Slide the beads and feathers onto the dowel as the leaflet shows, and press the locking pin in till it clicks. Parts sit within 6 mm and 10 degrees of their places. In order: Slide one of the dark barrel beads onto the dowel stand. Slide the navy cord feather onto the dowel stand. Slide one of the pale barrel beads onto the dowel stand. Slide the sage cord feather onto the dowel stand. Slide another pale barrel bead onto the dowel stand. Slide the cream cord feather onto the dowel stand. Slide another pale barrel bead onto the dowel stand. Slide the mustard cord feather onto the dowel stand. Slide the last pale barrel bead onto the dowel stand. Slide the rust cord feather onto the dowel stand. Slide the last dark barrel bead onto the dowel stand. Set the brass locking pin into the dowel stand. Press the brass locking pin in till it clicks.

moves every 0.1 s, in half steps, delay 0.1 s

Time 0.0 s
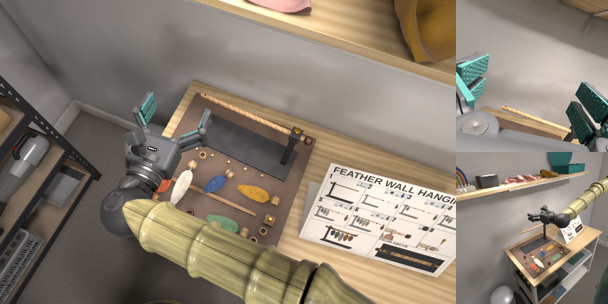C567 R478643336534507594594497466112e559602225

hold
R500498500
R500490500e500490500
R500480500e500478500
R499470499e500468500
R499462499e500464500
R500452500e500458497
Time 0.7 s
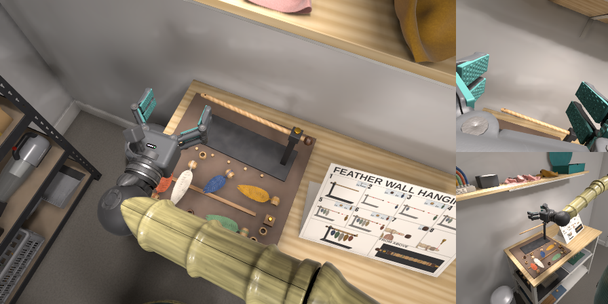C567 R478639336534507594594497466112e559598224

R500448500e500456497
R497450500e500456497
R497456500e500458500
R500458500e500458500
R500458500e500458500
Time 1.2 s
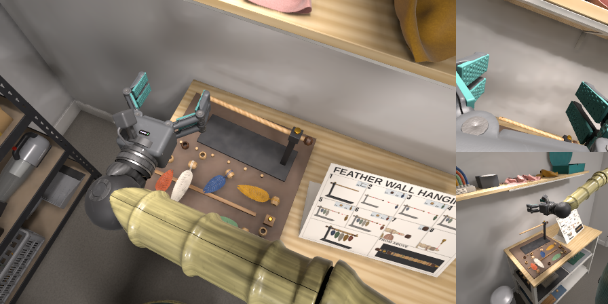C567 R478626336534508594594497466112e559587224

R500460500e500458500
R499460499e500458500
R499456499e500458500
R500458500e500458500
R500458500e500458500
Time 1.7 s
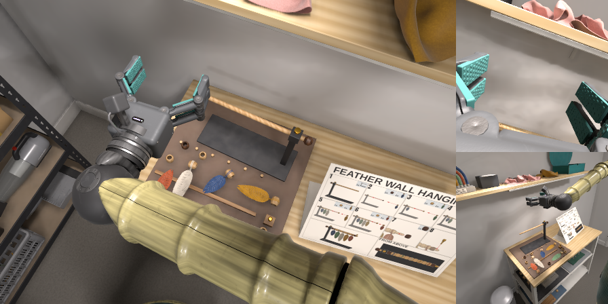C567 R478615336534507594594497466112e559575224

R499460501e499458501
R499458501e499458501
R499458499e500458500
R499458499e500458500
R500458500e500458500
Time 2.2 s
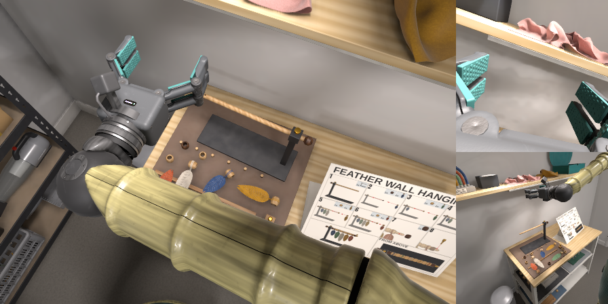C567 R478604336534507594594497466112e559564224

R499458501e500458500
R499458501e500460500
R499460499e500460500
R499460499e500460500
R500460500e501460501
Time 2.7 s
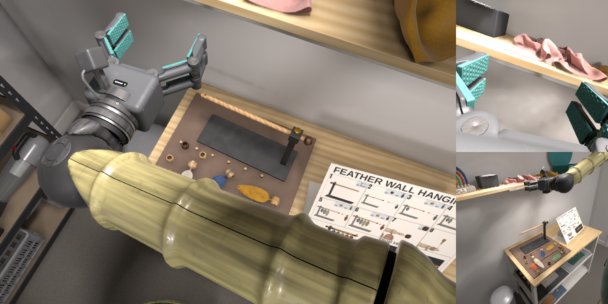C567 R478593336534508594594497466112e559553224

R500466500e500460503
R500474500e500464506
R497482500e499476504
hold
R500498500
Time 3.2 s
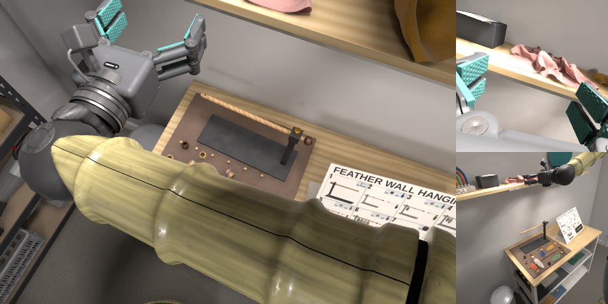C567 R478585336534507594594497466112e559544225

hold
hold
hold
hold
R499500501
R500504503
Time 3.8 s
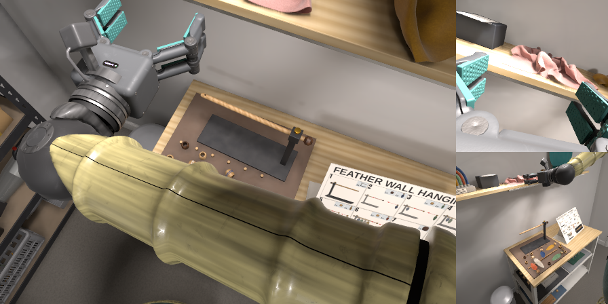C567 R478585336534507594594497466112e559544224

R497510506497498500500
R498514509496498499500e508512512
R498518511496498499500e511518518
R498524514494496500500e511520518
R495530517492494500500e512522519
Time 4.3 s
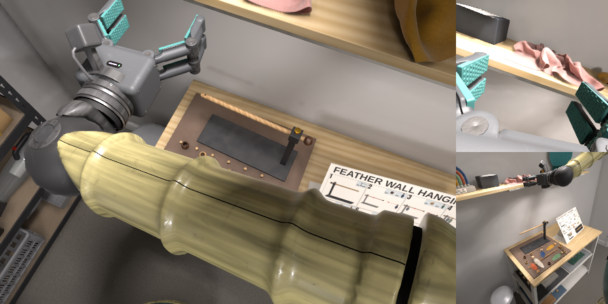C567 R478588338532510594595495468112e560546227

R494534519490494499500e514526523
R494538519490494499500e514532526
R494544522490492499500e517536529
R494550524490492499500e518540530
R494554524490492499500e519544533
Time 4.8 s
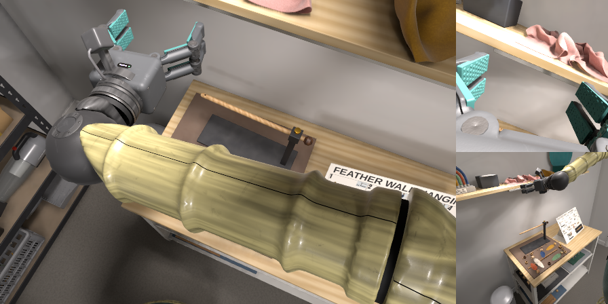C567 R476599343527519595596492474112e563554234

R493558526487490499500e520550534
R493560526487490499500e523554534
R491564525487490499500e523558534
R491568525486488501500e521562533
R491570525486488501500e523564531
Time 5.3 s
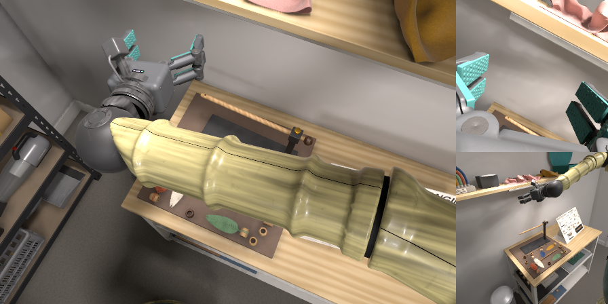C567 R475615350519529594598489484112e568567243

R491574522487488499500e521568533
R491578522487488499500e520570532
R490580520487488502500e523576529
R490580518487486502500e524580524
R491580516487486502500e521578522
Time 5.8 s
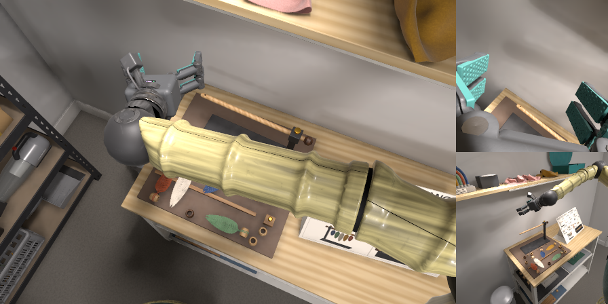C567 R472636356509541591599488496112e573585252

R489582515487486502500e518580522
R488584513489486501500e518582519
R489584509489488501500e515582516
R490582508490488502500e518582510
R490580505492488503500e513582509
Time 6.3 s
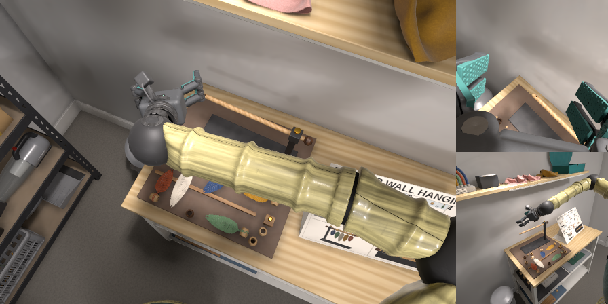C567 R469658359498551586599489509112e578607258

R490582502492488503500e514580505
R490580502490488502500e514580502
R490576499490488502500e510576501
R490574496492488503500e507574498
R491572495494490503500e510574495
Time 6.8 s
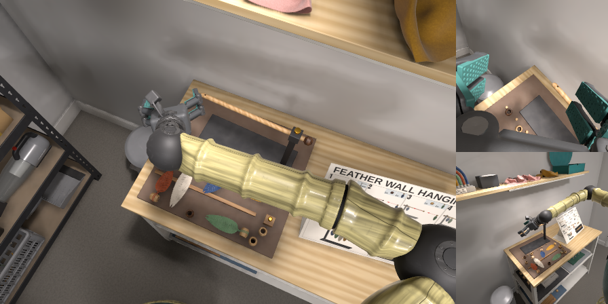C567 R467679360487559580598493521112e581628259

R493568496494490503500
R493564496494492503500e503564494
R491564492494492503500e507570490
R492558490496492502500e504564490
R497552492496492502500e505550488
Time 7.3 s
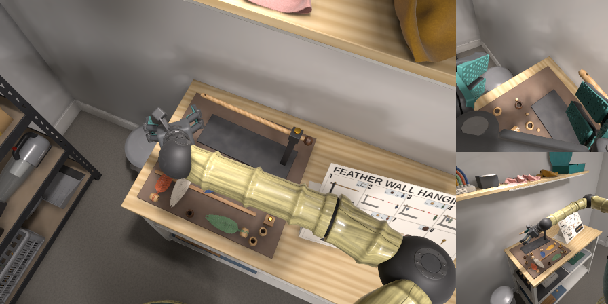C567 R465697358479562575596497529112e582646258

R495546493496494502500e505544488
R494544492496494502500e500542492
R494538492e498538493
R495532493499496501500e504530490
R495526493499496501500e502526491
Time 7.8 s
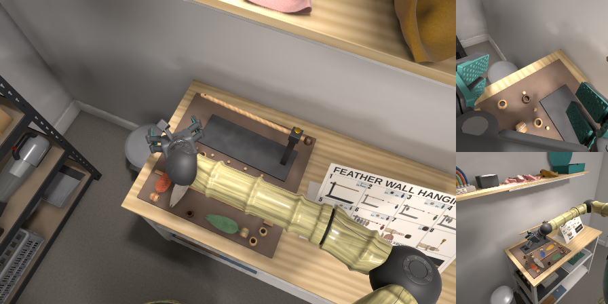C567 R464709356475564572594499534112e583658255

R497522494e500520494
R497516494499498501500e500518494
R497510497e501510496
hold
hold
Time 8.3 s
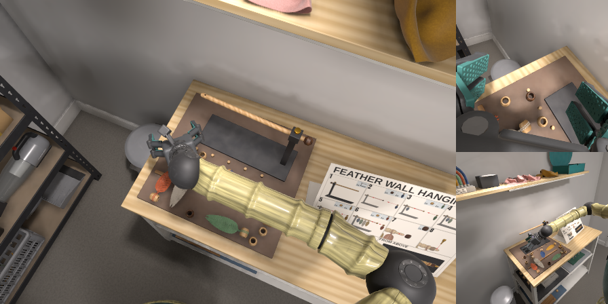C567 R463713355473565571593500536112e583663254

hold
R503518503500500500460
R506540505500500500460
R509564514500500500460
R511578524501500499460
R511582524501500499467
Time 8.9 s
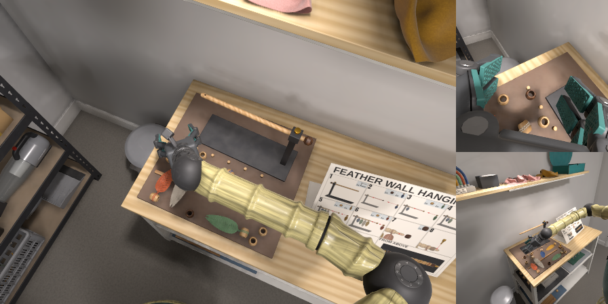C567 R464721357473565571593500536075e582667253

R510570522e487544496
R508552518500500500500
R506534514
R503516506
hold
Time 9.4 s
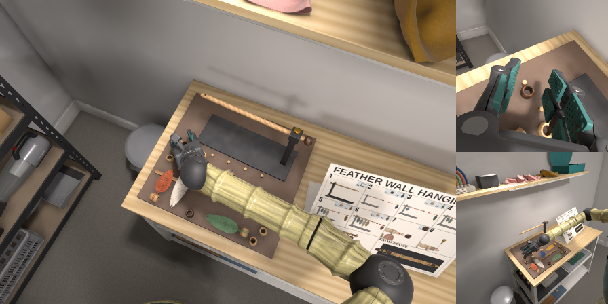C567 R467738362473565571593500536043e579675253

hold
hold
R498510509
R495524517
R495534520
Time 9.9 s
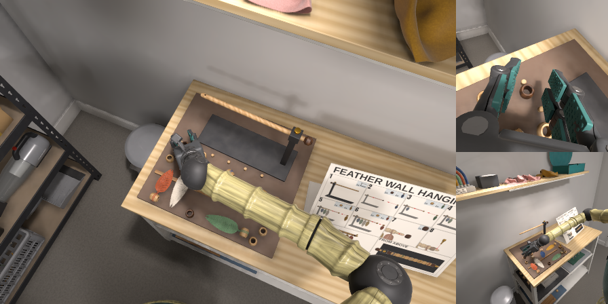C567 R467739363473565571593500536043e579676253

R497538519
R499534510
R499526501
R499516499
R499510499
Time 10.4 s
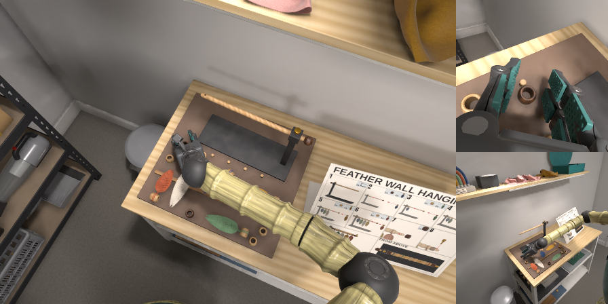C567 R466748366473565571593500536043e575681255

hold
hold
R500500500500500500468
hold
hold
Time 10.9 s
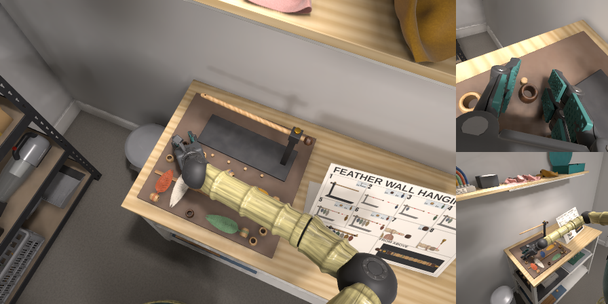C567 R466749366473565571593500536038e575681255

hold
hold
hold
R497480500
R499458501500500497500
R498436511495500485500e495440533
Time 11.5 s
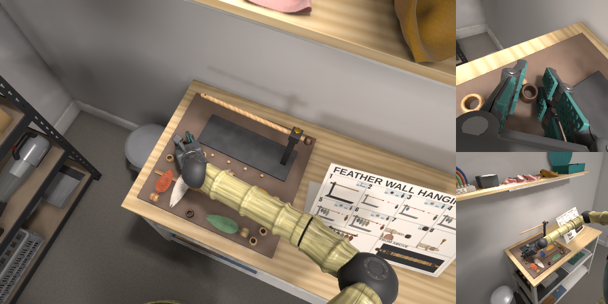C567 R466747366473565571593500536025e575681255

R498426523489500468500e473410562
R494432530482498454500
R497444533476498446500
R499454531472498445500
R500460527470496446500e406406580
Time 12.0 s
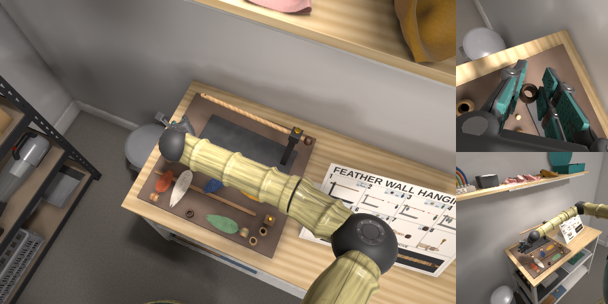C567 R465731373497579561588473540025e567658270

R500466524468496446500e402424570
R500466521465494447500
R500466521462494449500
R501466523459494452500
R503466524458494454500
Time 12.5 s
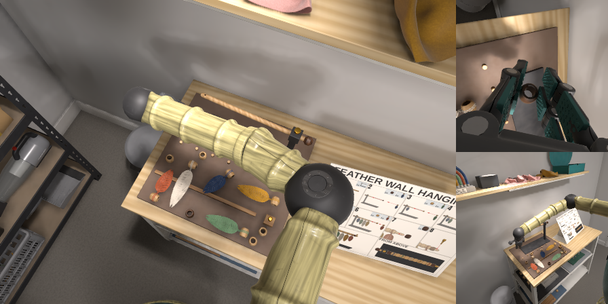C567 R466722379534587536566451557025e542637288

R504464525455494457500
R506458529456496460500e383490534
R510456531456496463500
R518460530460496469500
R524466527468498476500
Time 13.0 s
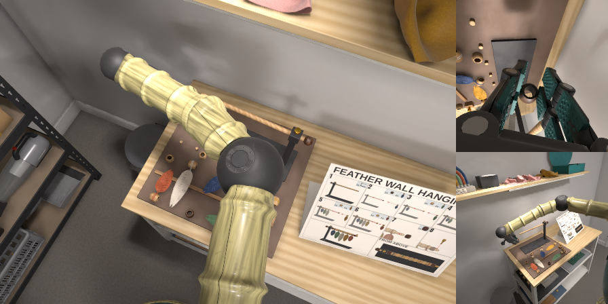C567 R468712386563578505545458579025e512631297

R524478519478500486500
R519490509487500491500
R511496502
R504498501499498499500
hold
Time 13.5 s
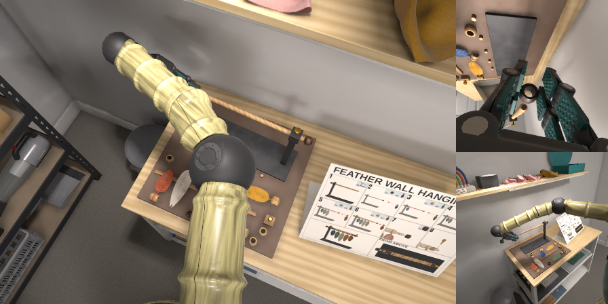C567 R473708390570571494541466585025e500633299

R500500500
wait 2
R504490493
R509482487500502500500
R512480487
R511486488
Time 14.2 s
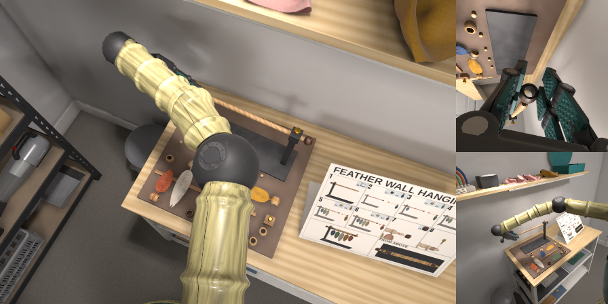C567 R474707389570571495541466585025e503631299

R511492491
R511498494e508482497
R513500495e501478499
R512498492e507482498
R518498489e521486495
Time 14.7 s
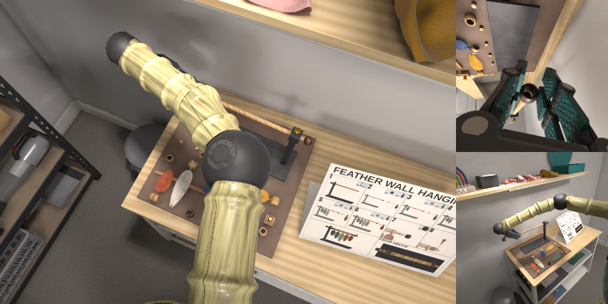C567 R477705386570571494541466585025e506626298

R525500487e527488494
R528500487
R525498487
R512500492
hold
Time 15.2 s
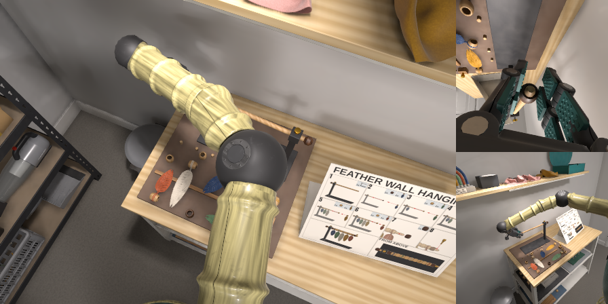C567 R483705383570571494541466585025e513623297

hold
hold
R500498497500500500515
hold
R500500500
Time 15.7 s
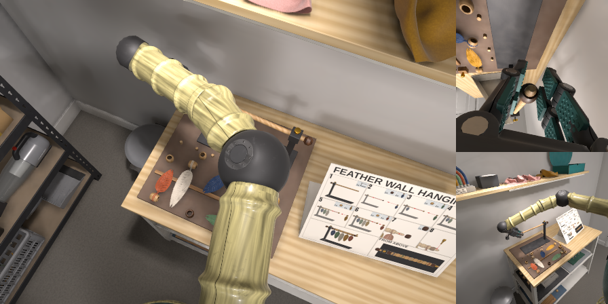C567 R483705383570571494542466585030e513623297

hold
R497498500
R486484501e480476501
R470470497503502500518e469462502
R455472478511508499500e481460497
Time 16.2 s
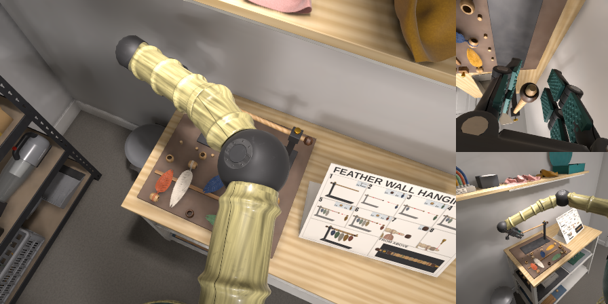C567 R483704383570571494542466585040e512621297

R450488454521514500500
R463510434538524502500
R478526420553534504500
R489534420561542507500
R498534428564546510500
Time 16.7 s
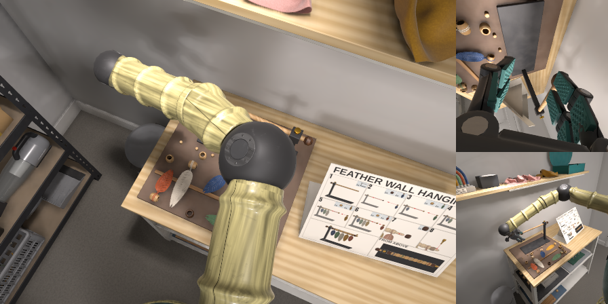C567 R472703370569572502555446564058e515612294

R507532436566548511500
R515530441566548514500e563506481
R520530445567548518500
R524530446569550522500
R528532445569552525500
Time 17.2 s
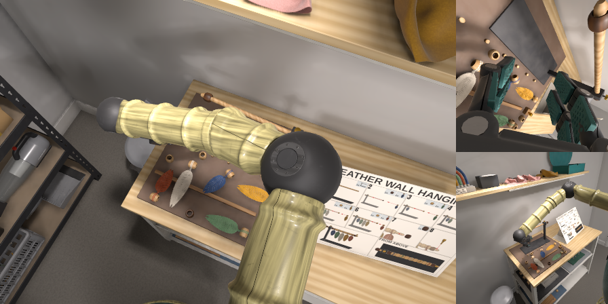C567 R475711353565574519576435495058e531612290

R533536443568552526500
R538544440565550529500e579546469
R548556435562548532500e589562462
R551568438552540529500e580572462
R544572454535528521500e561568469
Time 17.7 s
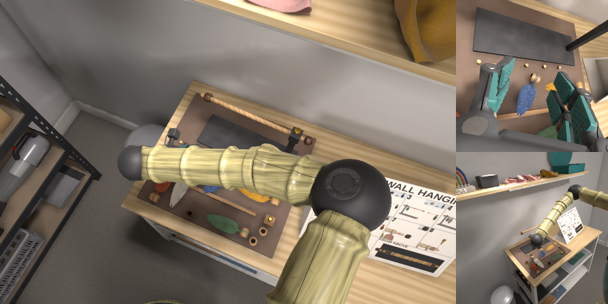C567 R484722337558573536569479431058e551622282

R533566476520516513500e533552481
R521552495e515536495
R510534504503502500500
R503516503
hold
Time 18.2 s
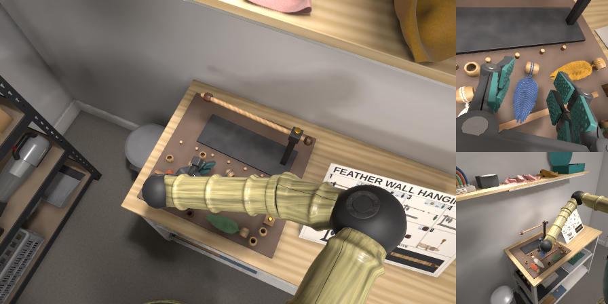C567 R493737331556572542559500420058e560635277

hold
hold
hold
R506520503
R512540505
R510550504
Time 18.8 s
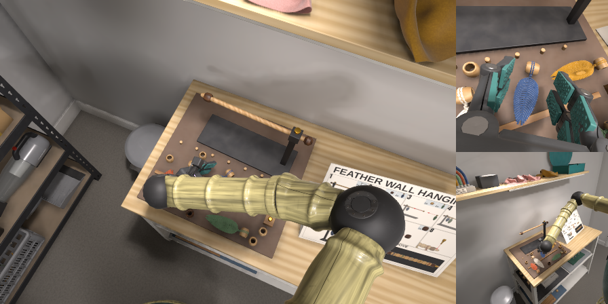C567 R493739332556572542559500420058e560636277

R506544503
R500530500
R500516500
hold
hold
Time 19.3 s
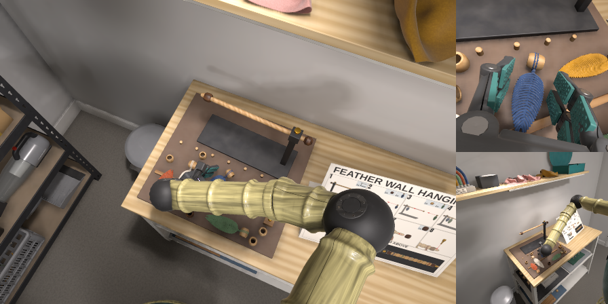C567 R495749332556572542559500420058e559642278

R500500500500500500473
hold
hold
hold
R500500500
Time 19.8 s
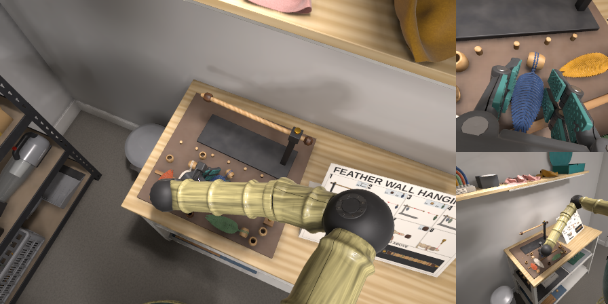C567 R495749332556572542559500420041e559642278

hold
hold
R500480500
R497460503500498500500
R485436516500496500500
R472420534501492499500
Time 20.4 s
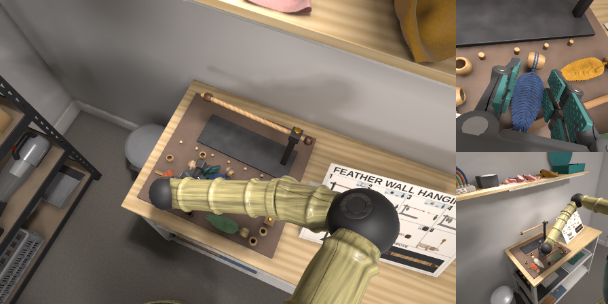C567 R494744333556572542560500420041e560640277

R455418556504484496500
R444424571507478495500
R440426578511472494500
R440426581512466492500
R443426581514464491500
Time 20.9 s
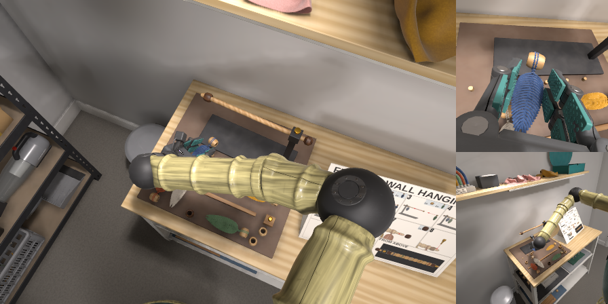C567 R481723350549567556574502433041e553626281

R447426579514468491500
R454432574511474491500
R466438567508480494500
R483452555506488497500
R499464543504492498500
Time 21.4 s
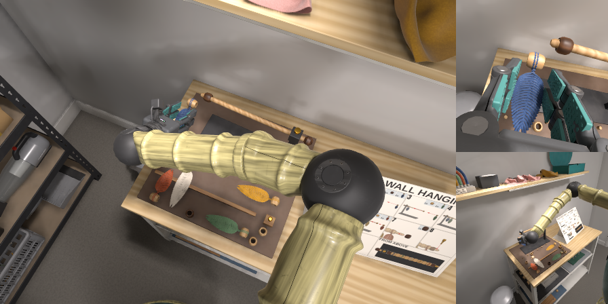C567 R469705369539558572588501452041e544614284

R513480525504494498500
R516490512
R512496505
hold
R500500500
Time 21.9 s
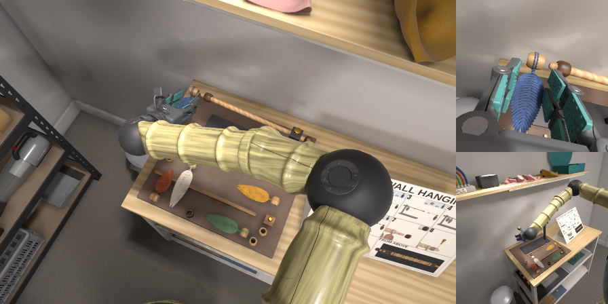C567 R472701375537556574589501455041e545612283

hold
hold
R507502495
R514502494500498500500
R515500492
R515500492
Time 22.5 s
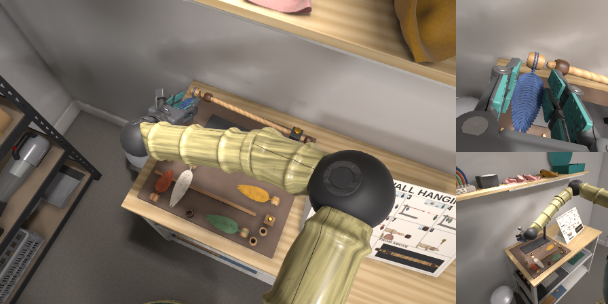C567 R473702374537556575590501455041e547612282

R512500492
R514500494
R518500492
R521500489
R522500488
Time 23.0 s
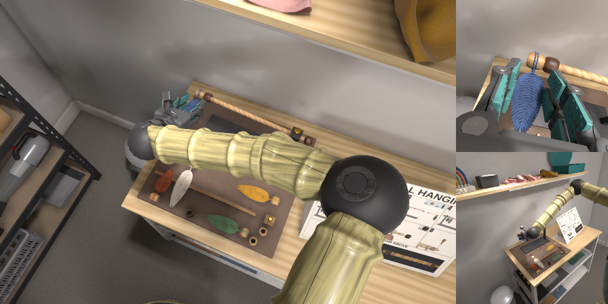C567 R477702372536556575590501456041e550611280

R522502488503500500500
R517506491511502494500
R508512494522502488500
R501514499528500484500
R499516499530500484500e471524523
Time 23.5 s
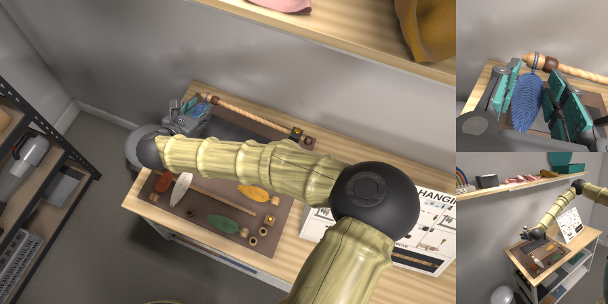C567 R482703369539548579590501455041e553612279

R497516500530500484500e467526524
R499514501530500484500e469526523
R499512501528500487500
R499510501522500490500
R499506499
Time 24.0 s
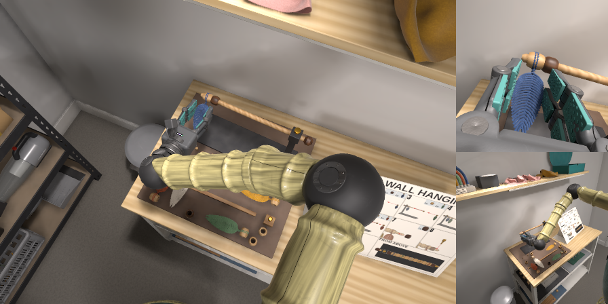C567 R482707370543520588590501456041e545619285

hold
R499500499500500500500
hold
hold
R499500499500500500512
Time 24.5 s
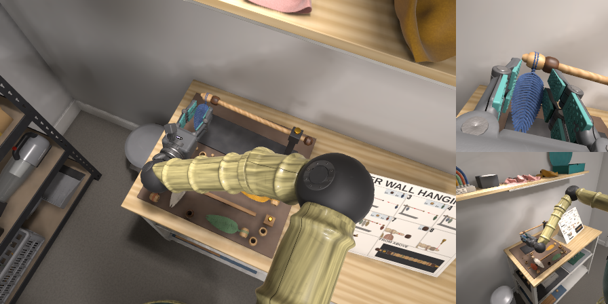C567 R482707370543513589590501456041e543621286

hold
hold
hold
R498498496
R491496481
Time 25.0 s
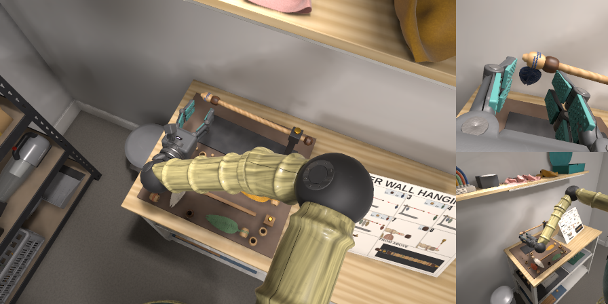C567 R482708370543513589590501456053e543621286

R485496460499500501490
R498502431496502502500
R518512408494504503500e535496483
R544524397489506506500e552498472
R563532395485508511500e569506460
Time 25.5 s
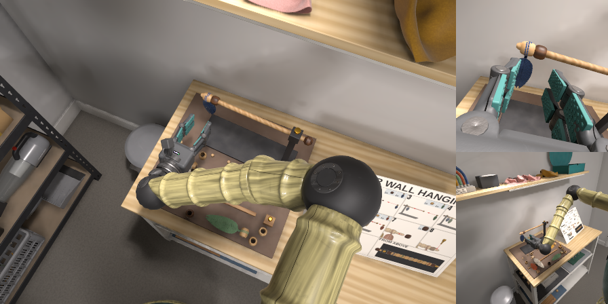C567 R482708356544517588589501455043e547621284

R573536396479510514500e581506449
R574540394475512515500
R573540393471516517500
R573542393470518518500
R571540395470516518500e587506422
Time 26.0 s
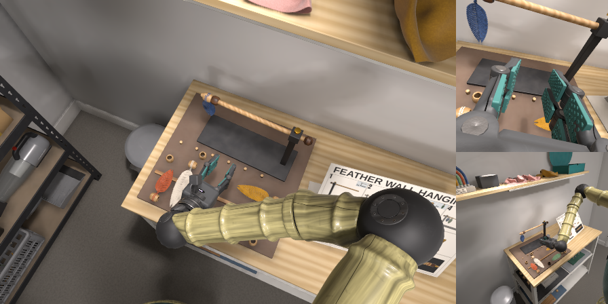C567 R500718327548539578585503447043e568623270

R573544396473516518500e581506420
R573546399475514515500
R570546404479512511500
R563546422485510508500
R552546442489506506500
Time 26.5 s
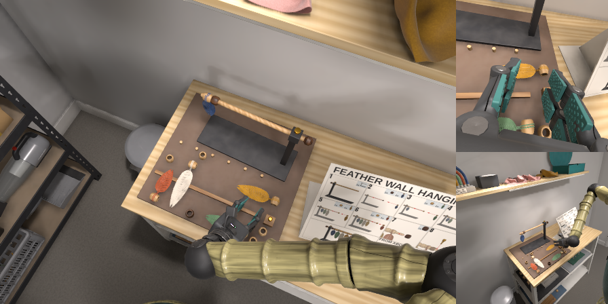C567 R519729300550562561577501436043e589625249

R538542470
R525534490496502502500
R511518502
hold
R499500499
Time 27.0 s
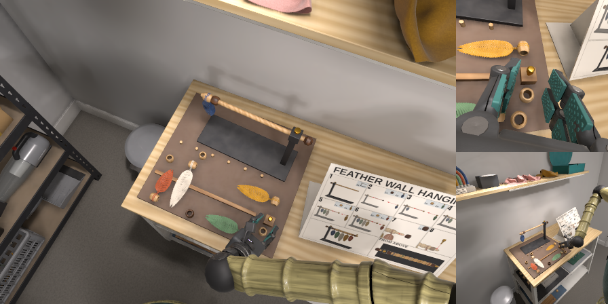C567 R529738293549567556575500434043e596629240

hold
hold
hold
R503508503500494500490
R507520504500488500500
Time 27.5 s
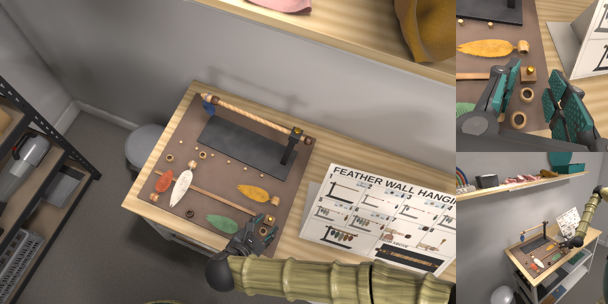C567 R529739293549567556575500434043e596630240

R510532504500484500500
R509538505500484500500
R504534504500490500500
R499526501
R499518499500498500500
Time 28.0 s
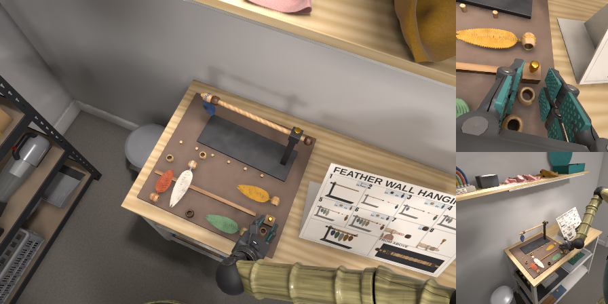C567 R531747294543567561582500443033e598632238

R500510500
hold
hold
R499500499500500500478
hold
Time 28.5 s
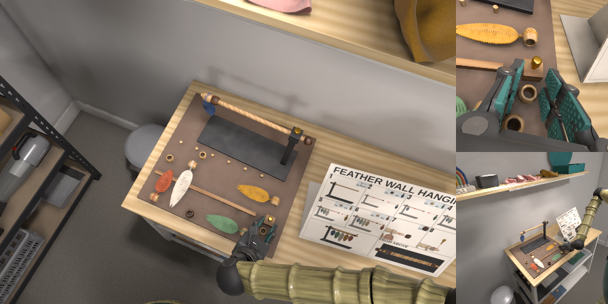C567 R531749294542567561583500444033e597634238

hold
hold
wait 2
R499478501e501478499
R496456504
R480438519496498496500
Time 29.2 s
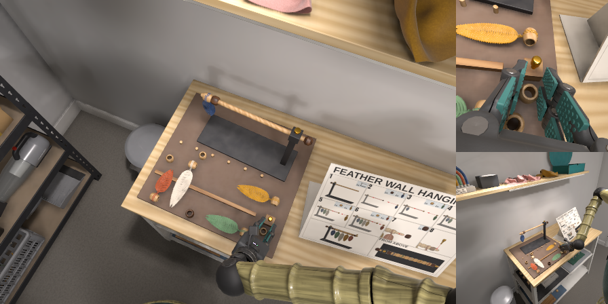C567 R531748294542567561583500444026e597633238

R461434540488494489500
R440440567482490481500
R423452584475486474500
R417458595466482469500
R418458596457478467500
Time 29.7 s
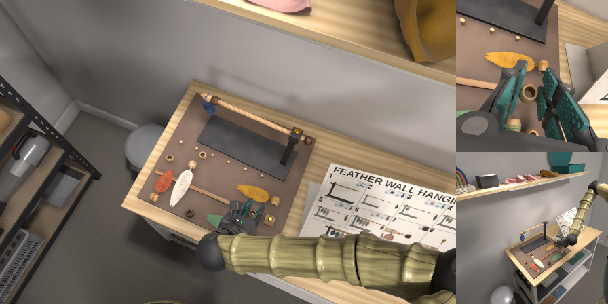C567 R519733307546569556585483451026e585618254

R423460594449472464500
R427464593442468463500
R431466591437466465500
R435470590436464466500
R441472589435464471500e392490551
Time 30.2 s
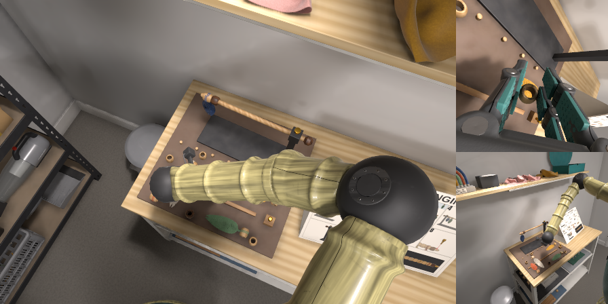C567 R499723332558573535580440494025e549600278

R444476589435466476500
R445478593435466479500
R443478599437466483500
R443476605441468487500
R446476610447472490500
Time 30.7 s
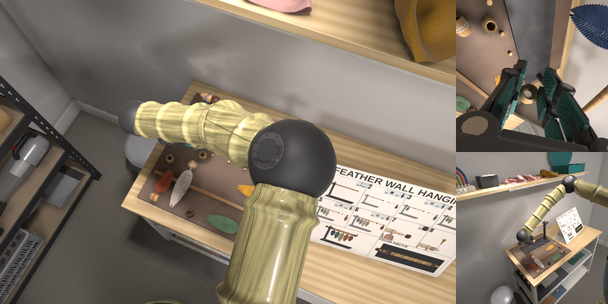C567 R483717357567573510558440555025e521602291

R456478606456476492500
R464480599467482495500
R483480582479486497500
R500482562486490498500
R515488540491492498500
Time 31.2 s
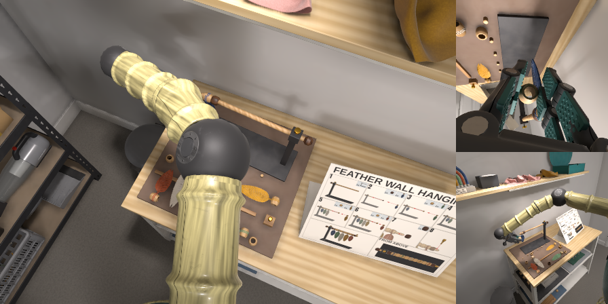C567 R472711383570571494543464583025e495618298

R519494520496496499500
R516496506499498499500
hold
hold
R501500501
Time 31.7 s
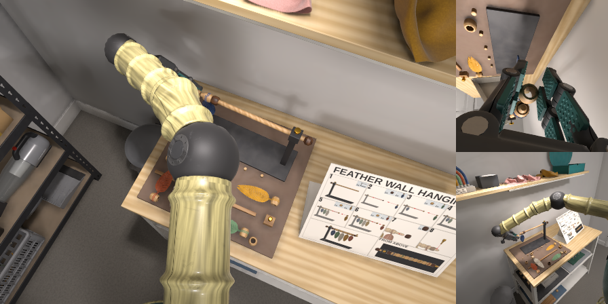C567 R474709389571570493539468586025e493621299

hold
hold
R500488494
R498478490
R502476489
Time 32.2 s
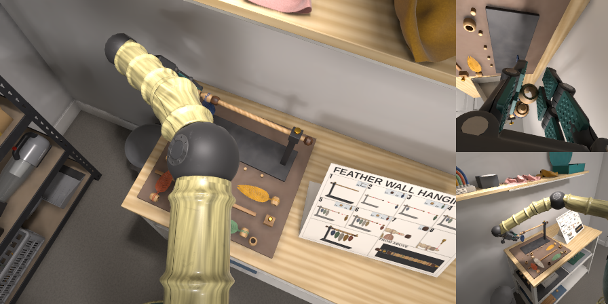C567 R474708389571570493539468586025e493620299

R507486490
R510492492
R511498494
R512498492
R517500491
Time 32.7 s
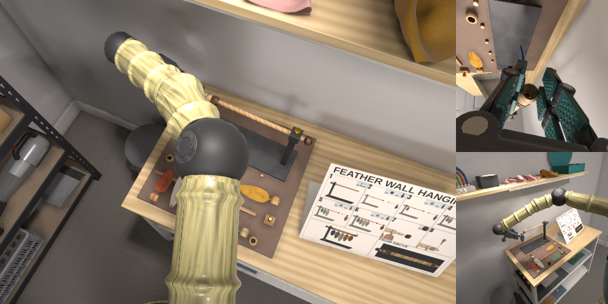C567 R476705387571570493539468586025e496616298

R522500488
R529500486
R537500480
R548498476
R555498472
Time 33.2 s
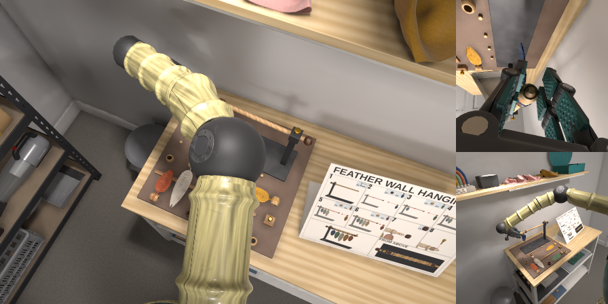C567 R483705383571570493539468586026e504612297

R559500470
R559500470
R557498470
R558498469
R559500470
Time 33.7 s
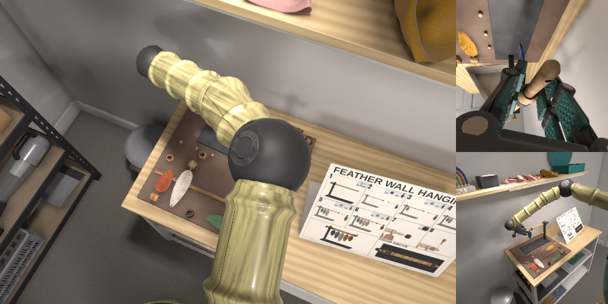C567 R498705376571570494539468586025e518606292

R559500470
R558498469
R558498469
R559500470
R557500470
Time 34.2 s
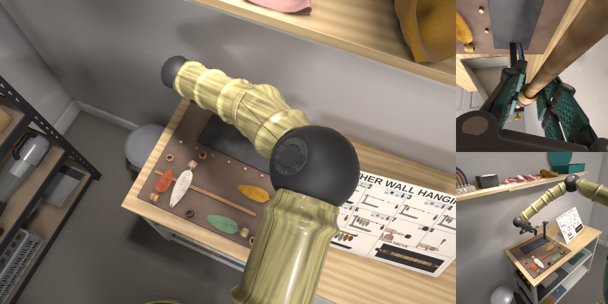C567 R514705368571570494539468586025e532601286

R555498472
R546498477
R532500483
R515500492
hold
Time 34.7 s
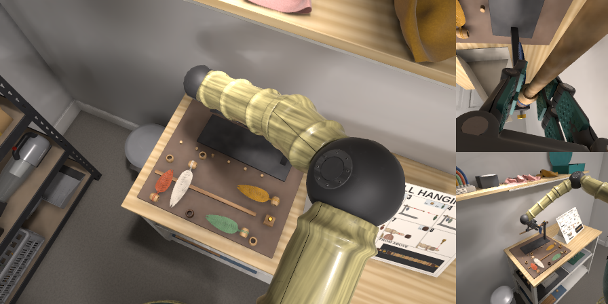C567 R528705361571570494539468586025e542597281

hold
hold
hold
R499498499501500501515
hold
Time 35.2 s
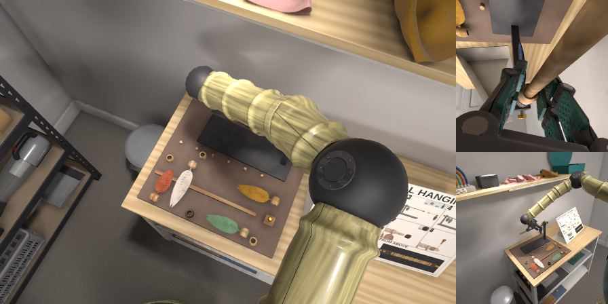C567 R528705361571570493539468586025e542597281

R500500500500500500500
R500500500
R492492500
R477478501
R462458498507508501518
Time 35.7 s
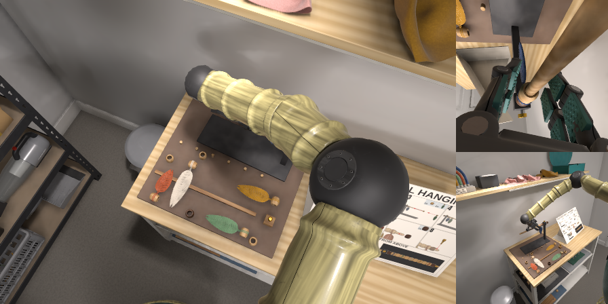C567 R527704361571570494540468586041e542597280

R444438490520522505500
R442436477533536505500
R451450461541546508500
R468478449546554509500
R480504444550562510500e541490472
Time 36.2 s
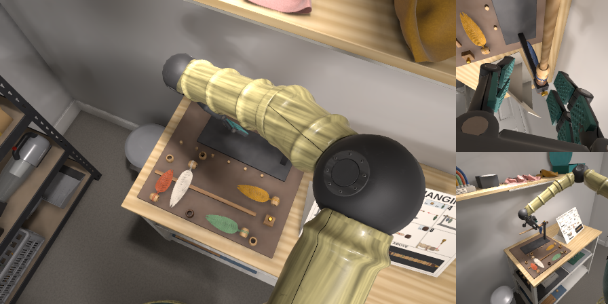C567 R514690355565575494563451560059e541588277

R487522445552568512500
R493528451549570512500
R495528455546570512500
R497530459543572512500
R497530462543574512500
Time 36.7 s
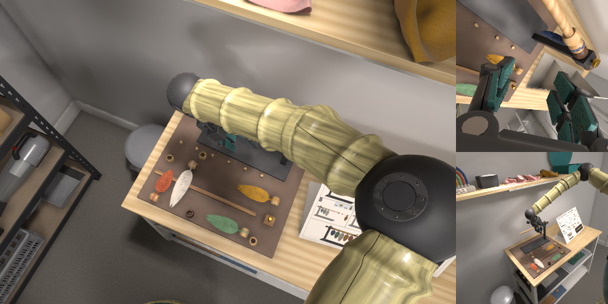C567 R511696342553585493584447487059e552586270

R498530463540576512500
R501530463537576509500
R501530463534576510500
R500532462533578511500e541516475
R500534462530580511500e543520474
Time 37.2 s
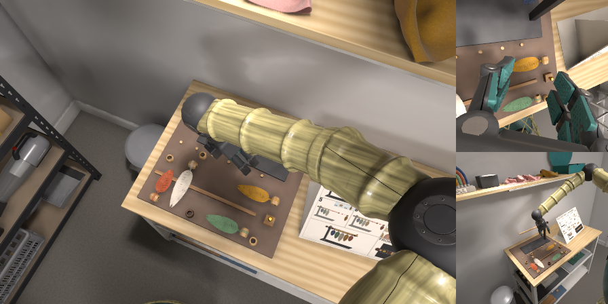C567 R511704332539592492553471420059e561588264

R501540457527580511500e540518474
R500544452526580510500e540518474
R499550445523580510500
R495562434520580510500
R496558439515562508500
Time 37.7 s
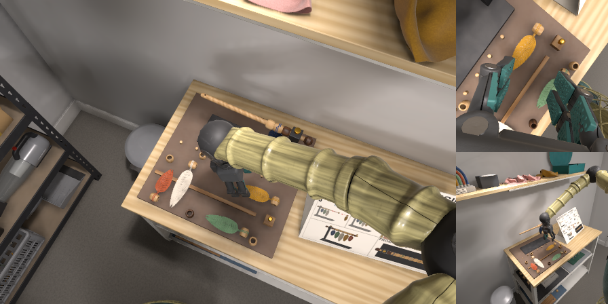C567 R511716319524597492484496401059e572593257

R497538459507532504500
R495520479501510501500
R495516485500504500500
R494518483e489490506
R495518482500502503500e462456515
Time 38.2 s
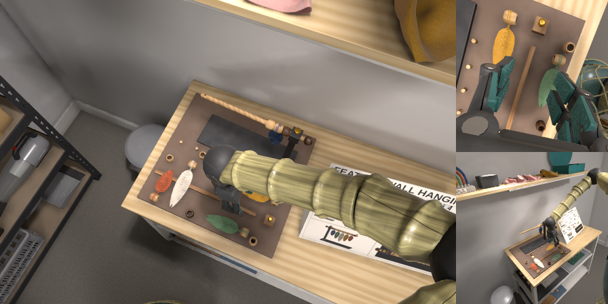C567 R510725310520598492462500408059e576597255

R492516482e418412531
R492512485500502500500e380388543
R495512485501504499500e379404539
R499514483e397432531
R497524476e390448535
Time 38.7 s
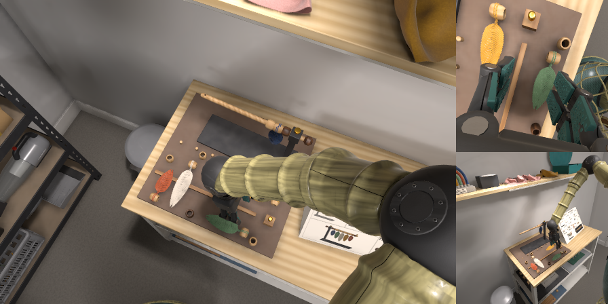C567 R509730305519598492460501408059e554576263

R490532472e368456545
R483534468e359470545
R482530473e376482539
R485526478e400496530
R492516488e440500519
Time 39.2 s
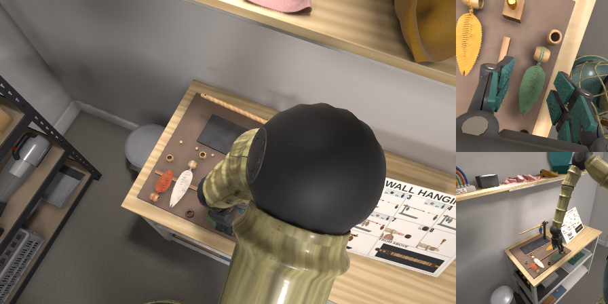C567 R506738298519598492460501409059e521567274

R497506494e479500505
Re497500500
hold
R500502500
R494518500e475514515
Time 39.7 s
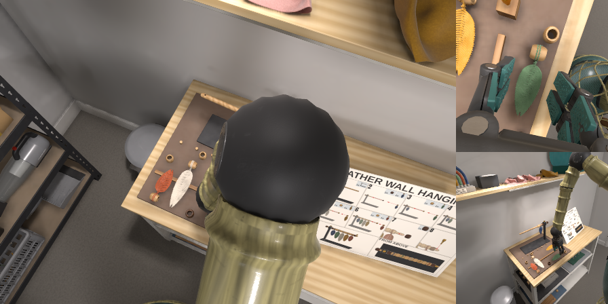C567 R506740297519598492460500409059e513566276

R490538502e448528528
R487546502e441536533
R492544503e443534530
R499532501
R500518497
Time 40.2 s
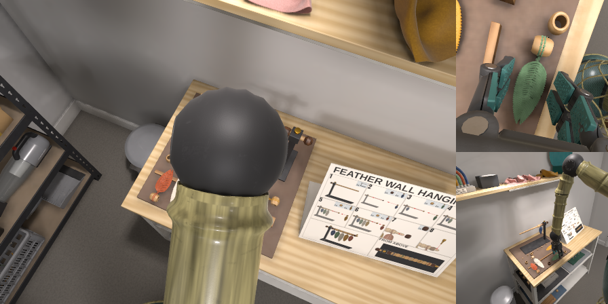C567 R503750297519598492460500408059e502573282

R500506500
hold
hold
R500500500499500499473
hold
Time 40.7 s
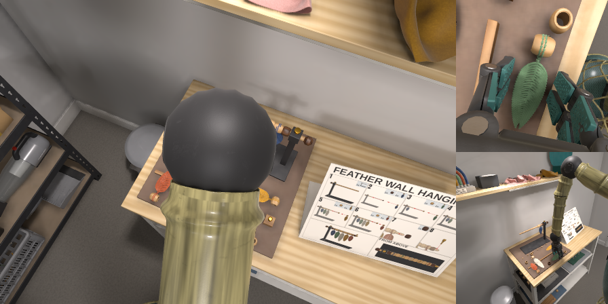C567 R504751297519598492460500409059e500575284

R500500500500500500500
hold
hold
hold
R499478499e491480489
R496452502e492456476
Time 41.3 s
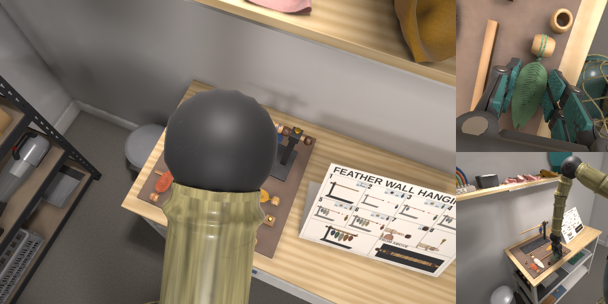C567 R504751297519598492460500409041e500576284

R481422509e504434460
R464404519e506422449
R449396529
R437396537500498500500
R431398543503488500500
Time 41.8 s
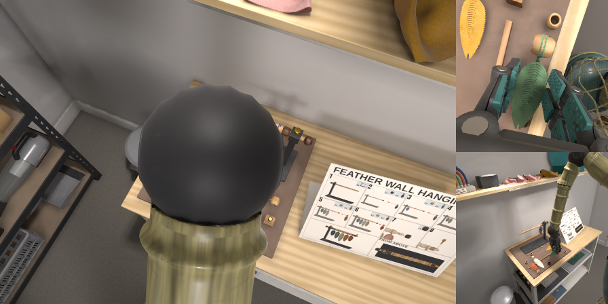C567 R497731301519598492460501409041e499559273

R431402546507474498500
R440414545514454494500
R447430544519438491500
R457446539521432486500e416456456
R466456534519434482500e430468464
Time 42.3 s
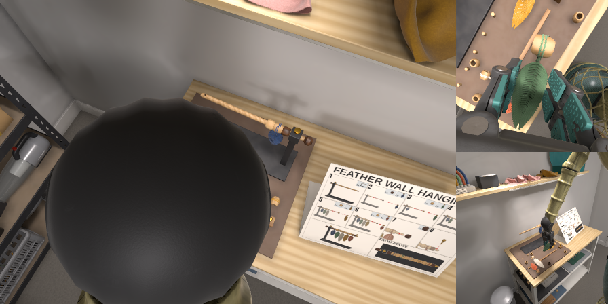C567 R481707312524597508491511401041e490543259

R473462532519434476500e461478475
R475466534519436474500e502490489
R475468539517436469500e541504505
R473470545518436465500e572518519
R473472557519438461500e571532532
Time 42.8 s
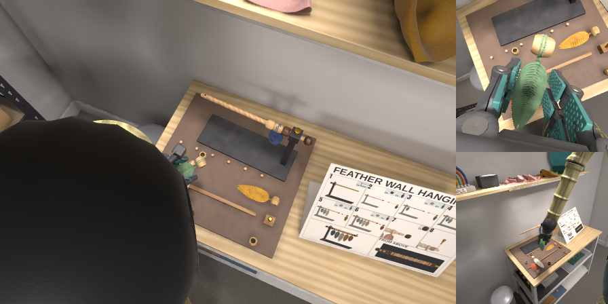C567 R473697322529587540553520417041e486538254

R472474569519442458500e544538537
R476488592516452461500e532552551
R480508611513464468500e504560558
R493530624507480480500
R505542623
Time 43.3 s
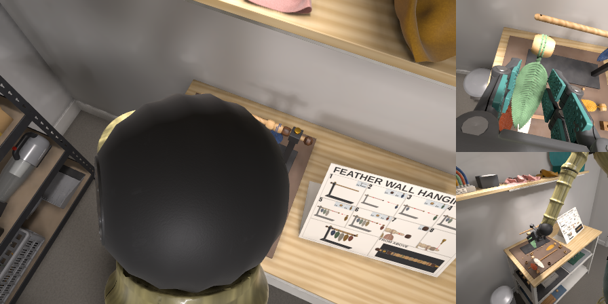C567 R466693343530569566589504454041e496549265

R514546610
R523548594e504564547
R529546569e506554538
R529540548
R525528528
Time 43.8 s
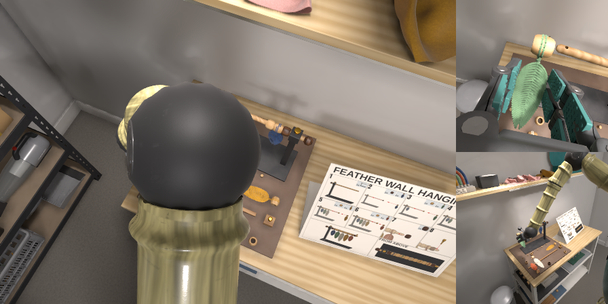C567 R469704370531567568590502457041e494566278

R519520515
R512510505
hold
R500500500
hold
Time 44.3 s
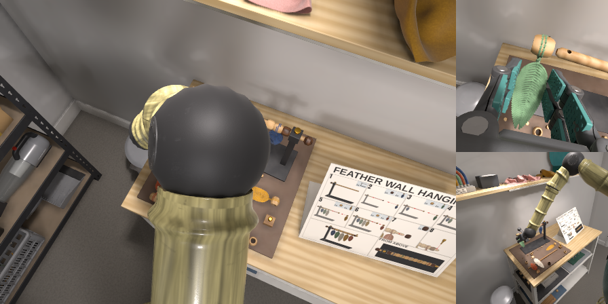C567 R473709375531567568590502457041e497570281

hold
R507500498
R513502495
R514500494
R512500492
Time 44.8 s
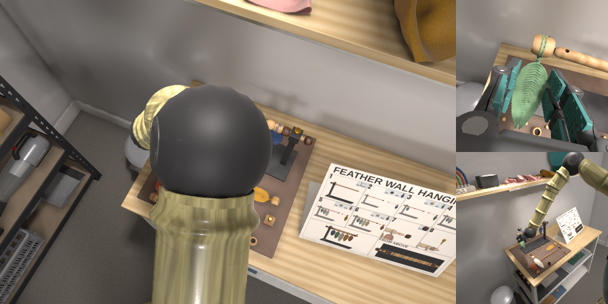C567 R474709374531567568590502457041e498571281

R514500491
R517500491
R519500491
R521500489e511494494
R522500490504500498500e511498497
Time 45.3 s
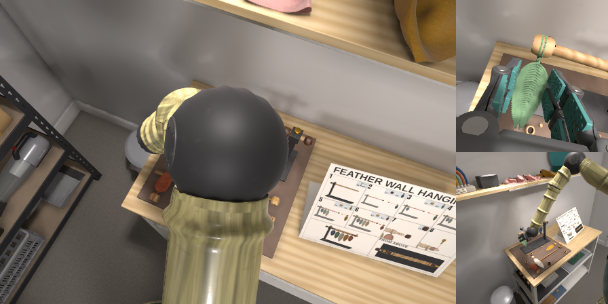C567 R478709372531567568590502457041e502570280

R521502492508500497500e511504499
R514508496517500491500e506520511
R506512503523500486500e515542522
R500512506525500487500e527550524
R500510506522500490500e517544520
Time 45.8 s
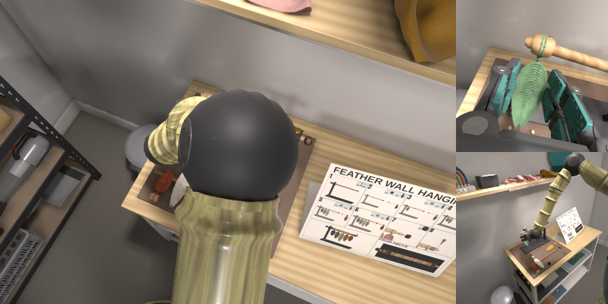C567 R483711371534557575591501458041e505574282

R501504501514500494500
hold
hold
hold
R500500500500500500512
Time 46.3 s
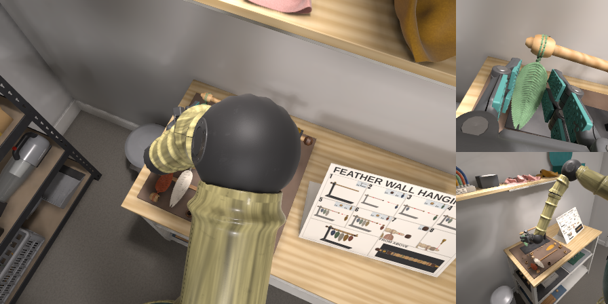C567 R483712371537548580591502458041e507580285

hold
hold
hold
R500498497
R494492486
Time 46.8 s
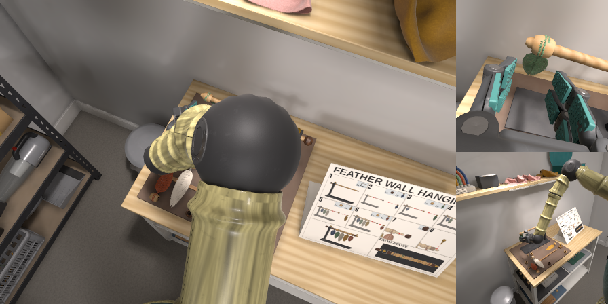C567 R483712371537548580591502458053e507580285

R487488472500500500480
R482492460500504500500
R481508450497508503500e511508502
R483540453493520505500e524544519
R491570457490532505500
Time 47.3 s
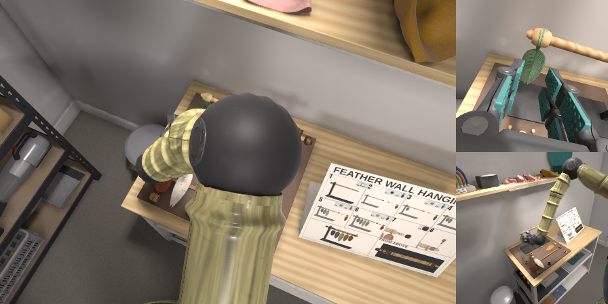C567 R480711363538548579589502455033e507578284

R494586465489540506500
R494584471489544506500
R501576482490538505500
R507566493494528503500
R510548501496516502500
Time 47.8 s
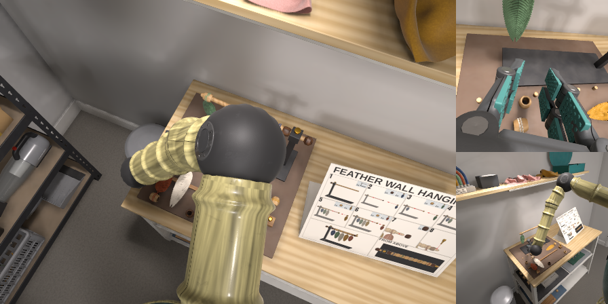C567 R478731354559557557569501428033e506598292

R509532505497508500500e495530509
R505514507500504500500e493514505
hold
hold
hold
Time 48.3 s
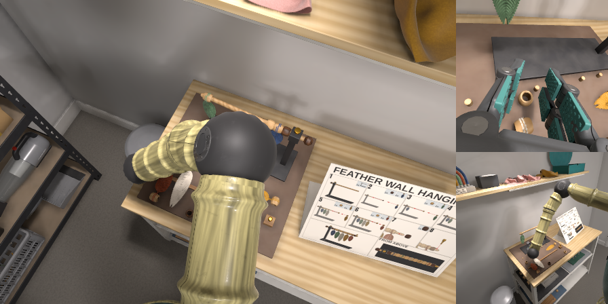C567 R480739355563558551563500422033e505605295

R506518503
R512538505
R512548505
R506544503
R500528500
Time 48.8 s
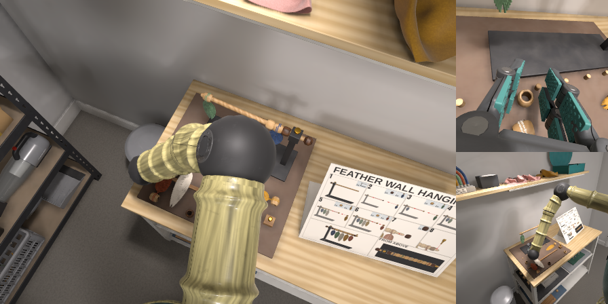C567 R482745356563559551563500422033e505611296

R499516499
hold
hold
R500498500500500500478
hold
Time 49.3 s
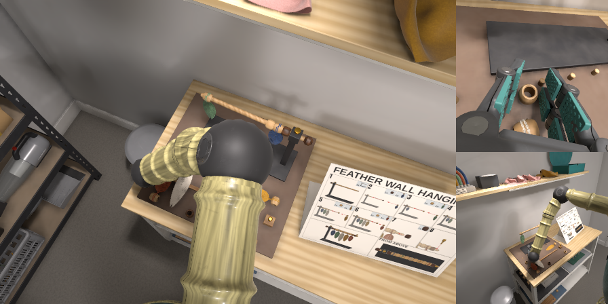C567 R482750356563559551563500422033e505615297

hold
R500500500
hold
hold
R500480500
R497458503497498500500
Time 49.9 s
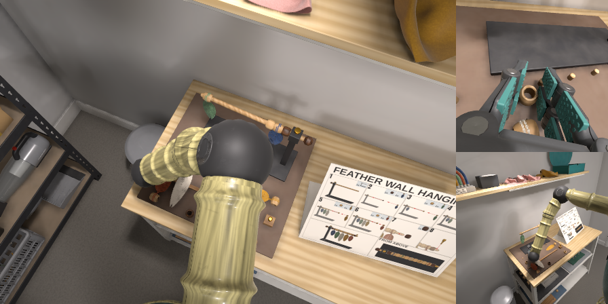C567 R482750356563559551563500422024e505615297

R492436515483492492500
R484428526465484482500e475438488
R479432538451476474500
R477448544442470472500
R481460542439466475500
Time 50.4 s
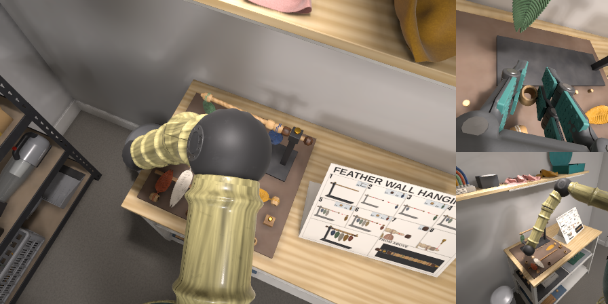C567 R479734361565562545570475433024e502602294

R483466536437464478500
R485468532437462478500
R486470530437462480500
R487472529435460482500
R489472530433458485500
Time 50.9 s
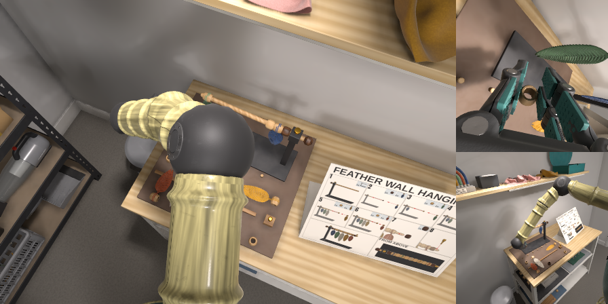C567 R475725371567569528574434485024e496600294

R489472530433458488500
R488468535433456491500
R488462540433456493500
R491458546435456498500
R498462544445462498500
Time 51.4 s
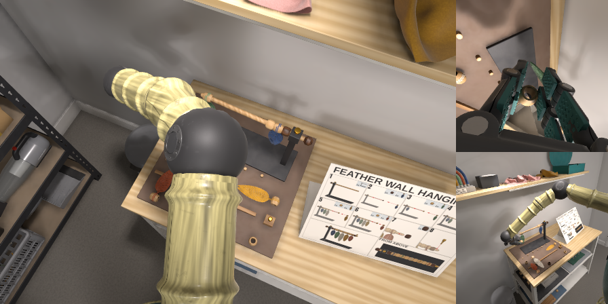C567 R471716380566574509559440554024e494605296

R510466539460470499500
R517478526473480500500
R519488515484488499500
R513496506493494499500
R506498503497498500500
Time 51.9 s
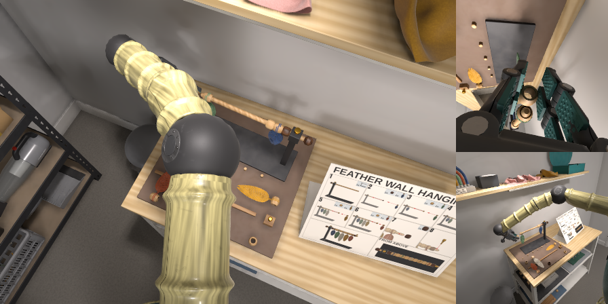C567 R474709389565576499542465584024e493612297

R501500499
hold
hold
hold
R498488496
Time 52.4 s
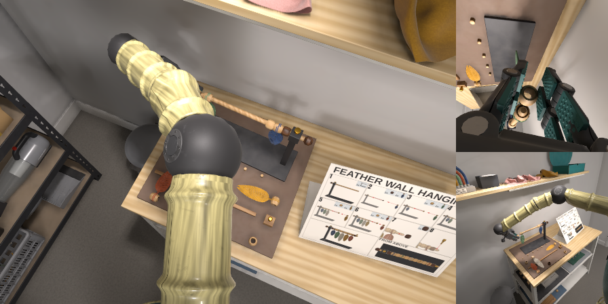C567 R475709389565576498541466584024e493612297

R500478492
R501478490
R505484491
R510494492
R511498494
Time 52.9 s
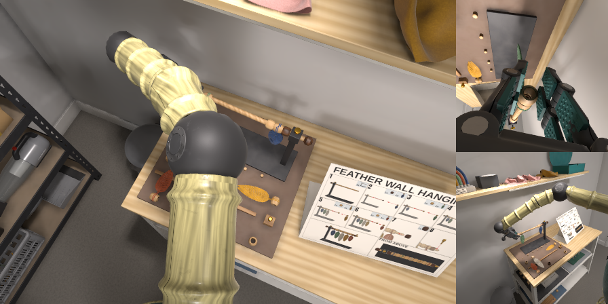C567 R475705387565576499541466584024e495608296

R515500492
R518498489
R525498487
R530498484
R541500478
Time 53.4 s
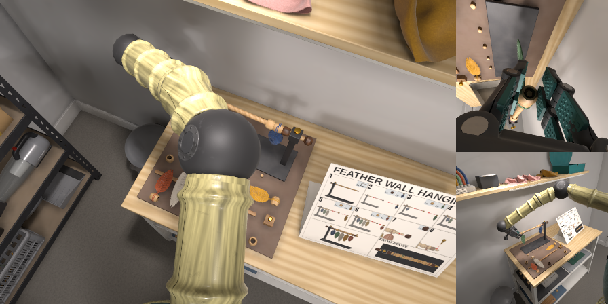C567 R480705385565576499541466584024e499605295

R554500473
R559500470
R561498469
R559498470
R558500469
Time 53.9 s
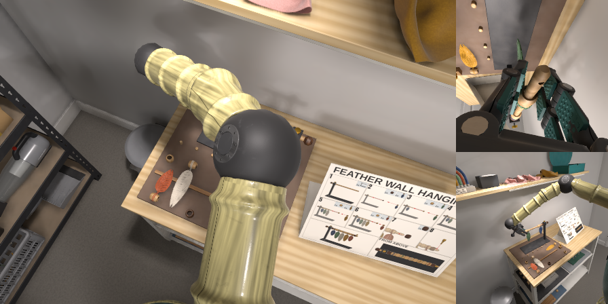C567 R495705377565576499541466584024e512599292

R559498470
R559498470
R559500470
R557500470
R546498477
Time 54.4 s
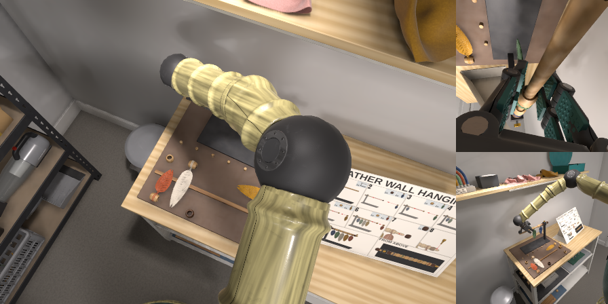C567 R511705369565576499541466584024e525593286

R532498483
R517500491
hold
hold
R500500500
R500500500500500500515
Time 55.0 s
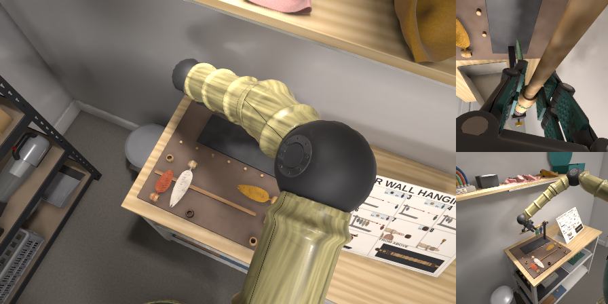C567 R517705367565576499541466584024e531591283

hold
hold
hold
R497496500
R487484499
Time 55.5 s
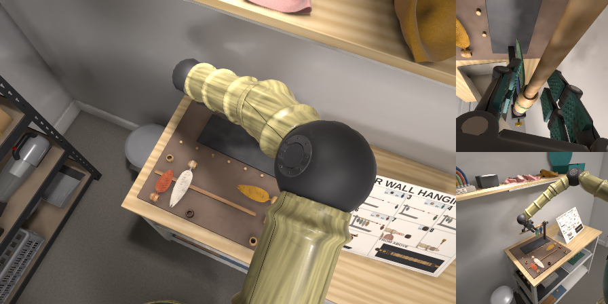C567 R517705367565576499541466584040e531591283

R473468500503502500511
R448448504514506502500
R427436506527512506500
R415442504542522511500
R416460497555530514500e476448481
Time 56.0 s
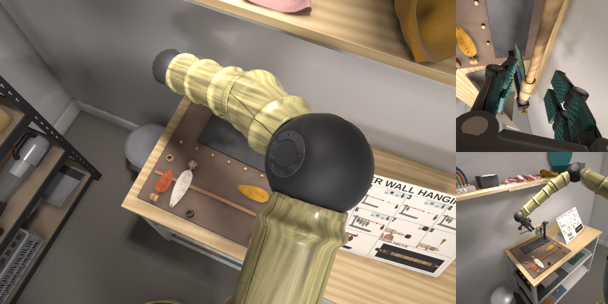C567 R505693367563577505548456576051e527584282

R430490482560534520500
R445516469562536524500
R460532464559536527500
R471540463555534531500
R478544464554534536500
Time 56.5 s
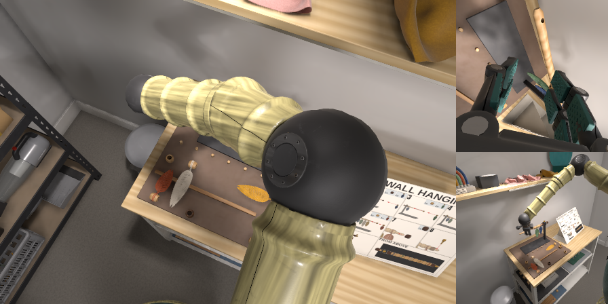C567 R489695361553579530576440525051e525574277

R483546463553534537500e543514491
R484550461550534540500e549530496
R484554458549534541500e558544499
R479566451546532544500
R473580443545530546500
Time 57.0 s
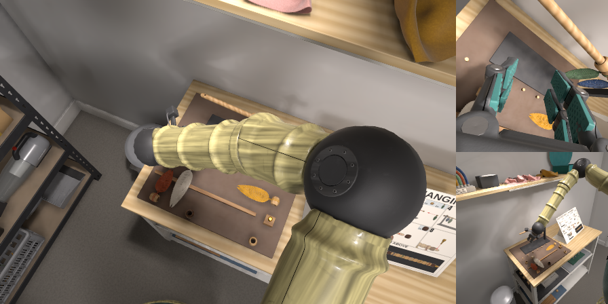C567 R484708350538576553592471475051e536579275

R465590441532522537500
R458594445518512522500
R451584459508506510500
R450570471503502503500
R460550485
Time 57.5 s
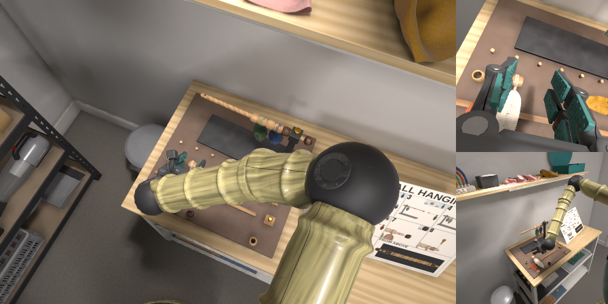C567 R474731337529572563591500458051e543603282

R470534492
R483518498
hold
hold
hold
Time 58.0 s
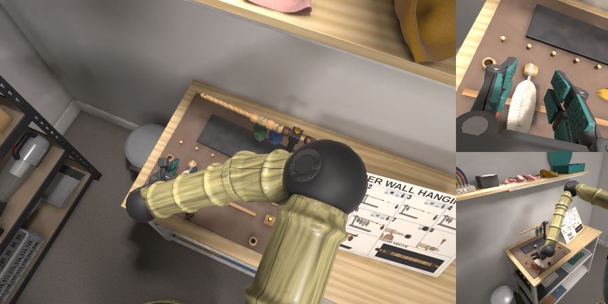C567 R468737335529572563591500458051e537612287

R503512503
R506526505500498500500
R505538507e496524507
R505540507e492526509
R503536503
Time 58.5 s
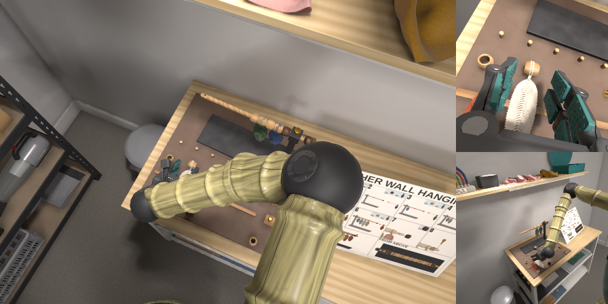C567 R469743337528572564591500459051e537615288

R501526501
R500516500
R499510499
R499504499
hold
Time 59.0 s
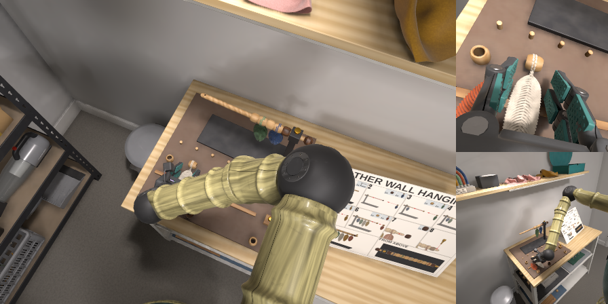C567 R469749337528572564591500459051e536620289

R500500500500500500481
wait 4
R500498500500500500491
hold
hold
hold
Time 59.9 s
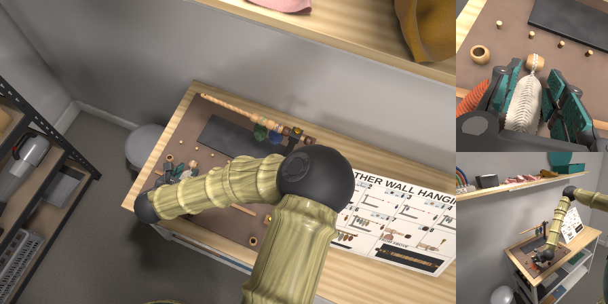C567 R469749337528572564591500459039e536620289

R500480500
R499458504
R497432521
R495416544501500499500
R492412571506502497500e483438492
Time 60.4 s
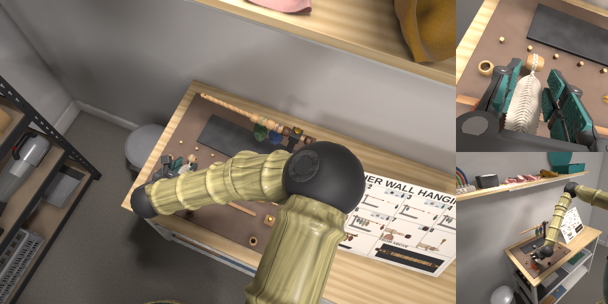C567 R469738340528572564591500459039e537614288

R492416590511504494500e472446499
R490414594517504494500e467456500
R495412589519504493500
R505416578518504492500
R517422564514504494500
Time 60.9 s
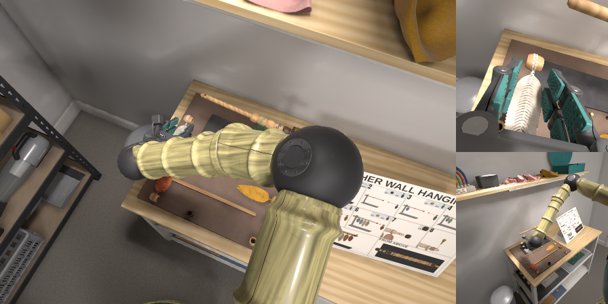C567 R467715363534562571590500456039e531600286

R521438549511502497500
R523454537507502498500
R518470525
R512480514501500499500
R506490505
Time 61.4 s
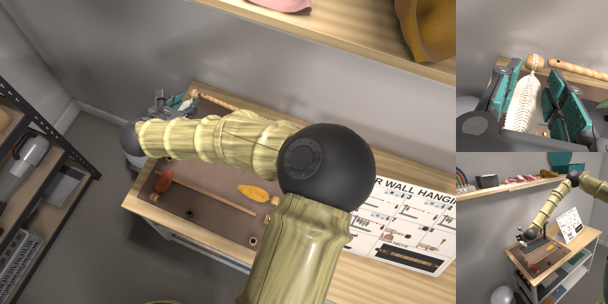C567 R472702374537556574589501454039e532594284

hold
hold
R506498500
R510498498501500501500
R513498495
R512500492
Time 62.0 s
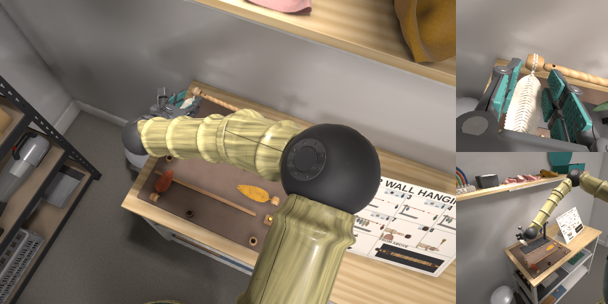C567 R474701374537556574589501455039e533593283

R512500492
R514500491
R519500491
R522500490e511490491
R521500489501502499500e508492494
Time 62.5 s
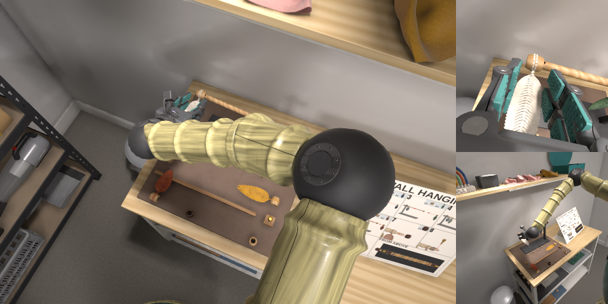C567 R478701372537556574589501455039e537592281

R518502489506502497500e508500497
R512508492515500492500e496512507
R507512495522500488500
R501514499528500484500
R497514500529500486500
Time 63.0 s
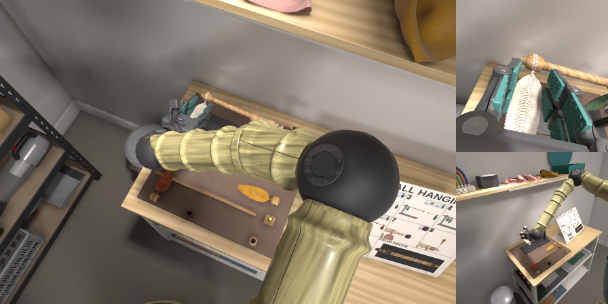C567 R482702370540546579589501454040e537593282

R499514501529500486500
R500514500529500486500
R500512500525500487500
R497510500521500489500e467524519
hold
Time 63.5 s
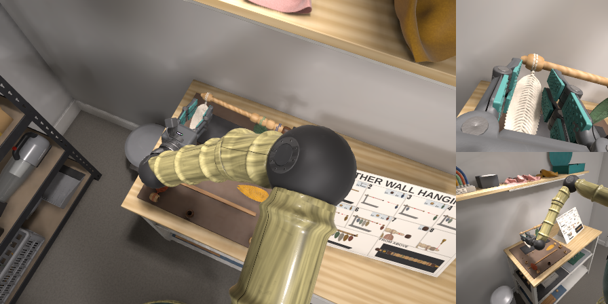C567 R482706370544519588589502455040e529603288

hold
hold
hold
R500500500500500500513
hold
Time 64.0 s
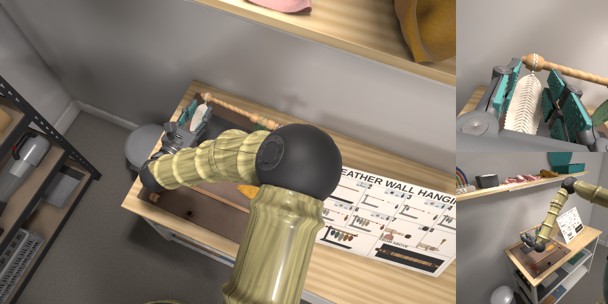C567 R482707370544514589589502455039e526604289

hold
hold
R495498490
R486496471
R468502449496502502490
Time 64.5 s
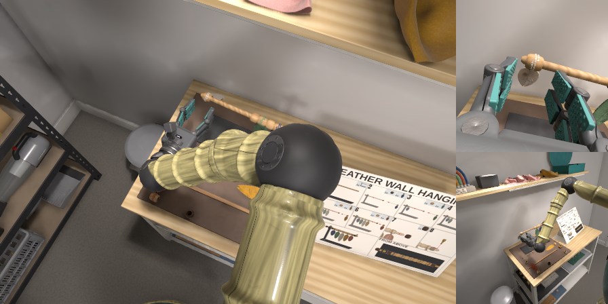C567 R482707369544514589589502455053e526604289

R447516430488504508500
R436540428475508515500e486518509
R435562444463510520500e493532510
R436576464454512523500e505544510
R441586479452512526500e508558510
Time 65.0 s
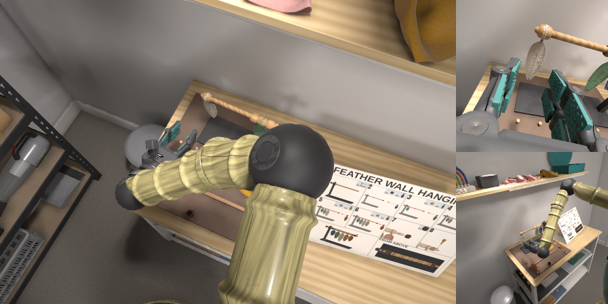C567 R469714353546533582587502451043e524607291

R447586493459512525500e498560511
R453580504470508518500
R462566509482504511500
R474548508
R483528506497500503500
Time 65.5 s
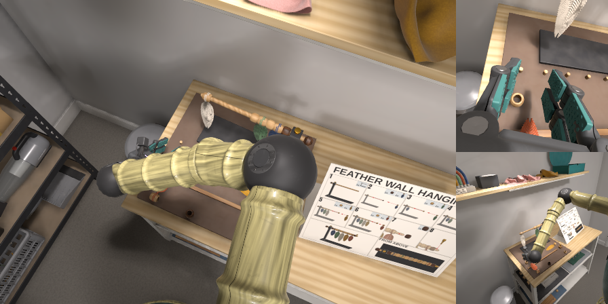C567 R455735352544564563582500443043e522623294

hold
hold
hold
hold
R504520504
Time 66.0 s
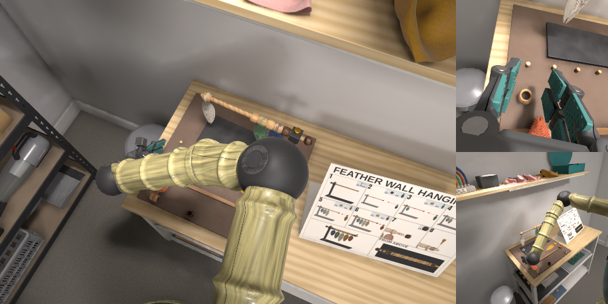C567 R453739352544566562582500442043e521626295

R507538507
R507548507
R503542506
R500530500
R500514500
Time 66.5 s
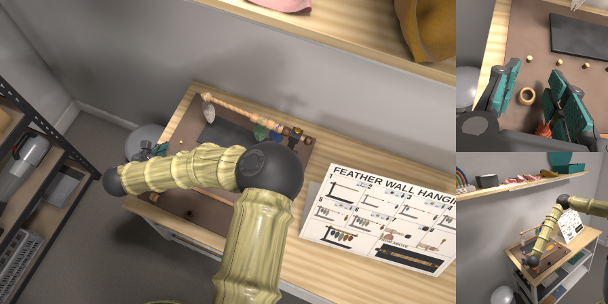C567 R455748354544566562582500442043e520632296

hold
hold
R499500499500500500468
hold
hold
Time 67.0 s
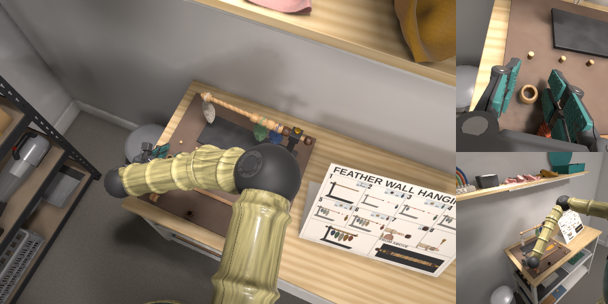C567 R455750354544565562582500442037e520634296

hold
hold
hold
R500480500
R502460504497498497500
R506436517487492488500
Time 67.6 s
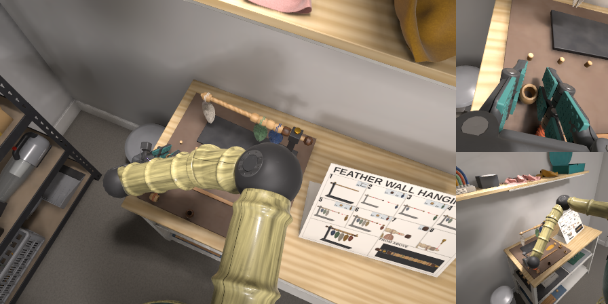C567 R455747354543566562582500443025e520633296

R511424532473486476500
R515428546460480467500
R517444553450474460500
R517456550444470460500
R516462542441468460500
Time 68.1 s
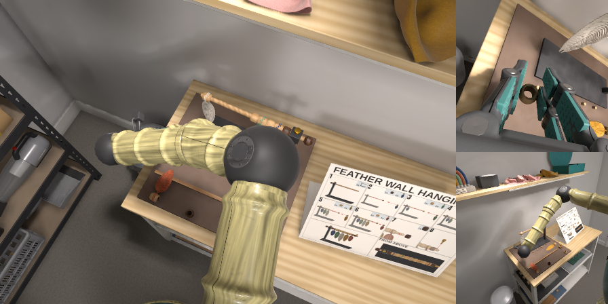C567 R458731364552570548585461465025e515616295

R516464536440468465500
R514466535439468469500
R514468535436466472500
R514470535436466475500
R517468535435466479500
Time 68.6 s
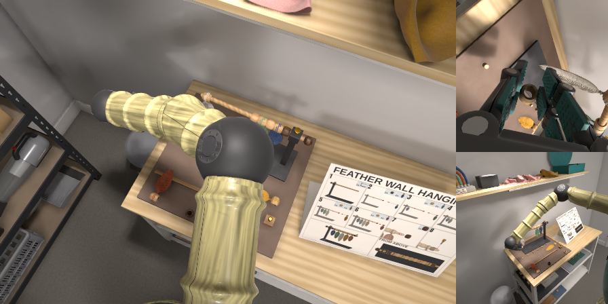C567 R463722374563574524571433522025e505611296

R520466537434466483500
R525462544434466486500
R529460548438470487500
R532466539451476491500
R531474531466482496500
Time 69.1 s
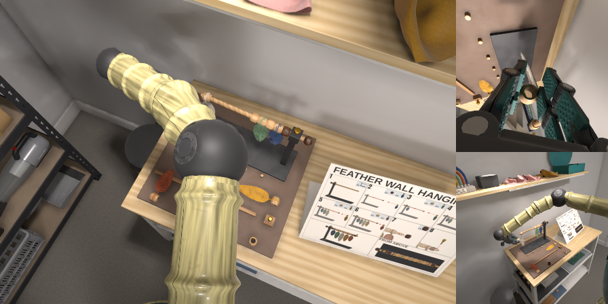C567 R469712385569572500548454575025e496617298

R528484520479488500500
R522492509487492499500
R513498504
hold
hold
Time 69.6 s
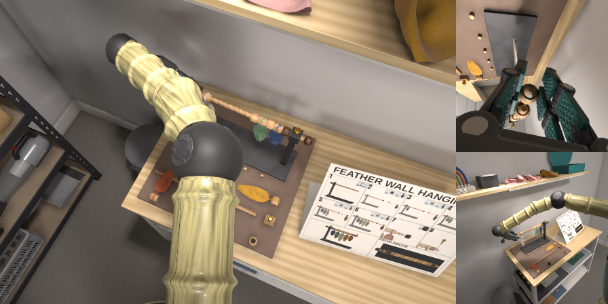C567 R475709389570571495541466584025e494620299

hold
R498488496
R500478492
R501476490
R504484490
R507492493
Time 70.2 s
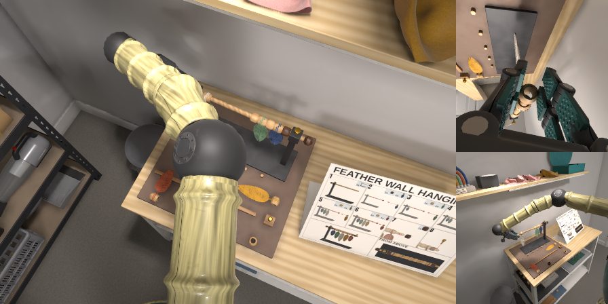C567 R475706388570571495541466584025e496617298

R511498494
R512500492
R515498492
R519498491
R525500487
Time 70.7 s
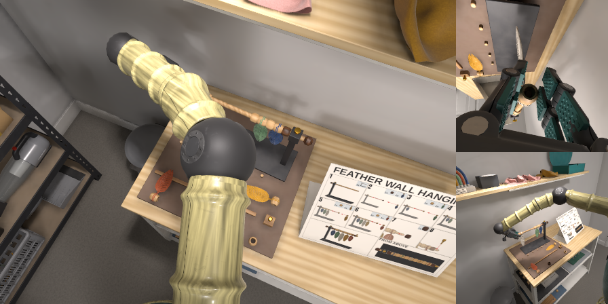C567 R478705386570571495541465584025e499614297

R533500481
R544500478
R554498473
R557498470
R555500472
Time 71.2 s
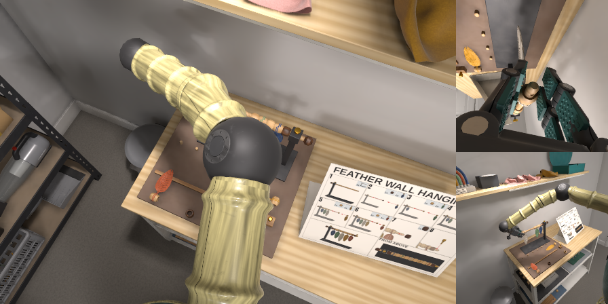C567 R488705381570571495541465584025e509610295

R555500472
R555498472
R552498472
R541500478
R530500484
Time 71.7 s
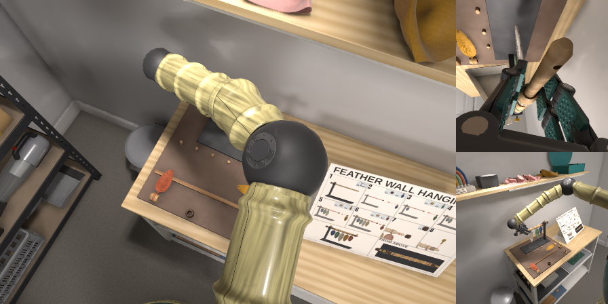C567 R502705374570571495541465584025e523604290

R515500492
R506500497
hold
hold
R499498499500500500515
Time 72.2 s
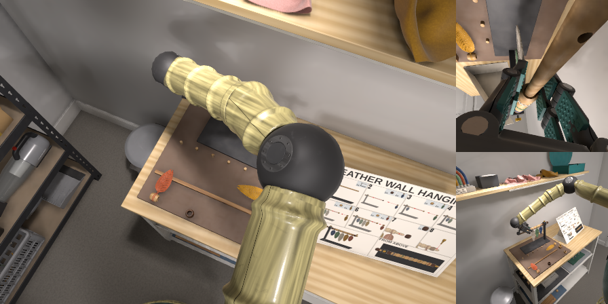C567 R507705372570571495541466584025e526603289

hold
hold
hold
R497498500
R485486502
R470470503500500500518
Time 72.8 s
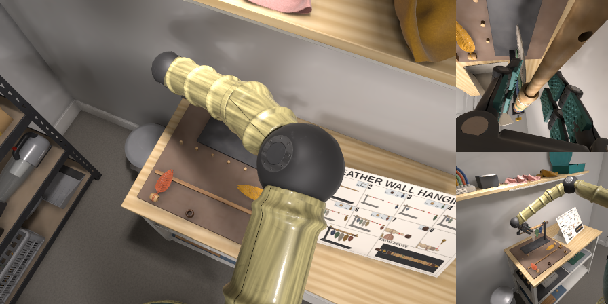C567 R506704371570571495541466584040e526603289

R452454502
R442446499
R451454491503504500500
R472474480507510501500
R502500459520522505500
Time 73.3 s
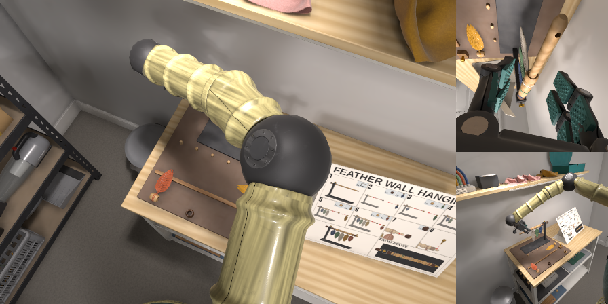C567 R495694371570571495542465584058e520597289

R525518439533536508500
R536528430543550512500
R536530433549560515500
R534530442549566515500
R532528450549568515500e576502464
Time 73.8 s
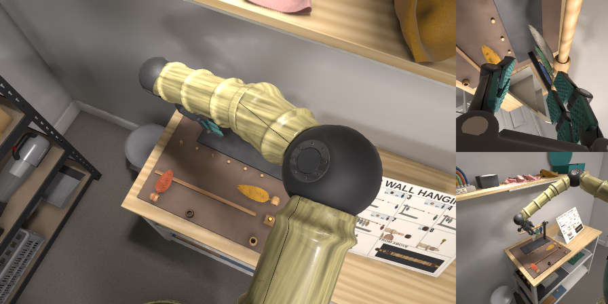C567 R500698356562578495570448549058e535592282

R529524456546570515500e572506465
R526522459543572515500
R525522461540574515500
R524522462540574515500
R524520465538576515500
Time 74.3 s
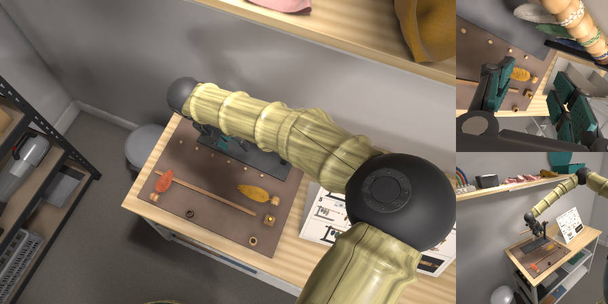C567 R508704345547588494584453473058e553593273

R525520463533578514500
R525522463530578514500
R524524462529578516500e560514455
R528528460526580516500e561522453
R530532457522580514500e561522450
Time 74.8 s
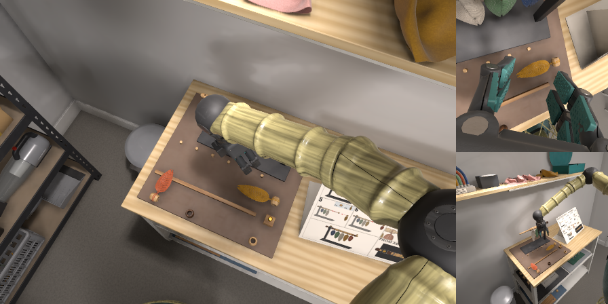C567 R514710335531595495545481413058e569595262

R534538453519580515500
R540546450516580515500
R547562448513572515500
R551576452511560512500
R541580472505536507500
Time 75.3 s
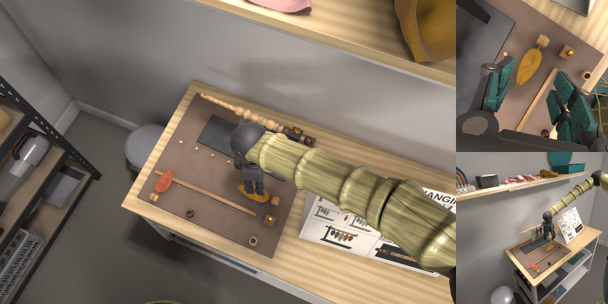C567 R525722322514599496475499403058e585602248

R528574496
R515558511500502500500
R508538512
R502518507
hold
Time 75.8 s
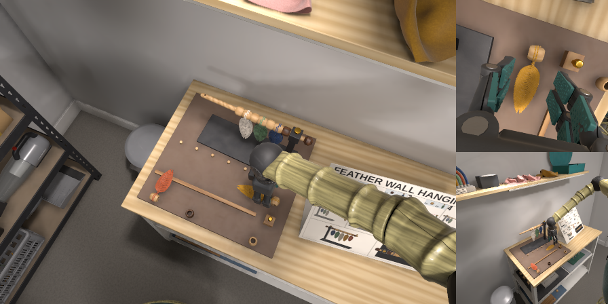C567 R532740320510599495459500409058e588612247

hold
hold
R500498500
hold
R500498500
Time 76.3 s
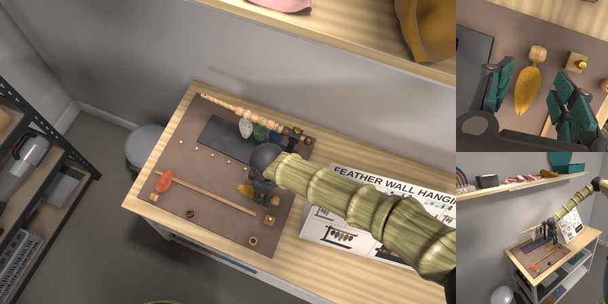C567 R532740321511599496460500409058e588612247

hold
hold
hold
R493512502
R487526505e494522516
R485536505
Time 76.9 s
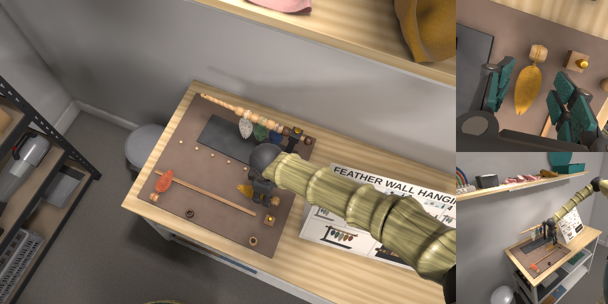C567 R531742321510599496460500408058e588612248

R486540506
R492536503
R497526500
R499516499
R500510500
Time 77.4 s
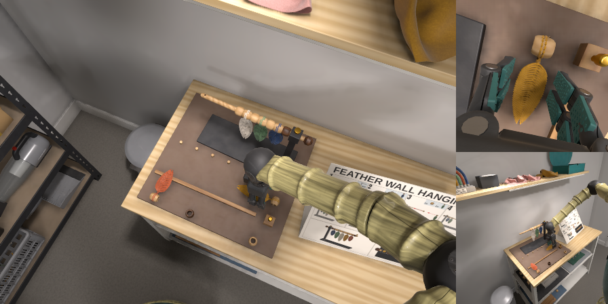C567 R529751322511599495460500409058e586619252

hold
hold
R499498499500500500473
hold
hold
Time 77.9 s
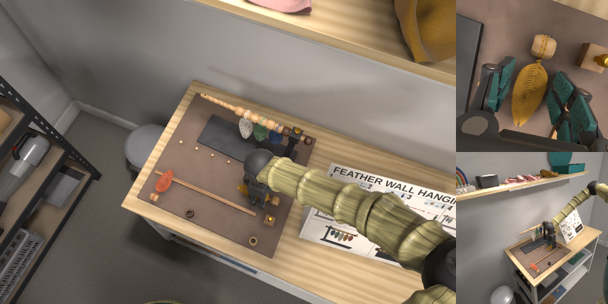C567 R529751322510599496460500409050e586619253

hold
hold
hold
R499480501
R496460504501498499500
R481440515504492498500
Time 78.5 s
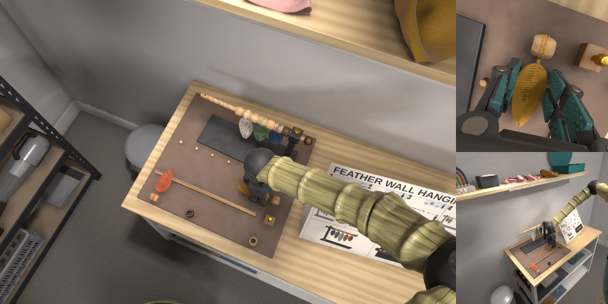C567 R529749322511599496460501408041e586618252

R463434529507482495500
R440438551512468492500
R421450569519456488500
R417460571523448483500
R422464565524442479500
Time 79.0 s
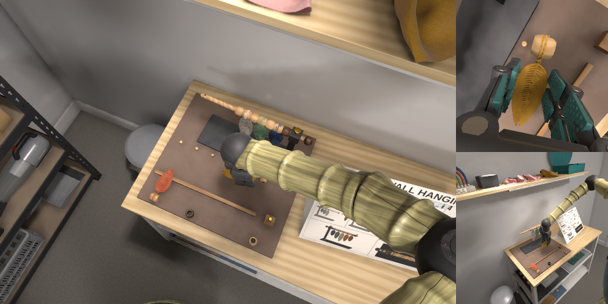C567 R515734334517598511487513402041e578608258

R431466559526440475500e438470544
R438470554524440470500
R439472553522442466500
R439474553524444462500
R438476554522446458500
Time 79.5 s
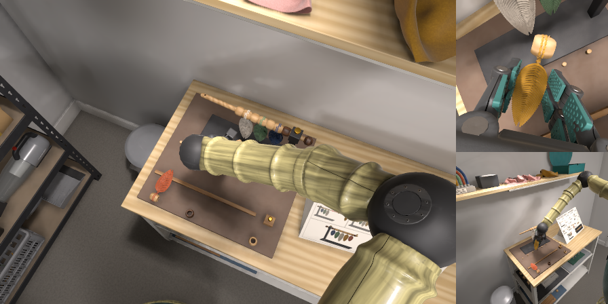C567 R497726349526586543544529415041e561599270

R435474557521450457500
R427470563518454454500
R421470569518458454500
R425468567515466460500e386482540
R439468564511474467500e404484529
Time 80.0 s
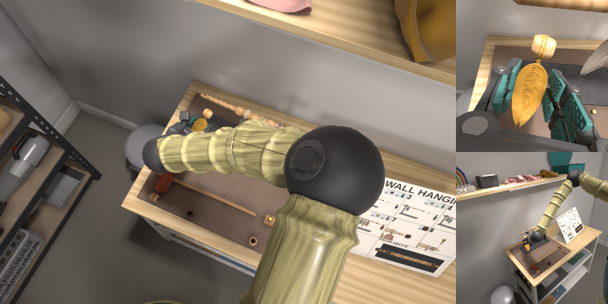C567 R478719366533565569584514447041e534593283

R464468551507484477500e437486516
R489472539505490486500e469488504
R510482522e494490497
R516488509501498499500
R511492502
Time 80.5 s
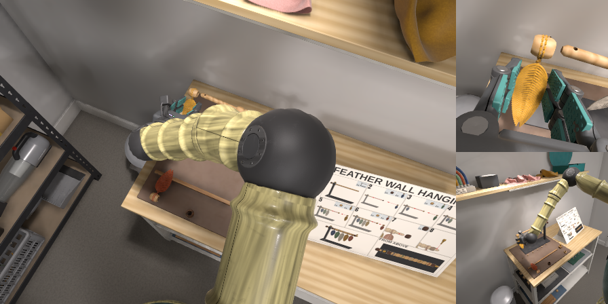C567 R473712376534556576591502458041e519590286

hold
R500500500
hold
hold
hold
hold
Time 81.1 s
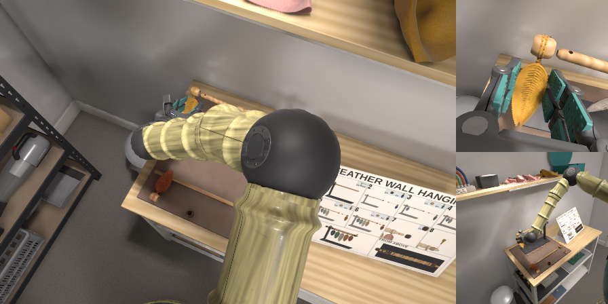C567 R474711377534556576591503458041e520589286

R506500497
R508502494501500501500
R512500492
R512500492
R512500492
R515500492
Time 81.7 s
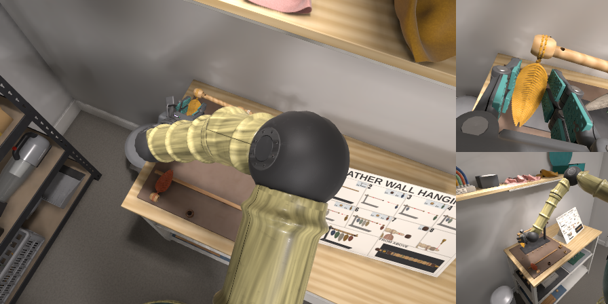C567 R477711375533556576591503458041e523589285

R519498491500500500500
R522498488
R522500488
R521500489
hold
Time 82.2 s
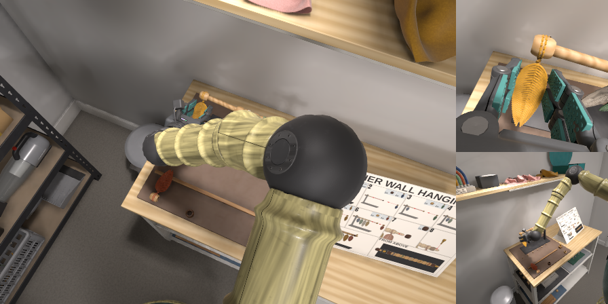C567 R482712373533556576591503458041e527588283

R504500498
hold
hold
hold
hold
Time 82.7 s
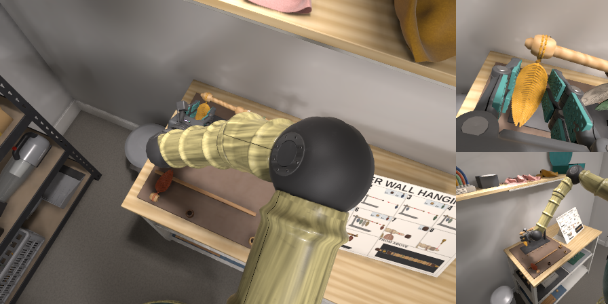C567 R483712372533556576591503458041e529588283

hold
R499500499
hold
hold
R500500500
R500500500500500500512
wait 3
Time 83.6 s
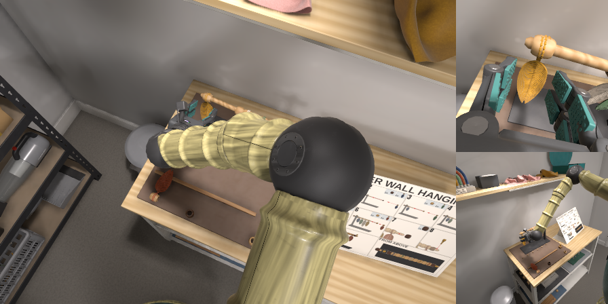C567 R483712372533556576591503458053e529588283

R497498497
R494490486
R489480468500500500490e495474490
R494480441499502501500e503468484
R505488420499504501500e516472479
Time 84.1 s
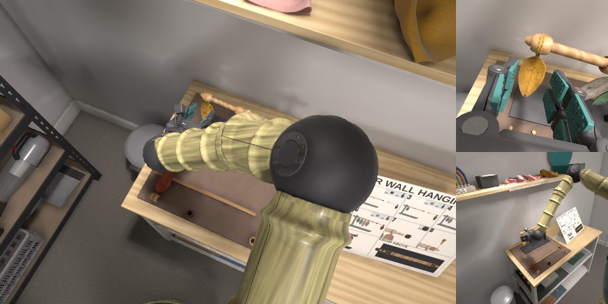C567 R482709367533556576591503458043e528585282

R526508405494508503500e530484479
R544524397493512505500
R550532394492516506500
R550536391489520506500
R550534391488524508500e543508482
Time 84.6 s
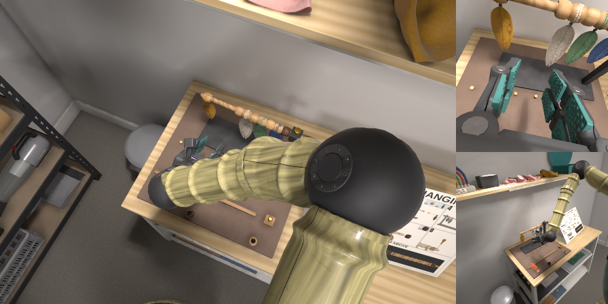C567 R491713341538561570586505449043e537582276

R550536391488526508500e539510484
R551536393486528506500
R551538393486528506500
R551538393486528506500
R551540393489526506500
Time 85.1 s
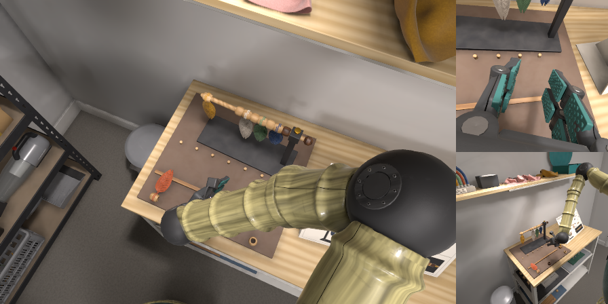C567 R504722312547571552572503430043e550586271

R550542397492520503500e540530488
R549544407493516502500e542538487
R543544426494512500500e567562477
R540542444496510502500e574570469
R533538470497506500500e562566473
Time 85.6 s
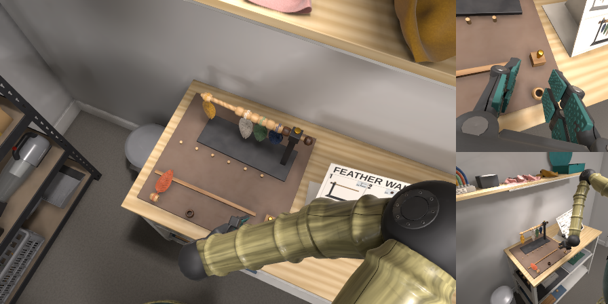C567 R517733288552575540560500420043e564597266

R519530491e547560478
R508516500e532540483
R501504501e511514494
R500500500
hold
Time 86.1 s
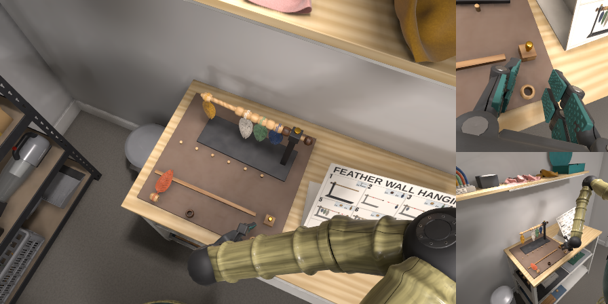C567 R521739286553576538559500419043e575609261

R501504501
R507520501500502500500
R513536504
R511544502
R506542503
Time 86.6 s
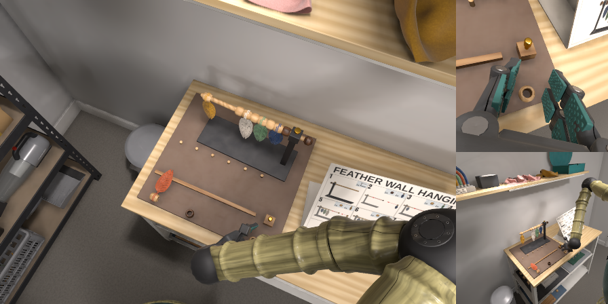C567 R523744286554576538558500418043e575612262

R501528501
R499514499
R500504500
R500502500
hold
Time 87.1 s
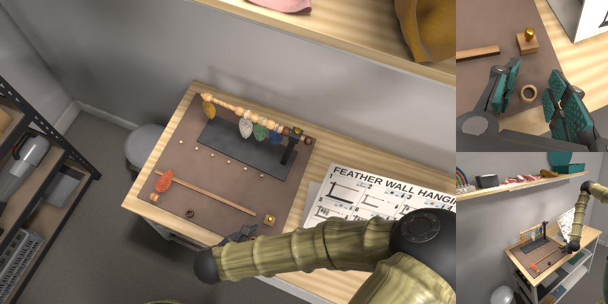C567 R524749287553576538558500418043e575617263

R500500500500500500468
hold
hold
hold
hold
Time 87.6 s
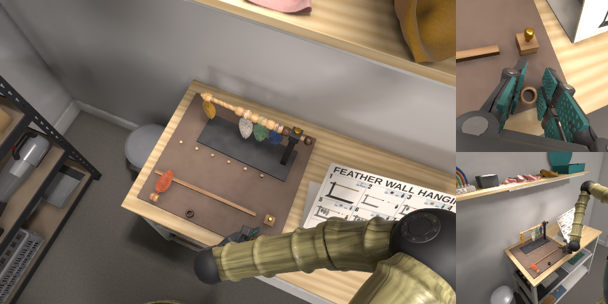C567 R524750287553576538558500418025e575617263

hold
R499478499
R496456504
R486436525493494496500e482434499
R471430547485488492500e460416515
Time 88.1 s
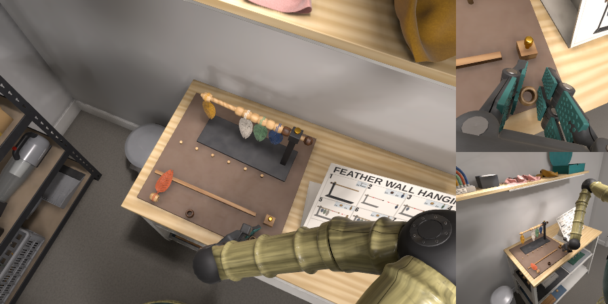C567 R523744287553576538558499419025e576614262

R456432576475482488500e436416529
R447440595470474486500e421422536
R443444605461466484500e411426538
R444446603455460484500
R445448596450456484500
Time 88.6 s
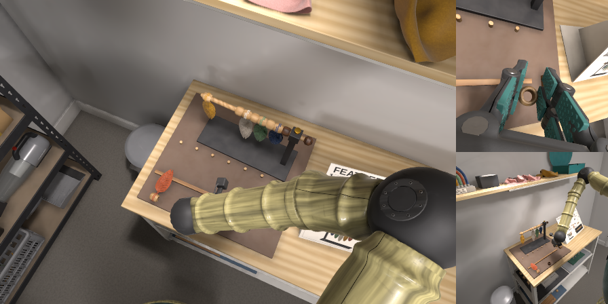C567 R511727310555578529574471439025e558593269

R449450589447452484500
R453454584447450487500e422460524
R457458580446450489500e432472522
R459458579446450489500
R459458579446448491500
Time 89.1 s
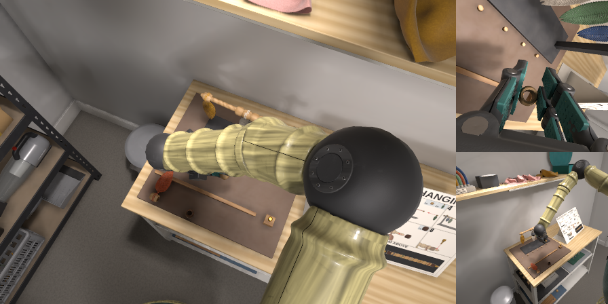C567 R498715333556582514583444498025e537581276

R457458580446448494500
R456456584446448497500
R452454592448450498500e465544533
R450454597450452501500e459556539
R453454603455456502500e442554540
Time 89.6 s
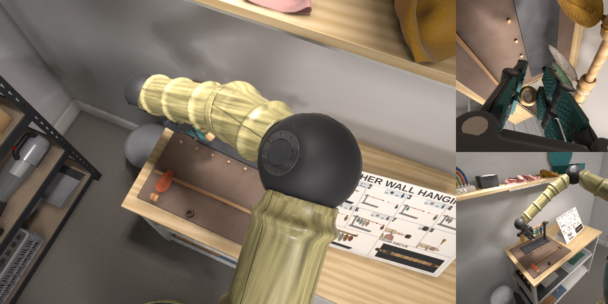C567 R485703356556583498567457560025e525587284

R457458601465464500500
R463464591475472501500
R478478575483480501500
R494492560489486501500
R506506538493490499500
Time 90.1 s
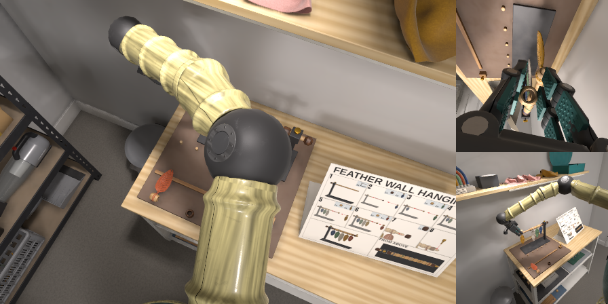C567 R476694380555583489549479585025e509600293

R512510519496494499500
R510508507
hold
hold
hold
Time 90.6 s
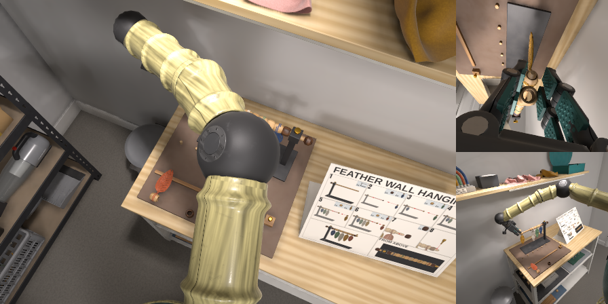C567 R478695384556582489546481587025e506605295

R493508505500498500500
R486516509
R485522511
R489524512503498500500
R495522506
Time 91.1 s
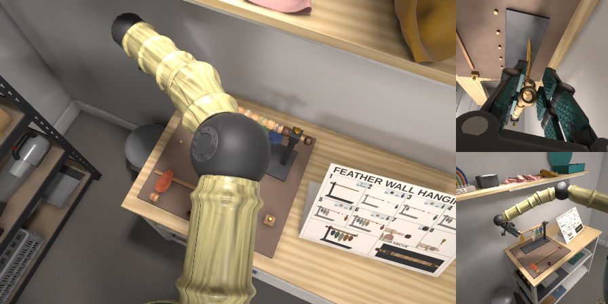C567 R475699386556582489545481587025e503608296

R499518504
R500516503500500500500
R501516501499502499500
R504512498495502493500
R508508497492502485500
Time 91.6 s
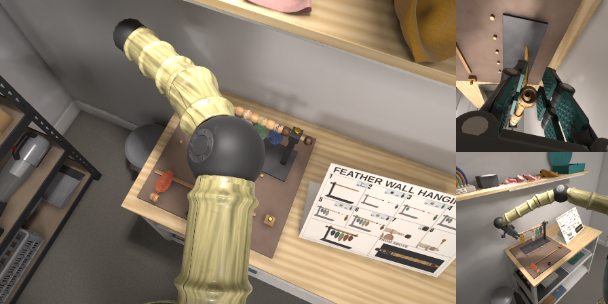C567 R475704387556582489545481587025e502612297

R510506498491504481500
R508506497490504478500
R510506495490504478500
R511504494491504481500
R518502492492504482500
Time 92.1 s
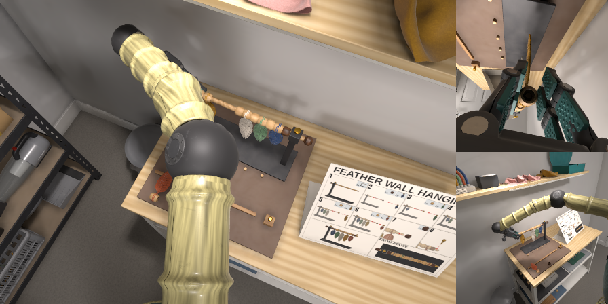C567 R478706386569570480544481588025e492618299

R525504487492502485500
R536502481495502490500
R546500477
R555498472
R555498472
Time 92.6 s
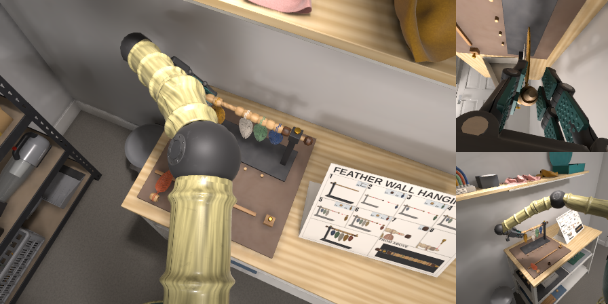C567 R487706381575562476544480588025e493619299

R546498477
R532500483
R517500491
hold
hold
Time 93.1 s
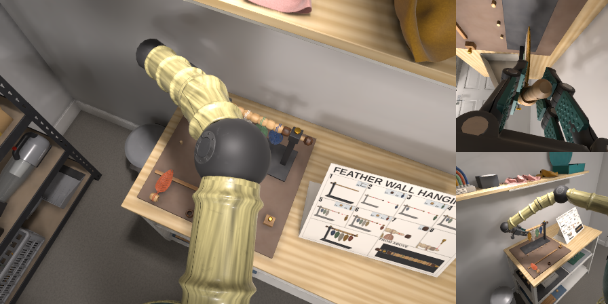C567 R496706377575562476544481588024e504614297

hold
R499500499500500500515
hold
hold
hold
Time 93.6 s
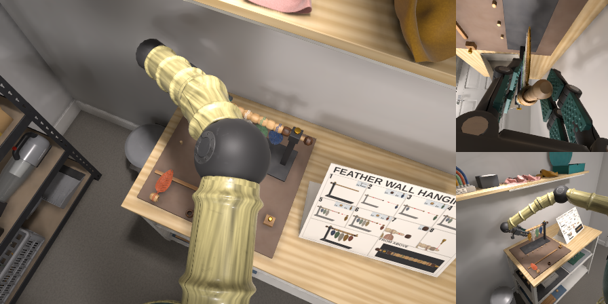C567 R496706377575562476544481588040e504614297

R496496502
R485486505
R472476510
R478482507e489504503
R490492502e513516501
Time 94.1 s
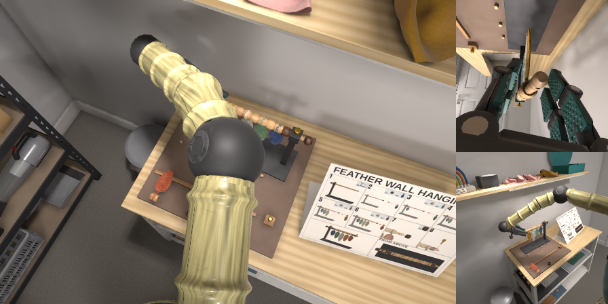C567 R492703378575562476544481588040e502613297

Re524522500
R485494508500500500518e506526503
R440480524
R400472539
R379480544
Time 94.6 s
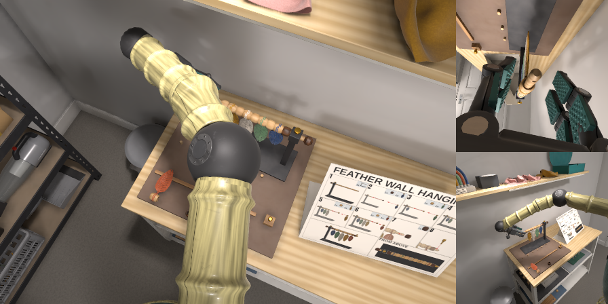C567 R484700382574563476544481588058e500619298

R380496537495494506500
R388512520484482521500
R404524499473470535500
R428534481467462546500
R455536470466456550500
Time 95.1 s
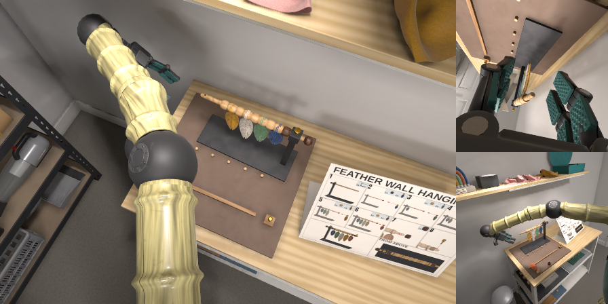C567 R455702387565572476533502595058e475629299

R477536466469452553500
R487532464471450552500
R490530464474448552500
R493530464479446553500
R498530463484444553500
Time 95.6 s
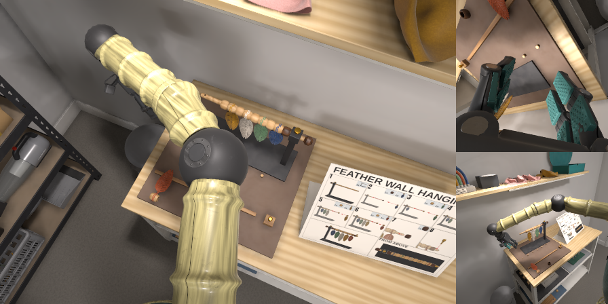C567 R448711378538590479479531593058e496627299

R504530460488442552500
R505532456491440551500
R506538449495440550500
R508548437500440548500
R513558420503450541500
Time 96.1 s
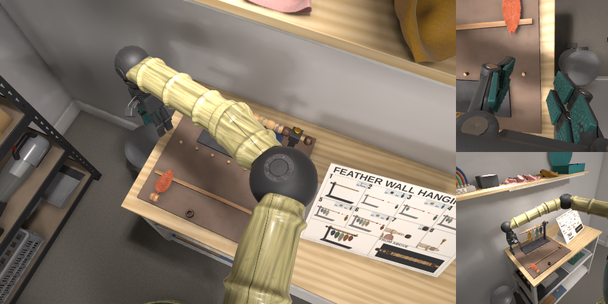C567 R449720366505598483424515563058e526633294

R515566406503470527500
R515568394501486511500
R507568391
R499556397
R488540409
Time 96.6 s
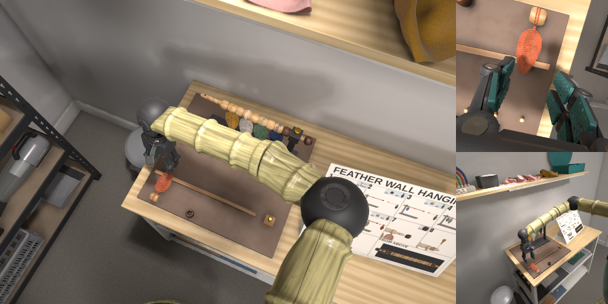C567 R452737340493599486411501546058e550643284

R481520429
R476504452
R480496474
R490496491499500501500
hold
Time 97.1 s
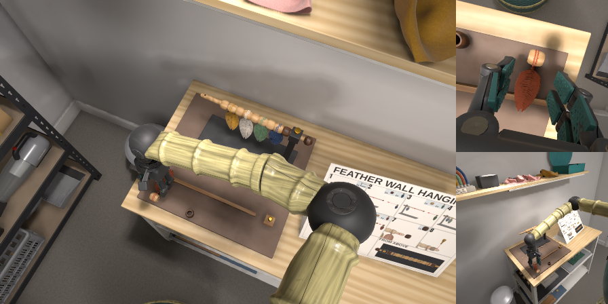C567 R448740326493599485411501546058e553644282

R500500500
hold
R499506501
R503518506
R508530510
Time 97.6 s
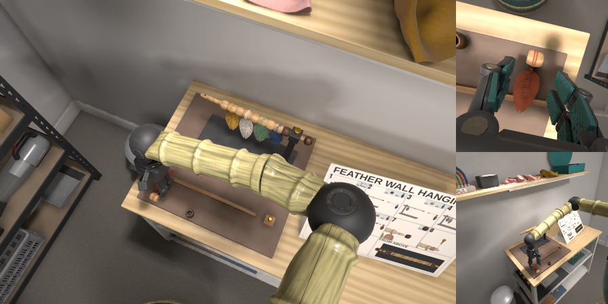C567 R448741327492599485412500547058e553644282

R508538510
R506540508
R502534504e494528500
R500522500
R500512500
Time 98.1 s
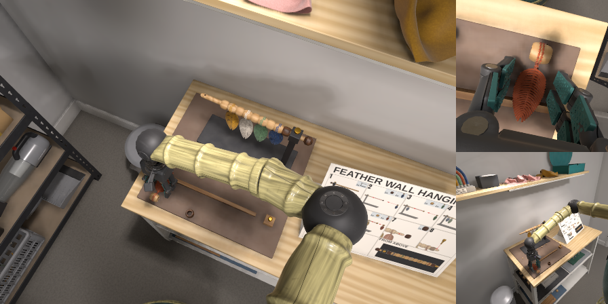C567 R449750329492598484411500547058e552650282

R500506500
hold
hold
R500500500500500500473
hold
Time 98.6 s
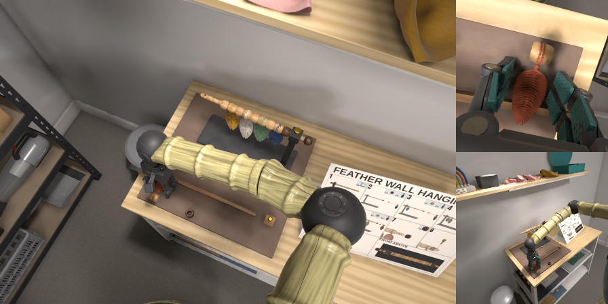C567 R449752329492599485412500547058e552652282

hold
hold
hold
hold
R500480500
R500456503501506499500
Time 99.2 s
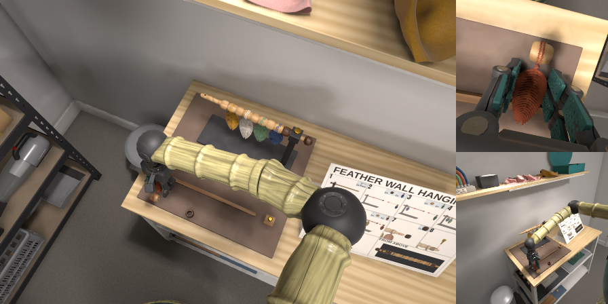C567 R449751329492598485411500547041e552652282

R507436519507526493500
R515428538512548487500
R518438551519566485500
R518456554523574486500e497454503
R518468549526576489500e494466503
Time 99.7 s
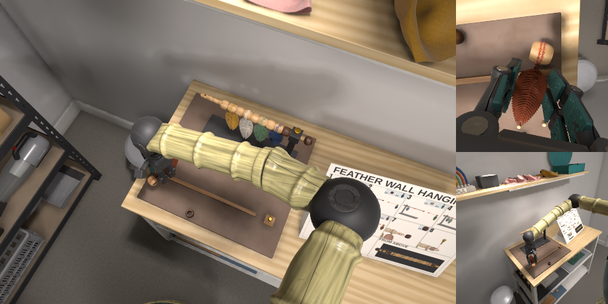C567 R452736337498600498436500577041e553639282

R516470545529578491500e496466502
R515474538531578496500e496476502
R513476536533578500500e496482502
R513478533534576504500e500492500
R513480531534576507500
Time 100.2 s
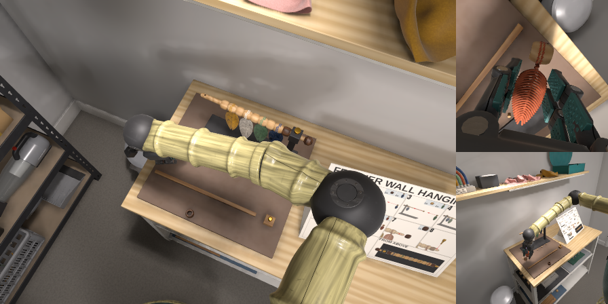C567 R457729348510597522503477597041e552632282

R513480531537574512500
R513482531540572515500
R513480531541572518500e504524498
R513478531542570522500e504534498
R514478532545566525500e507536498
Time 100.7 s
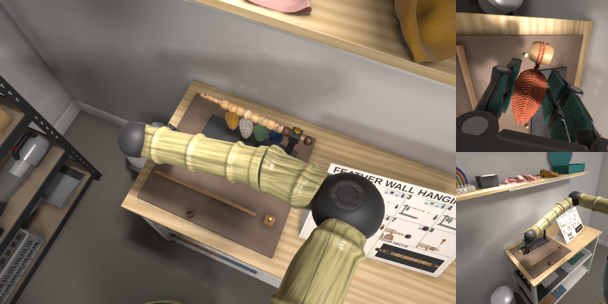C567 R460723357520587544565454561041e552634282

R516478533545564527500
R516476536547562532500
R520474540548560533500
R525472544551556536500e509558490
R531470547550552537500
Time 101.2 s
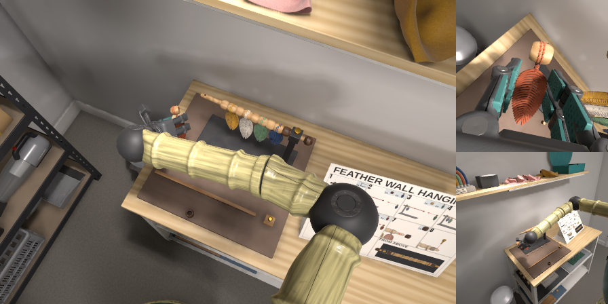C567 R465716367529571564594466494041e554644281

R535472545544544535500
R535476539538534529500
R530482527528522520500
R523492513516512512500
R513498504
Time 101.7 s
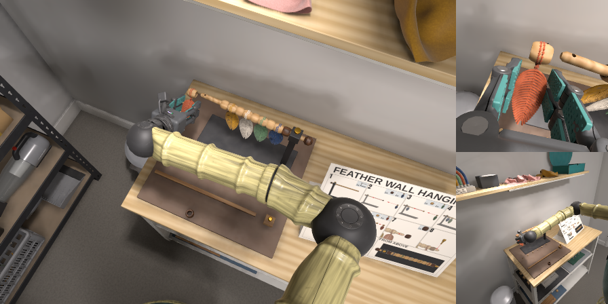C567 R473710377535557575591500458041e557656278

hold
hold
hold
R500500500
hold
R506498500501500501500
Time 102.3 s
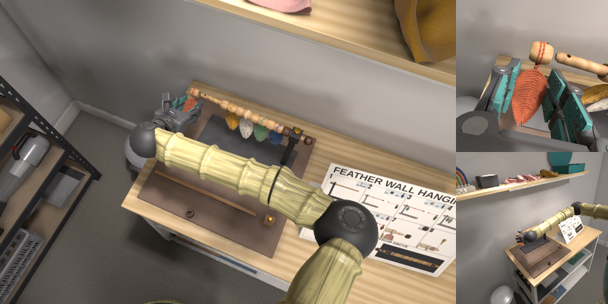C567 R474710377535556575590501457041e559656277

R511498497
R514498494
R514498494
R514500494
R515500492
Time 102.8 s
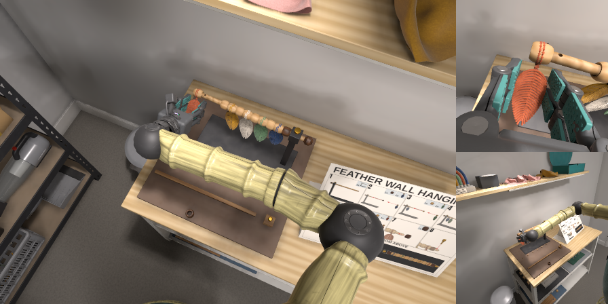C567 R477710376535556576590502457041e561656275

R518500489
R522498488
R524500489503500500500
R518502492507500498500
R511504497514500494500
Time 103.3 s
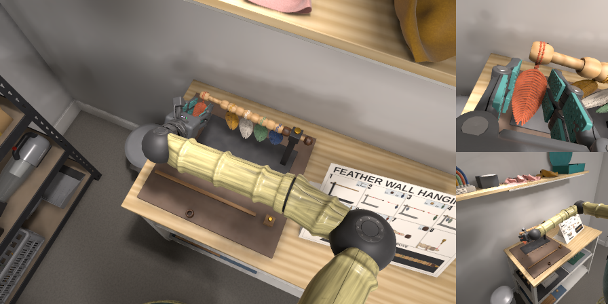C567 R482710374534555576590503457041e566656271

R504506501517502491500
R501504501511502494500
hold
hold
hold
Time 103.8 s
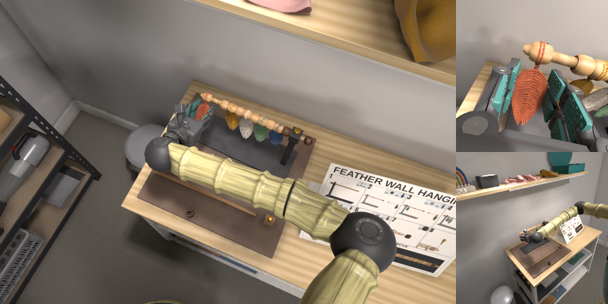C567 R484711374537546580590503457041e566657271

R499500501500500500512
hold
hold
hold
R498498496
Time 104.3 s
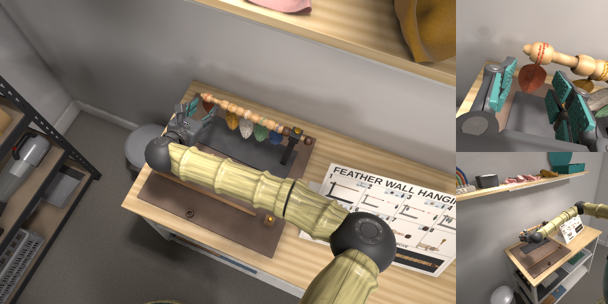C567 R484711374537546580590503457053e566657271

R494490483
R486484465500500500490
R478490435499498499500
R473502408497496500500
R476522392493496502500
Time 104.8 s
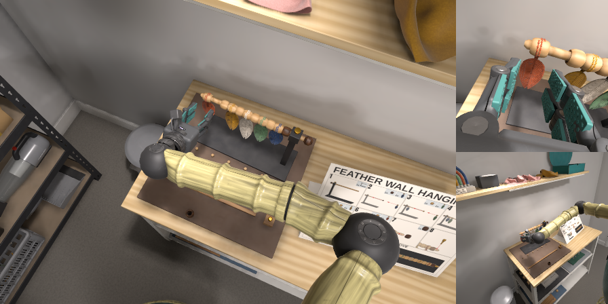C567 R481709366537546581590502457043e567656270

R480538388489496503500
R482548386486494504500
R480550385485492502500e523536472
R481552383483490504500
R483554388483490504500
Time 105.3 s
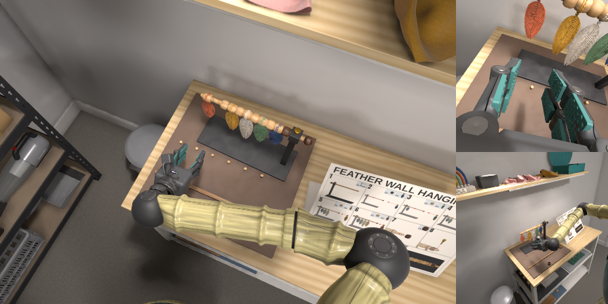C567 R476718336531555578593501463043e573663264

R485554392486492504500
R485556400487494502500
R489554420490494502500
R493550442493496502500
R500542473
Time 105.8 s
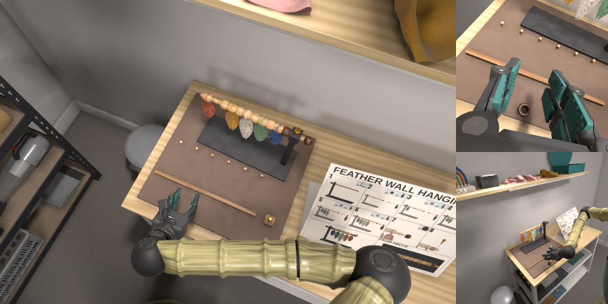C567 R472732309523564573596500470043e577672257

R503532497497500500500
R503518506
hold
hold
hold
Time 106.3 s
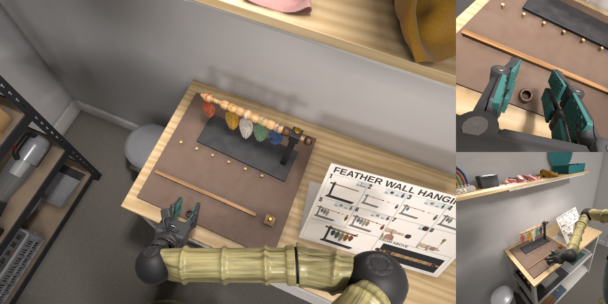C567 R472739306522566572596499471043e577675255

R503518506
R505538510
R506546508
R502542504
R501528501
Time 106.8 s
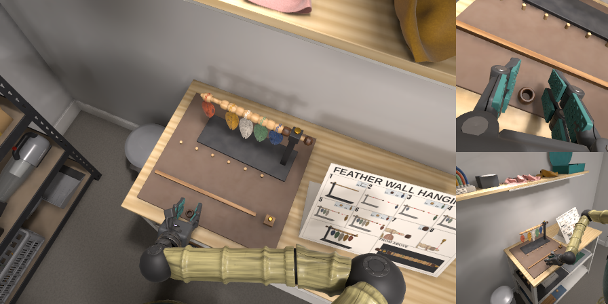C567 R473746308522566572596499471043e577678254

R499514499
R499506499
hold
hold
R500500500500500500468
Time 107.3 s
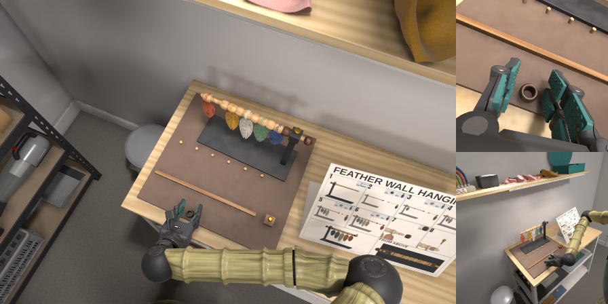C567 R473749307522566572596499471043e577680254

hold
hold
hold
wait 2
R499478501
R499454507499500499500
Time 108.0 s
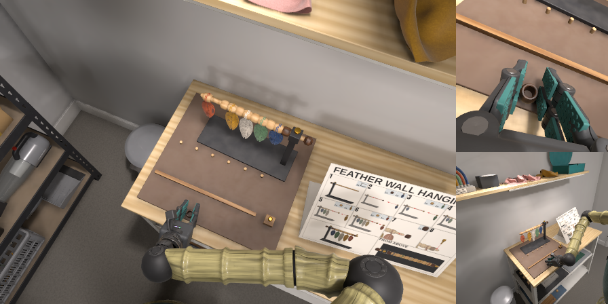C567 R473749307522566572596500471025e577680254

R496438531492498490500
R493434561488494481500
R490440594479490467500
R490450615468486455500
R489454617459482447500e417410589
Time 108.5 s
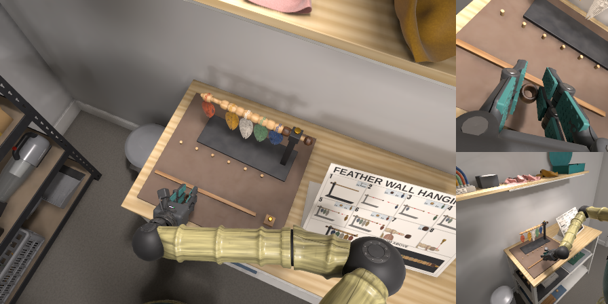C567 R472735320528568567596484476025e572666264

R490458607453478444500
R491462597449478446500
R493462591445478450500
R493464588441476455500
R495464589438476458500
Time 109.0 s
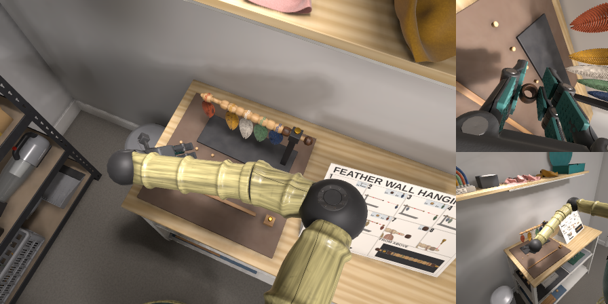C567 R470725348553573544576437512025e547643285

R496462596436476461500e379430547
R497458605436478466500e369442543
R500454608442482475500e381472533
R507460603452484481500e398498523
R517466586465488488500e421504515
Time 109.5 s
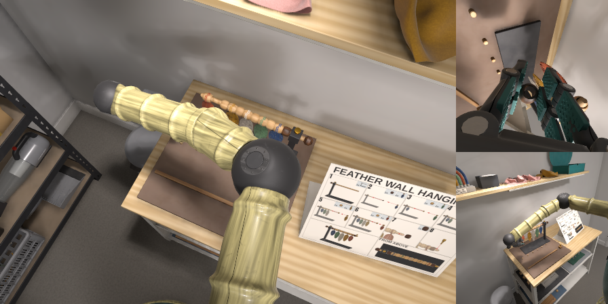C567 R469714374571569514547439564025e516629297

R523476564478490491500e448508510
R523484537488494495500
R522494517493496496500
R516498506
hold
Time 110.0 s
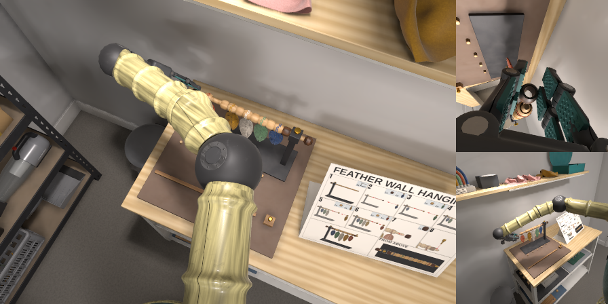C567 R474708389575566504538451578025e503630299

hold
hold
R501490493
R501480487
R501478487
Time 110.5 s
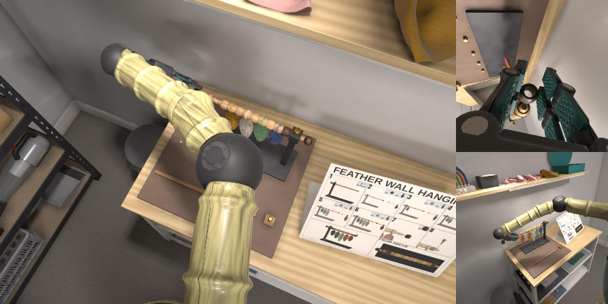C567 R475708389576565505537451579025e504630299

R505488488
R508496491500500500500
R512498492
R515498492
R519498491e515482495
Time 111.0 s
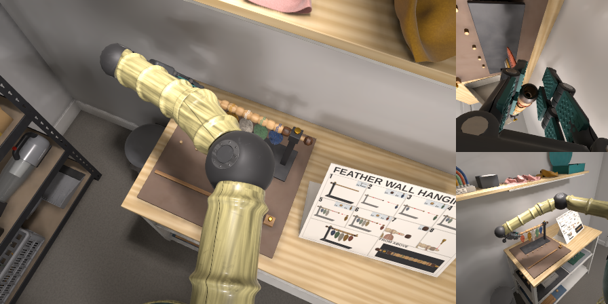C567 R476705386576565505537451579025e508626298

R525500487e515468492
R529500483e521470492
R530498484
R529500486
R519500491
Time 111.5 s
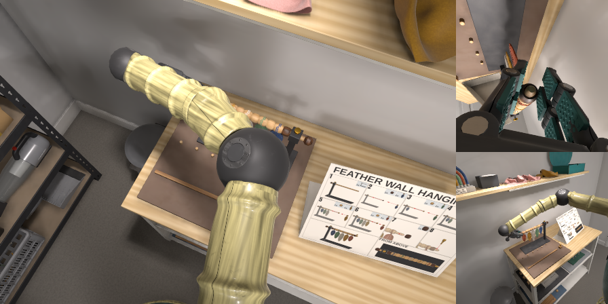C567 R483705383576565506537450579025e513620296

hold
hold
R499500499500500500515
hold
hold
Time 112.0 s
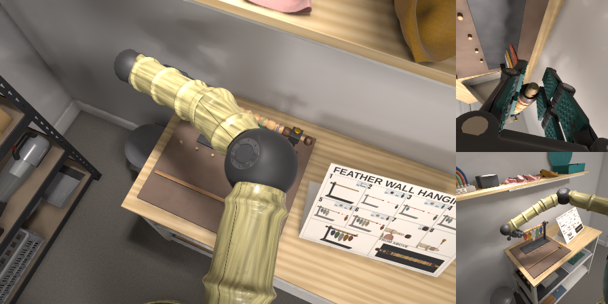C567 R485705382576565505537451579027e516620296

R500498500
R497496500
R484486499
R470472494500500500492e479472500
R463452478e476438494
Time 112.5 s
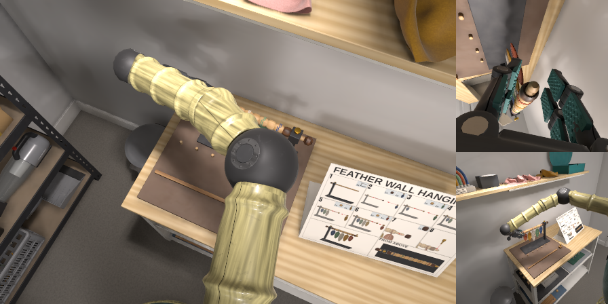C567 R484704382576565505537451579041e515619296

R467440456e487416485
R491450432506502503500e521418476
R517472416513504504500e541414467
R545496403525508509500e569420457
R557512395536514514500
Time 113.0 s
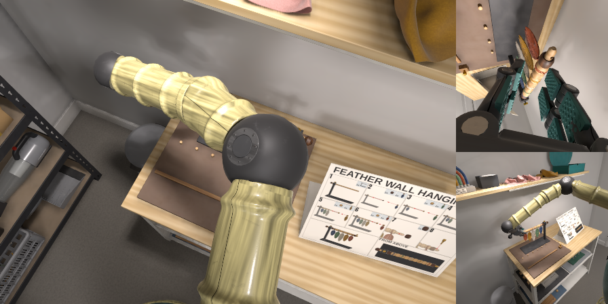C567 R480692369575566508538447576033e516599291

R564522396549518520500
R565526402558520525500
R561528409561522531500
R553528418560524535500e624512434
R550526427559524540500e625530430
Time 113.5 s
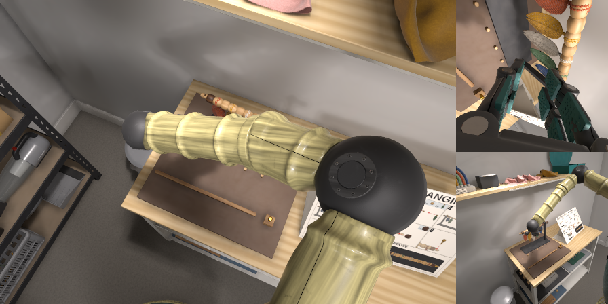C567 R496697343565570530559429538033e545589276

R550528430557524541500e624542426
R552530428556524545500
R550530427552524550500
R557534422548522551500e604530397
R562540416544520550500e577494400
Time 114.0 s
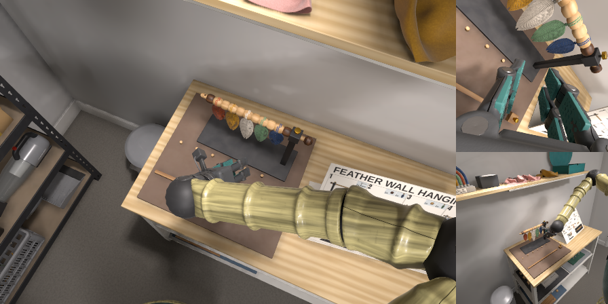C567 R510705324545570555587453488033e579601254

R565544413538516545500e561480406
R565552413529514540500e550490415
R566564425517510529500e554524419
R561570442509506517500e556560426
R547570472505502507500e536564460
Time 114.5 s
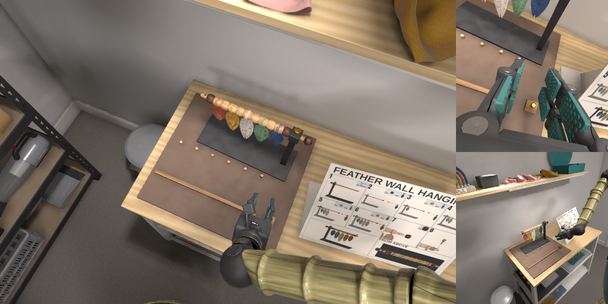C567 R527718301528565571594496467033e597602229

R528566501e511550499
R511550518
R502532518
R499514510
hold
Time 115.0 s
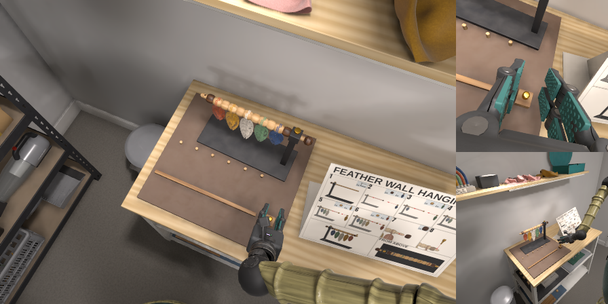C567 R534733300526564572594499466033e601613227

hold
hold
hold
hold
R505516507500502500500
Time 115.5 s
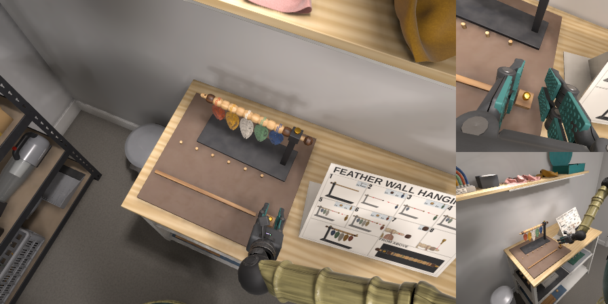C567 R534734301526564572594499466033e601614227

R508532512
R508540510
R504536504
R501526499
R500514500
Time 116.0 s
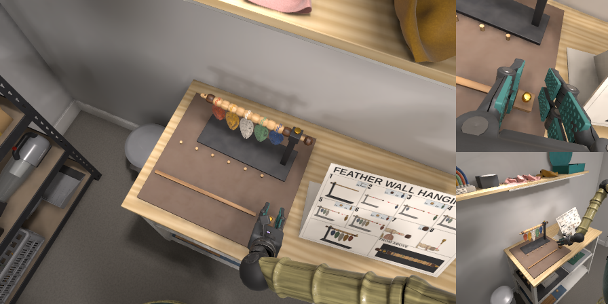C567 R536741303527564572594499465033e601619230

hold
hold
R499500499500500500467
hold
hold
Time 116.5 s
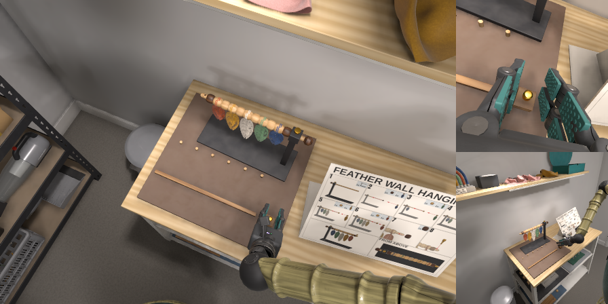C567 R536743303527564572594500465029e600621231

hold
hold
hold
R499480501
R496458504e498464493
R483440525
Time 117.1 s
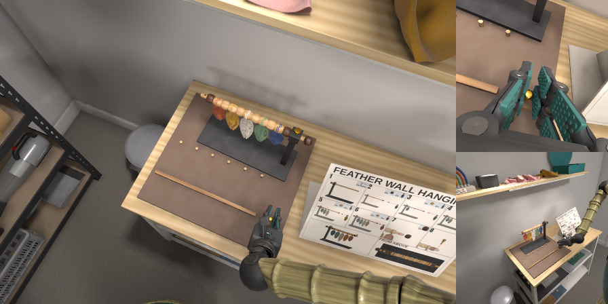C567 R536742303527564572594500465012e601620230

R467432548
R450434573
R442438588500498500500
R438440592500496500500e440448567
R437440591500496500500
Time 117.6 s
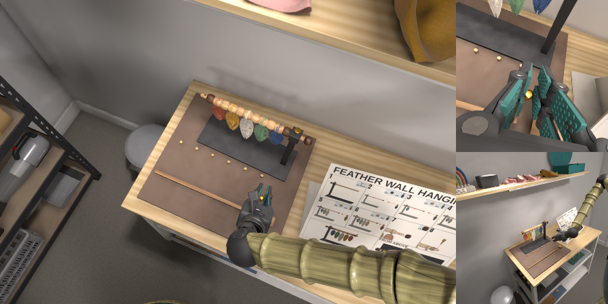C567 R526725317527564572594499466012e593607239

R435440592500496500500
R435440592500496500500
R437440591500494500500
R435440590500494500500
R435440590503494500500e434460543
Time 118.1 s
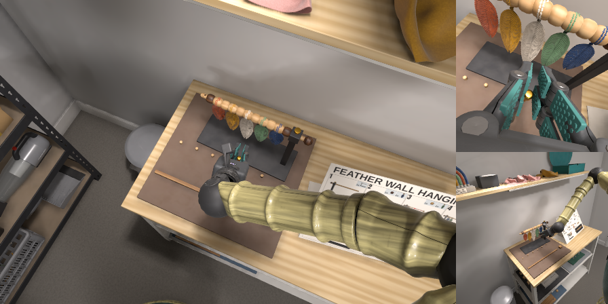C567 R509710342524564573595499469012e576595254

R435440590503494500500e434462540
R436440588
R439438588500496500500
R448446585
R457452577
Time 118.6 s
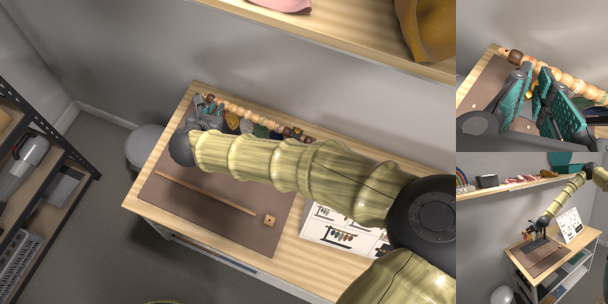C567 R492694366521564574596499473012e558585265

R471462565
R481470550
R492478536501498499500
R495486523
hold
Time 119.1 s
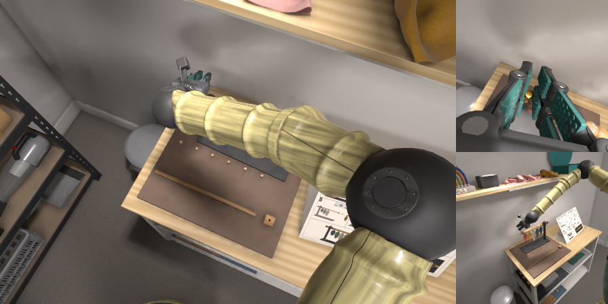C567 R485685382521564574597499474012e548582271

R500498503
R500500500501500501500
hold
hold
R500498500
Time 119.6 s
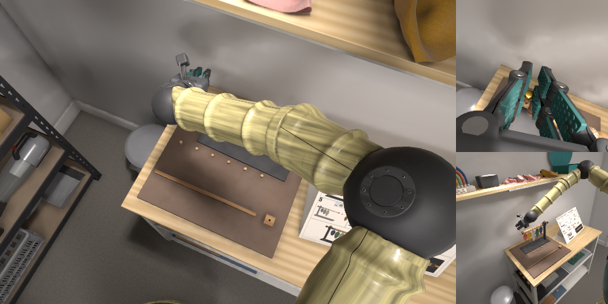C567 R484684383520564574597499474012e548582271

R501500499
R506508500499500501500
R510516498
R508516500499500501500
R504512498
R501508499
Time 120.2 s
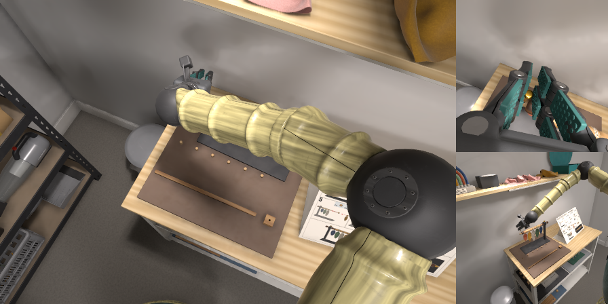C567 R486686383520564574597500474012e549584271

R499506499
hold
R500502500
hold
hold
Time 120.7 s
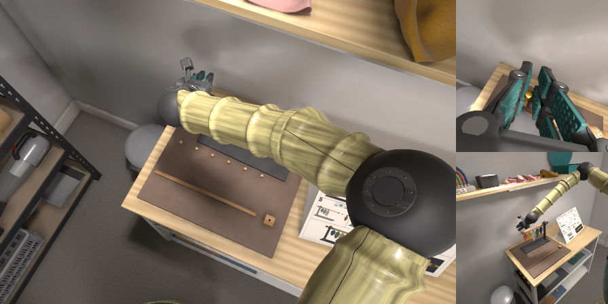C567 R486688383520565574597500474012e549585271

hold
R497502500
R497504500
R499506501
R500506500
R500508500
R500510500
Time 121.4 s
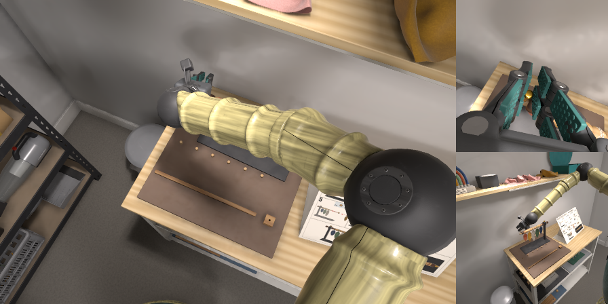C567 R486689383520565574597500474012e549586272

R500510500
R500512500
hold
hold
hold
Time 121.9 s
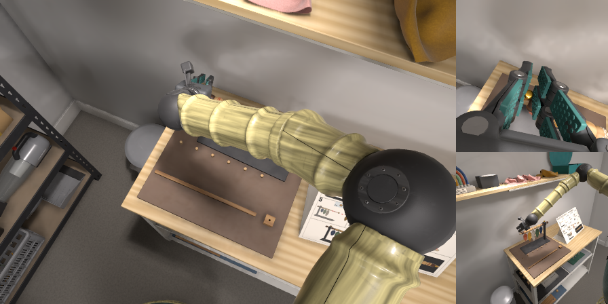C567 R486691383520564574597500474012e549587273

R500502500500500500511
hold
hold
hold
R499498499
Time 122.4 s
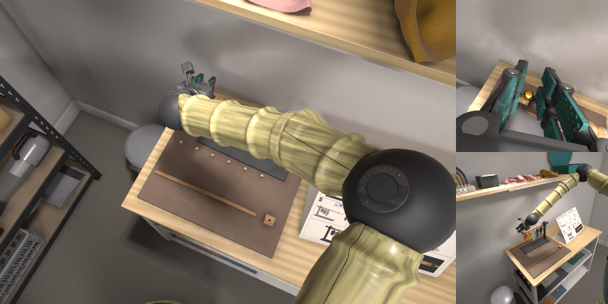C567 R486692383520565574597500474023e549588273

R499490499
R499482499
R499476499
R499476499
hold
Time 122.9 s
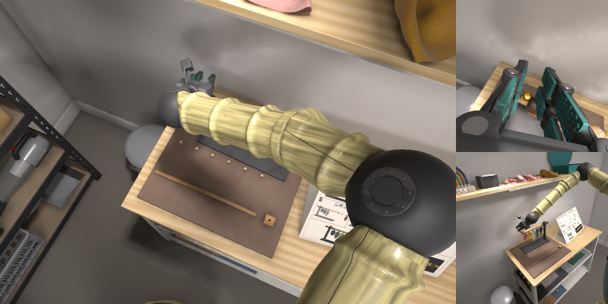C567 R486688383519564574597500474023e549586272

hold
hold
R500500500500500500477
R499498499
hold
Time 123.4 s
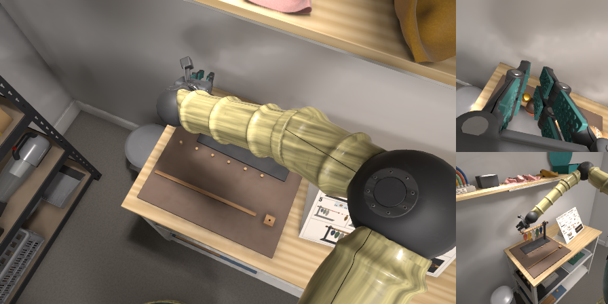C567 R486687383519565574597500474007e549584271

hold
R500504500
R500510500
R500512500
R499512501
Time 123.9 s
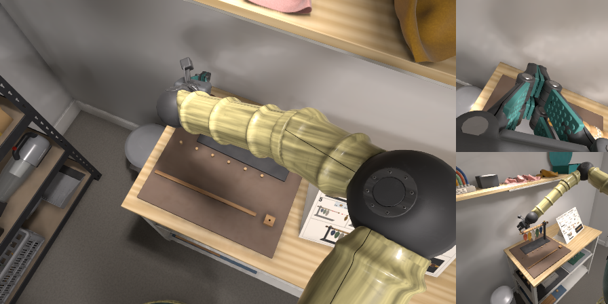C567 R486688383519564574597500474000e549585271

R500516503
R500518503
R500520503
R500516503
R500518503
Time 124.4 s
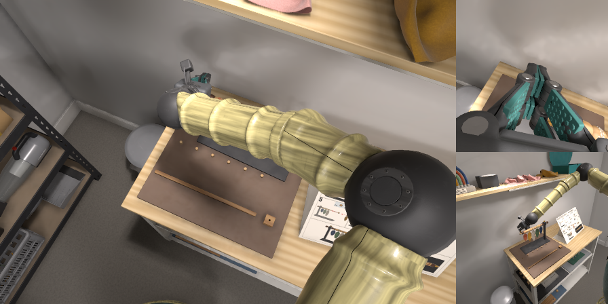C567 R486689383520564574597500474000e549586272

hold
hold
R500502503
R499486499499500501540
R495466482500500500540e499466483
R489450458500500500540
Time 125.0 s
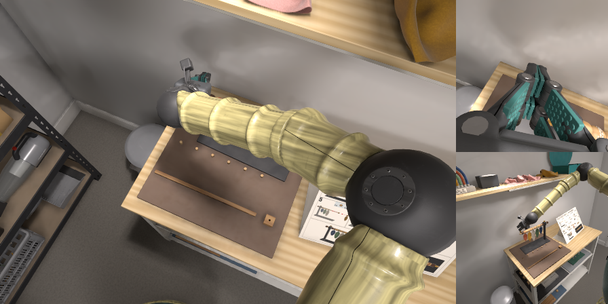C567 R486688383519565574597500474005e549586271

R481452434500500500540
R476460422500500500540
R478466420500500500538
R479468425
R481472440
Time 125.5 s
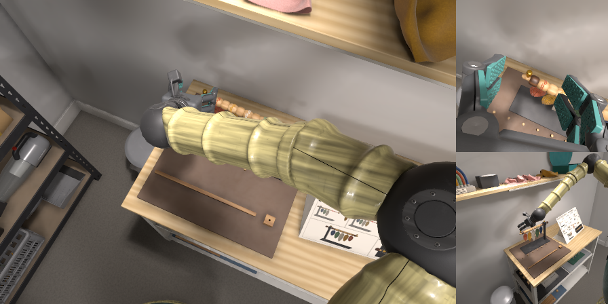C567 R481676364519564574597500475080e552574263

R487480458
R492492479
hold
hold
hold
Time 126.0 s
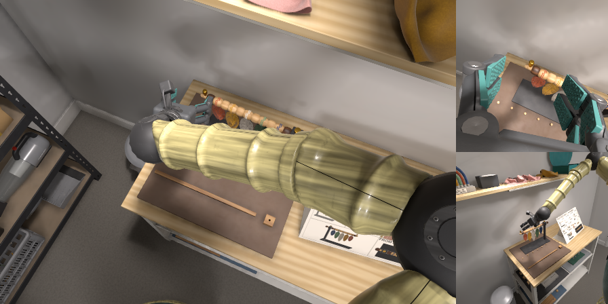C567 R479673357519564574597500475080e553570259

hold
hold
R500500500
hold
hold
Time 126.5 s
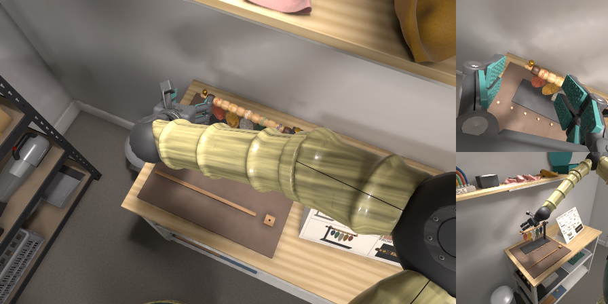C567 R479673357519564574597500475080e553570259

hold
hold
hold
hold
hold
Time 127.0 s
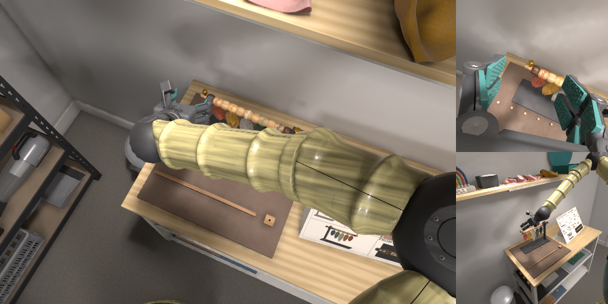C567 R479673357519564574597500475080e553570259

done
